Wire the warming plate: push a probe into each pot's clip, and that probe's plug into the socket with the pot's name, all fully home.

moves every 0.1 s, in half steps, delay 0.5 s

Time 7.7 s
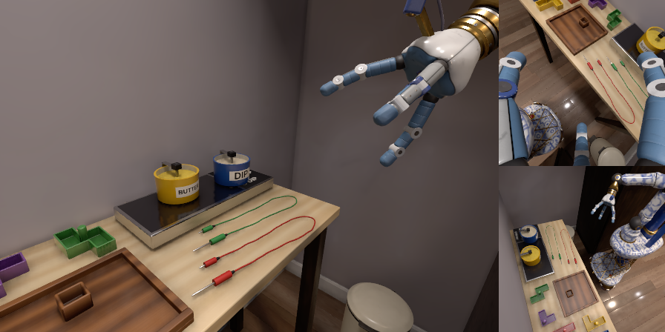C520 R542514343426567496518525595142t500418647i571541647m429541647e607460268

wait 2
B501500500
B502499500
B504499500
B505499500
B506499500
B507498500
B507497500
B508497500
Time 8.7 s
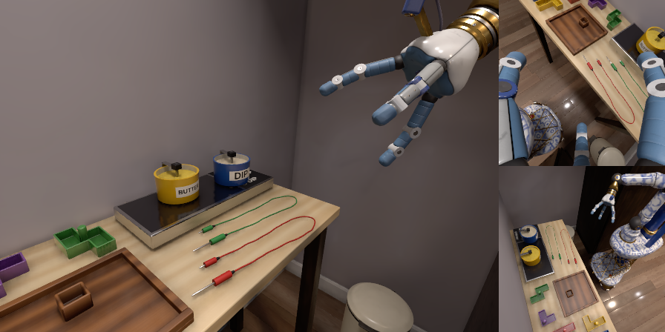C520 R542514344426567496518525595142t500418647i571541647m429541647e607460269

B509498500
B510498500
B510497500
B510497500
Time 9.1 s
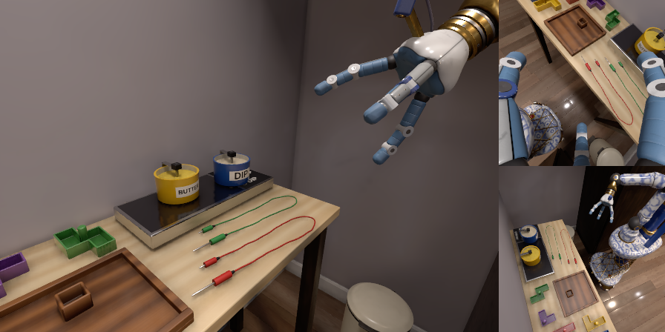C520 R540514346426567496518525595142t500418647i571541647m429541647e606460271

B510497500
B510497500
B510497500
B510498500
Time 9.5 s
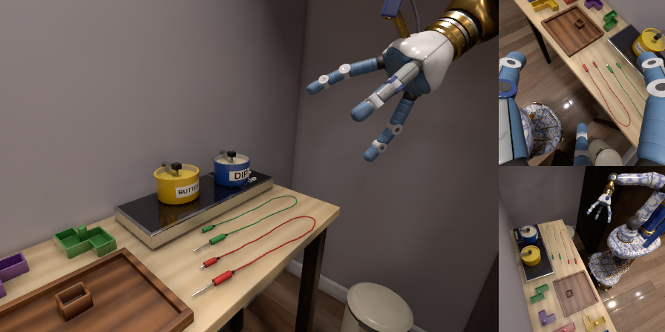C520 R538514349426567496518525595142t500418647i571541647m429541647e603460274

B510498500
B509497500
B509497500
B508498500
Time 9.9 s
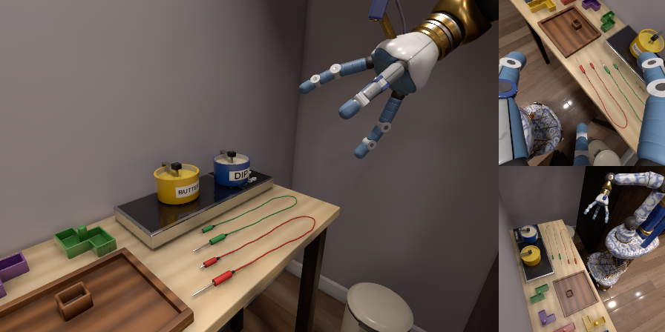C520 R536514353426567496518525595142t500418647i571541647m429541647e601460278

B507499500
B505499500
B505498500
B504498500
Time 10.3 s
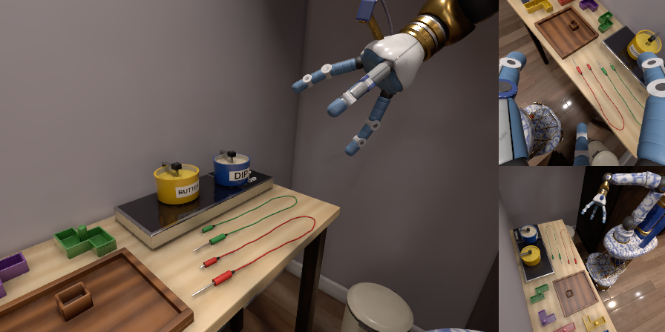C520 R533514357426567496518525595142t500418647i571541647m429541647e599460281

hold
B501500500
hold
hold
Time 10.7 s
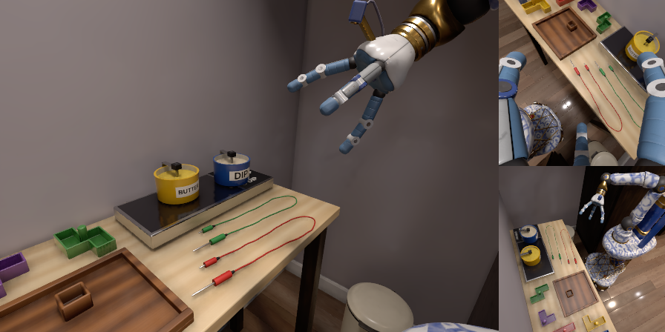C520 R531514359426567496518525595142t500418647i571541647m429541647e597460284

hold
hold
hold
hold
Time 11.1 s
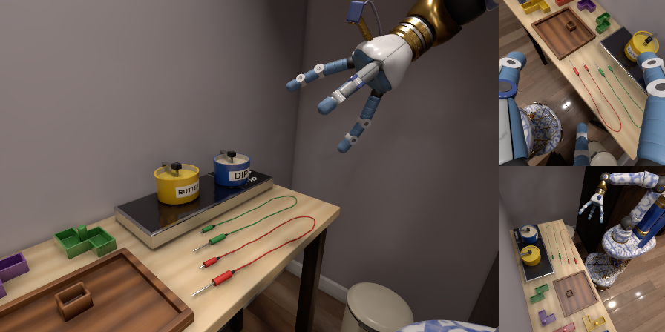C520 R531514360426567496518525595142t500418647i571541647m429541647e596460285

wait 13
B502500500
B508500500
B517501500
B525501500
B533501500
B539501500
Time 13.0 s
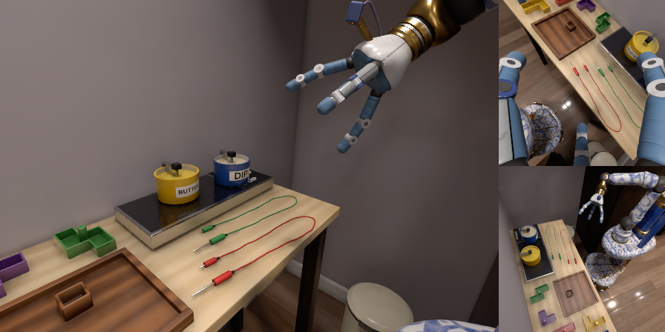C520 R531514360426567496518525595142t500418647i571541647m429541647e596460285

B543502500
B546502500
B547502500
B546502500
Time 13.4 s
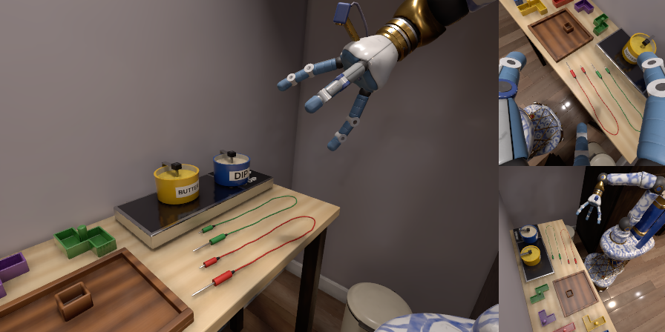C520 R526514364426567496518525595142t500418647i571541647m429541647e591460288

B543502500
B539502500
B533501500
B525501500
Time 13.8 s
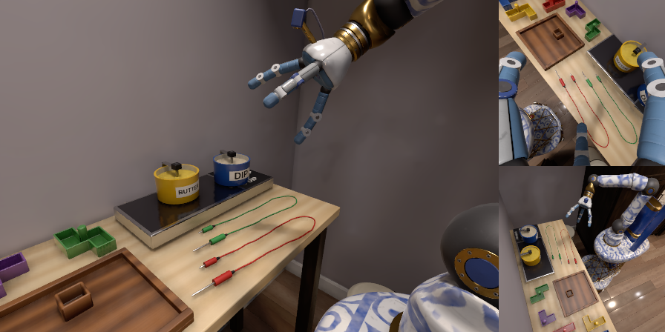C520 R512514375426567496518525595142t500418647i571541647m429541647e577460299

B517501500
B509500500
hold
hold
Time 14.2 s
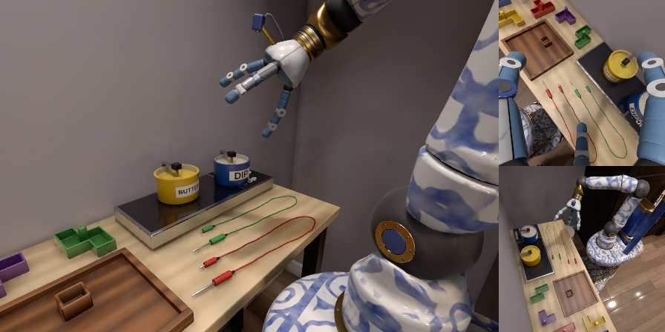C520 R497514386426567496518525595142t500418647i571541647m429541647e562460311

hold
hold
hold
hold
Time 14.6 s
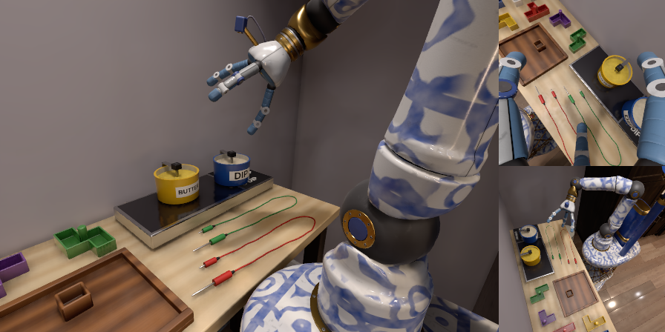C520 R490514391426567496518525595142t500418647i571541647m429541647e556460316

R499512524500500498500
R497524551503498495500
R495536577509494486500
R492542588514492474500
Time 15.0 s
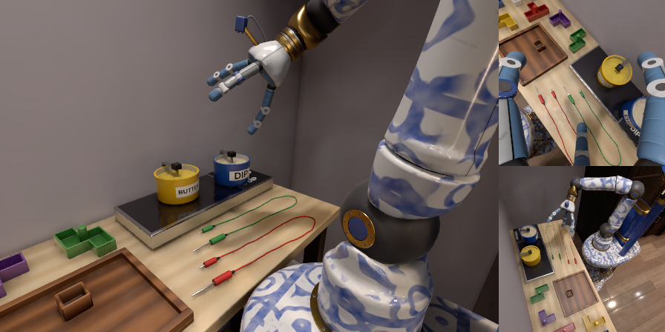C520 R491514391426567496518525595142t500418647i571541647m429541647e556460316

R491546596520490466500
R492548601523486462500
R492550601526486459500
R490552600526486457500
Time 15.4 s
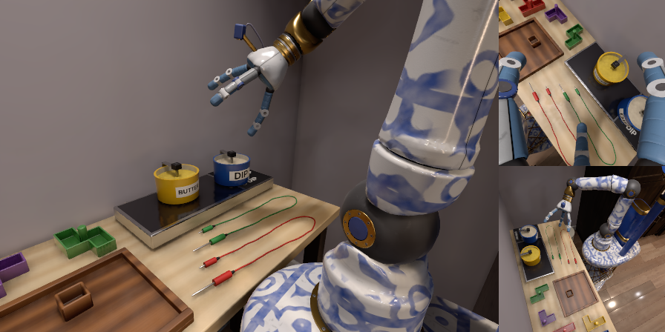C520 R490518398428569496517523596142t500418647i571541647m429541647e553459321

R490552598527486455500
R490554598526486457500
R491556596526486459500
R492558590525488463500
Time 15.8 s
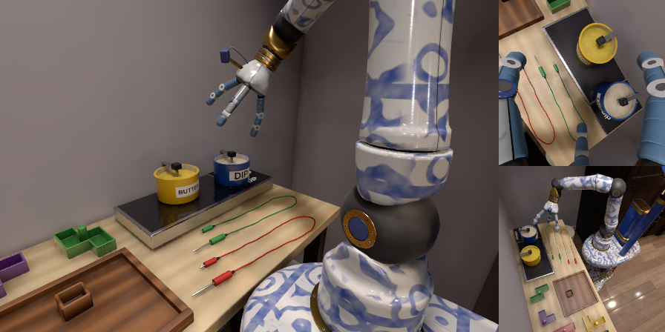C520 R489528419448585501511506599142t500418647i571541647m429541647e544459339

R492556580522490468500
R493552566516492475500
R497550551511494486500
R498544534
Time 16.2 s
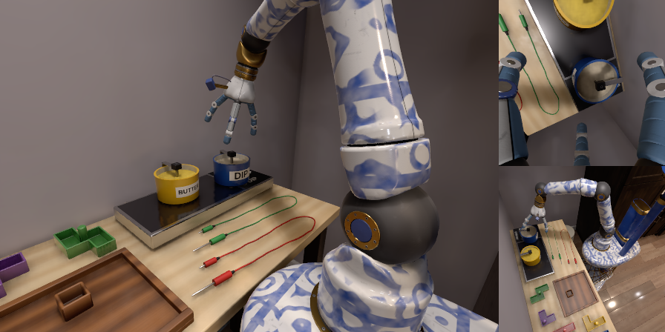C520 R488540440476596513499487599142t500418647i571541647m429541647e532465355

R500526516502500498500
hold
R500500500
hold
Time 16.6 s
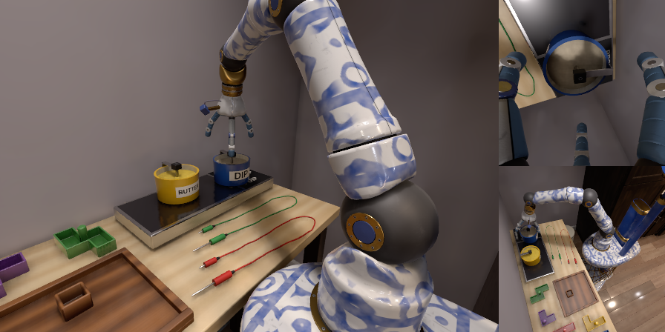C520 R487552456495597524488476596142t500418647i571541647m429541647e521473367

R502502498
R504518493
R507538485
R505550489
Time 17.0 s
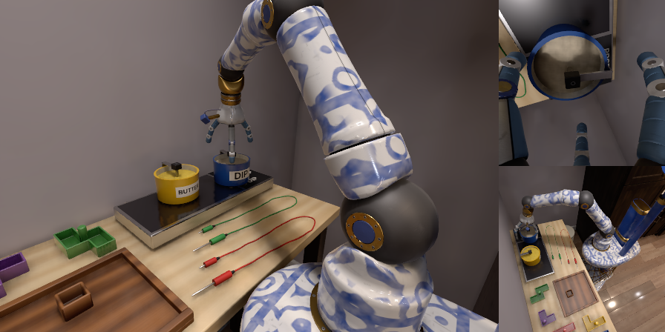C520 R487557460496597525487475596142t500418647i571541647m429541647e518477371

R503554495
R500548500
R500536500
R500520500
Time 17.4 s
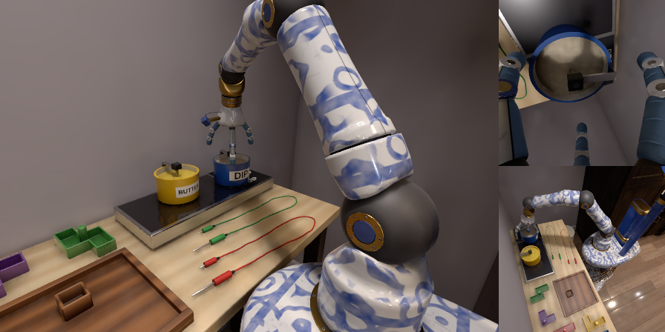C520 R487559459496597525487474596142t500418647i571541647m429541647e518477370

hold
R500500500
hold
Rt500503500i498499500m502499500
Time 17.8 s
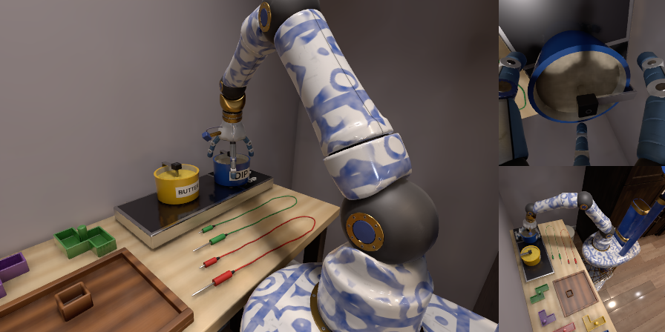C520 R488570458496597525487474596142t500418647i571541647m429541647e517478372

Rt500505500i496498500m504498500
Ri496498500m504498500
Rt500504500i496498500m504498500
Rt500503500i497498500m504498500
Rt500503500i497498500m503498500
Rt500503500i497498500m503498500
Rt500503500i497498500m503498500
Rt500503500i497498500m503498500
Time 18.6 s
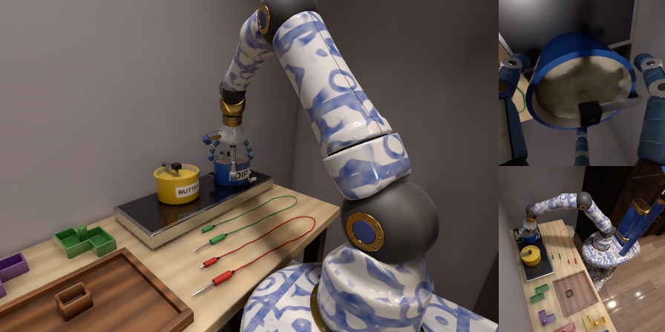C520 R488572458496597525487474596135t500424647i565538647m435538647e517479372

Rt500503500i497498500m499500500
Rt500503500i497498500
Rt500499500i501501500m500500499
Rt500513502i483490502m519489502
Rt500529501i464479498m539478499
Rt500541497i450471490m551471492
Rt500540497
Rm550471492
Rm550470492
hold
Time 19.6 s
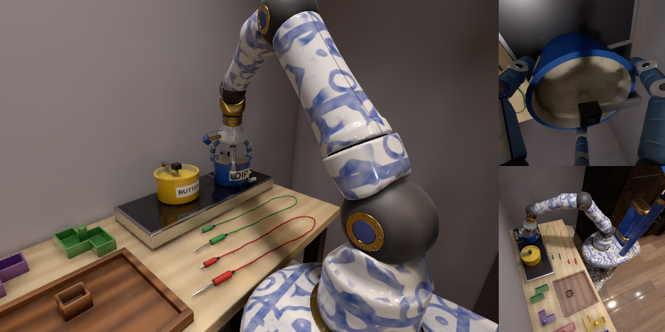C520 R488572458496597525487474596122t500431647i559534647m439535647e517479373

R500498498
R499486496
R494472490
R479466473
R466466458
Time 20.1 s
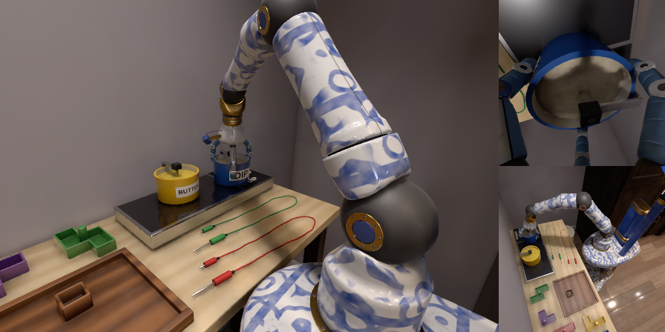C520 R488572458496597525487475596119t500433647i557534647m441535647e517479373

R460476448
R462474450
R470486459
R478500469
R489512483
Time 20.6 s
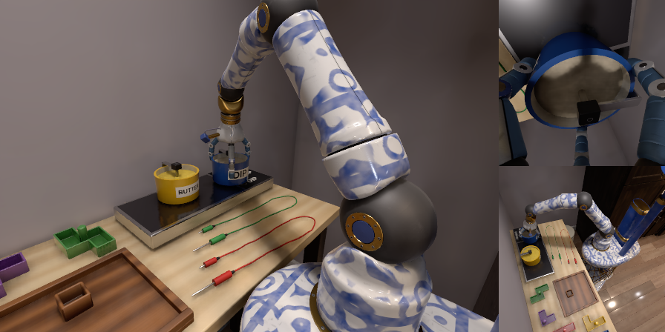C520 R486570456496597525487475596118t500432647i557532648m441534647e517477370

R495510493
R503502497
R503492497
hold
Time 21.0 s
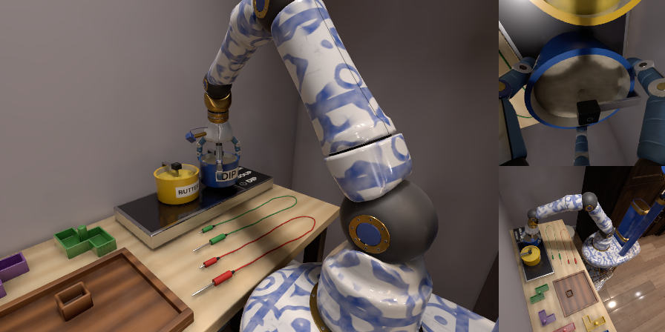C520 R478568446496597525487474596119t500431647i558532648m441533647e515474364

hold
R500502498t500520502i474486500m526485501
R500500498t500499500i500500501m500500501
Ri501500500m499500500
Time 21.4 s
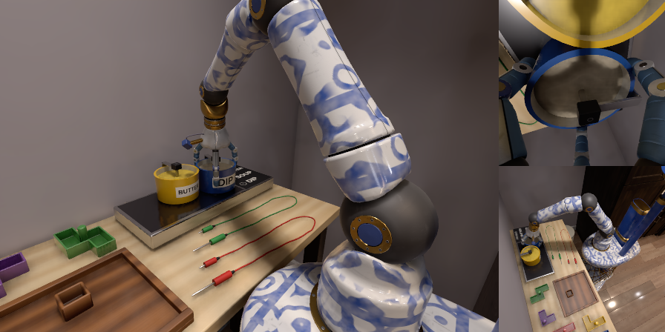C520 R477571444496597525487475596119t500431647i557532648m441533647e513475364

Rt500499500i501500500m499500500
Rt500499500i501500500m499500500
Rt500498500i501501500m499501500
Rt500491499i508505500m493504500
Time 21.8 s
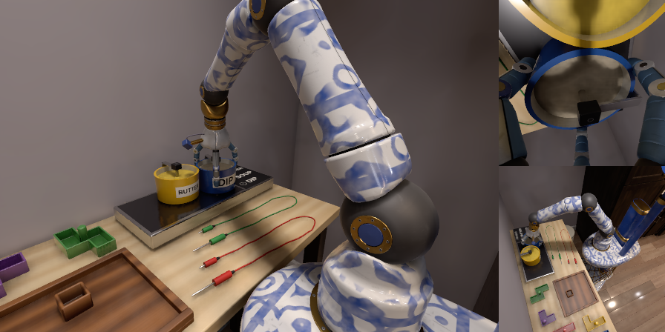C520 R477572444496597525487475596120t500431647i558533648m441534647e513475364

Rt500490500i510507500m491505500
Rt500492499i508505499
Rt500497500
hold
hold
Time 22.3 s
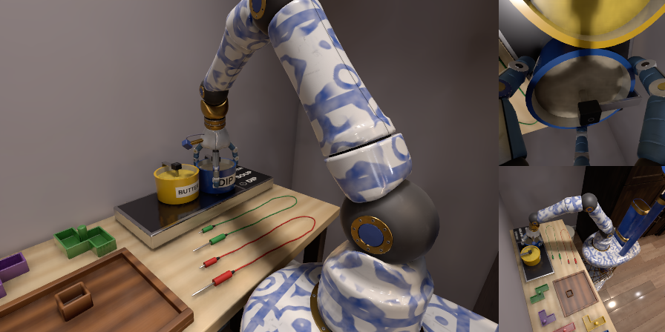C520 R477572444496597525487474596126t500428647i561534648m438536647e513475364

Rm500500499
Ri500501500
R500498500
hold
R500494500
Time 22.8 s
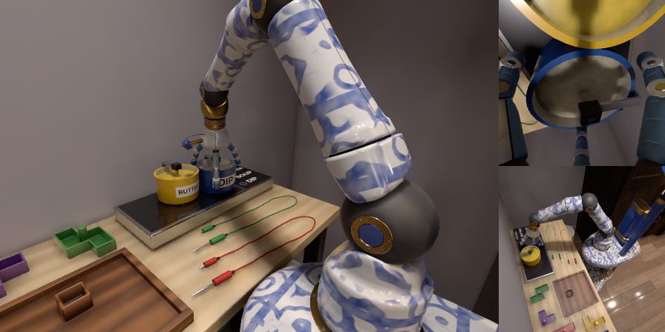C520 R477572444496597525487474596142t500418646i571540647m429541647e513475364

R500490500
R500480500
R500468500
R500456500
R500448500
R500458500
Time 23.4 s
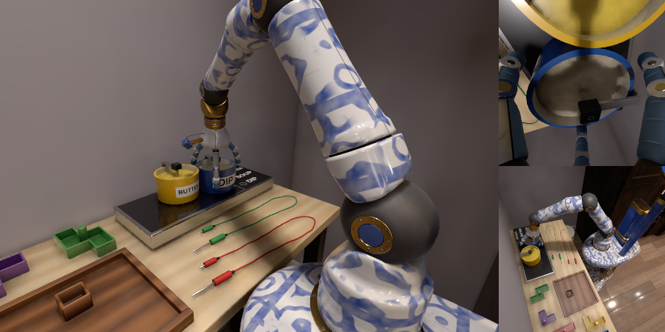C520 R477571444496597525487474596142t500418647i571541647m429541646e514475364

R500480500
hold
hold
R520486484498502502500t500506500i495497500m506497500
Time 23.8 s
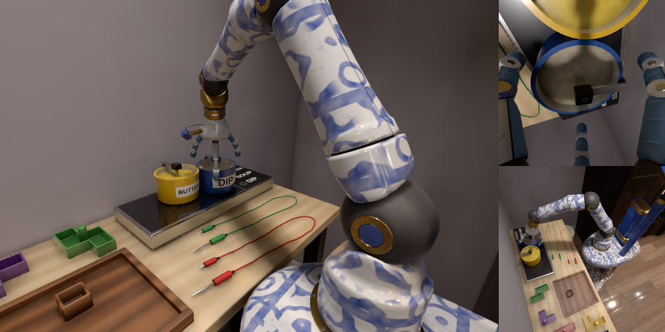C520 R477563444496597525487474596142t500418647i571541647m429541646e515473362

R540472468491506502500t500512500i491494500m511494500
R560470452475516509500t500512500i491494500m511494500
R568478445460526514500t500509500i491495500m510494500
R568486442451530518500t500506500i491495500m510494500
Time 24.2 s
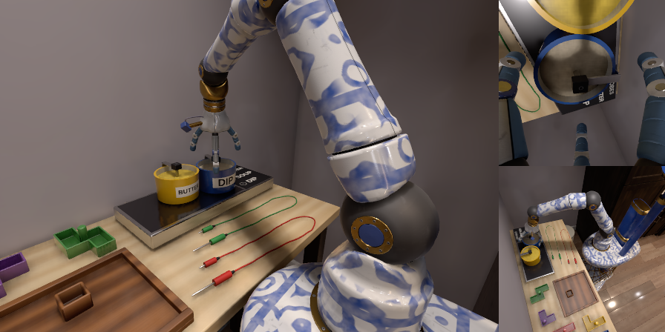C520 R477559444496597525487474596142t500418647i571541647m429541646e516472361

R565496441449532517500t500505500i491495500m511494500
R558508441449532519500t500505500i491495500m510494500
R554518442449532519500t500507500i491495500m511494500
R546526443447532519500t500508500i491495500m511494500
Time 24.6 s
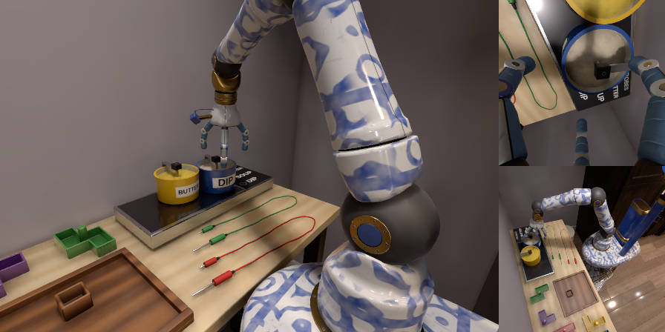C520 R486555436493599514496485599123t500430647i561535647m440534647e522468357

R539536443447532519500t500509500i491494500m510494500
R529546443449532519500t500508500i490494500m510494500
R519554443449532517500t500508500i490494500m510494500
R504564446449532517500t500508500i489494500m510494500
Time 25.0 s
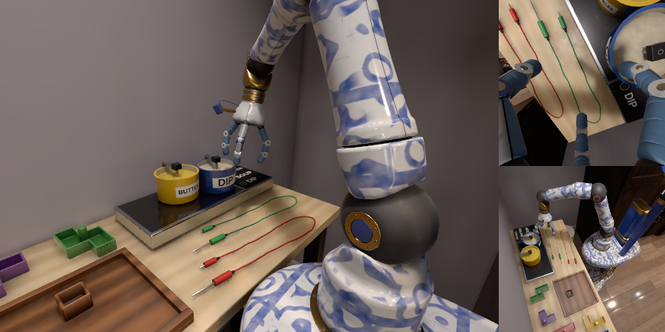C520 R499555422480596482518522596101t500437647i550529647m453527647e530467359

R491570451451530518500t500510500i489494500m511494500
R481570457458528515500t500512500i489494500m511494500
R474568461464524513500t500512500i489493500m506497500
R470560471475514509500t500513500i494497500m505497500
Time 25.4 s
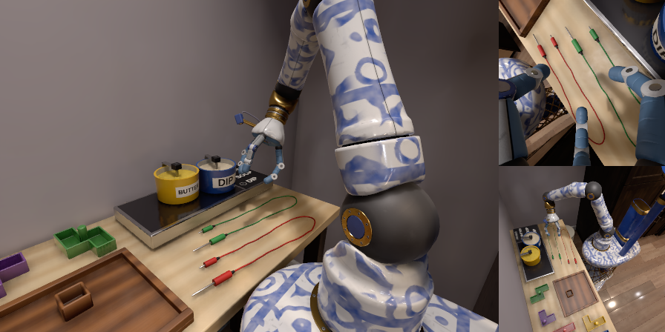C520 R506562409460580456533558575075t500448647i539522647m465520647e533470367

R472546479489506504500t500513500i494497500
R482526488498502502500t500507500i497499499
Rt500508497i486492494m512493495
Rt500503500i499499500m501500500
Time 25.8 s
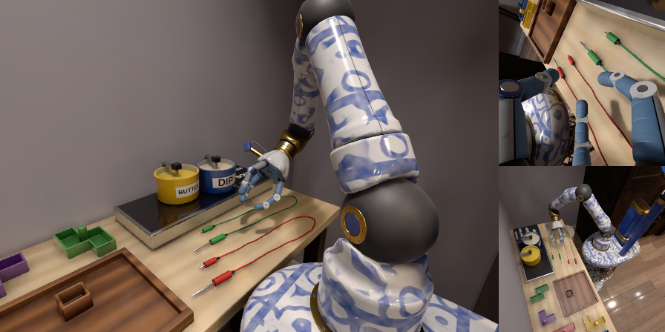C520 R502576399441557443538582543047t500461647i526515647m478513647e534479380

Rt500505498i495497498m505497498
R498500500t500499501i505503502m495503502
R483508494t500501500
R468514489t500500501
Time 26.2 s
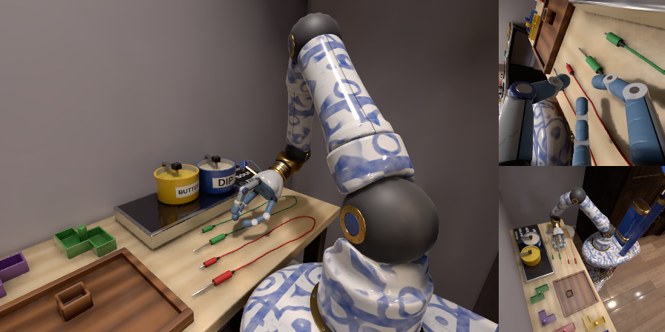C520 R497585395436550441536587534030t500474647i519512647m481511647e532486387

R456520484i502501501
R454524484500502500500
R462528485
R476530488
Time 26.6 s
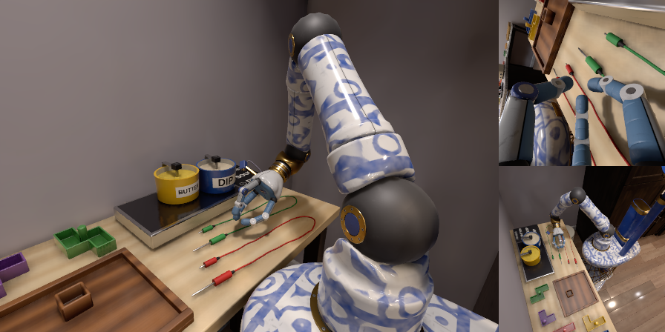C520 R497585395436550441536587534023t500478646i516509645m484509646e532486387

R487528493
R495524497
R498514498
R500506498
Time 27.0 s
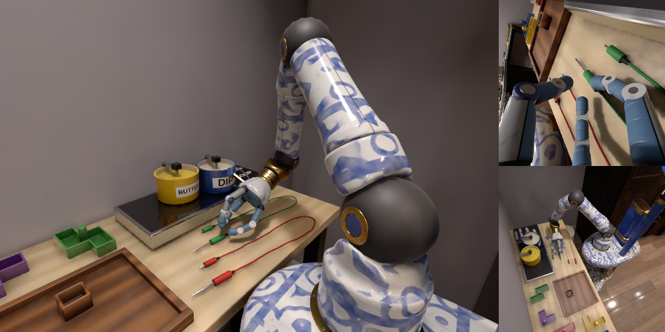C520 R488589392436550441537587534027t500479646i519511647m482511647e528488388

hold
Ri500505500m499504501
Ri490497500m510497500
Ri489499501m511498501
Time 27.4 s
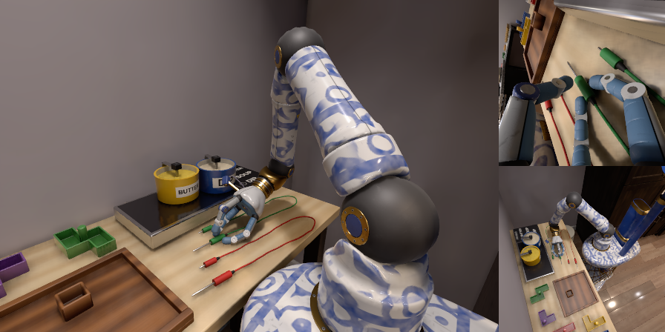C520 R486595390436550442536587534025t500479646i519508646m482508646e526491390

Ri491499501m509499500
Ri495502501m506501500
Ri495503500m506502499
hold
hold
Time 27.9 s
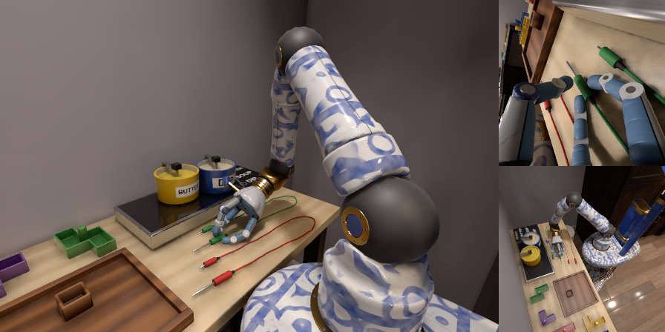C520 R486595390436550442537587534020t500479646i515506647m485506647e526491390

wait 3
R500494500
R500488500
R500478500
R500470500i494500498m506500498
R500464500i492498499m507499499
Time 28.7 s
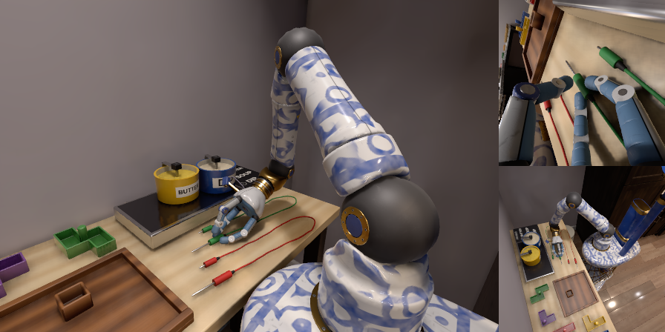C520 R486595390436550442537587534018t500478646i514505649m487505648e526491391

R500462500i491498499m508499499
R500474500m509498499
Ri490498498
hold
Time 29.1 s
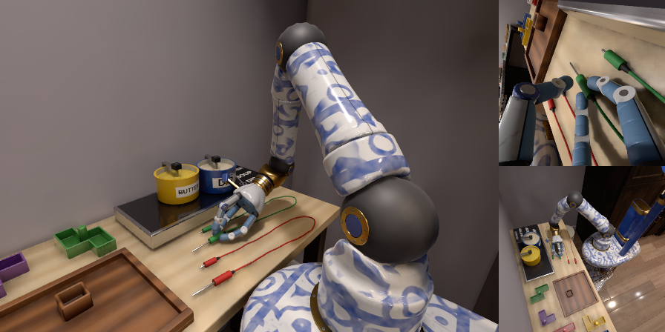C520 R485592390436550442537587534019t500478646i514509650m488507649e526490389

hold
hold
R499472504503498497500
R497442512508498494500
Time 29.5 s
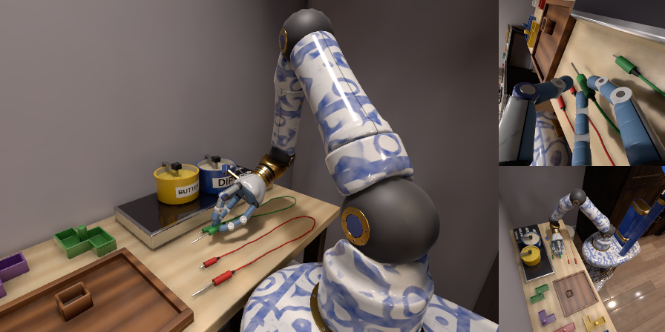C520 R485586390436550442537587534019t500478646i514509652m488507651e527485385

R495420523522496482500
R490410537535494471500
R486410544543492464500
R485418550545490463500
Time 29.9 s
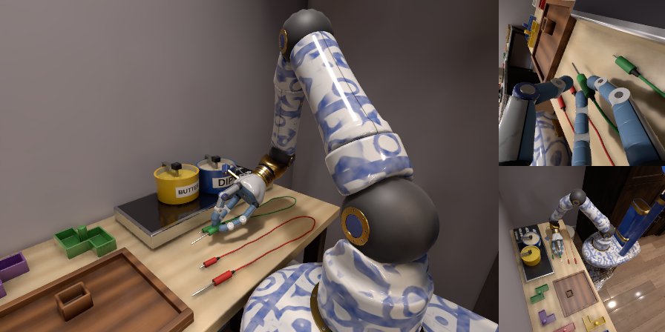C520 R485585390436550442537587534019t500479646i514509652m488507651e527485385

R484426554547490463500
R483432556548490461500
R483436556548490461500
R483440558548492461500
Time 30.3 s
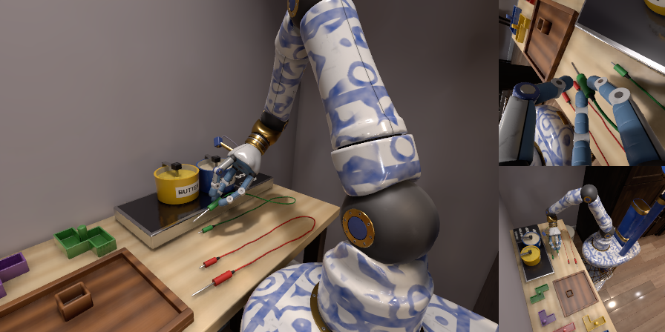C520 R484569397448570451548572551019t500479646i514509652m488507651e528473370

R482442562548492461500
R479444565548490461500
R479450567545490463500
R481454567542492466500
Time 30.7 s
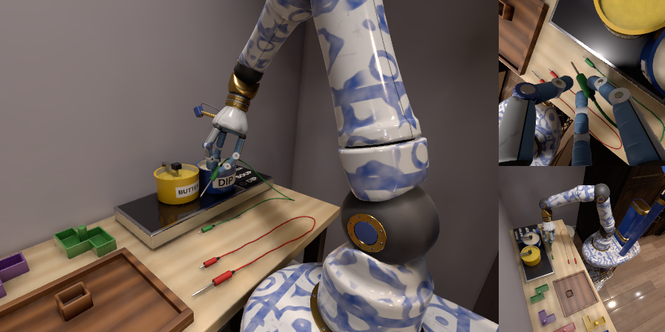C520 R482554409473594477558535573018t500479646i514509652m488507651e528466355

R483462568537494471500
R486474562528494476500
R489494551516496485500
R493508539508498494500
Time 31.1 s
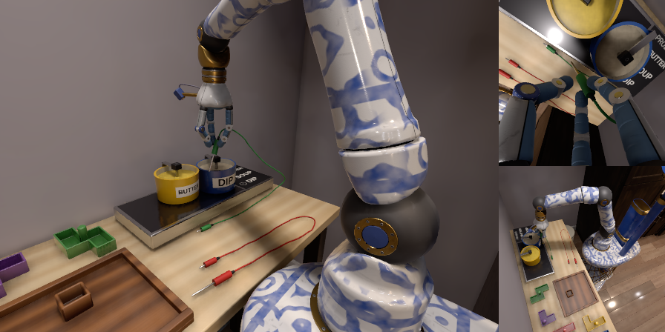C520 R479541423500599510557492582018t500479646i514509652m488507651e524465350

R497510522
hold
hold
hold
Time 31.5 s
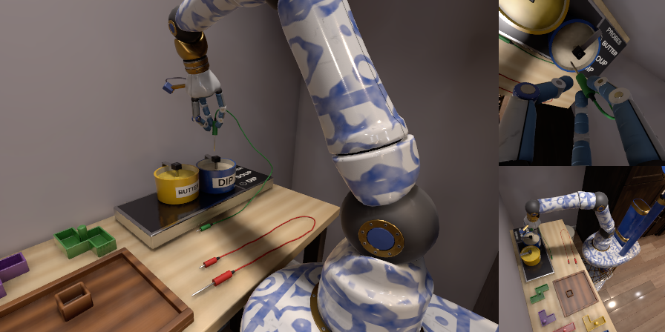C520 R476533437517593533549463579018t500479646i514509652m488506651e515469352

hold
R500510500502500498500
R500518500503500497500
R498518500503500495500
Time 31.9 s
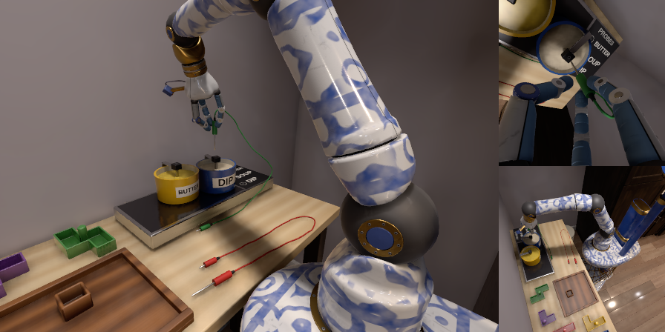C520 R475535441518592535549461578018t500479646i514509652m488506651e512471355

R498516498503500497500
R500514498502500498500
R502512500
R502512500
R500508500
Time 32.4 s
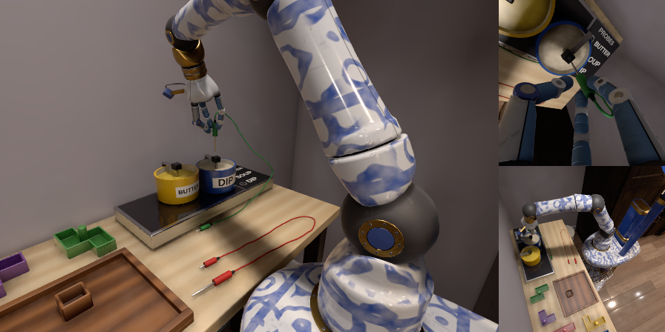C520 R475537441520591536548459578018t500479646i514509652m488506651e512471354

R500506500
R500506500
R500504500
hold
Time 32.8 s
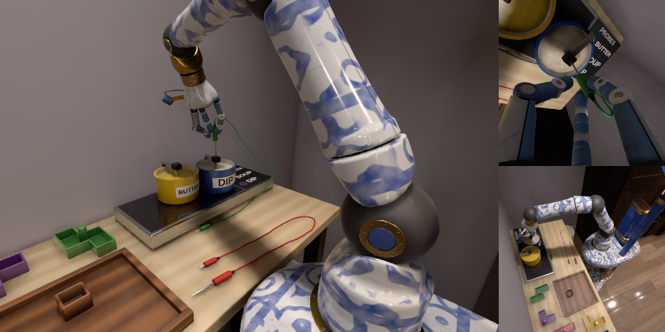C520 R475540441521590537547457577018t500479646i514509652m488506651e511472354

hold
R500506500
R500514500
R500518500
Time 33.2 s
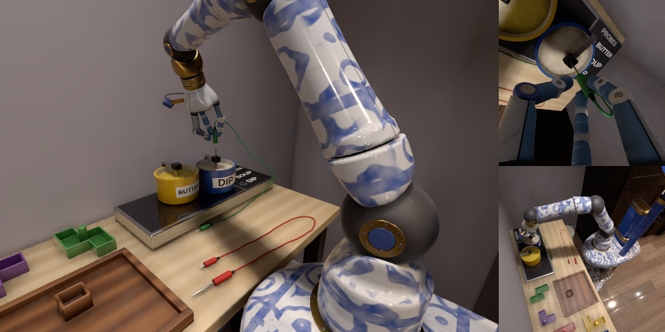C520 R475542441521590537547457577018t500479646i514509652m488506651e510472354

R500516500
R500508500
R500504500
hold
hold
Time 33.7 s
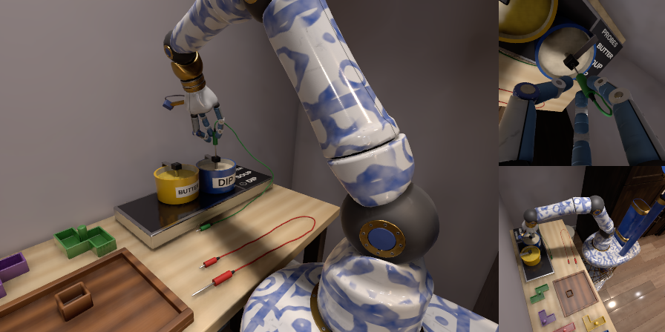C520 R475543441521590537547457577018t500479646i514509652m488506651e510472354

Ri493498498m507499498
Ri498499499m502500499
Ri501500500m499500500
Rt500498500i501501500m499501500
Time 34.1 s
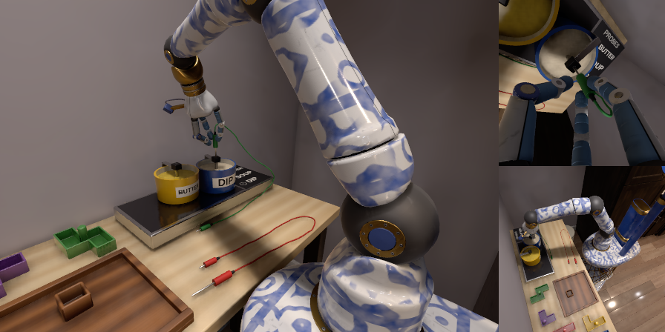C520 R475545441521590538547457577018t500479646i514509652m488507651e510472354

Rt500497500i501501500m498501500
Rt500497500i502501499m498501499
Rt500494500i504502498m496503498
Rt500491500i508504496m491506497
Rt500494500i507503496m492505497
Rt500499500i504501497m496503498
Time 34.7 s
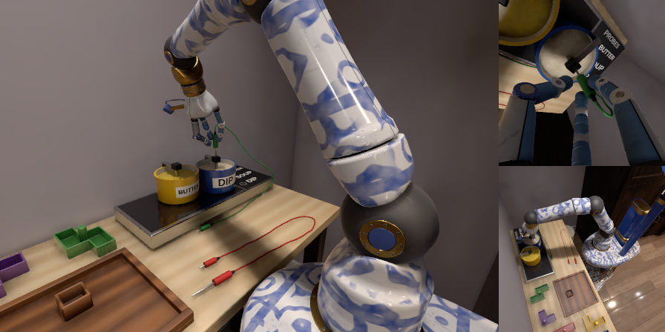C520 R475546441521590537547457577022t500477646i515510653m486507651e510473354

Rt500502500i501500498
Rt500504500i499499499m501500499
Rt500504500
Rt500504500
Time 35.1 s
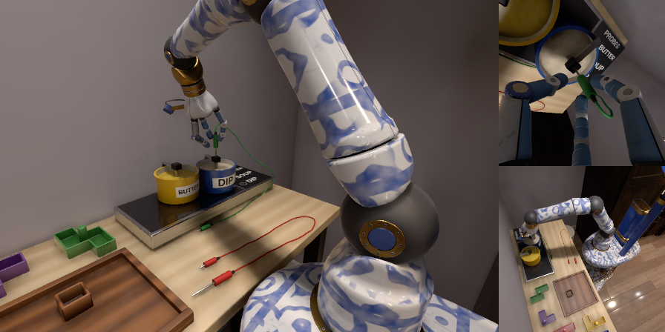C520 R475546441521590537547457577034t500469647i520512649m481511649e509473354

R502498500t500504500
R503496505492500506500
R506496508485500513500
R508498512480500516500
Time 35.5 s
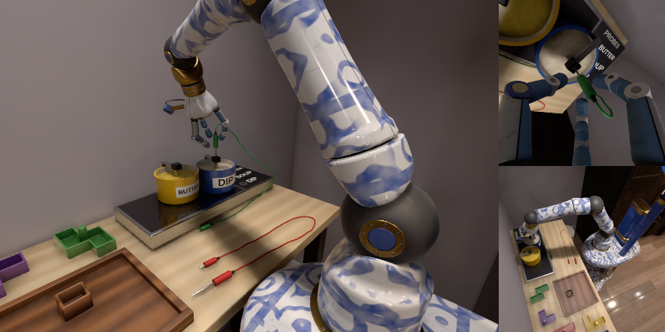C520 R475546441521590537547457577036t500472647i521512647m479512647e510473354

R508498512475500519500
R508498512473500521500
R508500512475500521500
R505500507477498519500
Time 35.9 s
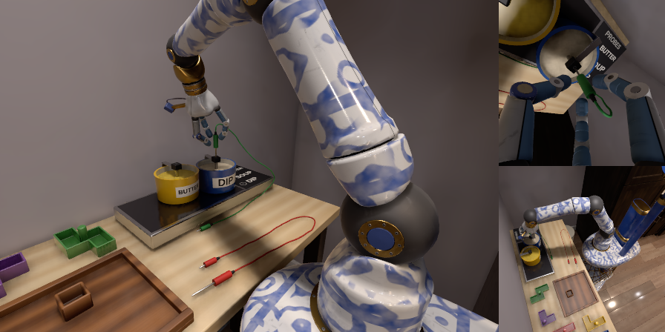C520 R475545441518592534549461578032t500476647i521512647m479512647e510473355

R503500505482498516500
R502500502490500510500
R502500500
hold
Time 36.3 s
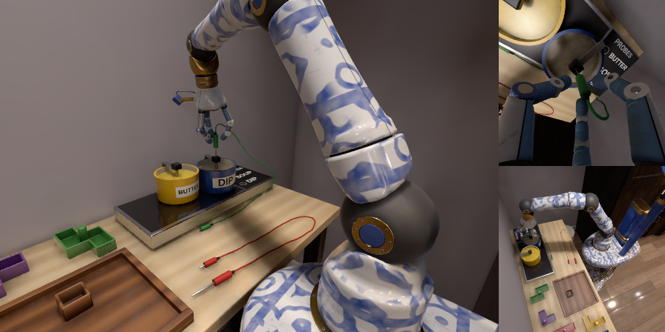C520 R476545443506598517552483583032t500476646i521512647m479512647e513474362

hold
R502500500t500505500i494497500m505497500
R502500500t500511500i490494500m510494500
R504500501t500504499i494497498m506497498
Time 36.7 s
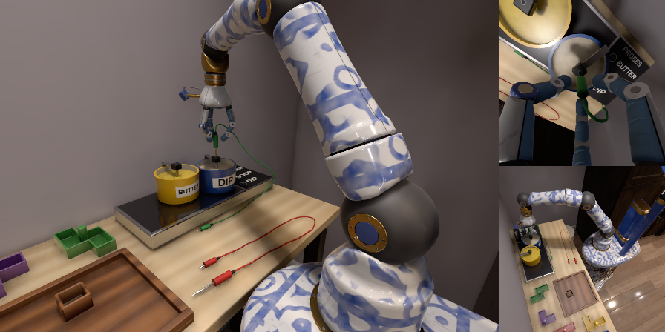C520 R477545444496600506553497585032t500476646i521512647m479512647e516476368

Rt500515493i481489489m519489489
Rt500503500i497498500m503498500
Rt500509496i489494494m510494495
Rt500519489i476486483m523487484
Rt500523485i472484477m527484478
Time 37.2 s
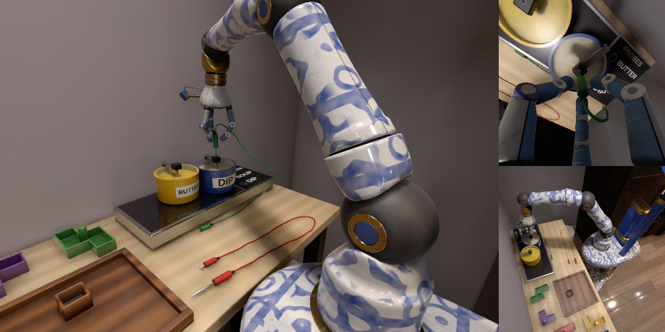C520 R477545444496600506553497585022t500481647i517510647m483510647e516476368

Rt500517490i478487484m521488485
R500502500t500516491i480487485m519488486
hold
hold
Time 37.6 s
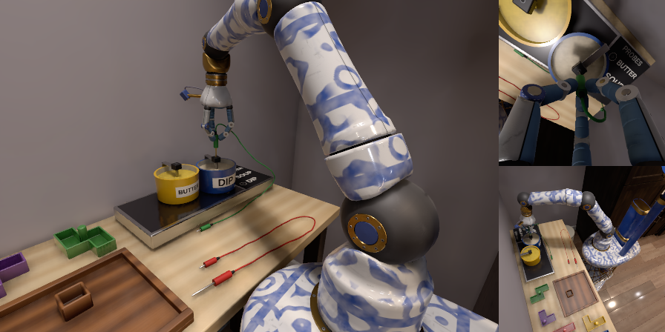C520 R477545444496600506553497585011t500486646i511507646m489506645e517476368

R500504500t500519488i476485481m523486482
R500510500t500522487i473483478m526485479
R500518500t500523486i472483477m527484478
R498524500i472483476
R498528500
R500532500
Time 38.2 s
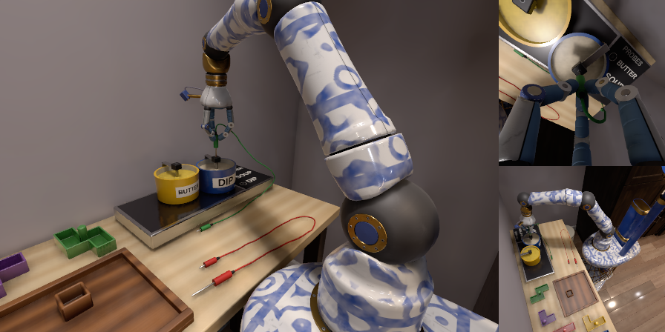C520 R477546444496600506553497585008t500487645i510506645m490506644e516476368

R500530500
R500524500
R500522500
R500522500
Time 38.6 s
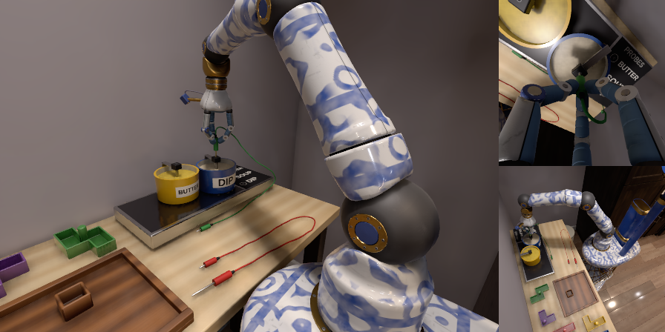C520 R477548444496600507553496585008t500487645i510506645m491506644e516476368

R500518500
R500518500t500523485i471483476m527483477
Ri471482475m528483476
R500518500t500524485
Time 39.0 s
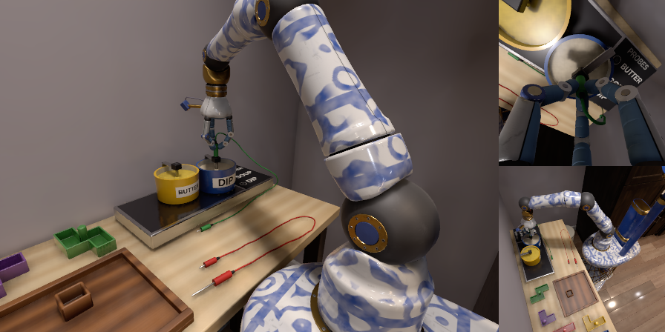C520 R477553444496600507553497585008t500487645i510506645m491506644e516477369

Rt500525484i470482473m529482475
Rt500525483i469481472m529482474
hold
R500512500
R500506500m530482473
R500502500t500526483i468481471
R500500500t500526482m530481472
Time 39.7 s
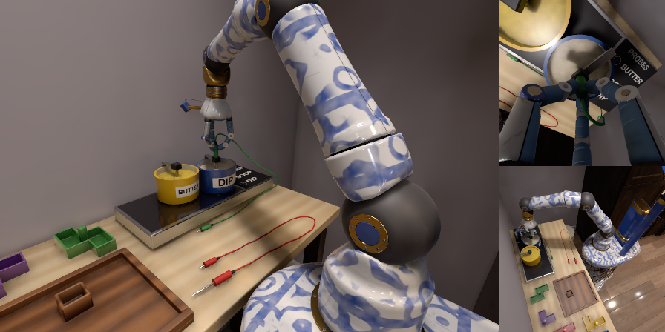C520 R477554444496600507553496585008t500488644i510507644m491506644e516477369

R500500500
R500498500
Rt500523485i471482475m528483476
Rt500519489i476485482m523486483
Rt500518490i477486483m522487484
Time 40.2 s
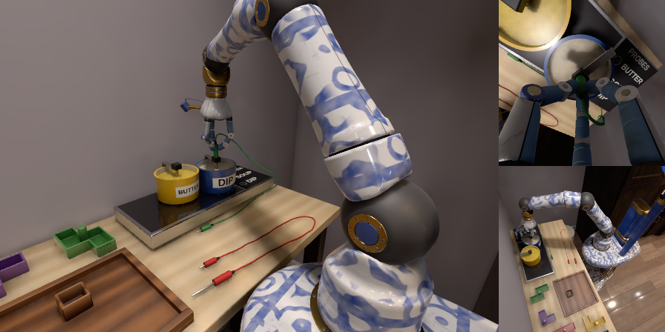C520 R477553444496600506553497585008t500488644i510507644m491506644e516477369

hold
Rt500514492i482489487m517490488
Rt500505498i493496497m506496497
Rt500499500i500501500m500501500
Ri501501500m499501500
Rt500499499i501501499
Rt500498499i501501499m499501499
Rt500494500i506503500m495503500
Rt500493501i507504501m492504501
Rm493503502
Rt500497501i504501501
Rm498501501
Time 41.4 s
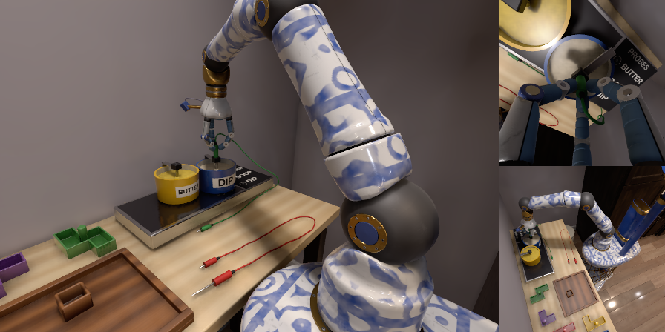C520 R477553444496600506553497585013t500485645i512508645m488508645e516477369

Rt500499501
R500498500i501501501
R500494500
R500488500m499500500
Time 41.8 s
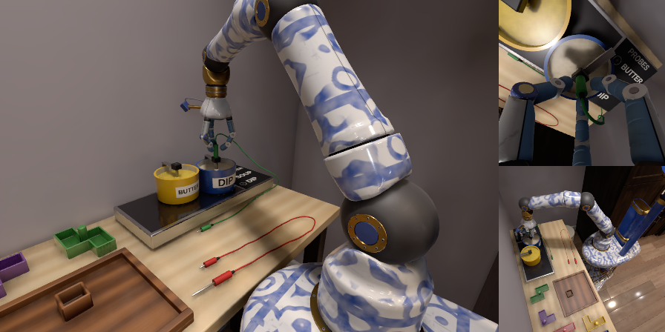C520 R477553444496600506553497585027t500478645i518511646m482511645e516477369

R500474500
R500462500
R500452500
R500448500
R500464500
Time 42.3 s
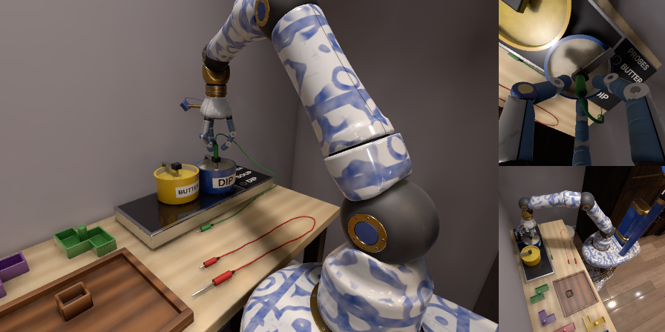C520 R477552444496600506553497585031t500476647i521512647m480512646e516477369

hold
hold
hold
R514480485498500500500t500497500i502501500m497502501
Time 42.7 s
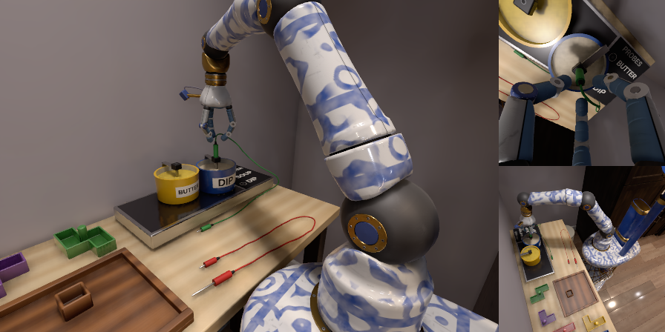C520 R477544444496600507553496585031t500476647i521512647m480512646e516476368

R528464465498498500500t500492500i507504500m493505501
R537468435497494497500t500487500i512507500m488507500
R540490413495490495500t500484500i515508500m486508500
R536518402493488494500t500483500i516509500m484509500
R529544400491488494500t500482500i516509500m484509500
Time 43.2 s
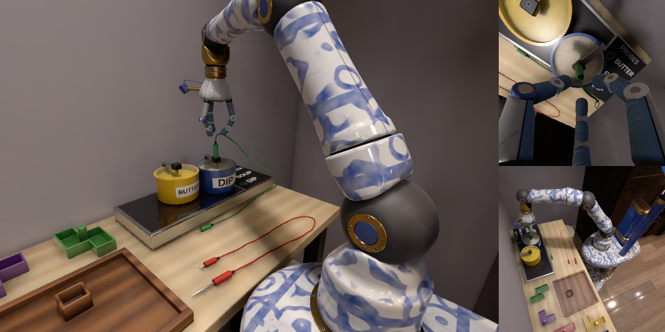C520 R477541444496600506553497585031t500476647i521512647m480512646e517476368

R519562404489486493500t500482500i516509500m484509500
R512572408489486493500t500483500i516509500m484509500
R509580414491486494500t500483499i516509499m484509499
R506584419491486494500t500486500i516509499m484509499
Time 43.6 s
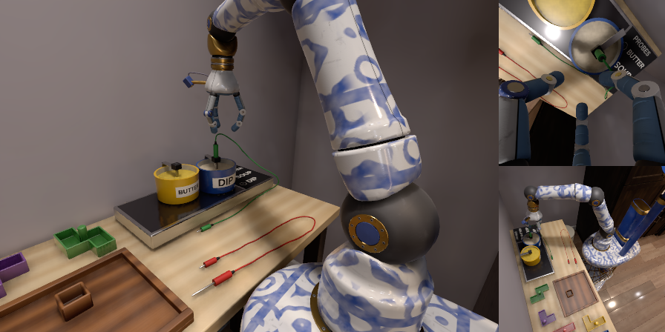C520 R484536432498600504549497587057t500463647i531518647m469518647e524468357

R500586426491486494500t500485500i515509499m485509499
R498586436491488494500
R495580450493490494500t500493500m495503500
R492572461495492497500
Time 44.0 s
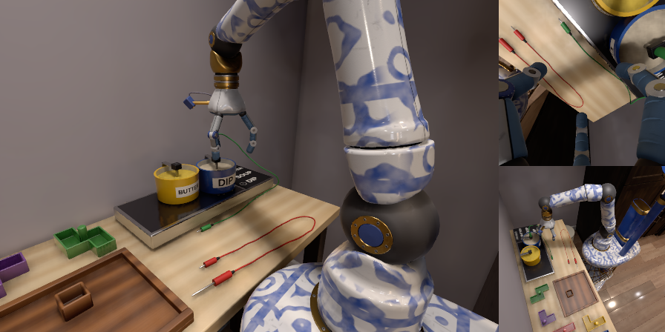C520 R489548411502600498540501591102t500440647i551529647m449529647e530463347

R489560477
R490548490
R492526498
hold
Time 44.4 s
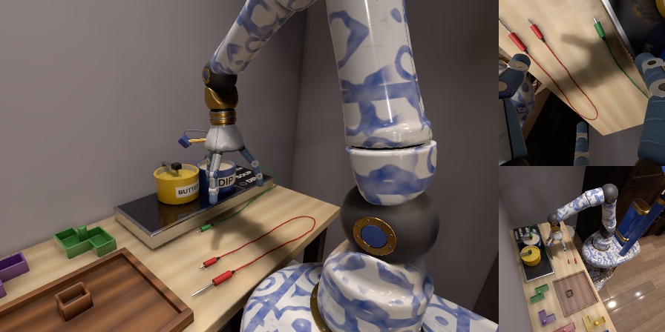C520 R490566395507600493531504595142t500421647i570540646m430540646e529463345

hold
hold
R502514502
R503530503
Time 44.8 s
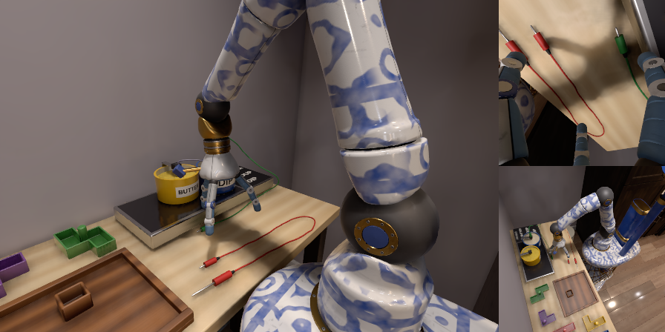C520 R488580389509599491528506596142t500418647i571541646m429541647e523465349

R503538505
R502536502
R502536502
R504534501
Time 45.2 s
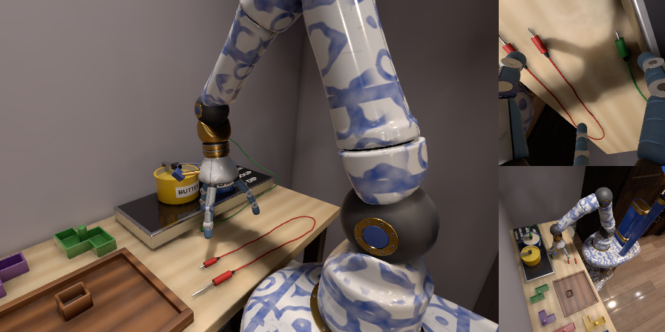C520 R487581389508599491528506596142t500418647i571541646m429541647e522465349

R514524493
R522510482
R528502477
R528498477
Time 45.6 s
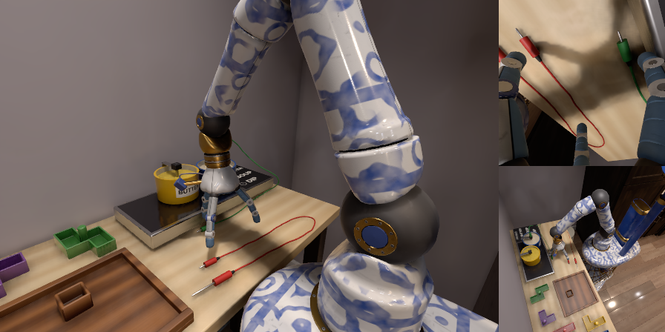C520 R488588390509599491528506596142t500418647i571541646m429541647e519468353

R518486484
R508472492
R500464500
R497466503
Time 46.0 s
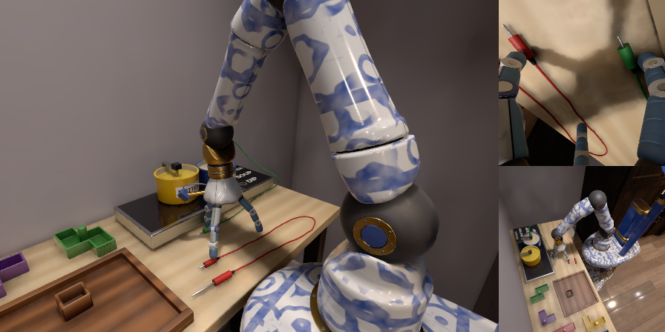C520 R490593388508599491528506596142t500418647i571541646m429541647e518469354

R498478502
hold
hold
hold
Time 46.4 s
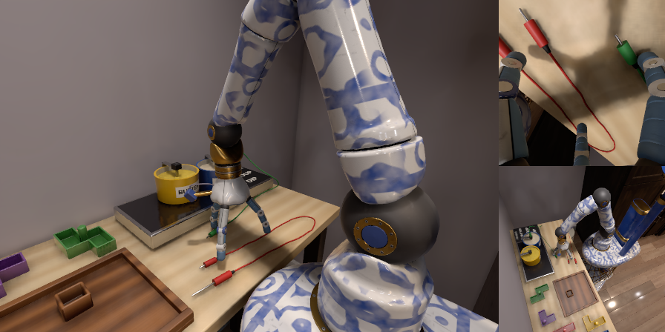C520 R494590385508599491528506596142t500418647i571541646m429541647e522466350

R501484506492504506500t500506500i495497500m505497500
R502470511485512513500t500511500i490494500m510494500
R506468520475520519500t500511500i490494500m510494500
R508472528468524526500t500509500i490494500m509495500
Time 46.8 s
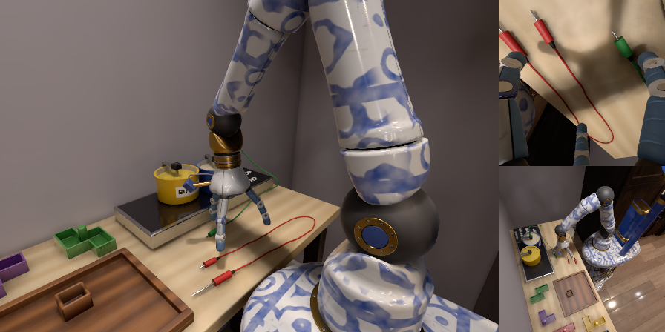C520 R494586385508599491528506596142t500418647i571541646m429541647e524464348

R508480537462526531500t500506500i490494500m510495500
R508488539460528532500t500505499i490494500m510494500
R508496539460530532500t500505499i490494500m509494500
R508502539460530530500t500507500i490494500m509494500
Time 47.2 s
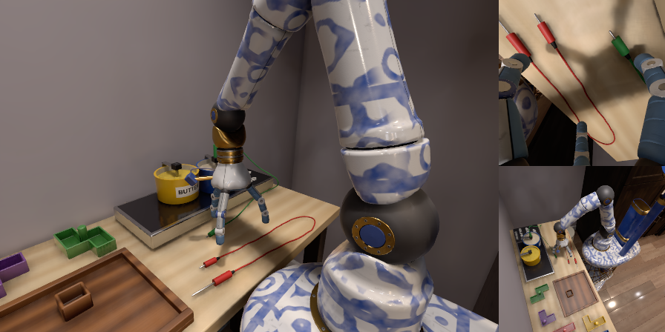C520 R494582386503599486531513594135t500424647i565538647m435538647e526464349

R508508537462530531500t500508500i490494500m510494500
R505514534462528531500t500509500i490494500m510495500
R502520529467524528500t500509500i489494500m510494500
R497524524470522522500t500509500i489494500m510494500
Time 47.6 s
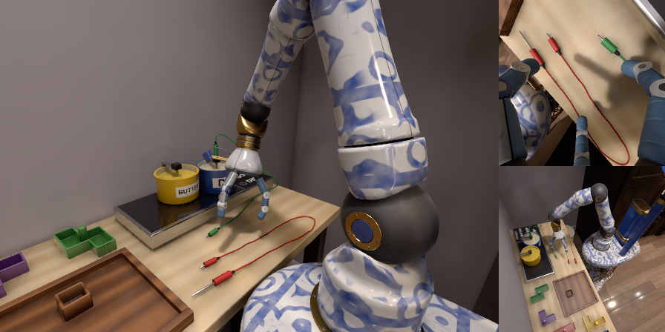C520 R495578392479590462542543580109t500435647i553530647m447531647e529467360

R491528512478518518500t500508500i489494500m511494500
R489530502485512513500t500510500i489494500m511494500
R492518498492506508500t500512500i489494500m511494500
R498506500t500512500i490495500m511494500
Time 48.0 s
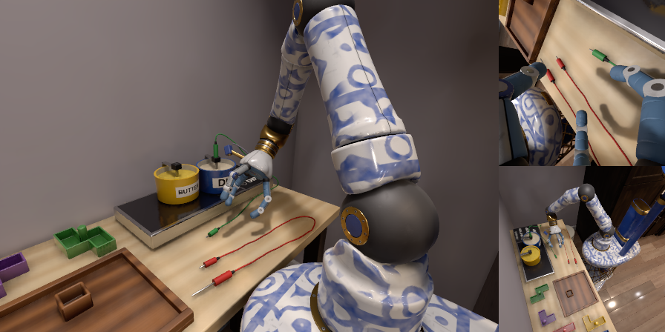C520 R495578400451569447544572553085t500444647i541523647m458524647e532477377

Rt500512500i495497500m505497500
Rt500513500i497498500m505497500
Rm502499500
Rt500508497i487493494m514492494
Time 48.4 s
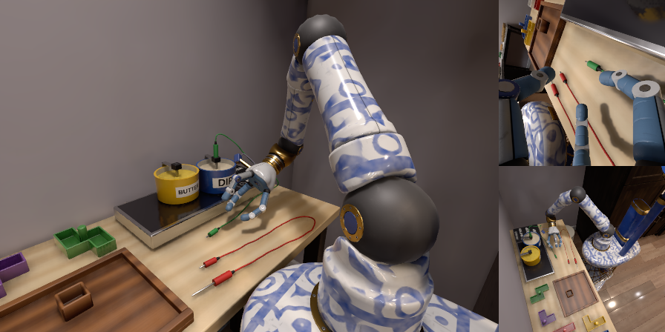C520 R493583403436552443538586534058t500455647i528516647m471517647e535487389

Rt500502500i499499500m501499500
Rt500505499i495497498m505497498
Rt500512496i489494494m511494494
Rt500499500i502501500m498501500
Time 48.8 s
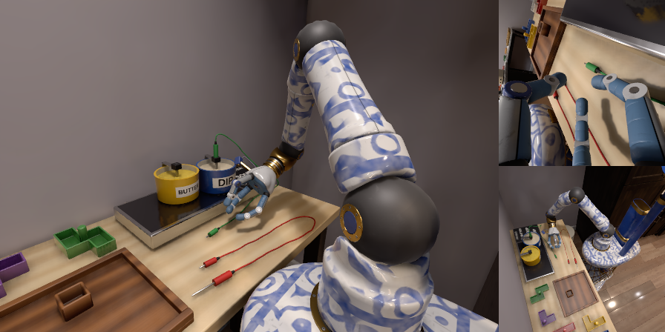C520 R493584403435550443537587533034t500471647i519511647m480512647e535488390

Rt500496502i508504503m492504503
hold
R497502497m495503502
R481508492
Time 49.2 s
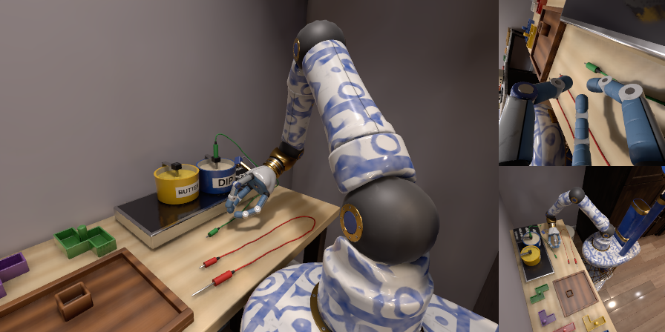C520 R493584403435550443537587533020t500478646i514508645m486508645e535488390

R464516486
R455522482
R457524480
R465528482
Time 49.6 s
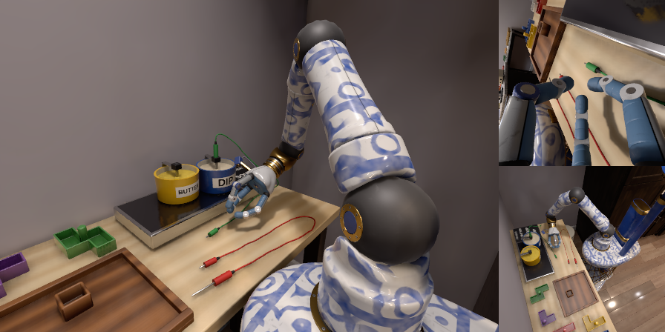C520 R493584403435550443537587533023t500479646i516509646m484509646e535488390

R476532487
R487530493
R495522497
R498512498
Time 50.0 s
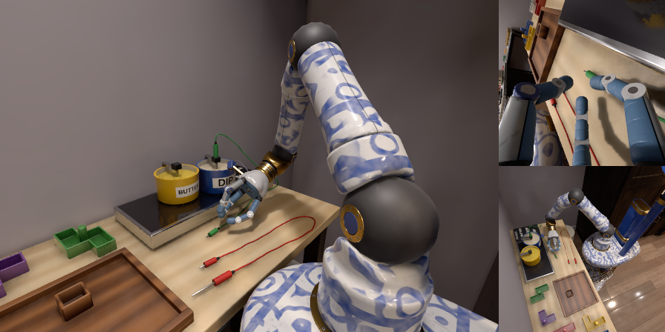C520 R487587400435550443537587533026t500478647i518510646m482510646e532489391

R500506498
Ri500504501m499503501
Rm499504501
Ri489498501m510497501
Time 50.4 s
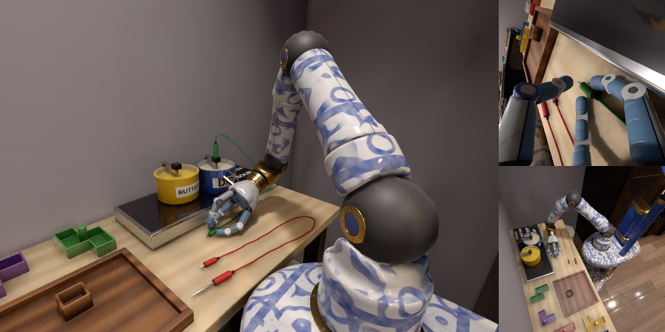C520 R481594397435550443537587533026t500478647i518510646m482510646e529493393

Ri489499501m511498501
Rm509499500
Ri496504501m504503501
Ri497505501
hold
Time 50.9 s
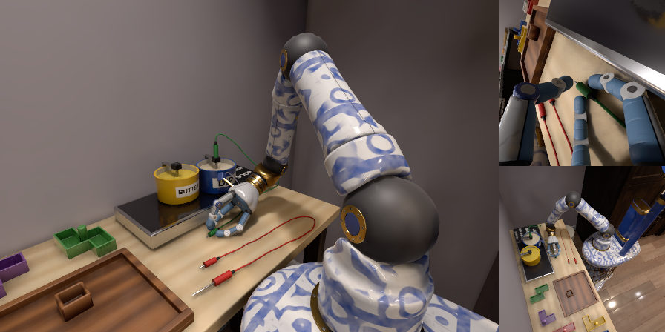C520 R481595397435550443537587533024t500478647i519507646m483507646e529493393

Ri498505500m503503500
hold
hold
hold
R500496498
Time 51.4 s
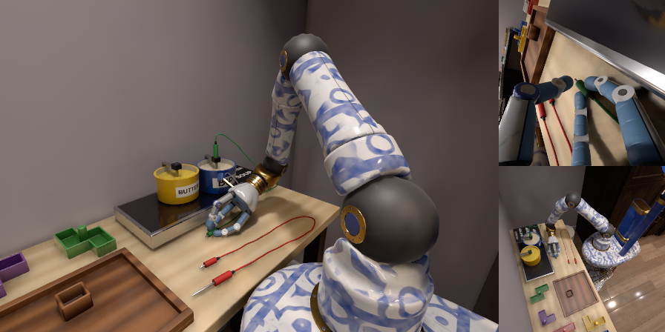C520 R481595397435550443537587533017t500479647i513505649m488505649e529494393

R502488498
R505478497
R505470495i494499499m506499499
R506464493i493497499m507498499
R508462494i491496499m508498499
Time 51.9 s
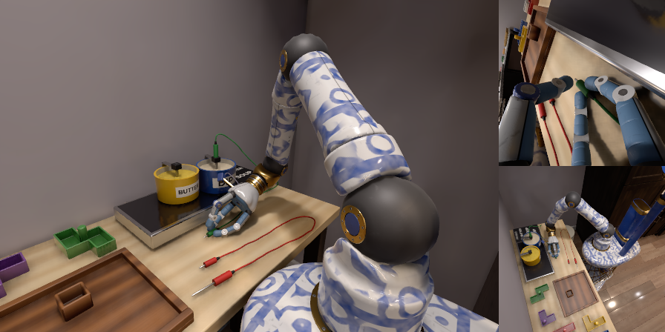C520 R481595397435550443537587533017t500479647i513506649m488505649e529494393

R505474497i491497498m509498498
Ri490497498m510499498
R500500500
hold
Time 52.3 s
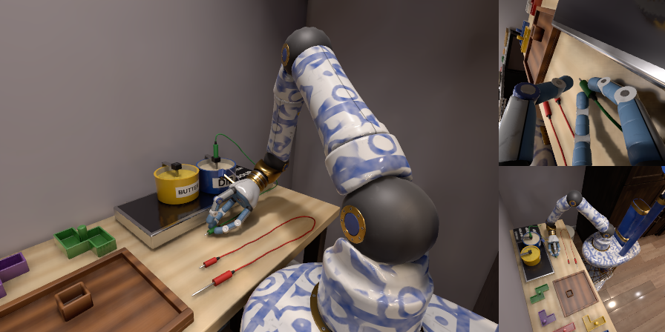C520 R482591396435550443537587533019t500479647i513510650m488508650e530490391

hold
R495468503505498495500
R488436508515498487500
R479418514530496476500
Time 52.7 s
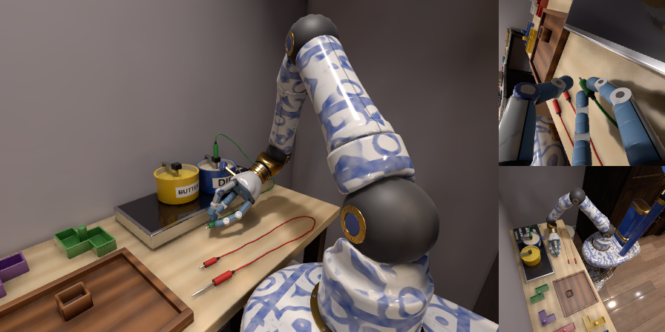C520 R483586396435550443537587533018t500479647i512509651m488508652e531486388

R469414522542494466500
R459418526550492460500
R455428527552492460500
R452436532552494460500
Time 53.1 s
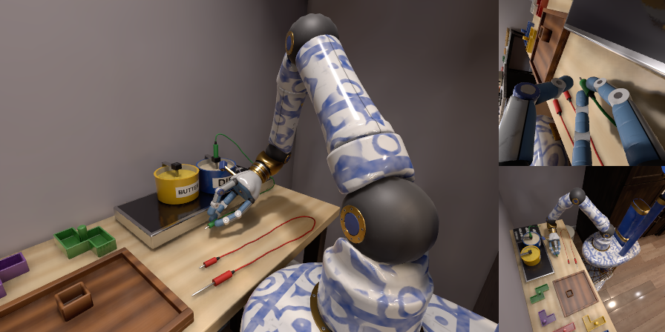C520 R482583396436551443538586534017t500479647i512509652m488508652e531485386

R451440534552494458500
R447446533552492458500
R445450535552492458500
R442456538552494460500
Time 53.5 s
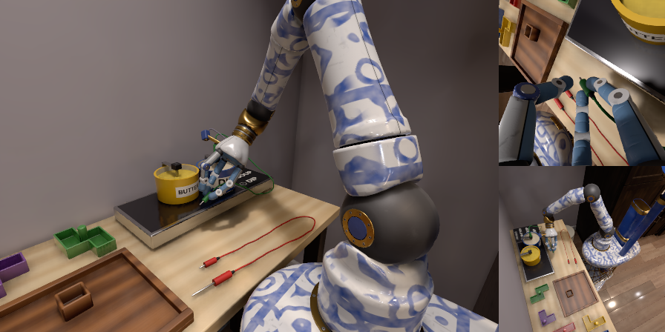C520 R477567400453578460553562558017t500479647i512509652m488508652e528470364

R440462540550494462500
R440470540544494467500
R442480538537494471500
R456498533525496481500
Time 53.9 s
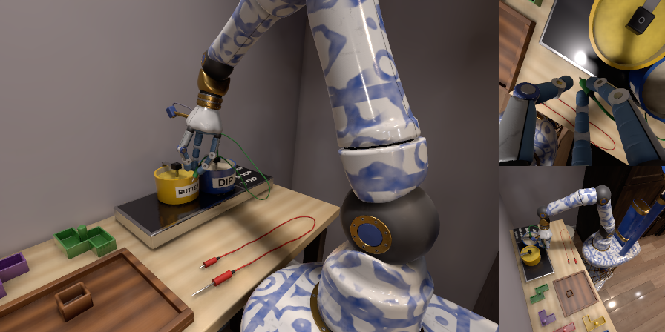C520 R467554408480598492562518576017t500479647i512509652m488508652e524465351

R468514526512498490500
R484516517
R497508505500500498500
hold
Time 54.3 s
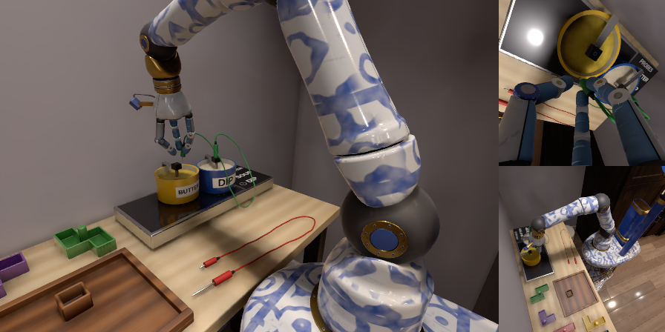C520 R455545417506596527558475578017t500479647i512509652m488507652e512469348

hold
R502510500
R504518501
R504520501502500498500
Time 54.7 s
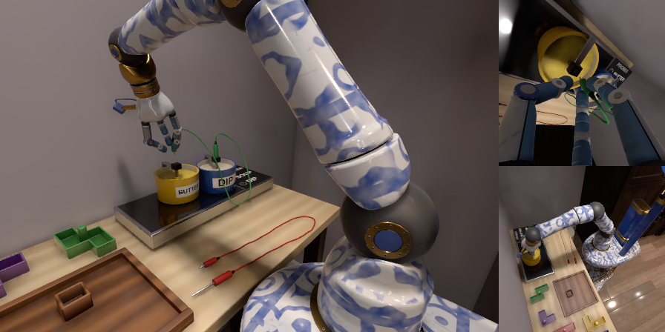C520 R448546423514592538553461575017t500479647i512509652m488507652e502475350

R504516501
R502514500
R500514500
R500510500
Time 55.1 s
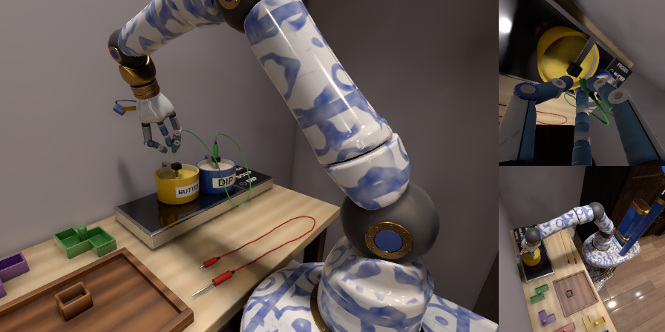C520 R448547423514592538553461575017t500479647i512509652m488507652e502475350

R500508500
R500506500
R500504500
R500502500
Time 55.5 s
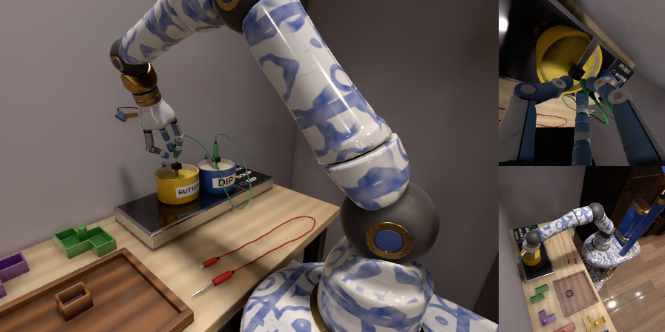C520 R449551423515591539553460575017t500479647i512509652m488507652e502476350

hold
hold
hold
R500504500
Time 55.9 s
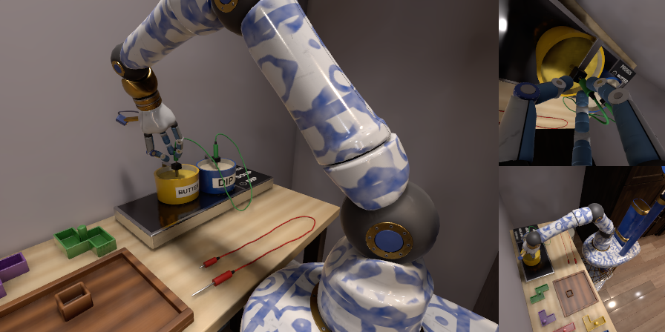C520 R449553423515591539553460575017t500479647i512509652m488507652e501476350

R500508500
R500510500
R500508498
hold
hold
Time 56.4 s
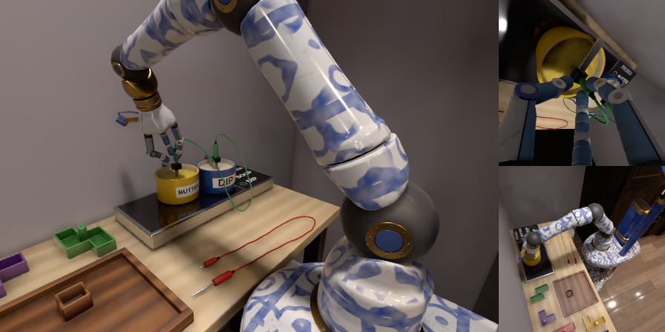C520 R449553423515591539553460575017t500479647i512509652m488507652e501476350

R502500500
hold
hold
R500500500i494499498m506500498
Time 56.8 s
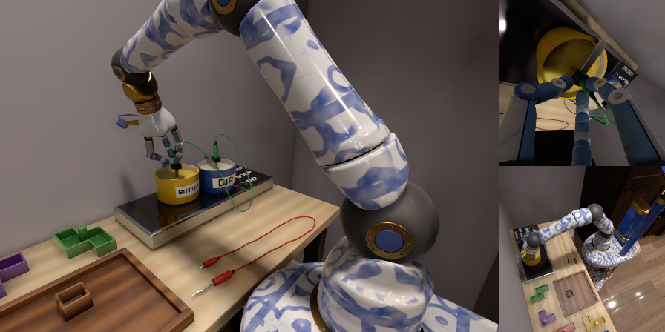C520 R449555423515591539553460575017t500479647i512509652m488507652e501477350

Ri499500500m501500500
Rt500499500i501500500m499500500
R500502500t500498500i501501500m499501500
Rt500497500i502501499m498502499
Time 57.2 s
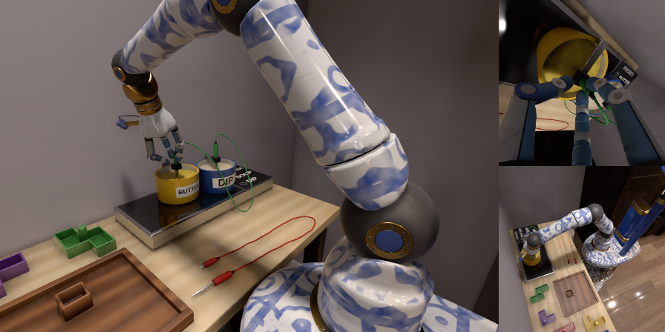C520 R449555423515591539553460575017t500479647i512509652m488507652e501476350

Rt500497500i502502499m498502499
Rt500493500i505503498m495503498
Rt500491500i510505496m491505496
Rt500494500i507503496m492504496
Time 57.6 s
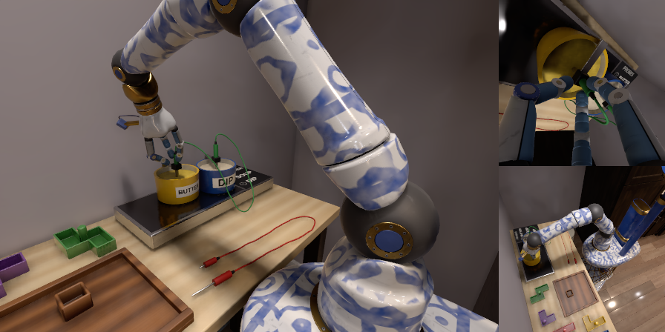C520 R449555423515591539553460575019t500478647i513509652m487507653e501476350

Rt500499500i504501497m495502497
Rt500503500m499500499
Rt500504500i500499500
Rt500504500i499499500
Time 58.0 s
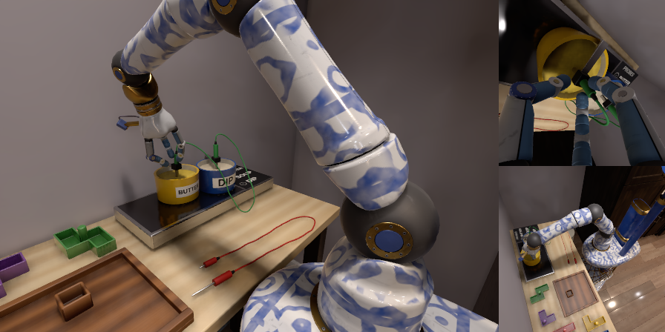C520 R449555423515591539553460575026t500474647i515510651m485509651e500477350

Rt500504500
Rt500504500
hold
R502500502496500501500
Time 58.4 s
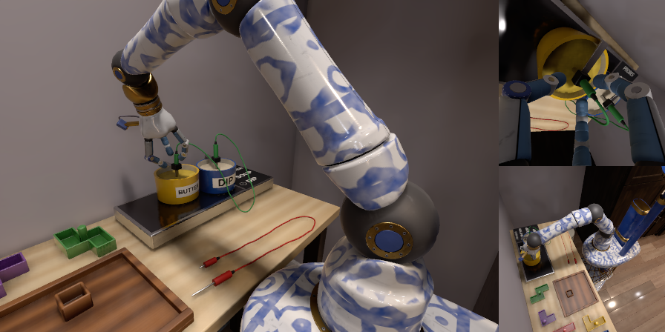C520 R449555423515591539553460575038t500469647i521513647m478512647e501477350

R503498505489500502500
R504498509483502504500
R504498511474502506500
R506498512470502508500
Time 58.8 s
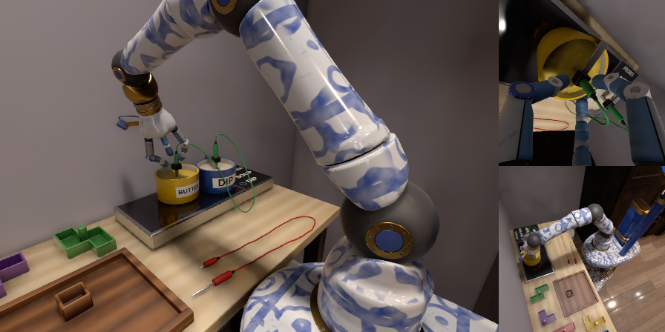C520 R449555423515591539553460575033t500475647i521512647m479512647e501477350

R507498514468504507500
R506500512466504507500
R504502511468504507500
R504502509470502508500
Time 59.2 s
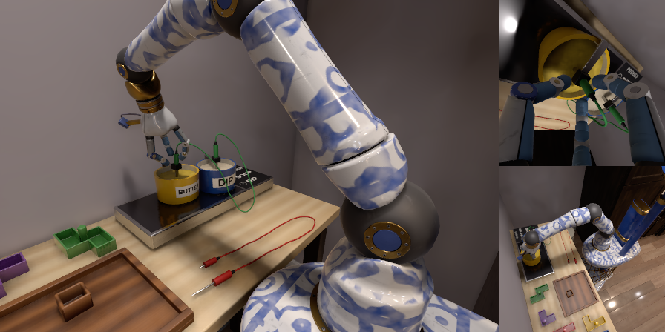C520 R449555424513594532554466577032t500476647i521512647m479512647e501477353

R503500507474502506500
R503500505481502504500
hold
hold
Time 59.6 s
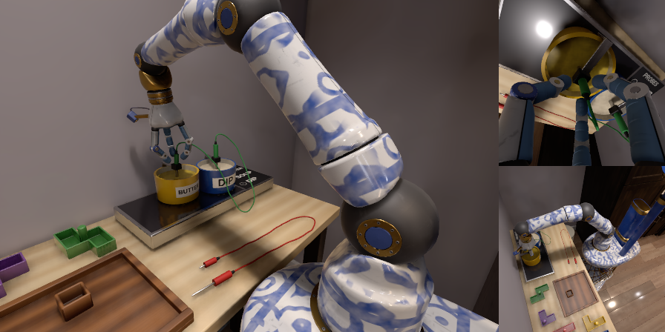C520 R450555426509599509557487581032t500476647i521512647m479512647e501482363

hold
hold
Rt500505500i496498500m505497500
R502500502t500510500i491495500m510494500
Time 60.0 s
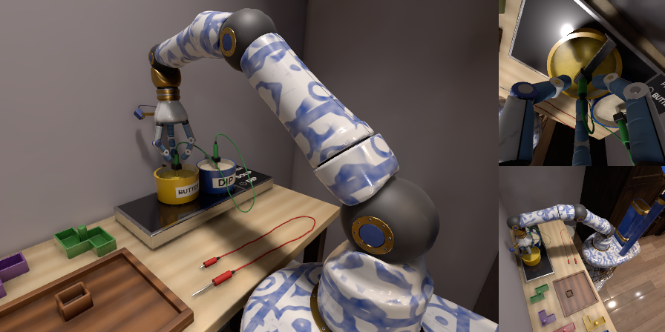C520 R451555427505599490558505581032t500476647i521512647m479512647e501488372

Rt500506500i496498500m504498499
R502500502498500500500t500509496i487493494m513493493
Rt500502500i497498500m503498500
Rt500504499i495497498m504497498
Rt500515493i482489488m518490489
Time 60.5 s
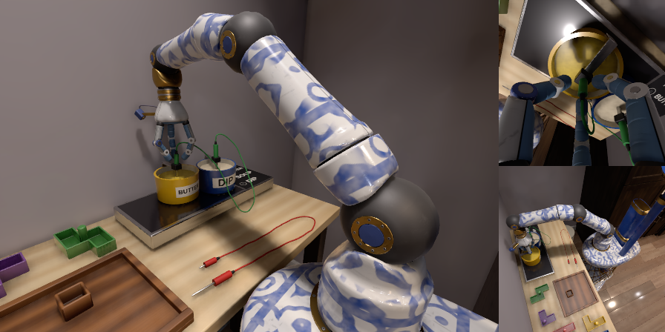C520 R451555427505599490558506581030t500477647i520511647m480512647e501489373

Rt500527483i468482473m532482473
Rt500527481i468481471m532482471
Rt500525483i469482474m530483474
R500494500t500523485i471483476m529484476
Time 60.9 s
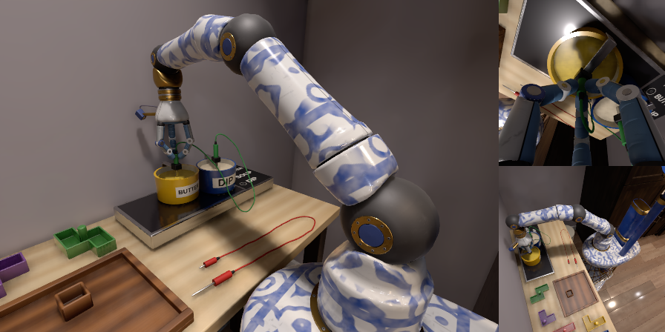C520 R451555427505599489558506581010t500486645i511507645m489506645e501489373

R500490500m528484477
R502484500i472484477
R502480500
R500474500t500522486i472484478m527485478
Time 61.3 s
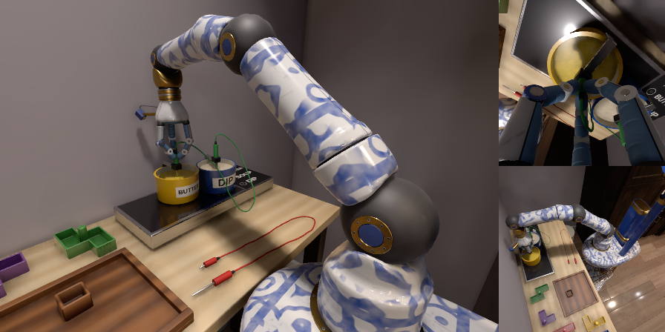C520 R451555427505599489558506581006t500489645i510506645m491505644e501489373

R500470500
R500480500
R500492498i473484478
hold
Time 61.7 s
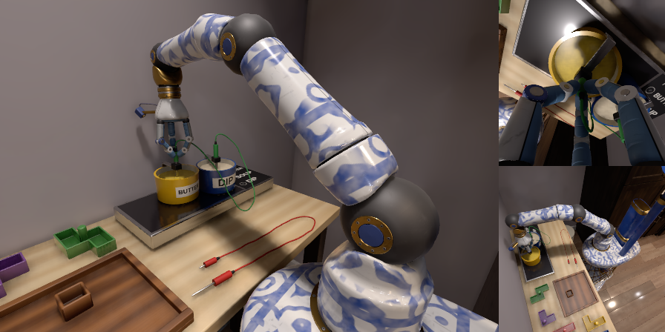C520 R451553427505599489558506581006t500489645i510506645m491505644e501489373

hold
R525484491500506500500
R551468485500514500500
R577460493502532498500
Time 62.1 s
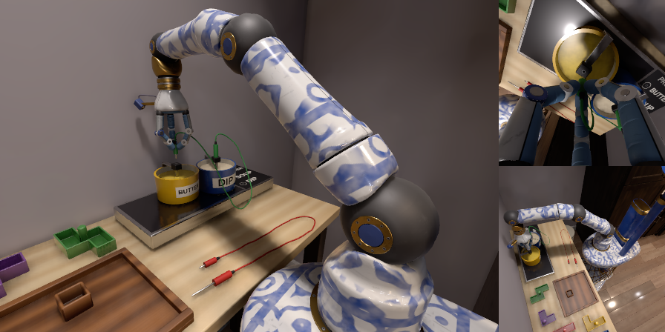C520 R451548427505599489558506581006t500489645i510506645m490505644e502489374

R590466508503550497500
R593478523501562496500
R589490534500564498500
R581502541501564496500
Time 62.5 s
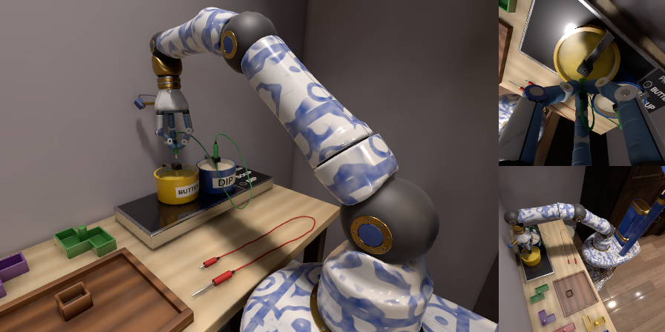C520 R452547426505599489560506580006t500489645i510506645m491505644e503487372

R575512541501564496500
R568522544503564497500
R564530545503564497500
R557544546501564496500
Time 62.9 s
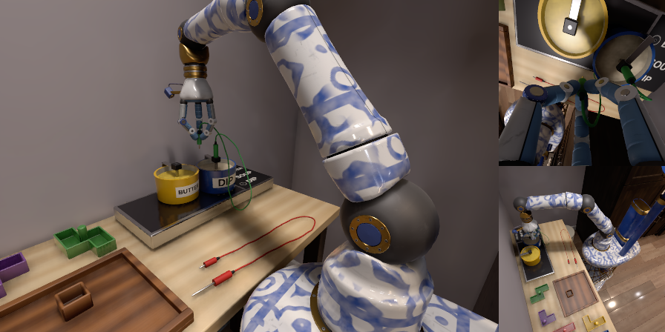C520 R470541427502599489583504556006t500489645i510506645m491505644e513477367

R552554544501564496500
R542566542503562497500
R531574538503558497500
R518576531503550497500
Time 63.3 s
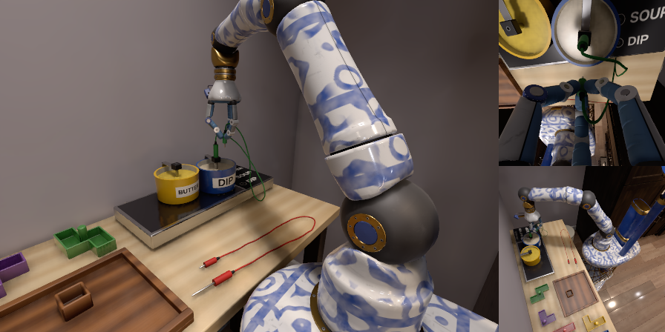C520 R486543437499599489599503512006t500489645i510506645m491505644e518475369

R509574523503540497500
R501562513502524498500
R496548507
R497528503
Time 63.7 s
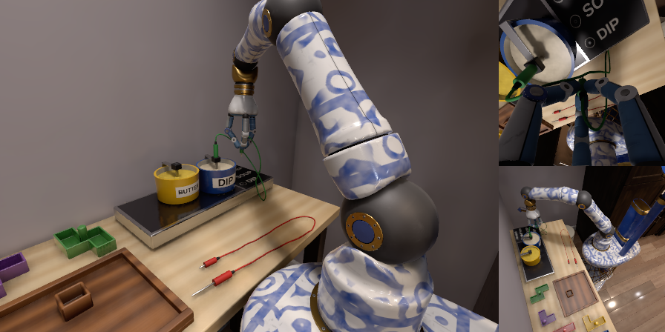C520 R497554446496599491594500465006t500489645i510506645m491505644e518479374

R500510502502500500500
hold
hold
hold
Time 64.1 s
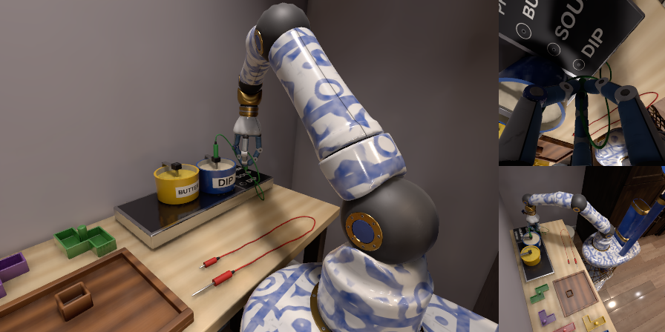C520 R500570452496600493579499439006t500489645i510506645m491505644e516485379

hold
R500474500
R500448500
R500428498
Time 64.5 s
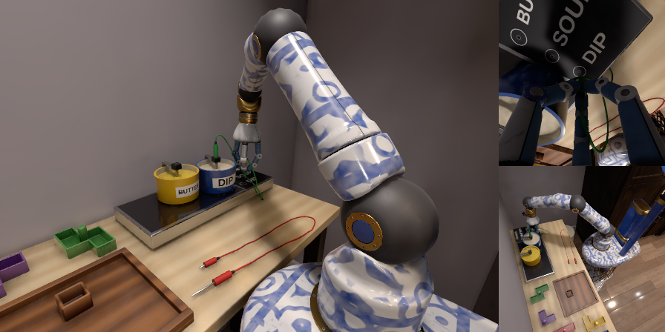C520 R500574452496600493579499438006t500489645i510506645m491505644e515486380

R500420498
R500420500
R500426500
R500436502
R500448500
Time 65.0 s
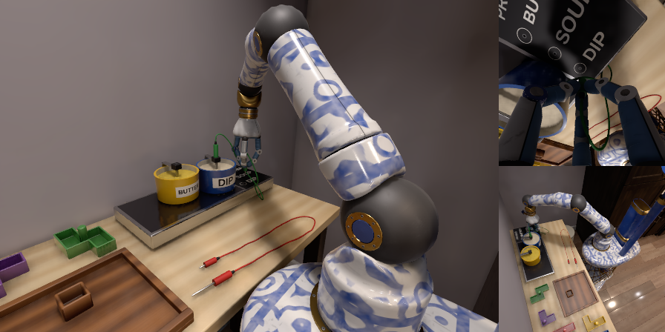C520 R499568452495600494579500438006t500489645i510506645m491505644e516484379

R500470500
hold
hold
hold
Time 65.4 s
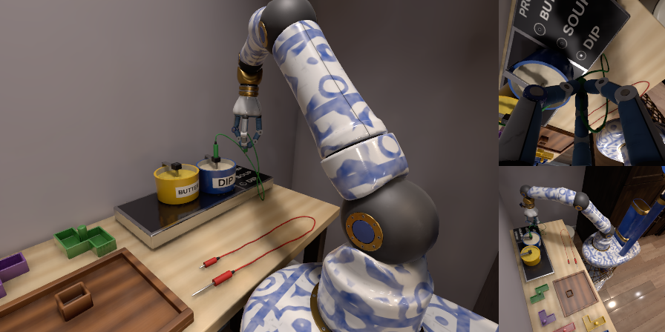C520 R500552452496600494579500439006t500489645i510506645m491505644e518481377

hold
R499506524
R499514549
R499528567
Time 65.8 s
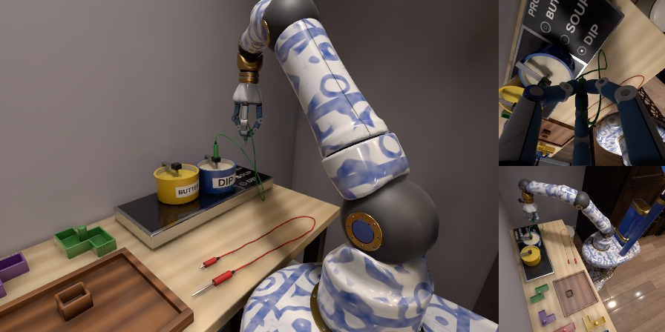C520 R499544452496600494579500439006t500489645i510506645m491505644e518481376

R501542568
R502562554
R500580535
R499586514
R500586498
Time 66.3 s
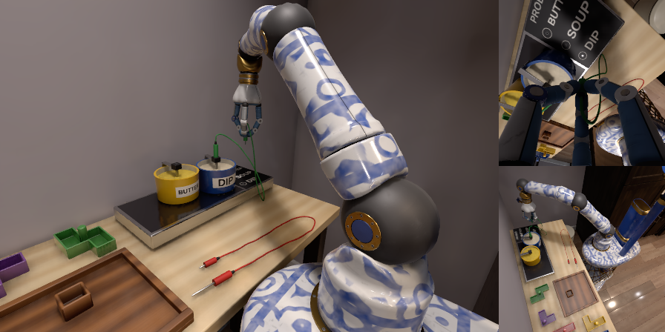C520 R499546457496600493579499439006t500489645i510506645m491505644e518486382

R500566471
R501542449
R499516438
R501502441
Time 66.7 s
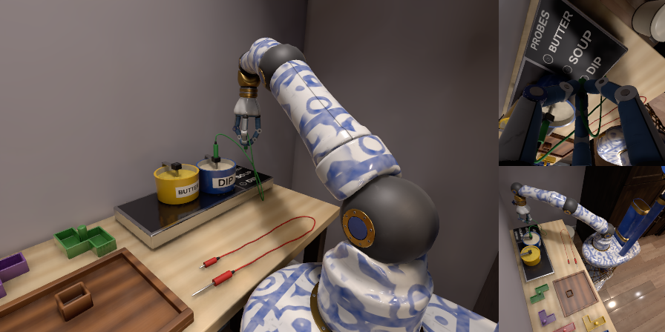C520 R499558468496600493579499439006t500489645i510506645m491505644e518499393

R501498451
R500498461
R500498480
hold
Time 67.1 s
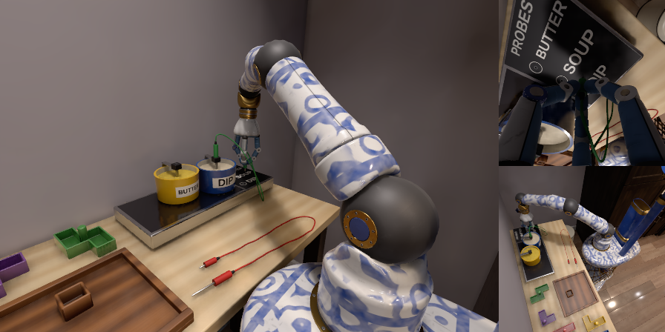C520 R499573464495600493579500439006t500489645i510506645m491505644e515495389

hold
hold
R496508499
R492514500
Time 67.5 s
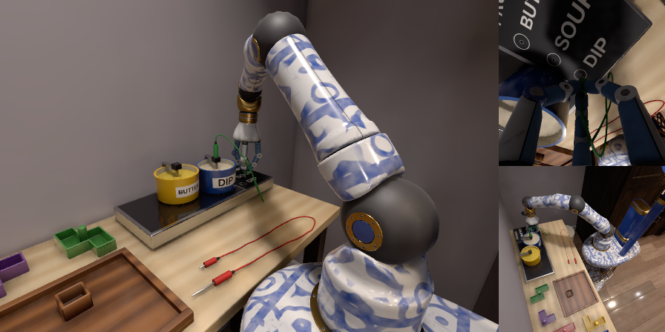C520 R499574453495600494579500438006t500489645i510506645m491505644e515486380

R492516500
R494514501
R496512499
R498510500
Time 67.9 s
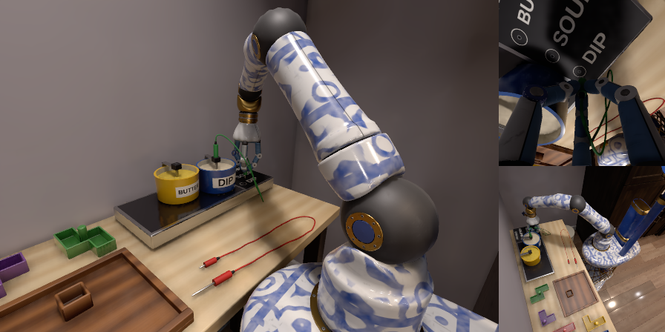C520 R500573452496600494579500439006t500489645i510506645m491505644e515486380

R500508498
R500504498
R498502498
R498504498
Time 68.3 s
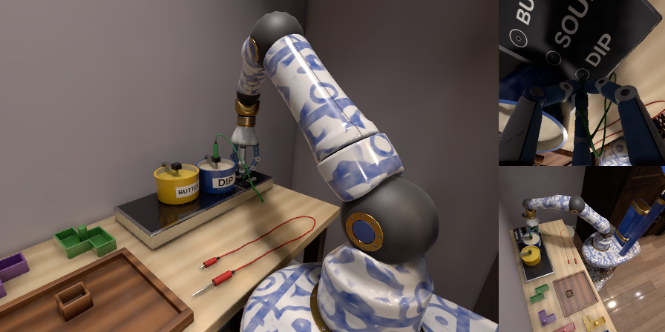C520 R498577452496600494579499439006t500489645i510506645m491505644e514487381

R500504500
R500504500
R500506500
R500508500
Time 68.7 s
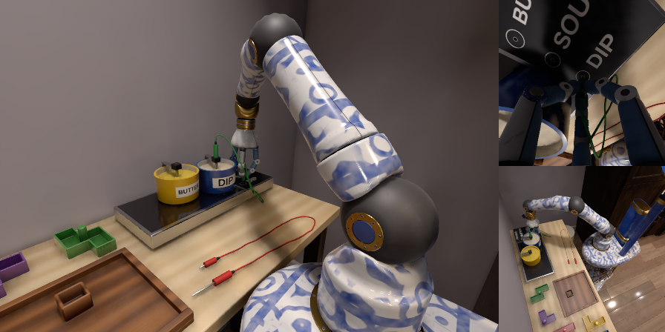C520 R498578452496600494579500439006t500489645i510506645m491505644e513488381

hold
hold
hold
R500508500
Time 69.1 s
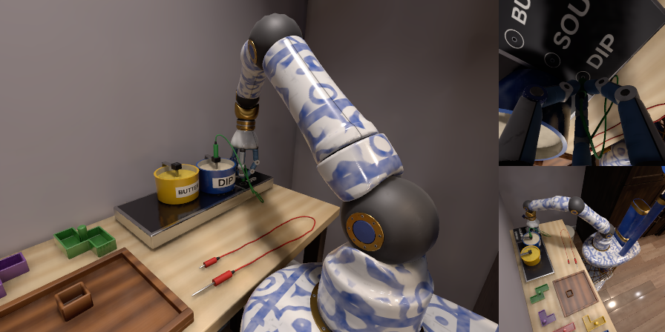C520 R498579452496600494579500438006t500489645i510506645m491505644e513488381

R500512500
R500518500
R500520500
R500524500
R498526500
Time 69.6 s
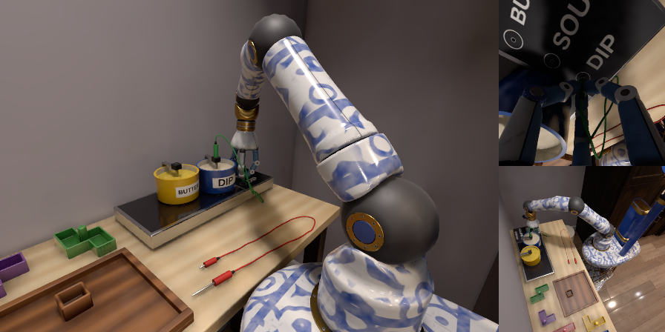C520 R498580452496600494579500439006t500489645i510506645m491505644e513488381

R498520500i472483477m528484478
hold
Rt500523485i471483476m529484476
hold
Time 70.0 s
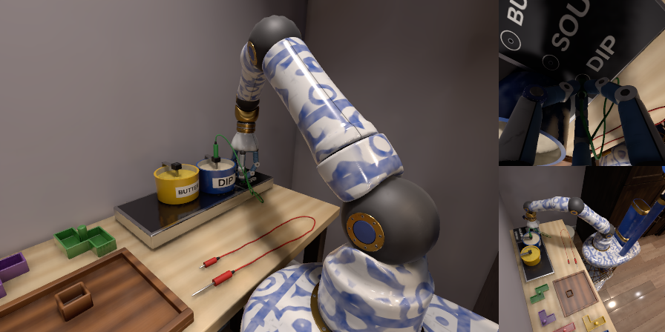C520 R498581452495600494579500439006t500489645i510506644m491505644e513488382

hold
R500512500
R500506500
R498502500
R498500500
R500498500
hold
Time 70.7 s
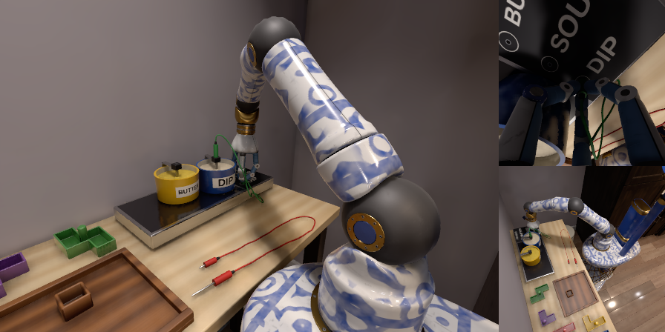C520 R498582452495600494579500439006t500489644i510506644m491505644e513489382

hold
hold
Rt500519488i475485480m525486481
Rt500506495i489493492m511494492
Rt500492501i505503500m494504500
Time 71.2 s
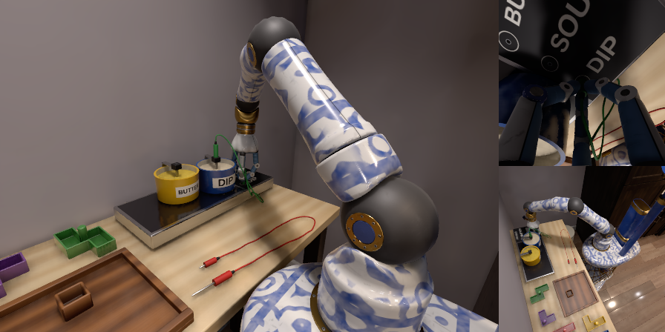C520 R498582452496600494579500439006t500489645i510506645m490505644e513489382

Rt500488502i510506502m489507502
R498498500t500487503i512507503m488508503
Rt500493501i508504502m492505502
Ri503501501m497501501
Rt500501500
Ri499500500m501499500
Rm501500500
R500496500
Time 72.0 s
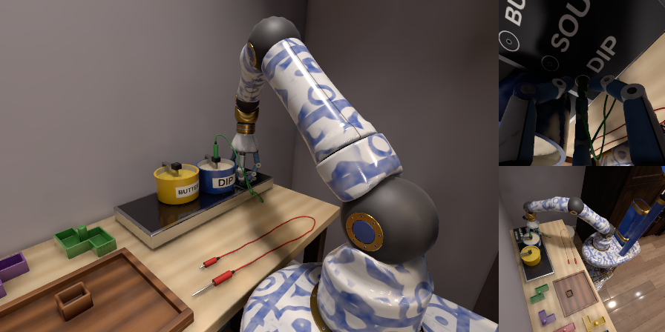C520 R498582452496600494579500439027t500478646i518511646m482511646e513489382

R500492500
R500480500
R500468500
R500454500
R500444500
R502456500
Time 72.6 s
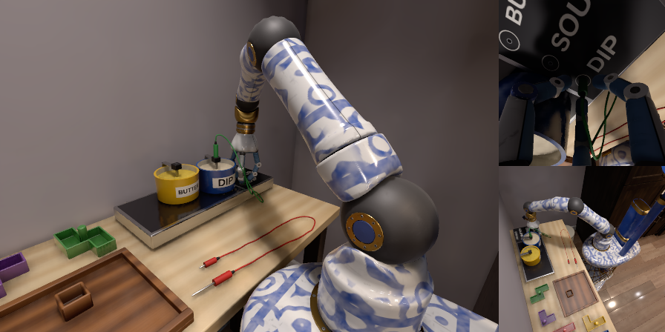C520 R498581452496600494579500439032t500476647i521512647m479512647e513489382

R502480500
R500496500
hold
hold
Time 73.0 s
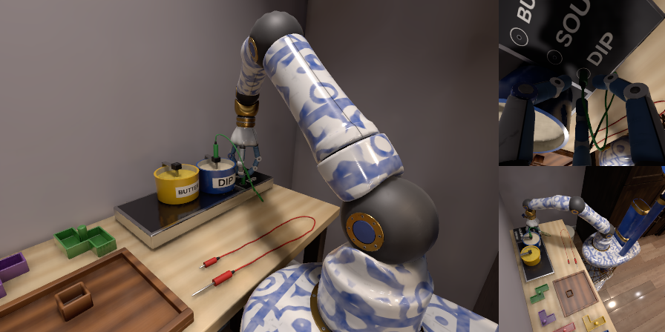C520 R498575452495600494579500439032t500476647i521512647m479512647e514486380

R508472494t500502500i498498500m502499500
R514440485499496504500t500503499i496497498m504498498
R521416470501484515500t500508497i489494495m510494495
R524406458501474525500t500502499i497498499m503498499
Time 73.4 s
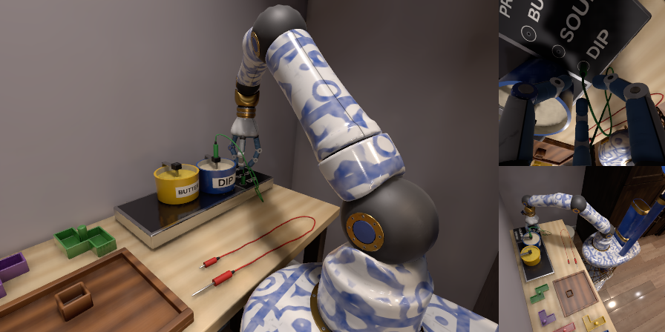C520 R498569452496600494579500439032t500476647i521512647m479512647e514485379

R527410436501466533500t500505498i494496497m506496498
R527426416500460537500t500497502i505503503m496502503
R520458400501456541500
R514488390501454543500
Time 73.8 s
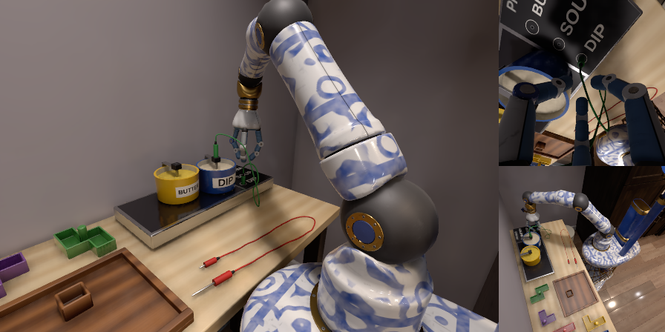C520 R499561449493600494580502441026t500479646i518510646m482511646e516482377

R510516390500452545500
R505536395498452545500m499501500
R499552402498452545500
R495564405500452545500
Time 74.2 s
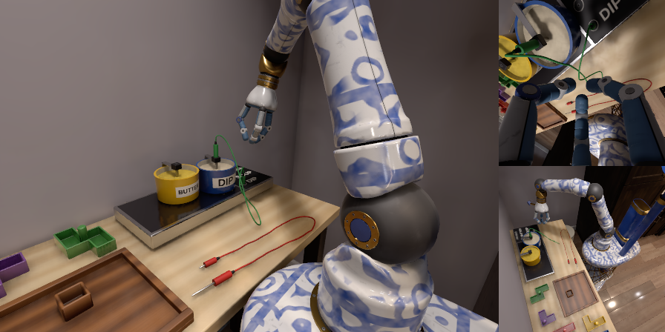C520 R504544435471595491590523463019t500481646i515508645m485508645e530469364

R492572406501452543500
R489578410501454543500
R486584415499456541500
R483586420500460537500
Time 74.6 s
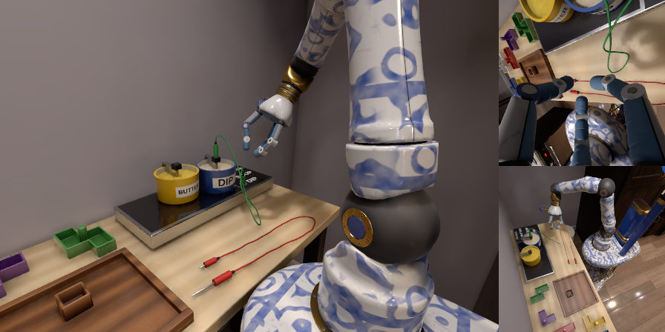C520 R506548411448582478585552495025t500479647i518511647m482510647e540463352

R480580432501468531500
R478572444501476523500
R474560459501486513500
R473548473
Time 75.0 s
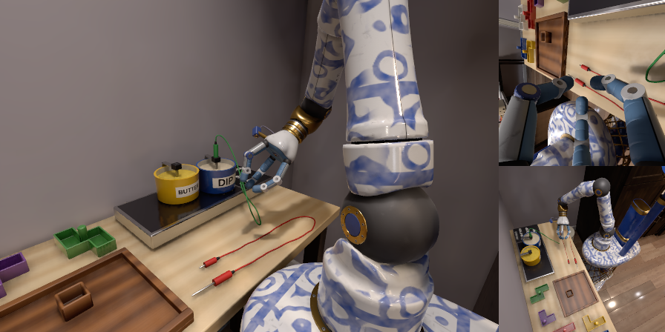C520 R503563391435564458561576521026t500479647i518511647m482510646e540465358

R483528486
R495508497500500498500
hold
hold
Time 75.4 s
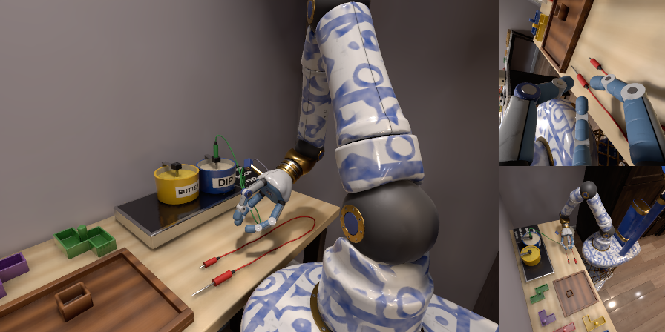C520 R499579377434550444538587532026t500479647i518511647m482511646e537474375

R483508492
R466518486
R454524484
R453524481
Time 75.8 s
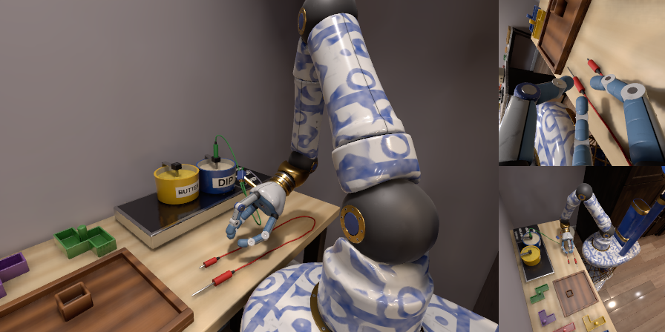C520 R496584375434550443538587533026t500479647i518511647m482511646e534478379

R463530483
R476532488
R487530493
R493524496
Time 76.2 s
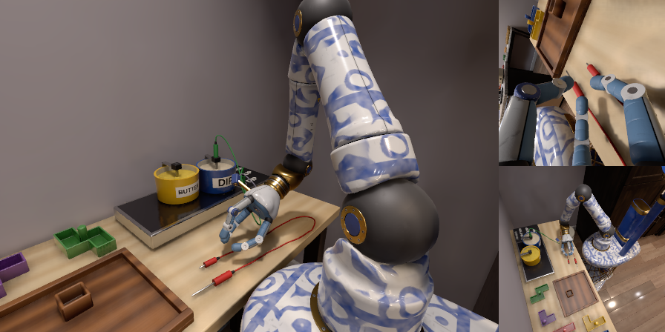C520 R491586373435550443538587533026t500479647i518511647m482511646e533479380

R498512498
R500506500
hold
Ri500505500m499504501
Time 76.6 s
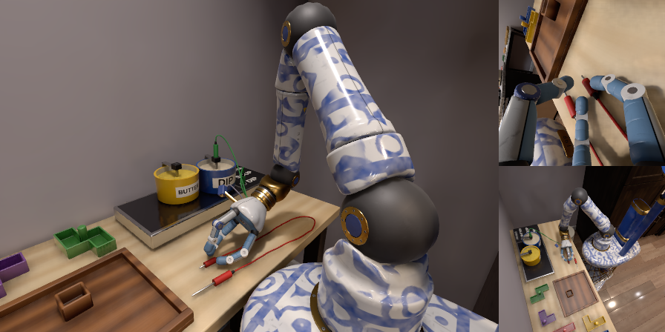C520 R484593370435550443538587533026t500479647i518511647m482511646e528483383

Ri490498501m510497501
Ri489499501m511498501
hold
Ri496503501m504503501
Ri497505501m504504500
hold
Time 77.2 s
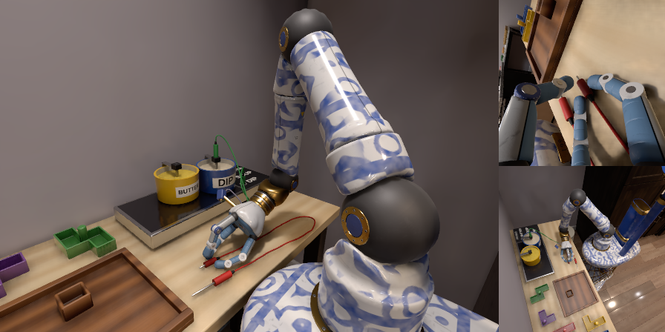C520 R484595370435550443538586533023t500479647i518507646m482507646e527485385

Ri498505501
hold
hold
hold
R500496498
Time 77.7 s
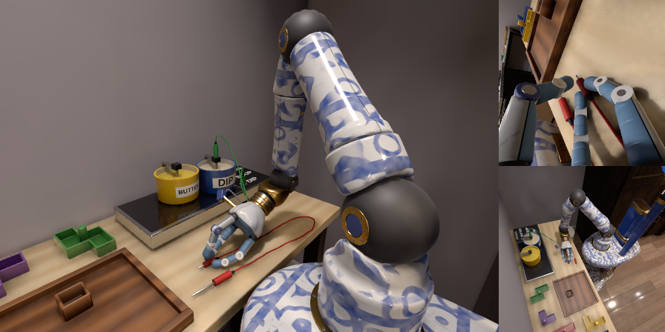C520 R484595370434550443538587533016t500479647i512505649m488505649e527485385

R498488498
R498478500
R500470502i494499499m506499499
R502464500i492496498m507498499
R500462500i490496498m508498499
R500474500i490497498m509498499
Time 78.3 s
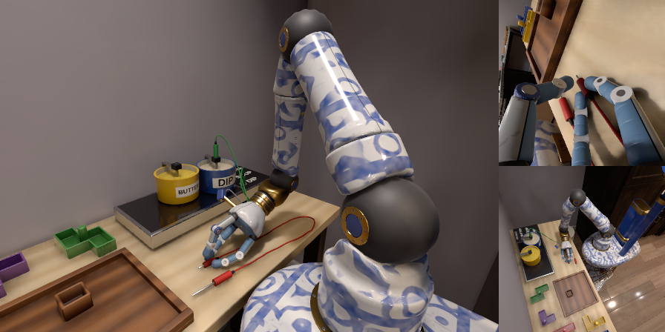C520 R484595369434550444538587533016t500479647i513506650m488507649e527485385

Ri490498498
Ri490498497m510498497
hold
R500496502
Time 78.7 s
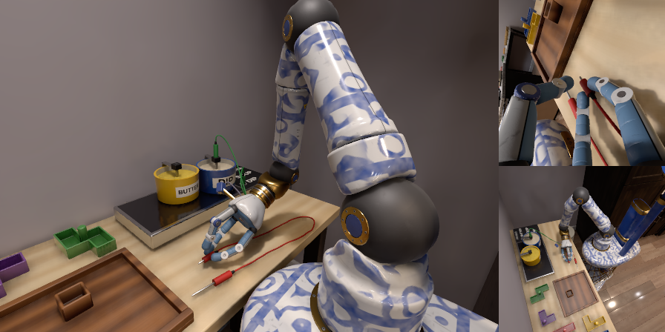C520 R484589369435550444538586533018t500479647i513509651m489508650e528480380

R493476511504498499500
R487452522511494498500
R475436537526484494500
R468434550539474488500
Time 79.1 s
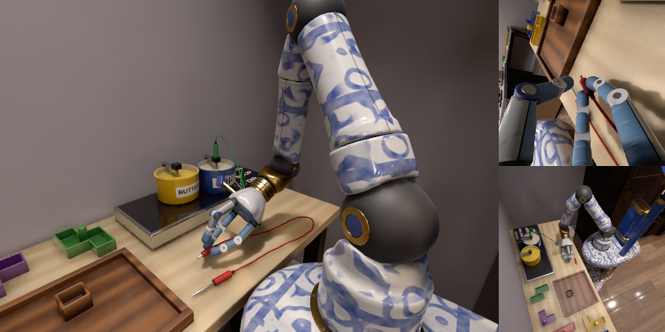C520 R484586370435550444538586533017t500479647i512508653m489508652e529478378

R463438553548470486500
R463444553551470485500
R466448552551470485500
R466454550551468485500
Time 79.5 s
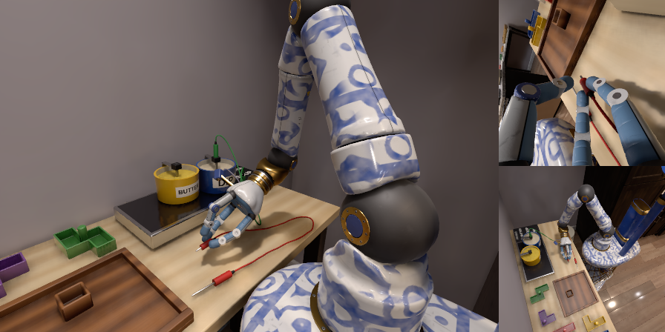C520 R482581372436553444538585537017t500479647i512508653m489508652e530474373

R466456550551468485500
R467458548551470485500
R467460548553470485500
R467462548553468485500
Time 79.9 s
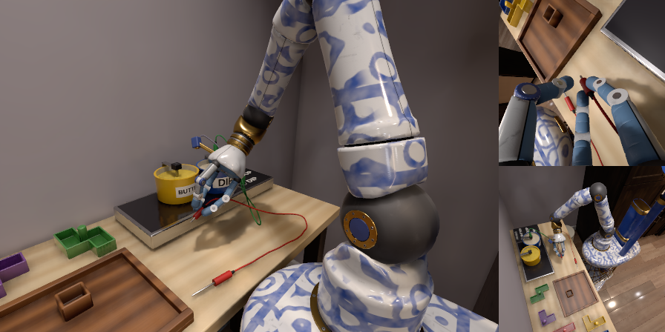C520 R476568383453575454534564569017t500479647i512508653m489508652e530466358

R464464551551468485500
R463466553551470485500
R465468556548470486500
R465470556546472486500
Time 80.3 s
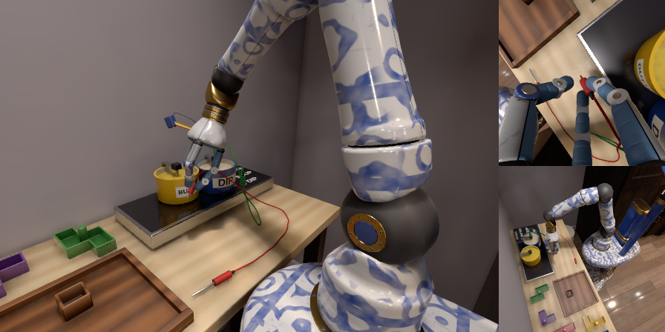C520 R469559394471593477521530593017t500479647i512508653m489508652e529464350

R465474556541476489500
R468482552533480491500
R476498544520488494500
R482510535
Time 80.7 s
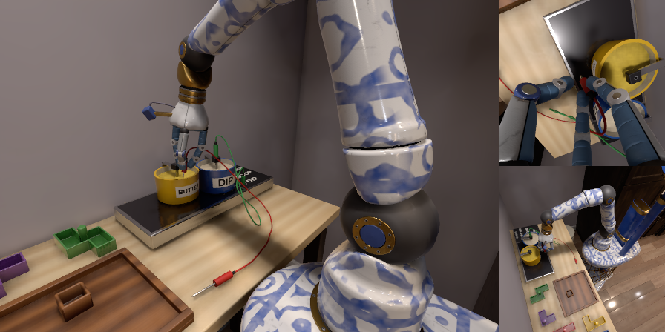C520 R462551406483598508499492600017t500479647i512508653m489508652e526464346

R491510521
R499504506
R502500500502500500500
hold
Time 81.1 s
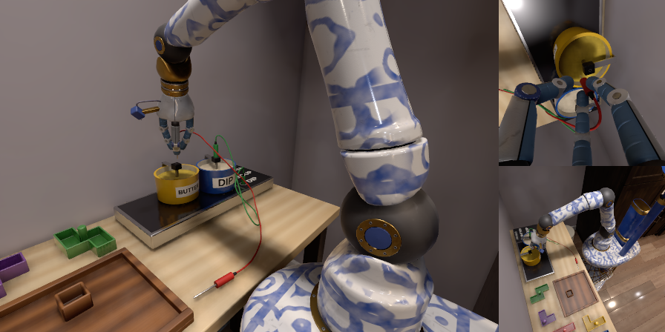C520 R454545418487593534479464591017t500479647i512508653m489508652e522465346

hold
R500508498
R501516496
R501518496
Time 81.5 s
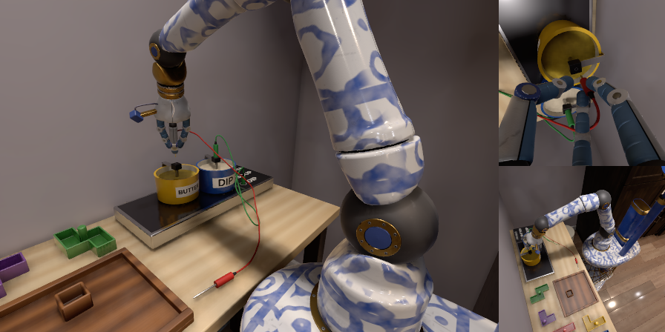C520 R452546423488592537478461590017t500479647i512508653m489508652e518467349

R500514498
R500512498
R500510500
R500506500
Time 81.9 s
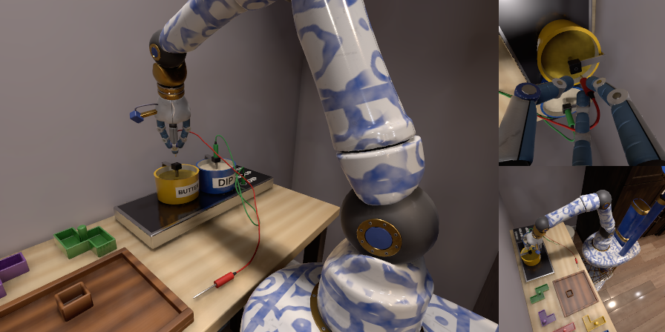C520 R452547423487592537478461589017t500479647i512508653m489508652e518467349

R502504502
hold
R502502502
R500502500
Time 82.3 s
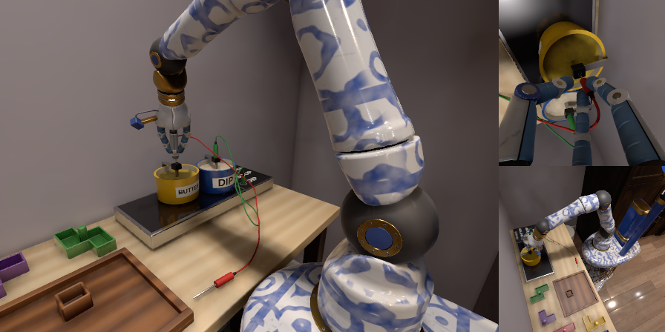C520 R452550423488592537478461589017t500479647i512508653m489508652e518467349

R500504498
R500504498
R500504500
hold
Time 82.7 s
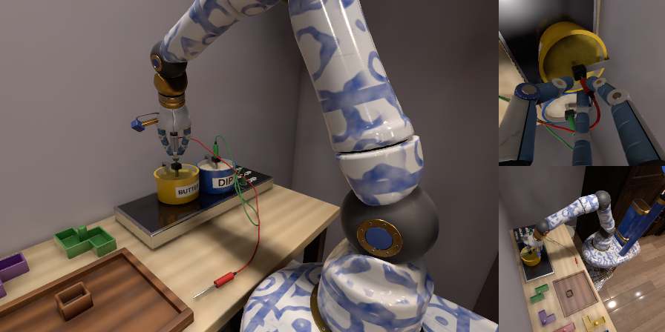C520 R452552423488592537478461589017t500479647i512508653m489508652e517467349

hold
hold
R500504500
R500508500
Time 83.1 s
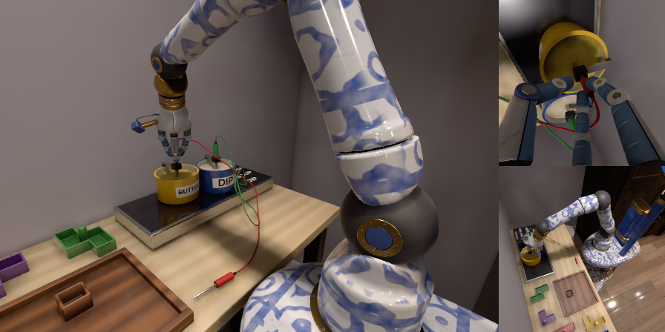C520 R452552423488592537478461589017t500479647i512508653m489508652e517467349

R500510500
R500508500
R500506500
hold
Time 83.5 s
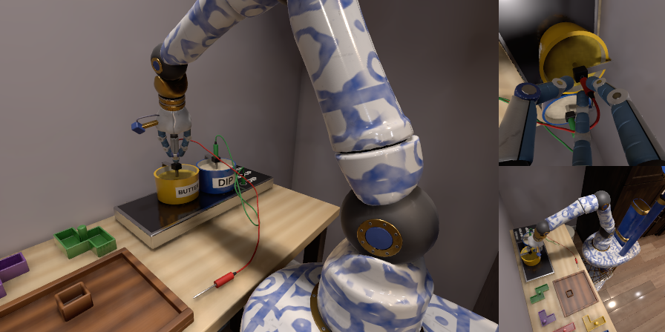C520 R452553423488592537478461589017t500479647i512508653m489508652e517467349

hold
hold
Ri495499498m505499498
R500502500i499500500m501500500
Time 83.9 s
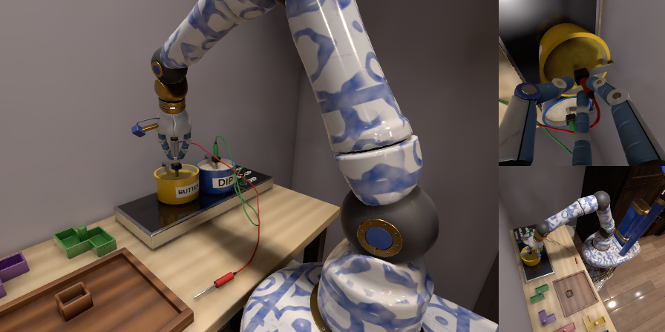C520 R452555423488592537478461589017t500479647i512508653m489508652e517468350

R500504500t500499500i501501500m499501500
R500504500t500498500i501501500m499501500
Rt500497500i502501499m498501499
R500502500t500496500i502501499m498502499
Rt500492500i506503497m493504497
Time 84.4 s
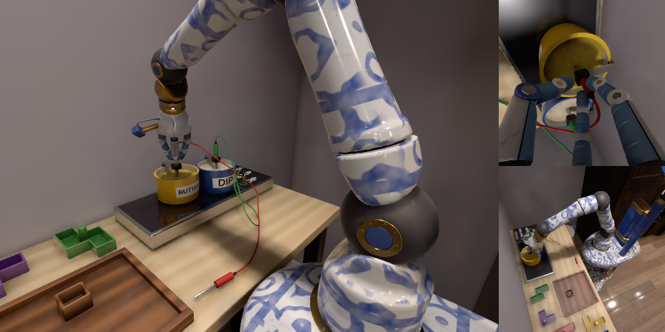C520 R452555423488592537478461589017t500479647i512508653m489508652e516468350

R500500500498498498500t500491500i510505496m489505496
R499498506491496496500t500495500i507503496m492503497
R497496512483494494500t500499500i503501498m496501498
R497496516477490491500t500503500i500500499m500500499
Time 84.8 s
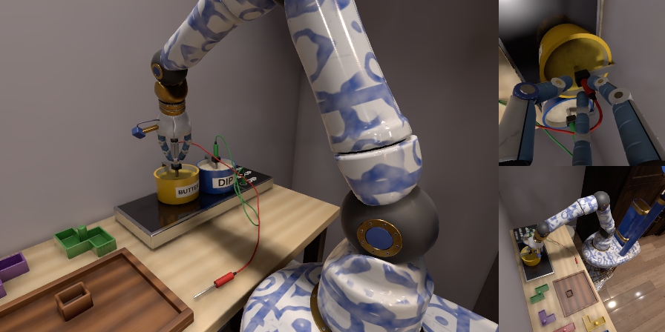C520 R452555423488592537478461589021t500477647i514509653m487509652e516468350

R495498515472488490500t500504500
R495498515470486487500t500504500m501500500
R497500514470486487500t500504500
R498500510474488490500t500504500m501500500
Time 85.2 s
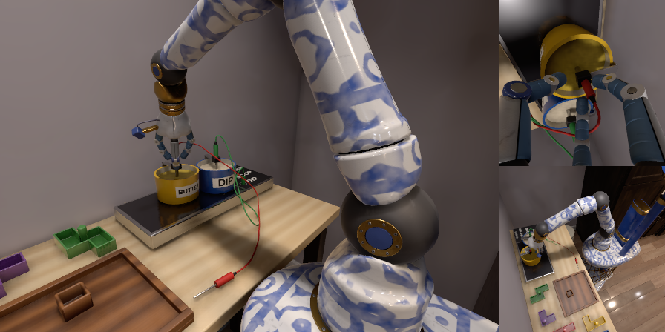C520 R452556423489593535476464590038t500468647i521512648m479513648e516469351

R499500506479492493500
R500500502489494495500
hold
R500500500498500500500
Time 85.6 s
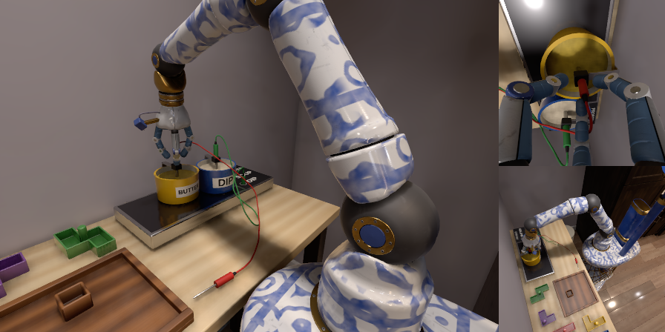C520 R451555426494599516466483593035t500472647i521512647m479512647e511475361

R500500500
Rm499500500
Rt500503500i496498500m503498500
R500500502t500509500i491495499m508496500
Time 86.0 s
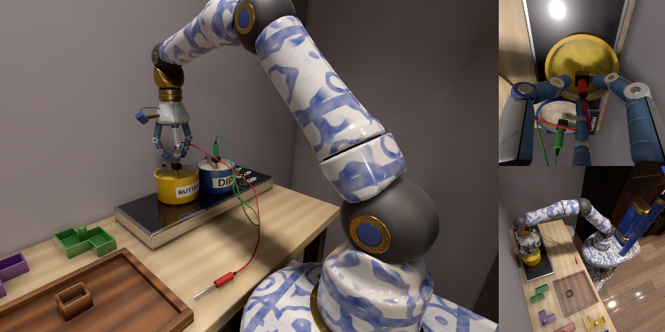C520 R451555426500600500459499591032t500476647i521512647m480512647e507481369

R499500504t500506500i495497499m504498500
R501500504t500510496i487492494m512493494
R501498504t500502500i498499500m502499500
Rt500503501i498499501m503499501
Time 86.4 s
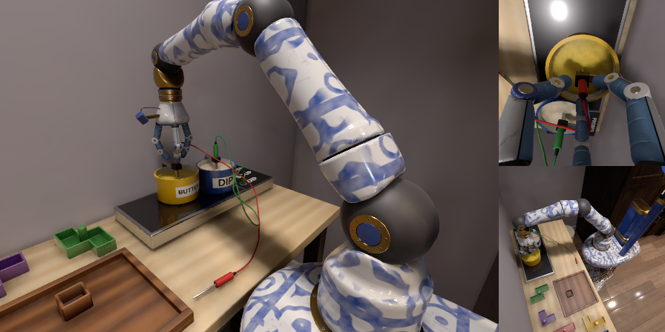C520 R451555426500600499459500591032t500476647i521512647m480512647e507482370

Rt500505498i494497497m507497497
Rt500519489i476487484m523487484
Rt500528481i467481471m533481471
R500500500t500524484i470482475m530483475
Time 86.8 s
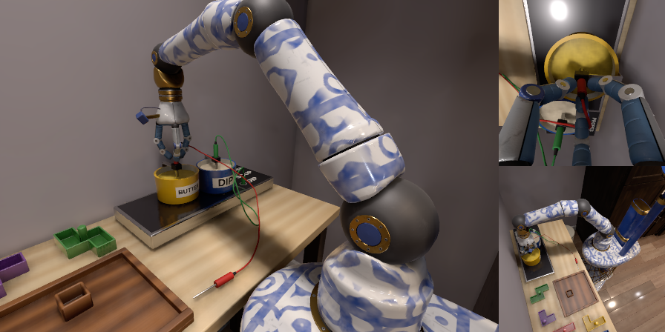C520 R451555427500600500459500591014t500485646i513508645m487508646e507482370

Rt500523486i471483477m528483477
R500496500i472484478m527484478
R500490500t500522486
R500484500t500521487i473484479m526484479
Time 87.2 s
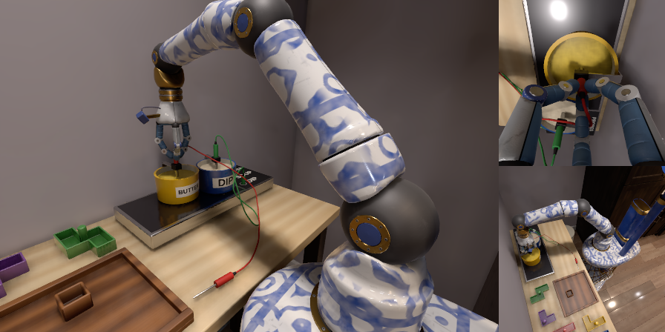C520 R451555427500600500459500591008t500488645i510506645m490506645e507482370

R500480500i474485480m526485480
R500474500
R500470500
R500478500t500520488m525485481
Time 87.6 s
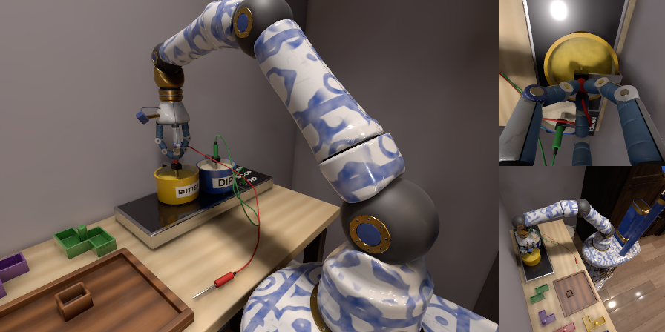C520 R451555427500600499459500591006t500489645i510506645m491506645e507482370

R500492500i475485481
hold
hold
R500498500
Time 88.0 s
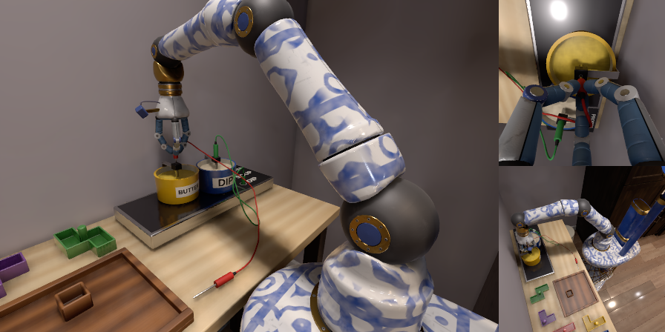C520 R451551427500600500459500591006t500489645i510506645m491506645e507482370

R500490500e503488503
R500474500e503472503
R502458500e502458500
R500450500e500454498
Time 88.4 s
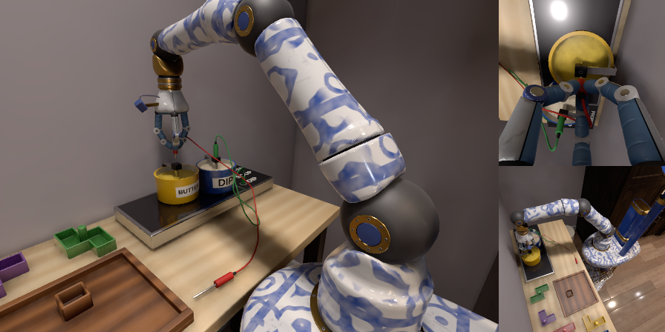C520 R451548427500600500459500591006t500489645i510506645m490506645e507482370

R500450500e500454498
R500460500e500456500
R500476500e502470500
hold
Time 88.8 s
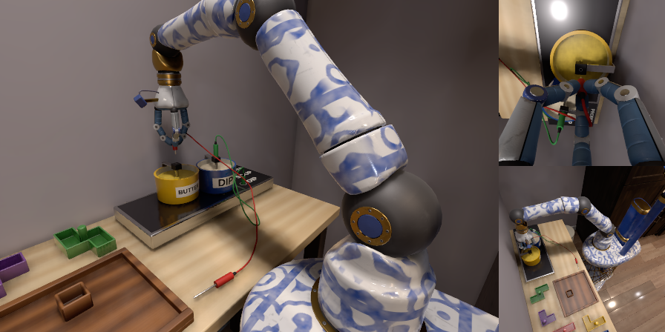C520 R451544427500600500459500591006t500489645i510506645m490506645e508479370

hold
hold
hold
hold
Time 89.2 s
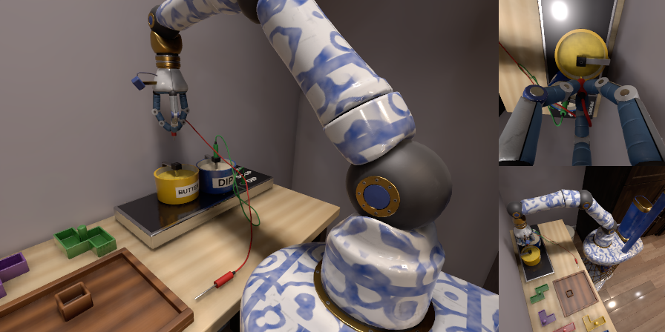C520 R451535427500600500459500591006t500489645i510506645m490506645e508470370

R506496501502486500500
R510494500502470500500
R516492502502456502500
R518492504501446504500
R520490504501440504500
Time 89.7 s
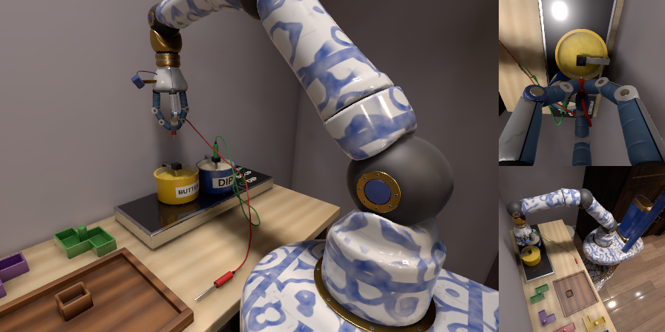C520 R451534427500600500459500591006t500489645i510506645m490506645e508468370

R522492503502436502500
R521490505503436503500
R521490505503436505500
R521490505501436504500
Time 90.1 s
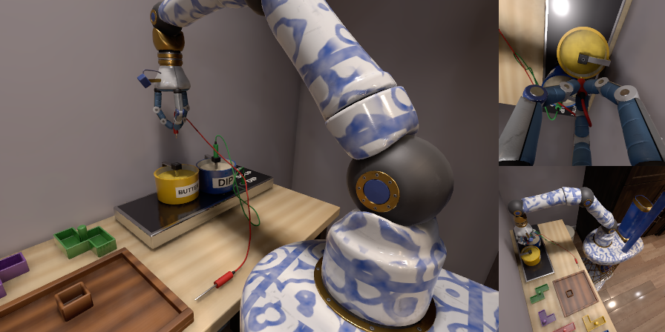C520 R452534428499600501442499581006t500489645i510506645m490506645e510466370

R523490505501434504500
R521490505502434502500
R522490503503436503500
R521490505503436505500
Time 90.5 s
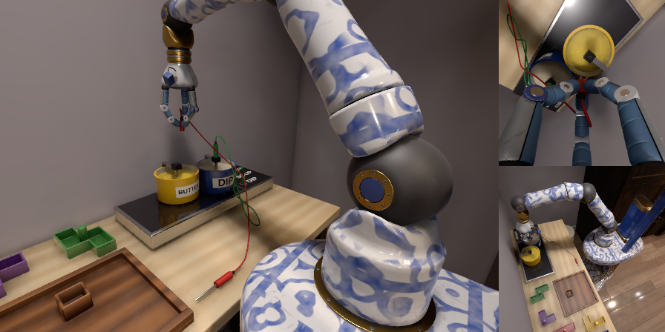C520 R457532429496600501412496547006t500489645i510506645m490506645e516464370

R521492505501436504500
R520496511502436502500
R519502523502434502500
R517514545500434502500
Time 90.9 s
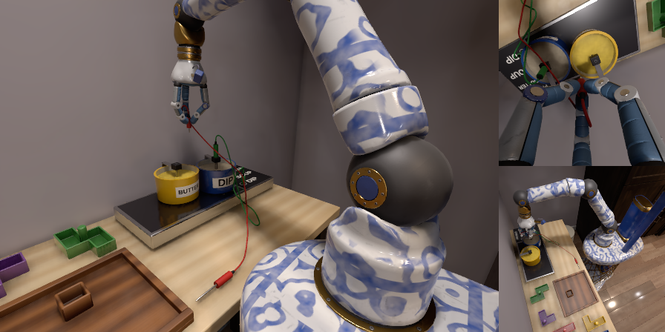C520 R461530430493600500400493501006t500489645i510506645m490506645e521462371

R513528569500436502500
R511538580500436500500
R510544582502436500500
R518556584502444500500
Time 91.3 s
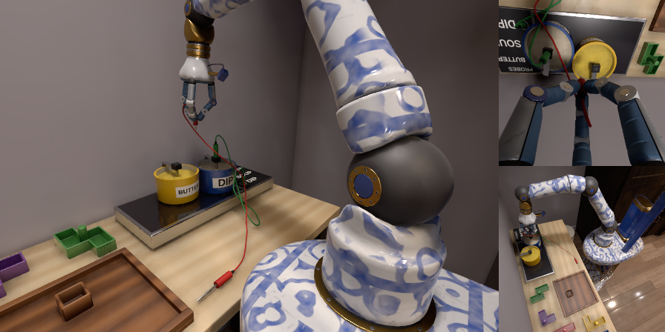C520 R466528431490600498411490455006t500489645i510506645m490506645e526461372

R527570582500454500500
R533580573500468500500
R533584563502480500500
R528584547502490500500
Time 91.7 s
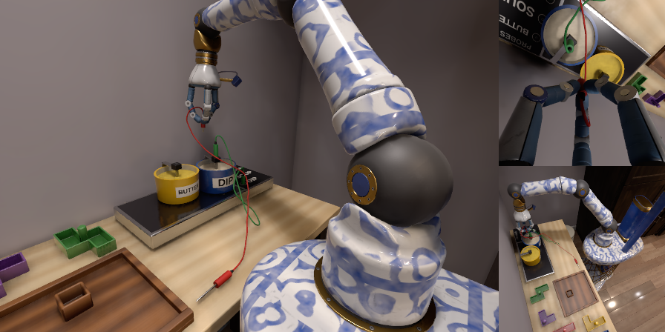C520 R469533444492599493443489419006t500489645i510506645m490506645e524471384

R519584535502494500500
R508576520
R502568511502498500500
R501556506
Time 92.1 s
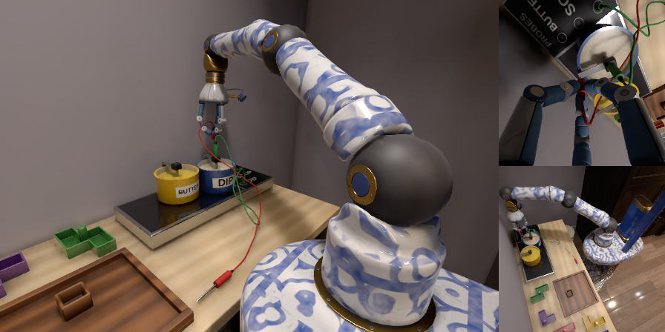C520 R474547461494599490473489404006t500489645i510506645m490506645e520492398

R499544504
R500524502
hold
hold
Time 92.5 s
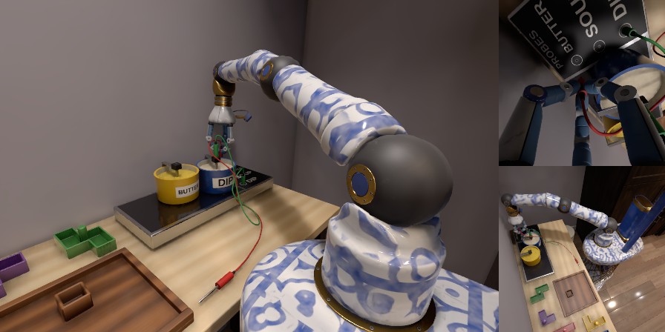C520 R478565468494599490479489403006t500489645i510506645m490506645e520504403

hold
R502506498
R504512499
R504512499
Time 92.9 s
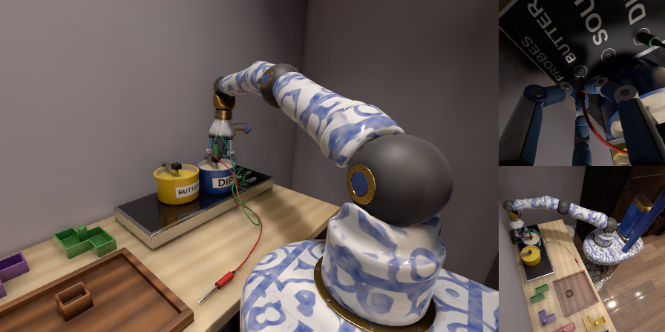C520 R478575469494599490480489403006t500489645i510506645m490506645e520507404

R500510500
R498508500
hold
R498504500
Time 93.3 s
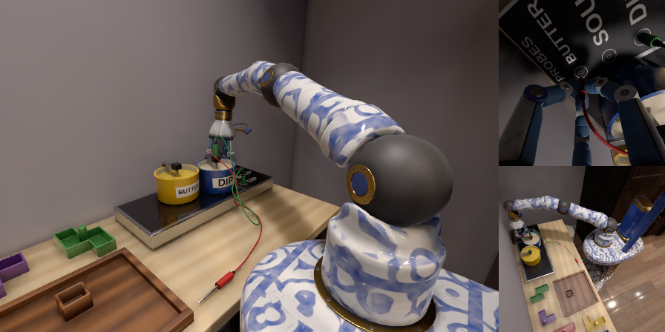C520 R478575469494599491480490403006t500489645i510506645m490506645e521506404

R498504500
hold
R500504498
R502506498
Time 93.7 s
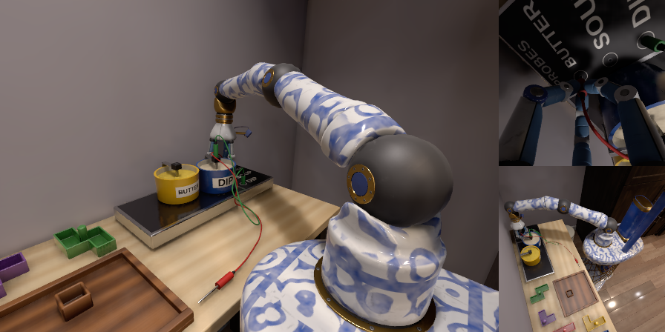C520 R479578469494599491480490403006t500489645i510506645m490506645e521507404

R500506500
R500504500
R500504500
hold
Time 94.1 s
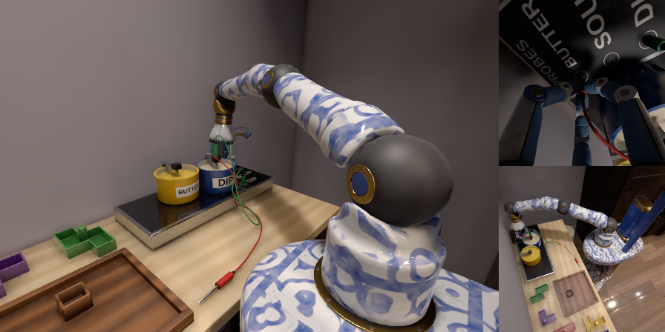C520 R478578469494599491480490403006t500489645i510506645m490506645e521507404

hold
R498504500
R500506500
R500508500
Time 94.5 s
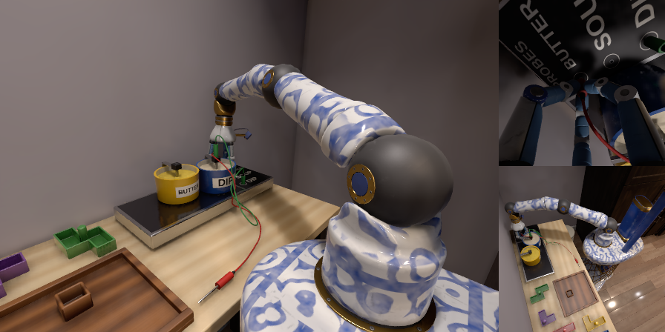C520 R479579469494599491480490403006t500489645i510506645m490506645e521507404

R500508500
hold
hold
R500502500t500515492i481489487m519489487
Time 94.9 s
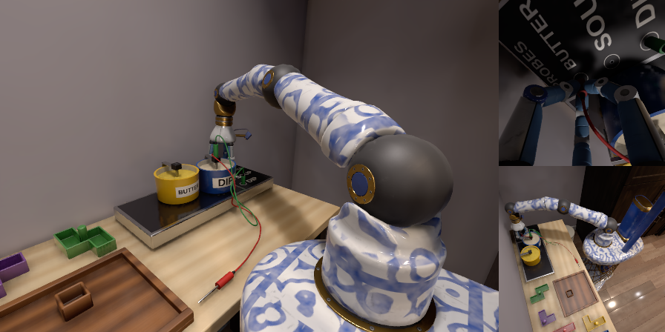C520 R478580469494599491480490403006t500489645i510506645m490506645e521507404

Rt500505497i493496496m507496496
R500500500t500499500i501500500m499500500
R500498500t500499500i501500500m499500500
R500494500t500499500i501501500m499501500
R500488500t500498500i501501500m499501500
R500474500t500494500i505503500m495503500
R498460500t500492500i507504500m492504500
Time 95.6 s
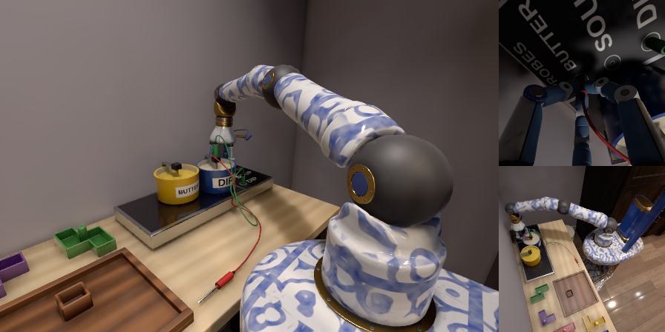C520 R479580469494599491480490403008t500488645i511506645m490506645e521508404

R498450500t500493501i507504501m493504501
R500446500
R502464500t500498501
hold
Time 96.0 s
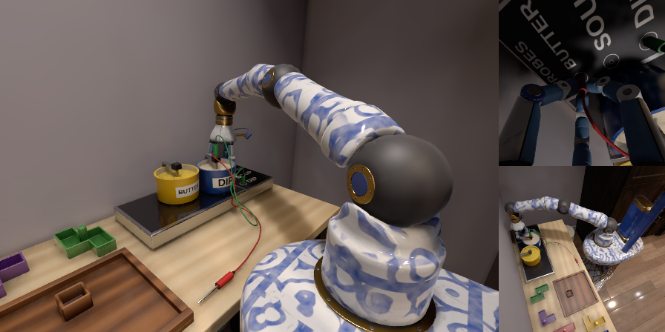C520 R479578469494599491480490403013t500485646i513507646m488508646e521507404

Rt500499500m499500500
hold
R500494498t500502500i499499500m501499500
R503470495502500498500t500504498i496497498m505497498
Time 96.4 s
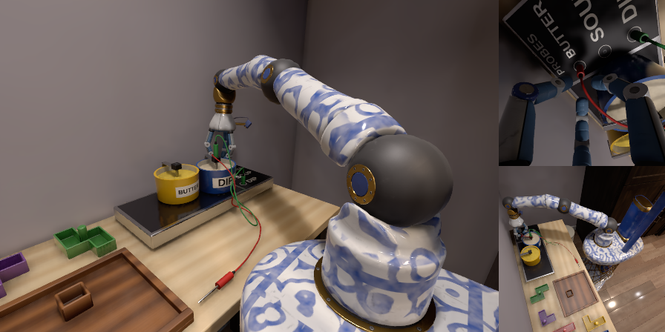C520 R478568469494599491480490403029t500478646i520511646m481511646e520505403

R508438490506504499500t500502500i499499500m501499500
R517410477512520503500t500504499i495497498m505497498
R525400463518540504500t500499501i501501501m499501501
R532406448520556504500
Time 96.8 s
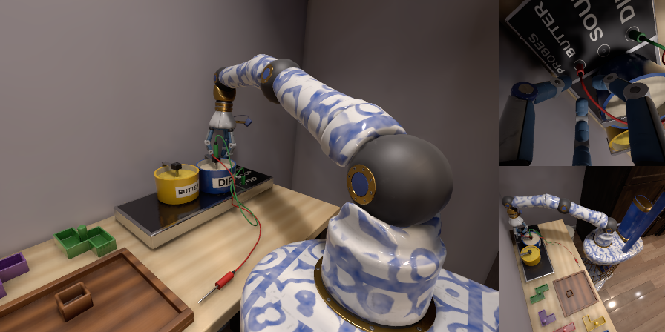C520 R478568469494599491480490403030t500477647i520512646m480512646e520505403

R536422440519566508500
R537444435514570511500
R538458431510570512500
R534472430503568513500
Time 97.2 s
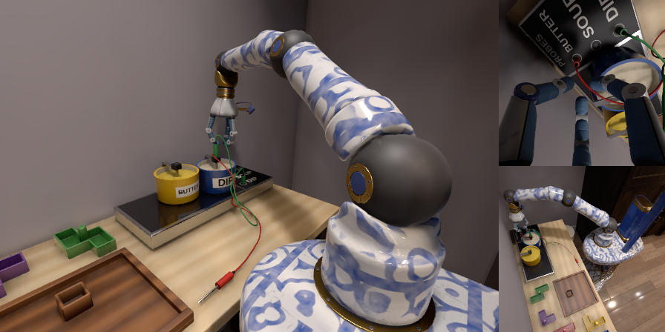C520 R481554466493600498470496405022t500481646i517509645m484509645e524491399

R534482432497568516500
R533490436488568518500
R530496437478566518500
R528502441471564518500
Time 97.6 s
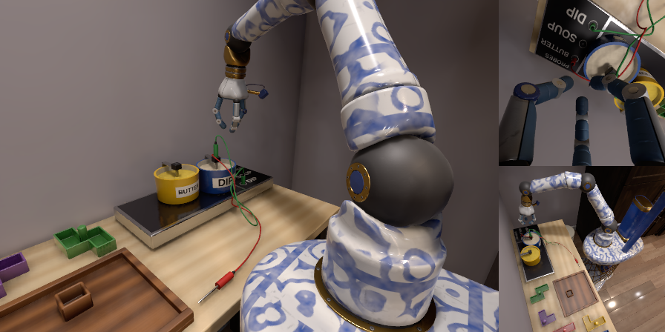C520 R488539454490598515429503430026t500479646i518511646m482511646e535463379

R527506443467562517500
R525510442466560515500
R523512444464560513500
R522514446461560510500
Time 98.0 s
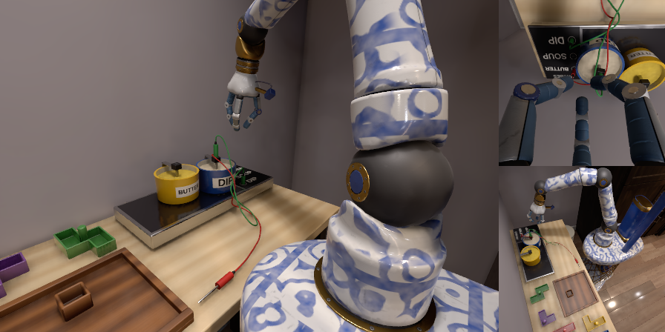C520 R495535439486597518404491473026t500479647i519511646m482511646e539452360

R522518448459560509500
R520520449457558507500
R520522449456558504500
R518526449454556502500
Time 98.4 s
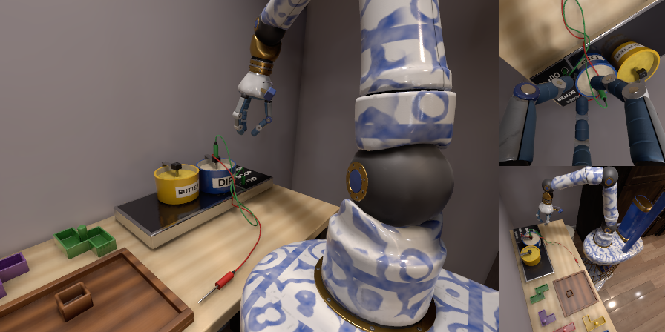C520 R501537427479598504405479522026t500479647i519511646m482511646e542449353

R518528449455554500500
R516528448451552497500
R514530448450552495500
R514534448449550491500e512510529
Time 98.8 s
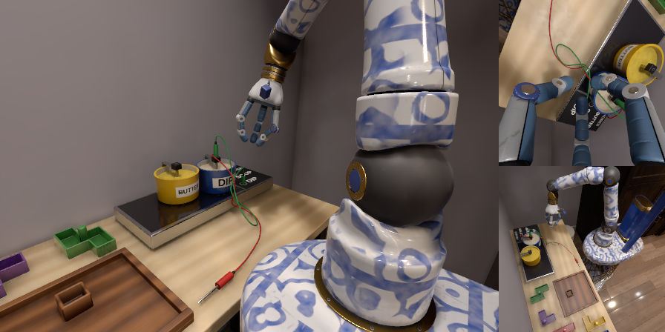C520 R505540415471595486426487566026t500479647i519511646m482511646e544449352

R512538445449546491500
R510542445447544488500
R508546444444544485500
R504550444442540483500
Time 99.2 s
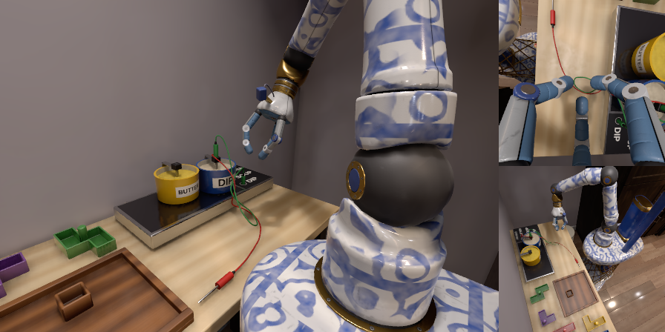C520 R509546403462587468459515590026t500479647i519511646m482511646e545449354

R501556439443538481500
R494566435444534477500
R489574432446530478500
R483576437460520485500
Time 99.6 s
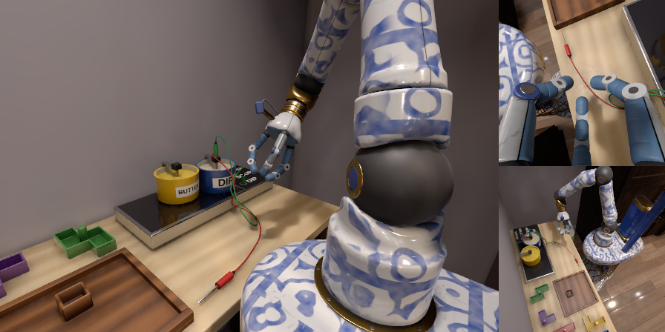C520 R511554391455575451494552585026t500479647i519511646m482511646e547452361

R477572446479510493500
R473562457
R474550470
R485528484
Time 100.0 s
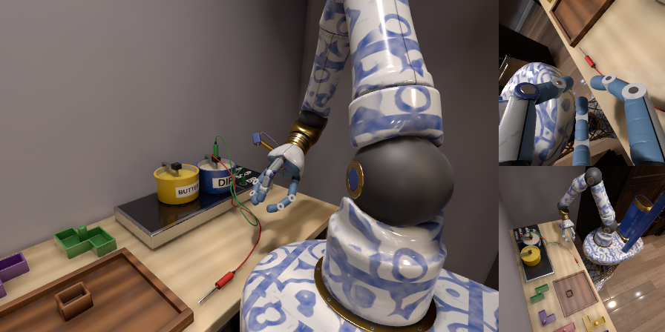C520 R510567377449558436524581554026t500479647i519511646m482511646e546459375

R495510495
hold
hold
R486506491
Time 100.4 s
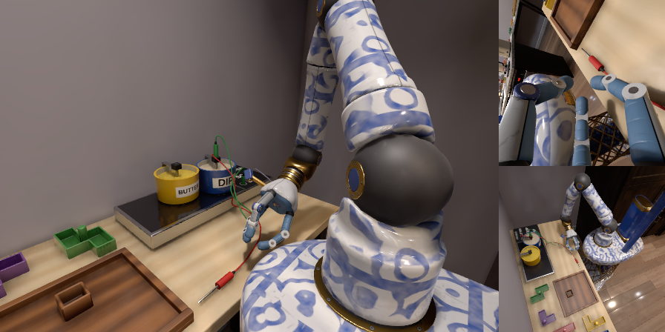C520 R505581366447550431531587539026t500479647i519511646m482511646e544471388

R469516481
R459524474
R459526472500500500500
R466530476
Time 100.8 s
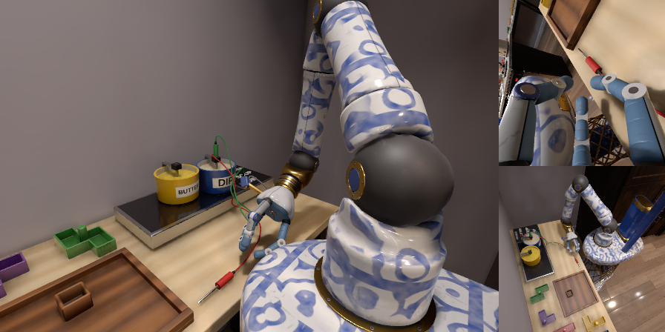C520 R504584365447550432531586540026t500479647i519511646m482511646e543473390

R479532485
R488528491
R495524495
R498514498
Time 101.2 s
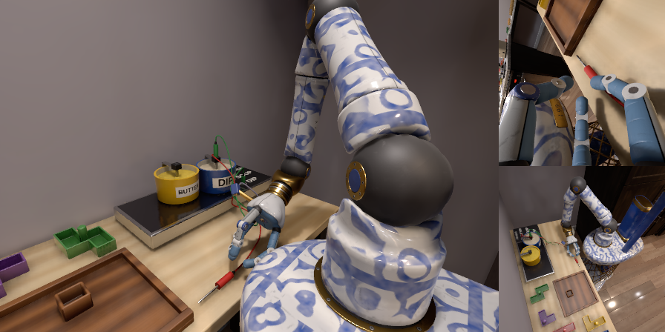C520 R497588361447550431531586540026t500479647i519511646m482511646e540476392

hold
hold
Ri490497501m510497501
Ri489499501m510498501
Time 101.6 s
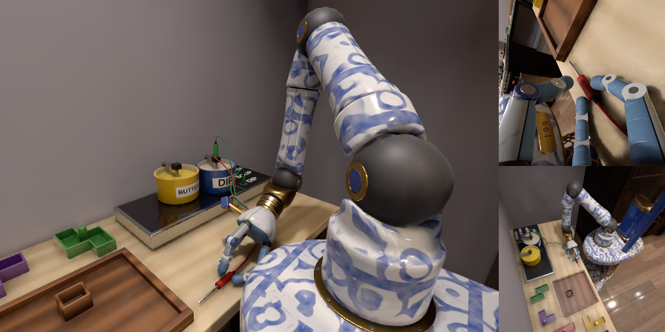C520 R493594357447550431531587540026t500479647i519511646m482511646e537482396

Ri491499500
Ri495502500m504502501
Ri495503500m504503500
hold
Rm504504500
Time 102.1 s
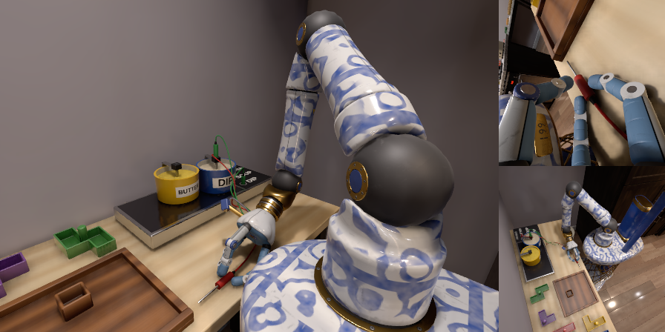C520 R493595357447551432531586540023t500479647i517507647m483507647e537483397

hold
hold
R500494500
R500488500
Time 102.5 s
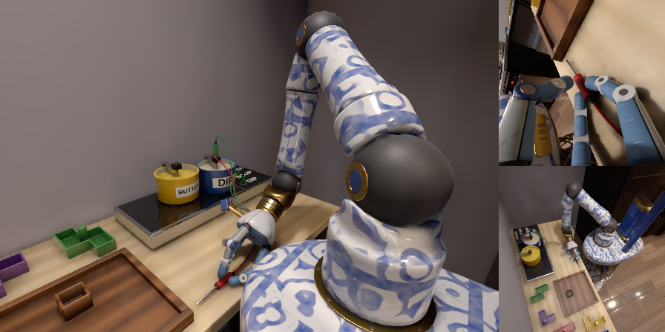C520 R493595357447550432531586540018t500479647i513506649m487506649e537483397

R500478500
R500470500i494499499m507499499
R500464500i492498499m508497499
R500462498m509496498
R500476500i490498498
R500490500
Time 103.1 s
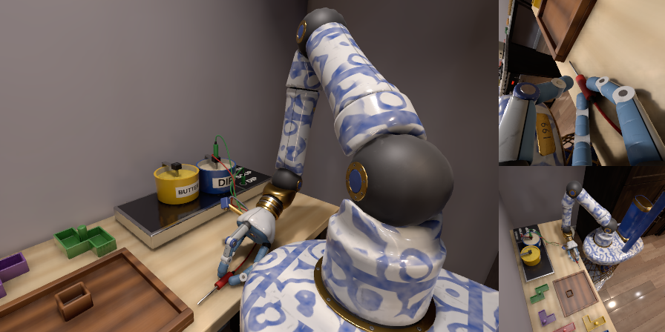C520 R493593357447550432531586540020t500479647i513508650m486510650e537482396

Rm509499498
R500500500
R500496502
R493476513502498500500
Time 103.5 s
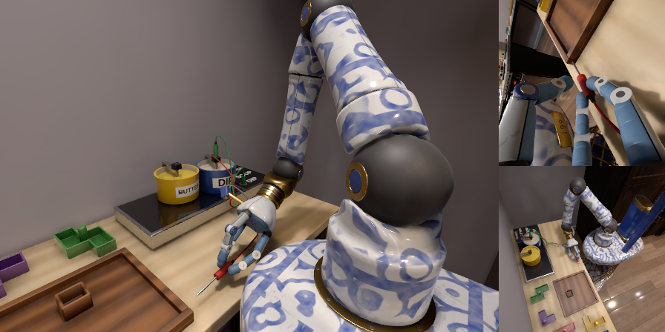C520 R493586357447551432531586540019t500479647i513508651m487508652e538475391

R484450525506496499500
R470432544521488497500
R458424560538478494500
R455424566549472492500
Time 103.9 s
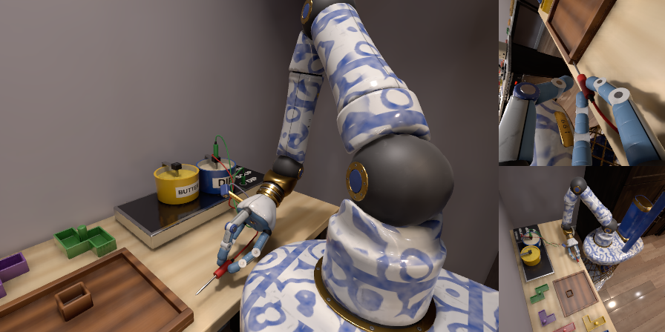C520 R493586357447550432531586540019t500479647i512508652m486509652e538474391

R454428568553470491500
R455434566555470492500
R453440563555470492500
R455444562555470492500
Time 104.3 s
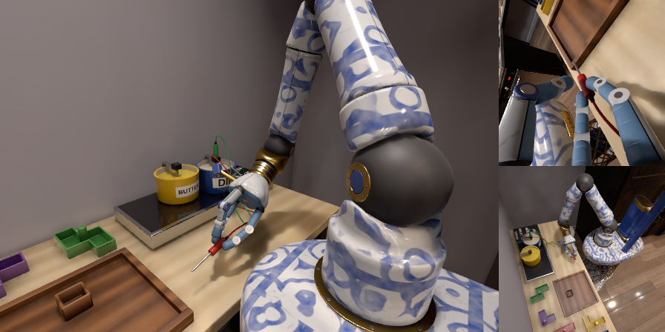C520 R489575365453559435530581551019t500479647i512508652m486509652e536465381

R457446562555470492500
R457448562555470492500
R457450562555470492500
R455452566556470490500
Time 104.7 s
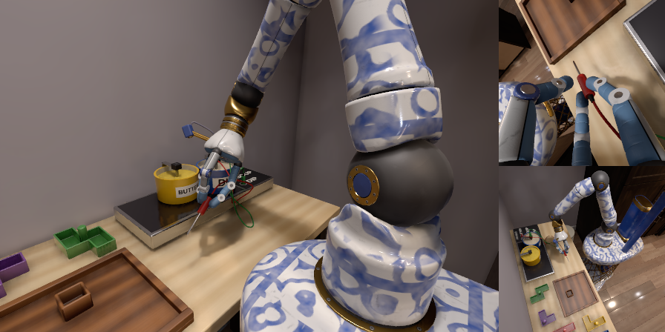C520 R479561379470584455519552583019t500479647i512508652m486509652e533453361

R454452568556472490500
R451454571553472491500
R453456572551472493500
R456466568542478495500
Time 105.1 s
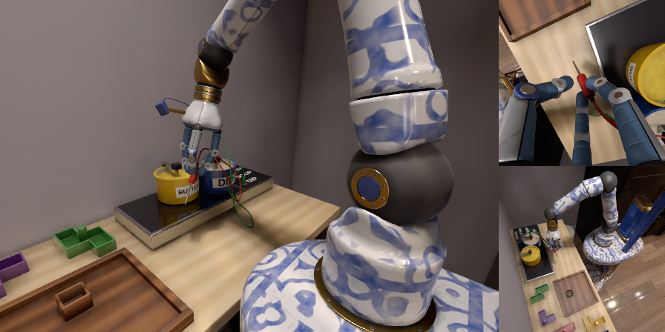C520 R470549393482597486500514599019t500479647i512508652m486508652e531450351

R462476561530484494500
R470492551517492496500
R479506538
R489508520
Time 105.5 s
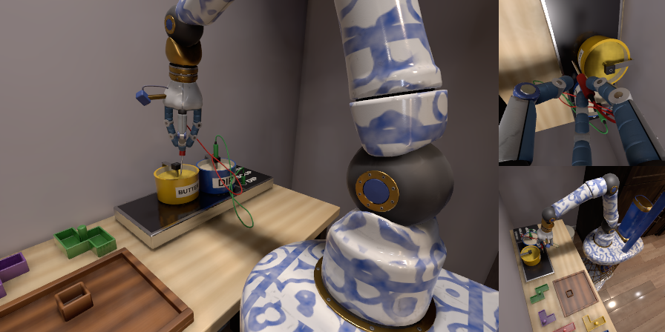C520 R460539409487597522478476595019t500479647i512508652m486508652e528450348

hold
hold
hold
R502508500502498498500
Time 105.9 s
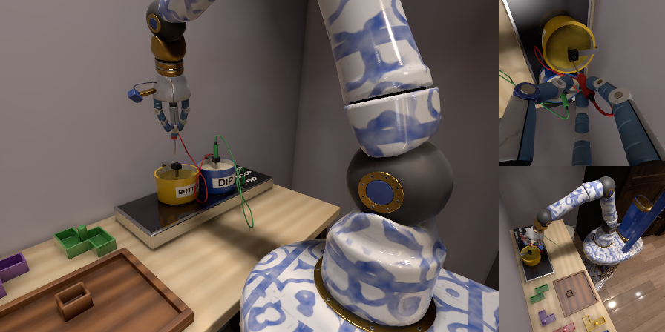C520 R452534421487592538469460586019t500479647i512508652m486508652e523452350

R502516498504498499500
R500520498505500497500
R500516500
R500514498
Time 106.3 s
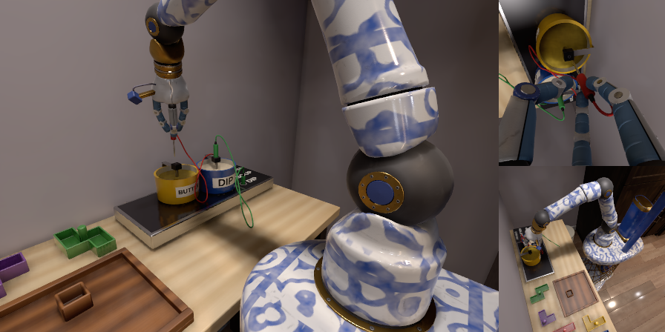C520 R451535423487591539469459586019t500479647i512508652m486508652e521453352

R502514498
R500512500
R500508500
R500506500
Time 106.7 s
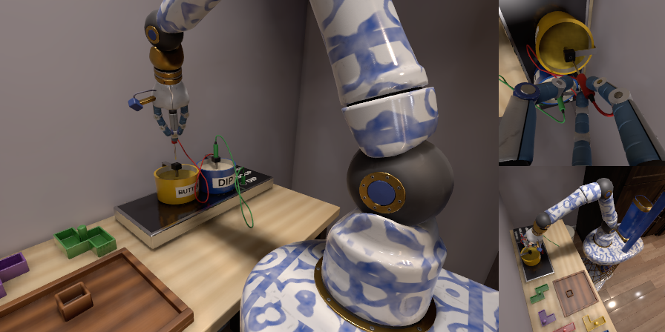C520 R452538423488590541468458585019t500479647i512508652m486508652e520453352

R500506500
hold
hold
hold
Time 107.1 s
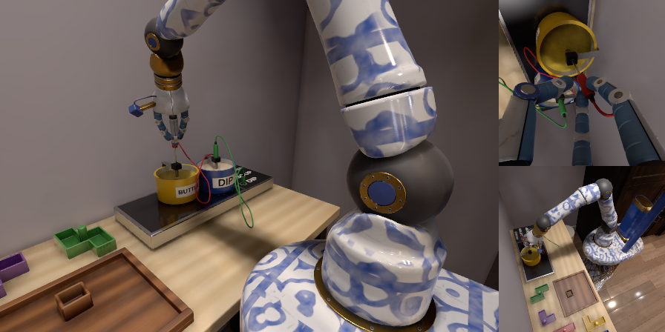C520 R452541423489590541468457585019t500479647i512508652m486508652e519454352

R502506500
R500514500
R500518500
R500516500
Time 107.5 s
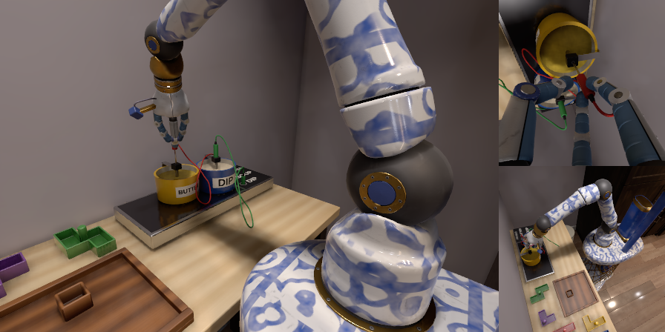C520 R452542423489590541468457584019t500479647i512508652m486508652e519454353

R502510500
hold
hold
hold
Ri495499499m505499499
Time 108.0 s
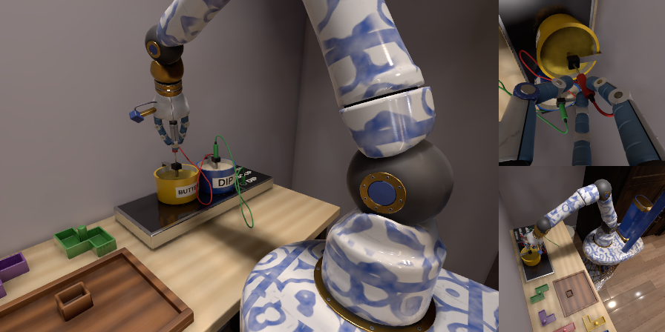C520 R452544423489590541468458585019t500479647i512508652m486508652e518454353

Ri499500500m501500500e503502507
R500502500t500499500i501500500m499500500
Rt500498500i501501499m499501499
Rt500497500i502501499m498501499
Rt500496500i502502499m498502499
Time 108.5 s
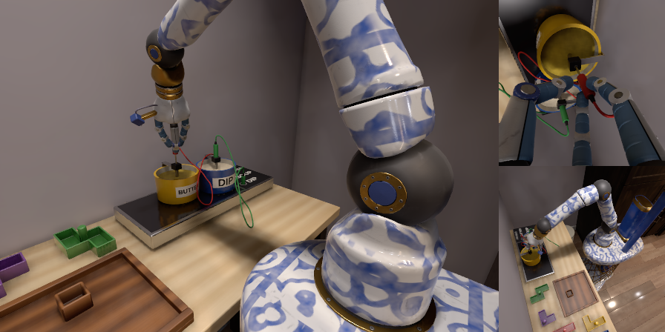C520 R452545423489590541468457584019t500479647i512508652m486509653e518455353

Rt500492500i507504497m494503497
Rt500492500i509505497m492504496
Rt500496500i507503497m494502496
Rt500501500i503501498m498501498
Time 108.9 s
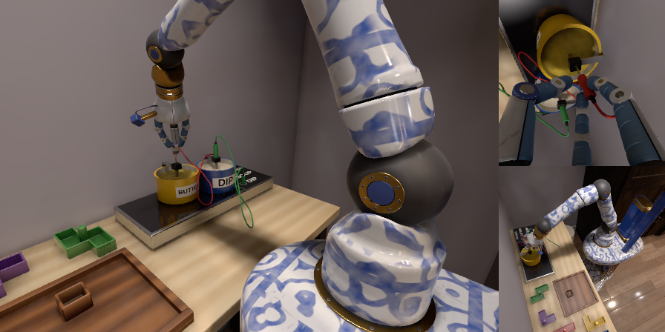C520 R452546423489590541468457584022t500477647i514509652m485510653e518455354

Rt500503500i500499499m500500499
Rt500504500i499499499m501499499
R500498500t500504500
R500496500t500504500
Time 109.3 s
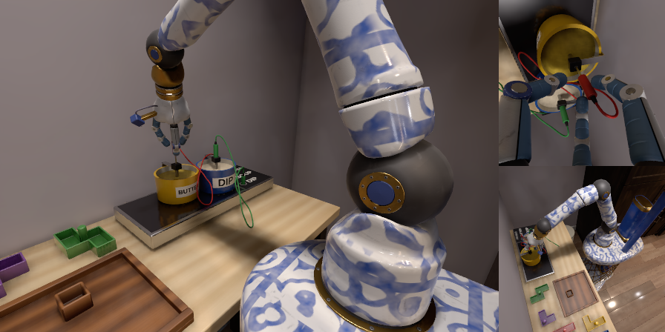C520 R452546423489590541468457585037t500469647i520513648m479512649e518455354

R500496502496500499500t500503500
R498496508488500497500
R497498512480500496500
R497500514474500496500
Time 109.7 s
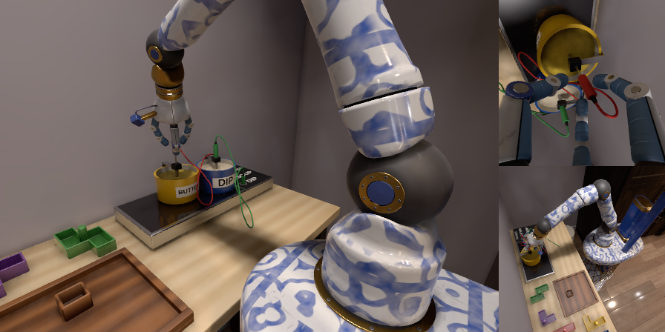C520 R452546423489590541468457585035t500472647i521512647m479512647e518455354

R497498514470500495500
R497498514468500495500
R497500512470500495500
R498502510476500497500
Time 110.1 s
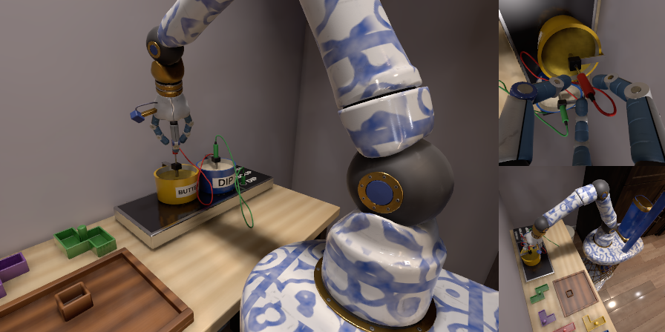C520 R451545424490593536467463587032t500476647i521512647m479512647e518455356

R499500504484500497500
R500500500492500498500
hold
hold
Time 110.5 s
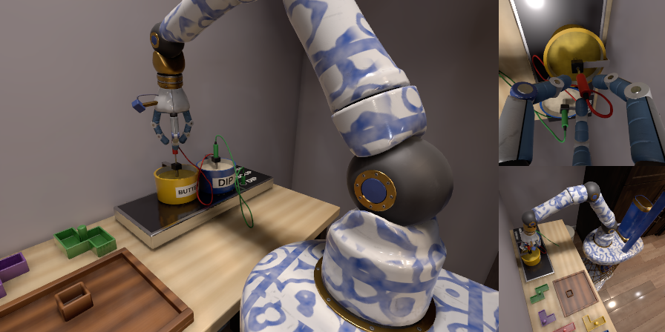C520 R451545426494599515466483593032t500476647i521512647m479512647e516461365

hold
R500500502t500506500i495497500m505498500
R499500504t500511500i490494500m510495500
Rt500504499i494497498m506497498
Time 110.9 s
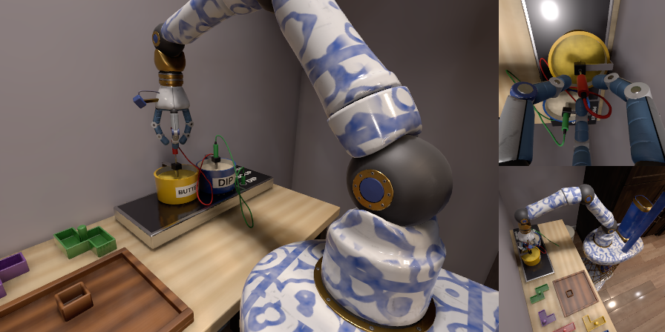C520 R451545426495600505466494594032t500476647i521512647m479512647e514465371

R500500502t500514493i481489489m519489489
Rt500504500i497498500m503498500
Rt500507497i492495496m508495496
Rt500519489i478487484m522487484
Rt500528480i468481470m532481470
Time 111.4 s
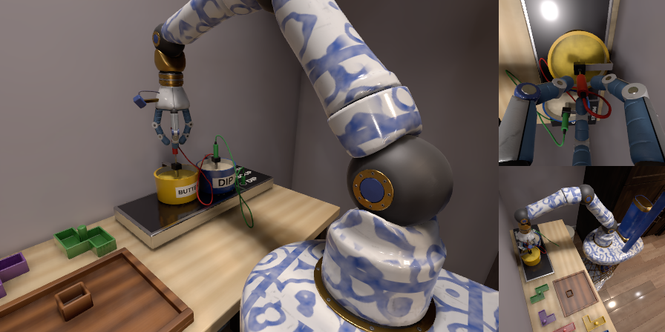C520 R451545427495600505466493594022t500482647i517510647m483510647e513466371

Rt500525483i470483474m529482474
R500500500t500524484m529482475
Rt500525483i470482473m530481473
Ri469481472
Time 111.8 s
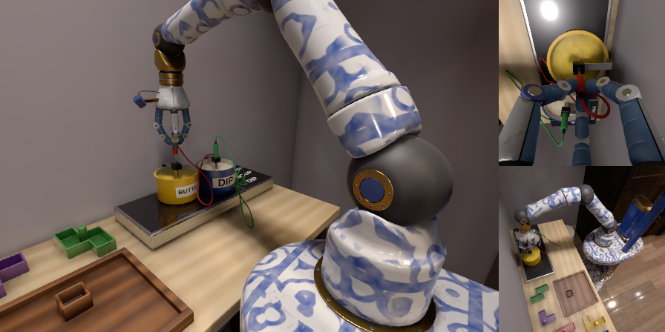C520 R451545427495600505466493594011t500486646i511507645m489507645e513466371

hold
hold
R500504500
R500510500
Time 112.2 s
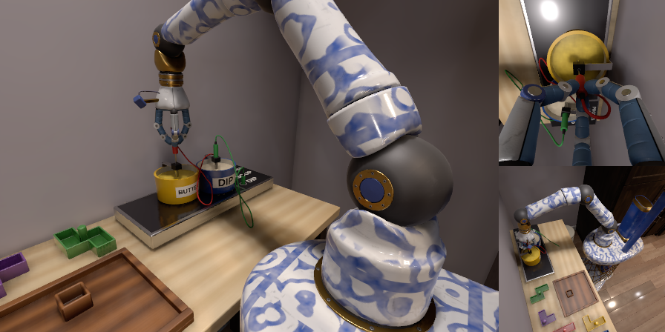C520 R451545427495600505466493594008t500488644i510506644m490507644e513466371

R500518500
R500524500
R500526500
R500530500
R500528500t500526482i468481471m531480472
R500524500
R500522500
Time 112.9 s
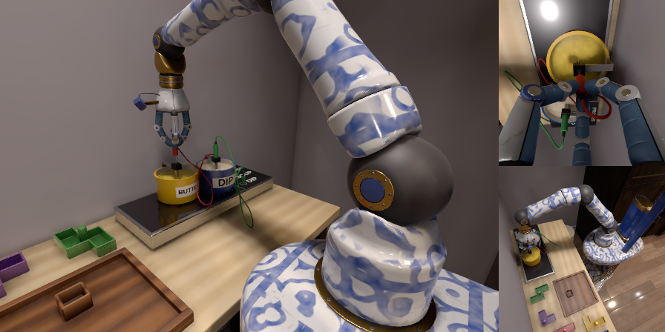C520 R451547427495600505466493594008t500488644i510506644m490507644e513466372

R500522500
R500518500
R500520500
Rm531480471
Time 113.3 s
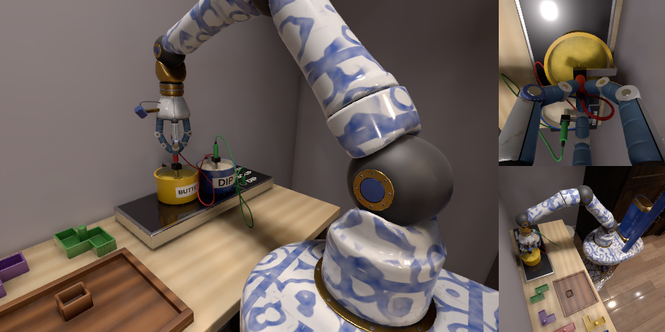C520 R451552427495600505466493594008t500488644i510506644m490507644e512467372

hold
hold
R500512500
R500508500
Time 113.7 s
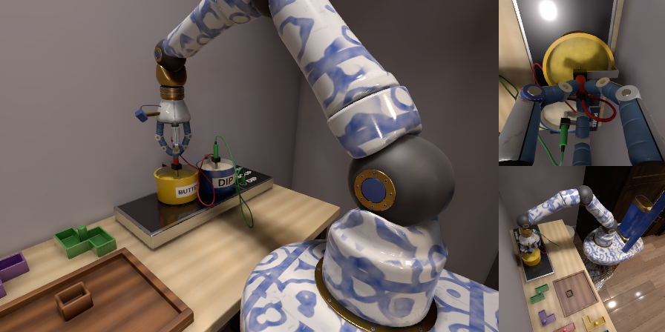C520 R451553427495600506466493594008t500488644i510507644m490507644e512467373

R500504502
R500500500
R500500500
hold
R500498500
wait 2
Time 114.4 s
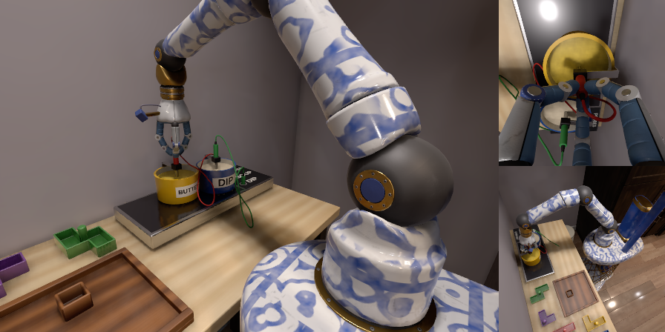C520 R451553427495600506466493594008t500488644i510506644m490507644e512467373

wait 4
R502498500t500514492i482489488m518489488
Rt500501500i499500500m501500500
Rt500499500i500501500m499500500
R500498500t500499500i501501500m499501500
Rt500499499m499500499
Rt500498499i501501499m498501499
Rt500494500i506503500m494503500
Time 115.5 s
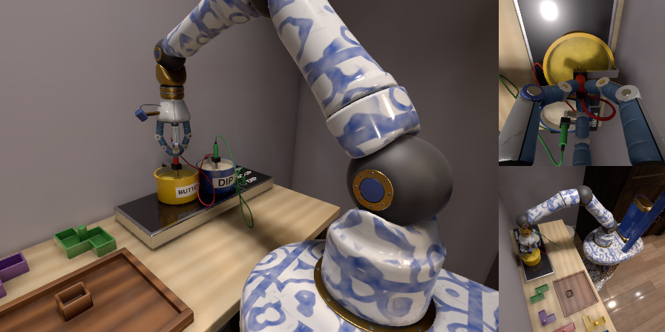C520 R451553427495600505466493594009t500487644i510506644m490507644e512467373

Rt500493501i508504501m493503502
Rt500495502
Ri504502502m496502502
Rt500499501m498501501
hold
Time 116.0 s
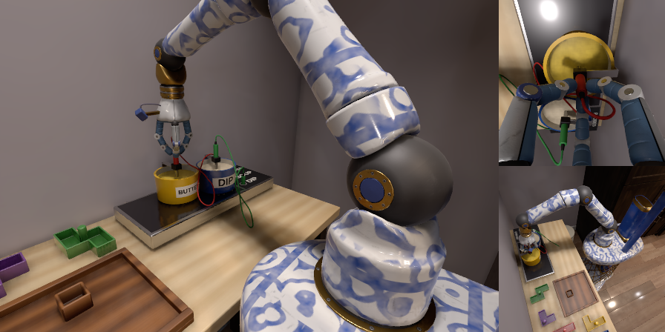C520 R451553427495600505466493594015t500484644i513508644m487508644e512467372

R500496500t500499500
R500492500
R500482500
R500468500m499500500
R500456500
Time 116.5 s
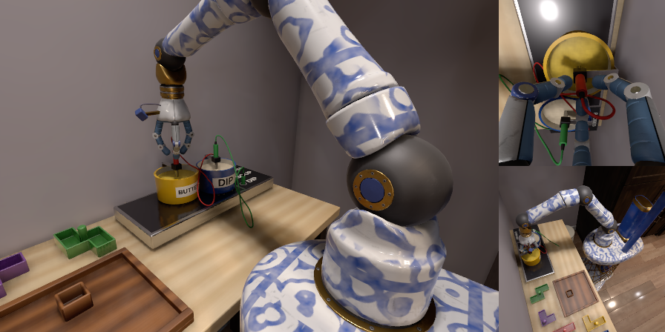C520 R451553427495600505466493594030t500477646i521512647m480512646e512467372

R500446500
R500454500
R500478500
R500494500
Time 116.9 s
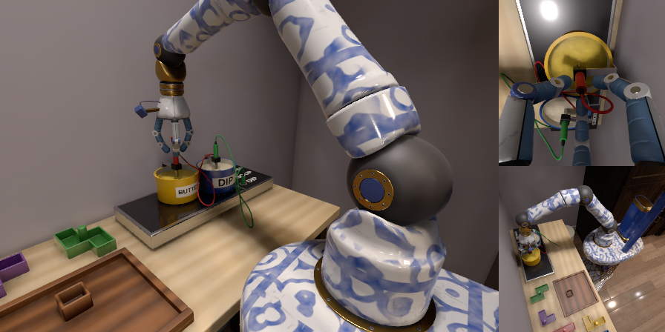C520 R451550427495600505466493594031t500476646i521512647m480512646e513467372

hold
hold
R500472500502496500500
R502444502502490500500
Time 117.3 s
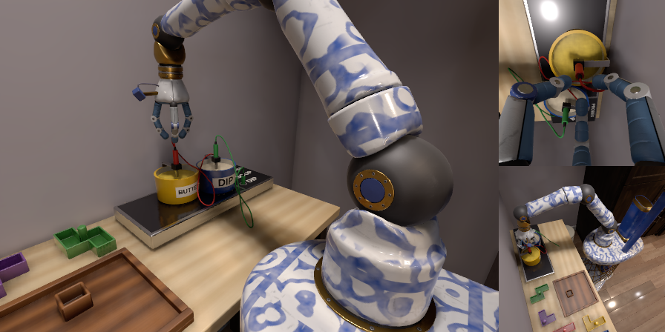C520 R451540427495600506466493594032t500476646i521512647m479512646e514465370

R510430512506470501500
R519438527508450502500
R528460539510438500500
R533484546511436498500
R532498548511434496500
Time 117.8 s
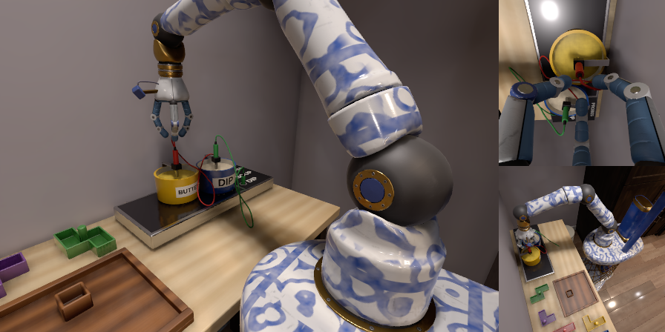C520 R451538427495600506465493593032t500476646i521512647m479512646e514465370

R531504546512434494500
R529506543510436492500
R530508541508436492500
R528508541506434491500e518516531
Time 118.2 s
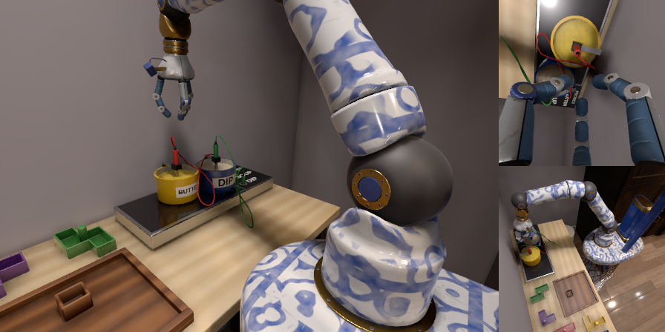C520 R454526432492599509438488577032t500476646i521512647m479512646e518463370

R528506541508434492500e518518531
R526510539508436490500e514518528
R525512536507436489500
R526514539507434489500
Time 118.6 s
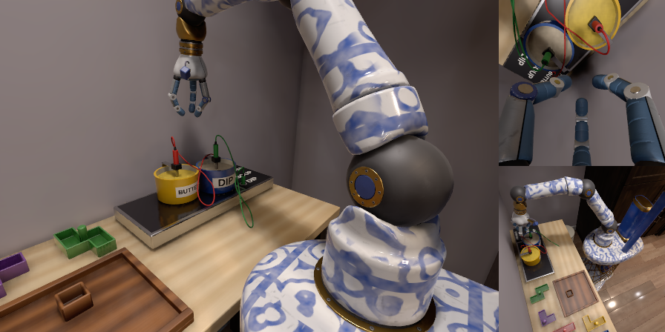C520 R461526442490599513409486538032t500476646i521512647m479512646e522464374

R526518539506434491500
R525522536506436491500
R525526536506436491500
R523534534504434491500
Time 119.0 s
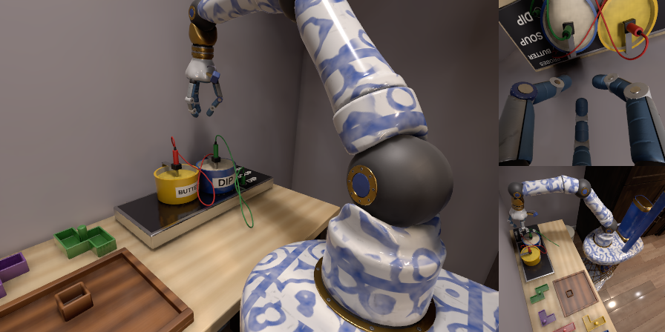C520 R466528451491599514401492491032t500476646i521512647m479512646e525468381

R520542531500434490500
R517552526498436491500
R513564523494438492500
R512580521487448495500
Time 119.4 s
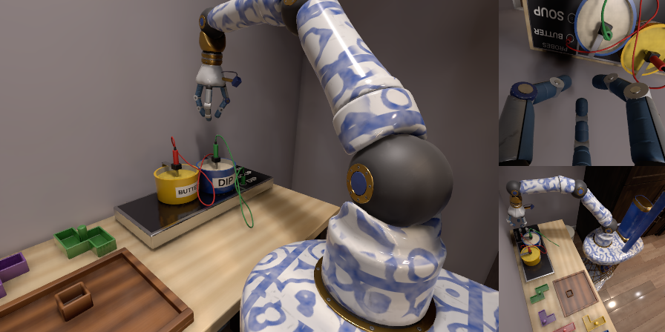C520 R472532459491599514416500445032t500476646i521512647m479512646e528473387

R510596519480460496500
R507602514480478498500
R503600507484492498500
R502588502490500500500
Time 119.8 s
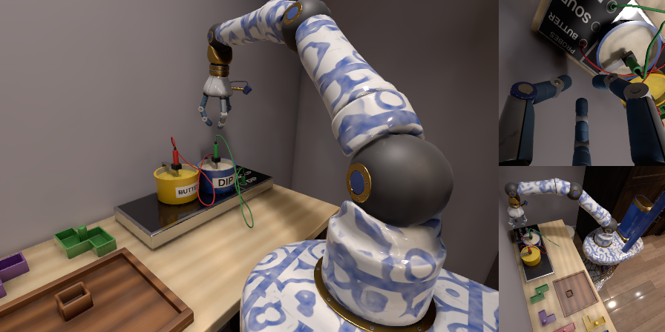C520 R476541465492599510452505413032t500476646i521512647m479512646e529480393

R500574500
R500558500
R500544500
R500524500
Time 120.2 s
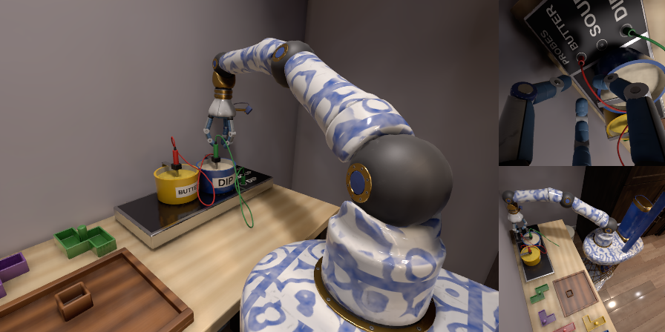C520 R478560469494600495479494402032t500476646i521512647m479512646e525498402

R500508500500500500500
hold
R500498500
Rt500502500i497498500m502499500
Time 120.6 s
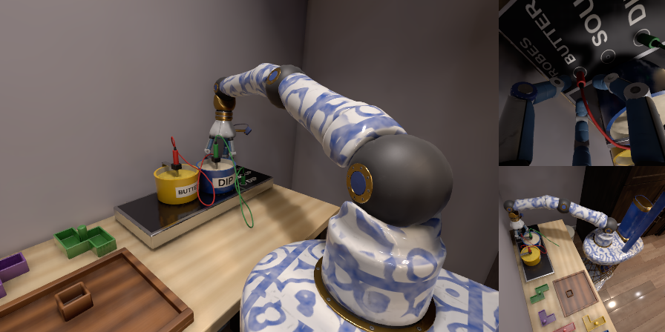C520 R478576469494599490480490403032t500476646i521512647m479512646e523508405

Rt500508500i492495500m507496500
R500500500t500511500i490494500m510494500
Rt500503499i495497498m505498498
Rt500514493i482489489m518490490
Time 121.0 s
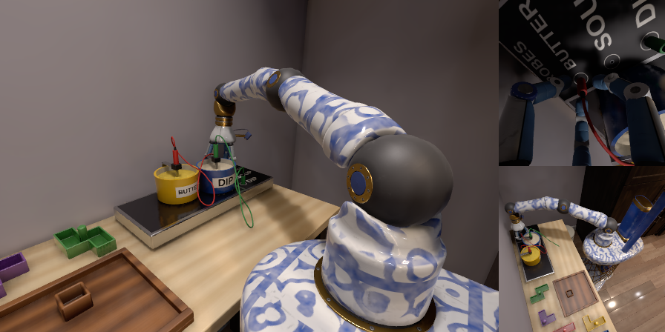C520 R478580469494599491480490403032t500476646i521512647m479512646e523509406

Rt500503500i497498500m503498500
Rt500508497i488494494m510494495
Rt500519489i475486481m524486482
Rt500527481i467481469m532482470
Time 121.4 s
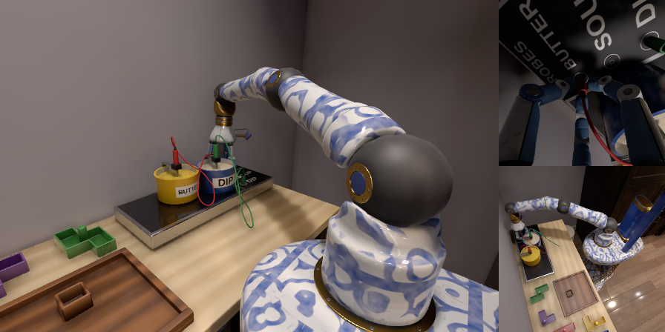C520 R478580469494599491480490403015t500485646i513508647m486508647e523509406

Rt500523484i470483474m529483475
R500500498t500522486i472483476m527484477
Rt500516490i477486482m522487483
Rt500514492i479487485m520488486
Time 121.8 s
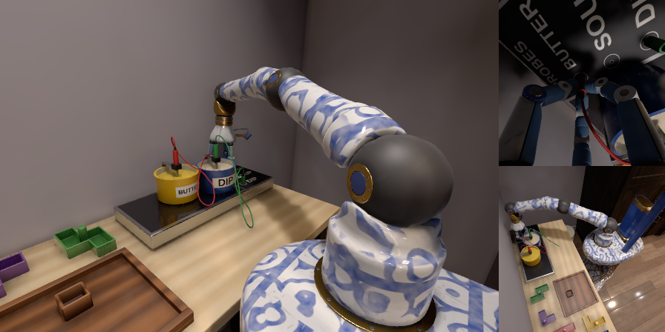C520 R478579469494599491480490403008t500487646i510506646m490506645e523509406

hold
Rt500516491i479488484m520488485
R500502500
hold
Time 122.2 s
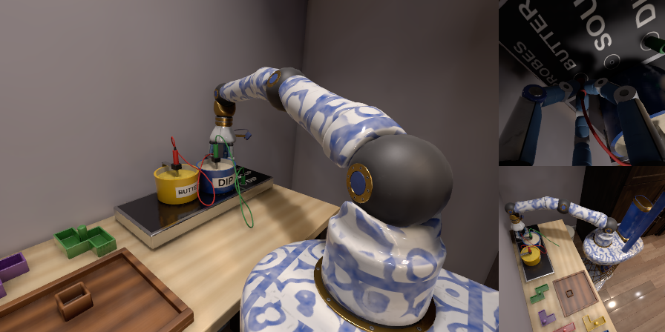C520 R479580469494599491480490403006t500489644i509506645m491506644e523509406

Rt500518489i477487482m522487483
Rt500520488i474485479m525485480
Rt500523485i471483475m528484476
Rt500524484i470482473m529483474
Rm529483475
R498506500
R498510500m529483474
R500516500
R500520500t500524484i469482472m530482473
R500520500
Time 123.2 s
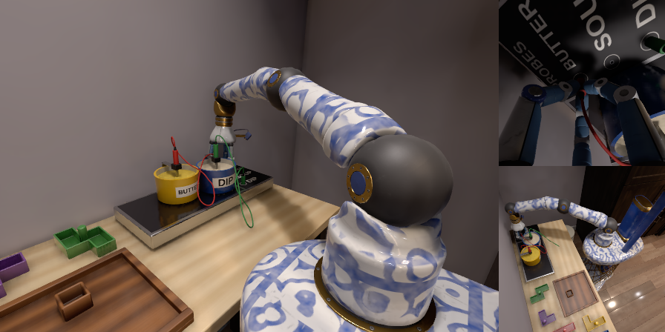C520 R479580469494599491480490403006t500488644i509505645m491506644e524509406

R500516500i469481471
Rt500525484i468481471m531481472
R498516500
Rt500525483i468481470m531481471
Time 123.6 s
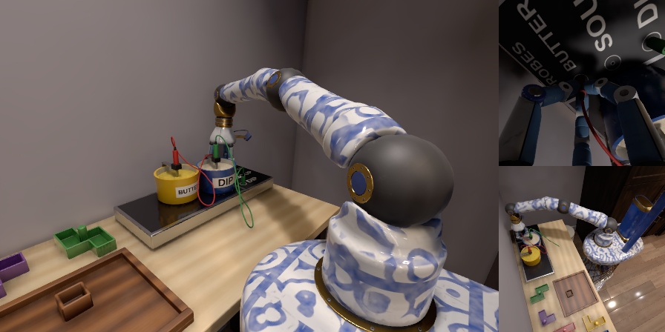C520 R479581469494599491480490403006t500489644i509505645m491506644e523509406

hold
hold
R500510500i468480470
R500506500
R500502500
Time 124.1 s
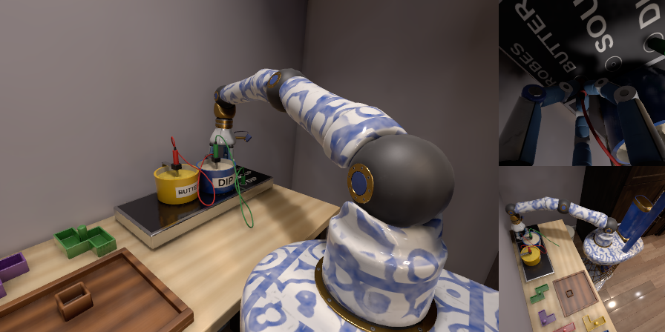C520 R478581469494599491480490403006t500489644i509506644m491506644e524509406

R500498500
hold
R500498500t500523485i469482472m530482473
Rt500518490i475485480m524485481
Rt500517490i476485481m523486482
hold
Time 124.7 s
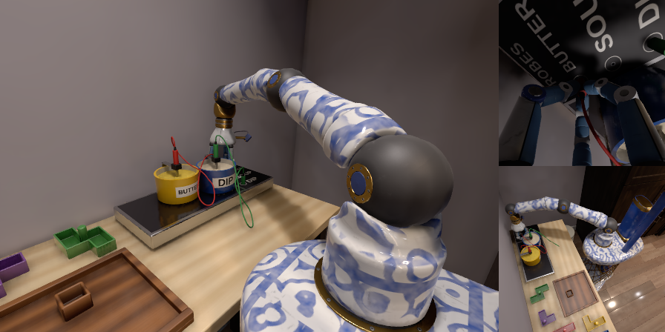C520 R478581469494599491480490403006t500489644i509506644m491506644e524509406

Ri476486482
Rt500513493i482489487m518490488
R500498500t500505498i493496497m506496497
Rt500499500i501500500m499500500
Rt500499500i501500500m499500500
Rt500498499i501501499m499501499
Rt500498499i501501499m499501499
Rt500494500i506504500m495503500
Rt500493501i508505500m493504501
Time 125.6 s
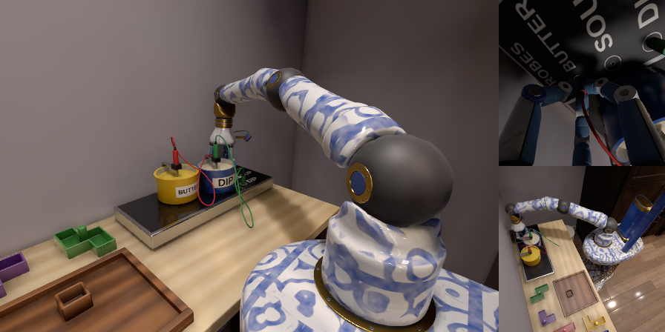C520 R478581469494599491480490403007t500488645i510506645m490506645e524509406

Rt500494502i507504501m493503502
Rm495502501
Rt500498501i502501501m497501501
hold
R500498500
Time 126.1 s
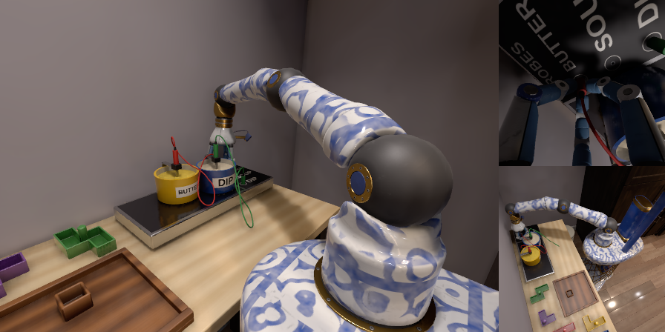C520 R478581469494599491480490403015t500483644i513508645m487508644e524509406

R500494500
R500488500
R500474500
R500462500
R500450500
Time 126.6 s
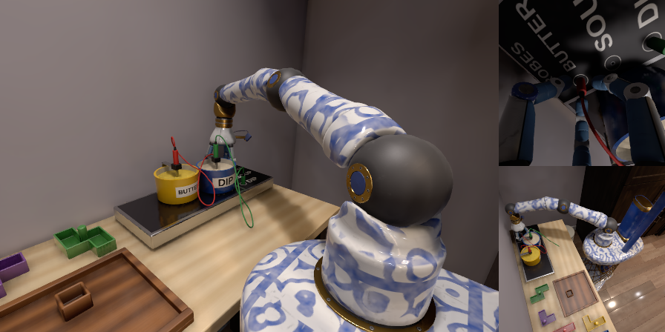C520 R478581469494599491480490403030t500477646i520512646m480511646e524509406

R500446500
R498464500
hold
hold
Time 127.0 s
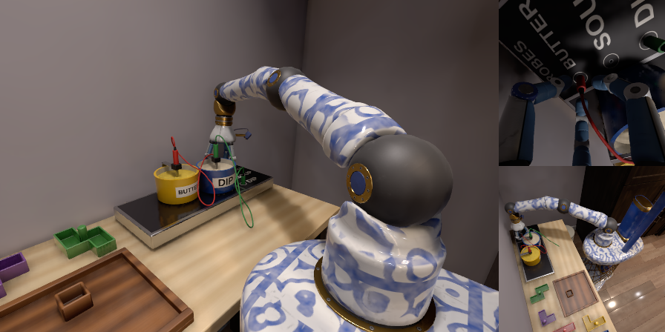C520 R478578469494599491480490403030t500477647i520512646m480511646e523508405

hold
hold
hold
hold
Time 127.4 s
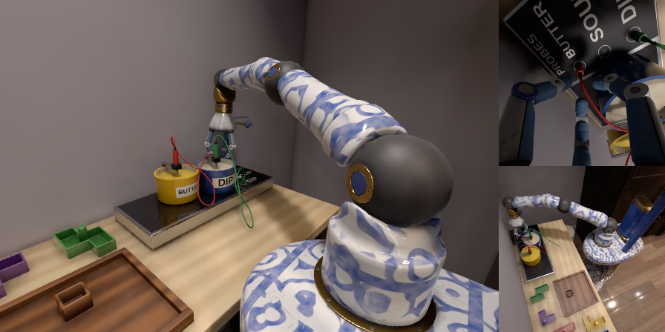C520 R478569469494599491480490403030t500477647i520512646m480511646e522506404

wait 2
R500472498506500499500t500494500i505503500m495503500
R501442496515502499500t500488500i510506500m490506500
R501418494522512501500t500484500i514508500m486508500
R501410494524524501500t500483500i516509500m484509500e535406463
R502408492518534502500t500483500i516509500m484509500
R500410490510540502500t500483500i516509500m484509500
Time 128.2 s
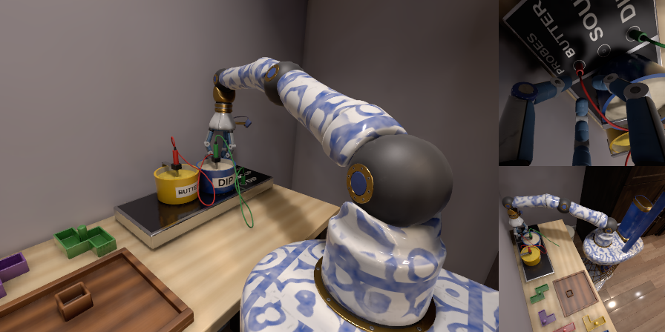C520 R478569469494599491480490403030t500477647i520512646m480511646e522506404

R497418477500542502500t500483500i516509500m484510500
R497430460493542503500t500483500i516509500m484510500
R496454438490542500500t500483500i516509500m484509500
R493478421488540497500t500482500i516509500m484509500
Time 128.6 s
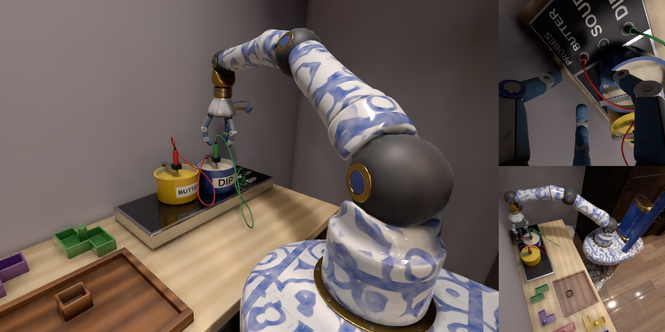C520 R478553468494600505471503404062t500460647i533520646m466519647e528488398

R492508418489532495500t500486500i513507500m487507500
R494532427489522495500
R496556452490510498500
R497570477494502499500
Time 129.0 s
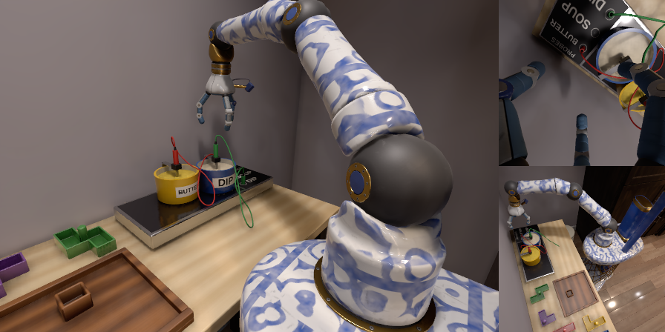C520 R478536464495599509444505418107t500438647i553531647m447531647e529478392

R500568492
R500552498
R502528500
hold
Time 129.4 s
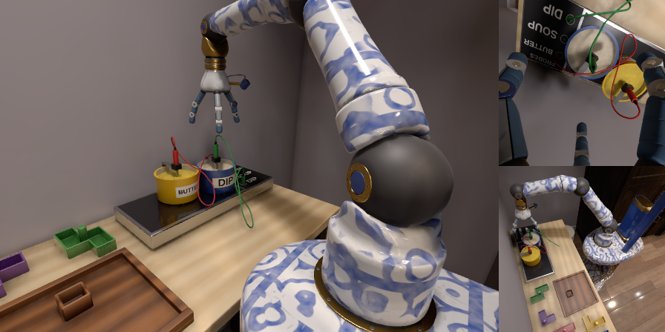C520 R477537447499600503425501433142t500419647i571541647m429541647e530469384

R500502500
hold
R500504500
R500522500
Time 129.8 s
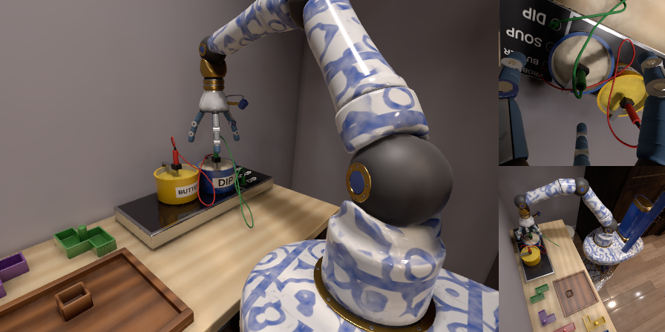C520 R477550444500600500425500434142t500418647i571541647m429541647e530470385

R500544500
R500556500
R500556498
R500548498
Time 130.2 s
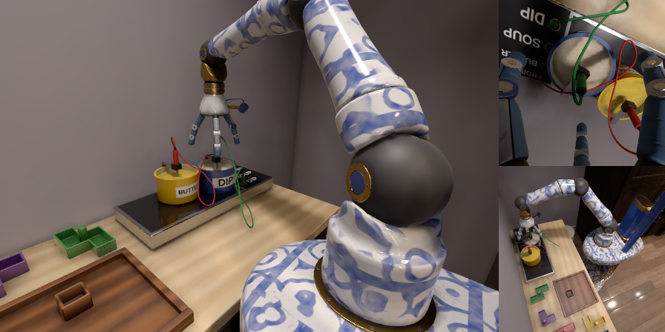C520 R477551444499600500425500434142t500418647i571541647m429541647e530470385

R502536500
R502520500
R500508498
hold
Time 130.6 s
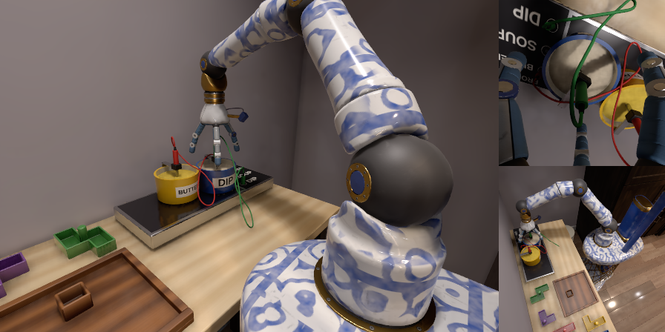C520 R477559444500600500425500434142t500418647i571541647m429541647e530472387

hold
hold
Rt500504500i496498500m504498500
Rt500505500m505498500
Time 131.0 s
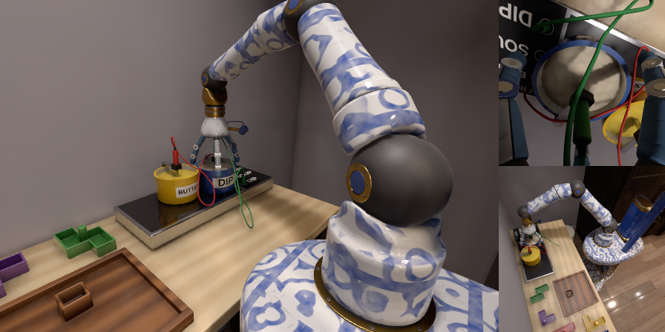C520 R477567444499600500425500434142t500418647i571541647m429541647e529475389

hold
Rt500503499i497499499m502499499
Rt500503499i497498499m503498499
Rt500503500i497498500
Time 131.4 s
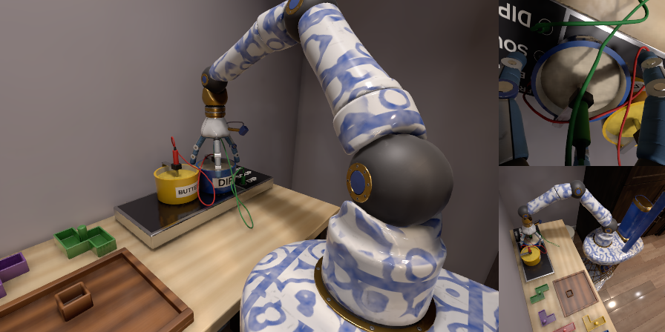C520 R477567444499600500425500434142t500421647i568539647m431540647e529475389

Rt500503500i496498500m504498500
Rt500503500i496498500m504497500
Rt500503500i496498500m504497500
Rt500503500i496498500m504497500
Rt500503500i496498500m501500500
Rt500499500i500499500m501500500
Rt500506502i490494502m511494502
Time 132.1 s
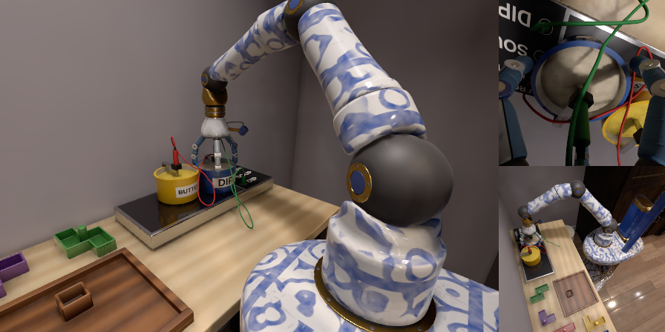C520 R477567444499600500425500434128t500427647i562536647m438536647e529475389

Rt500517502i478487501m524486501
Rt500526501i467481499m534481499
hold
Rt500524501
hold
Rm532481498
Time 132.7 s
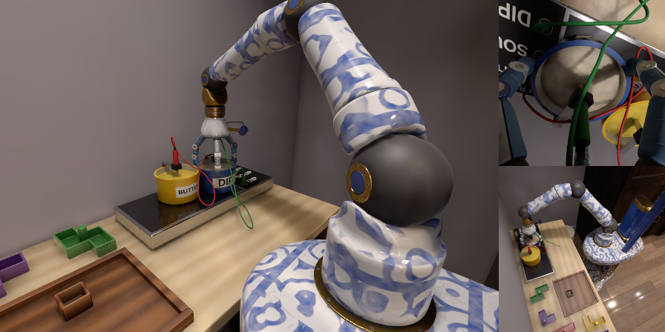C520 R477567444499600500425500434120t500430647i558533647m441534647e529475389

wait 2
R504498509
R508494520
R512494529
R515496534
R514498530
R509502523t500521500m530478498
R507502516
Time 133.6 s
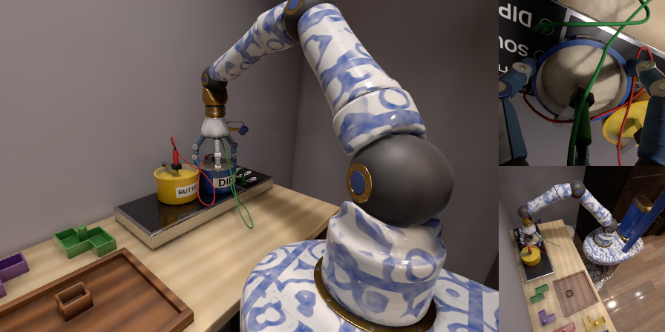C520 R477567444499600500425500434118t500433647i558534647m443534647e529475389

hold
Ri466480498
hold
hold
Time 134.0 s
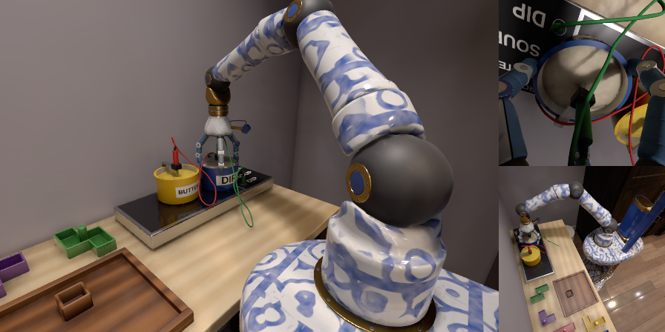C520 R479567449499600500425500434118t500433648i558534647m444535647e529478392

R505498505
R506496508
R506498508e507506506
R507500506
hold
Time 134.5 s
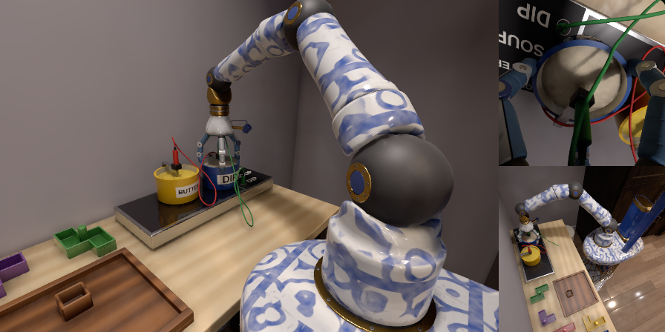C520 R479567451499600500425500434118t500433647i558534647m443534647e530478392

hold
R503500503t500516501i475485500m524484500
R502500502t500505501i491495501m508495501
Rt500499500i501500500m499500500
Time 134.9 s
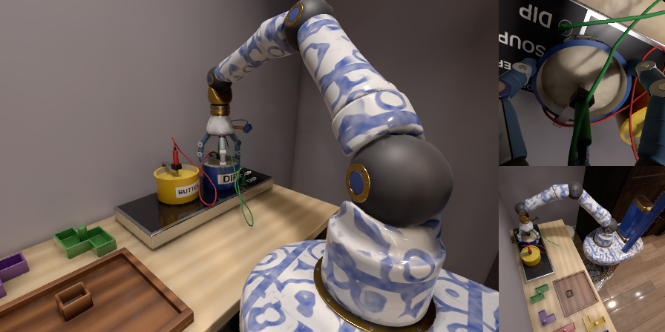C520 R480567451499600500425499434118t500433647i558534647m443534647e530479393

R502498500t500499500i501501500m499500500
R500494500t500498500i501500500m499500500
R500486500t500498500i501500500m499500500
R500468500t500494500i505502501m495502501
R500446500t500490500i511506500m490505500
R500424500t500490500m490505500
R500408500i505502500
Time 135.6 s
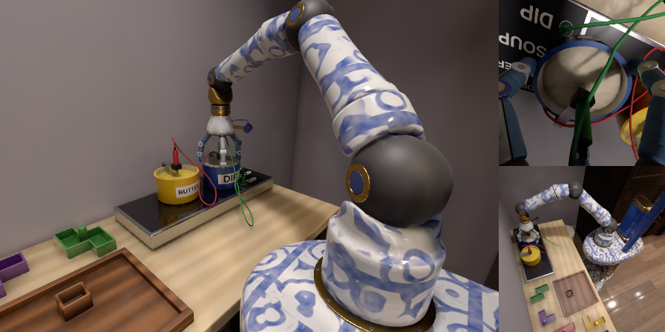C520 R480567451499600500425500434123t500431647i560536647m441536646e531479393

R500398500i501500500
R502396498
R506396491500500500500m500499500
R515404479504500501500
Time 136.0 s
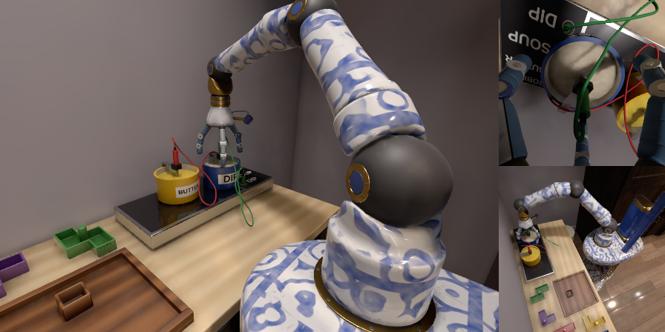C520 R480559451499600501425500434141t500422647i569540647m433540647e531477391

R535428454509500504500
R553454430515502507500
R564476416517502508500
R565490412517500508500
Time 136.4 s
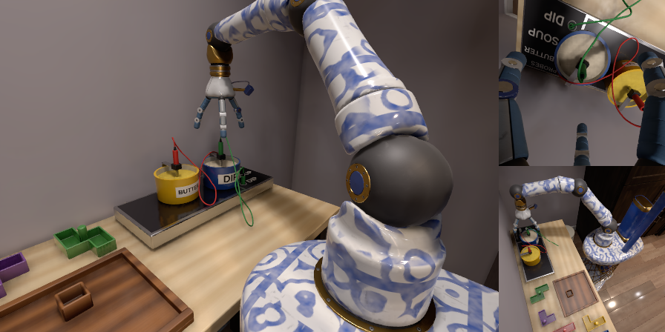C520 R480537451499600501425500434142t500418647i571541647m429542647e531472387

R562498414517500508500
R562500415515502507500
R556500422513502505500
R550500433511500505500
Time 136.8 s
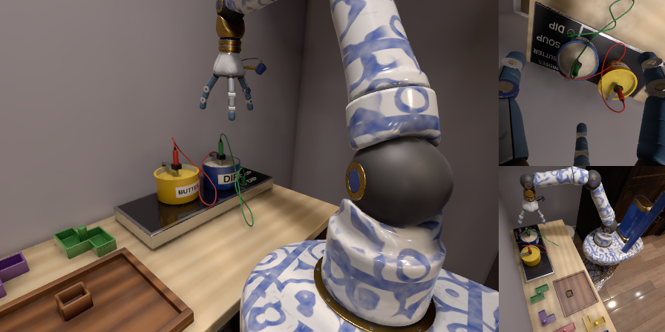C520 R489524440495599510424503435142t500418647i571541647m429541647e538459373

R541498446509500504500
R532498458507500504500
R517500477
R506500491500500500500
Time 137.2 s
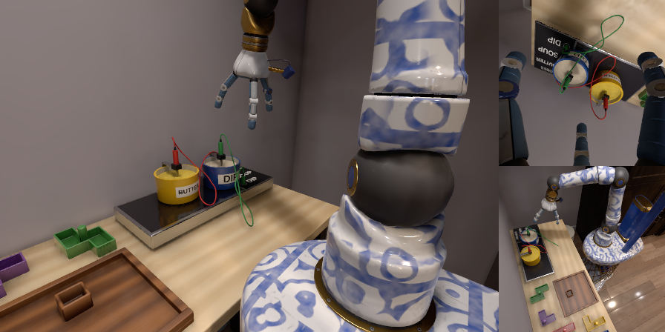C520 R502523422489597523424507436142t500418647i571541647m429541647e544446341

R500500500
hold
hold
hold
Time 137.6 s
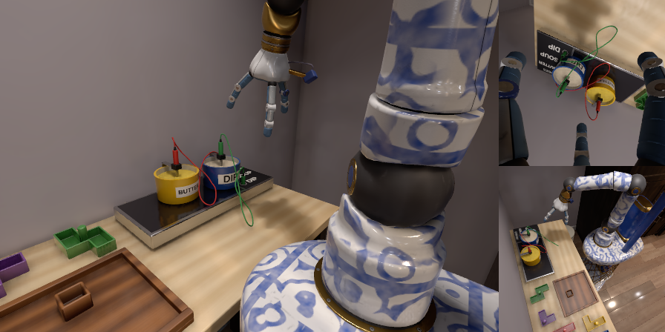C520 R510523412486594530423509437142t500418647i571541647m429541647e541446319

hold
hold
hold
hold
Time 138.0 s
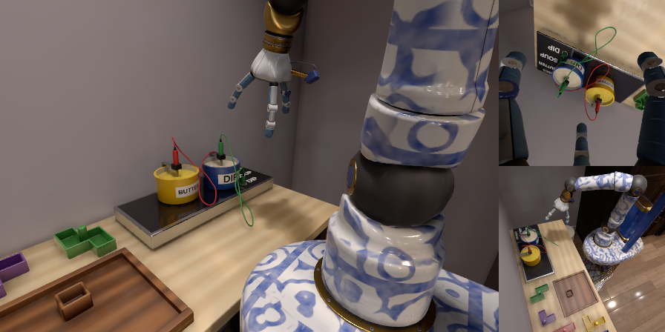C520 R510523412486595530423509437142t500418647i571541647m429541647e541446317

hold
hold
hold
hold
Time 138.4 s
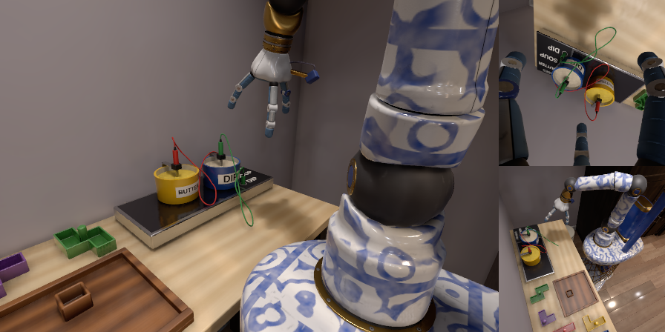C520 R510523412486595530423509436142t500418647i571541647m429541647e541446317

hold
hold
hold
hold
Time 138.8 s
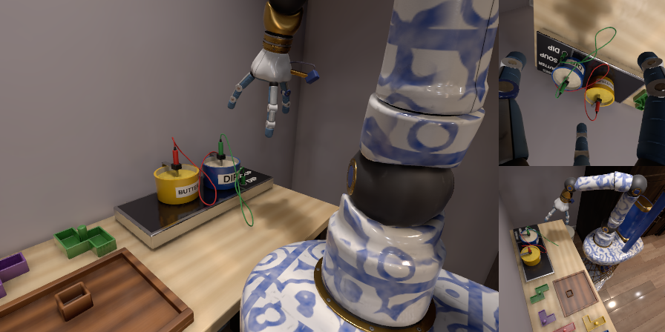C520 R510523412486595530423509436142t500418647i571541647m429541647e541446317

done
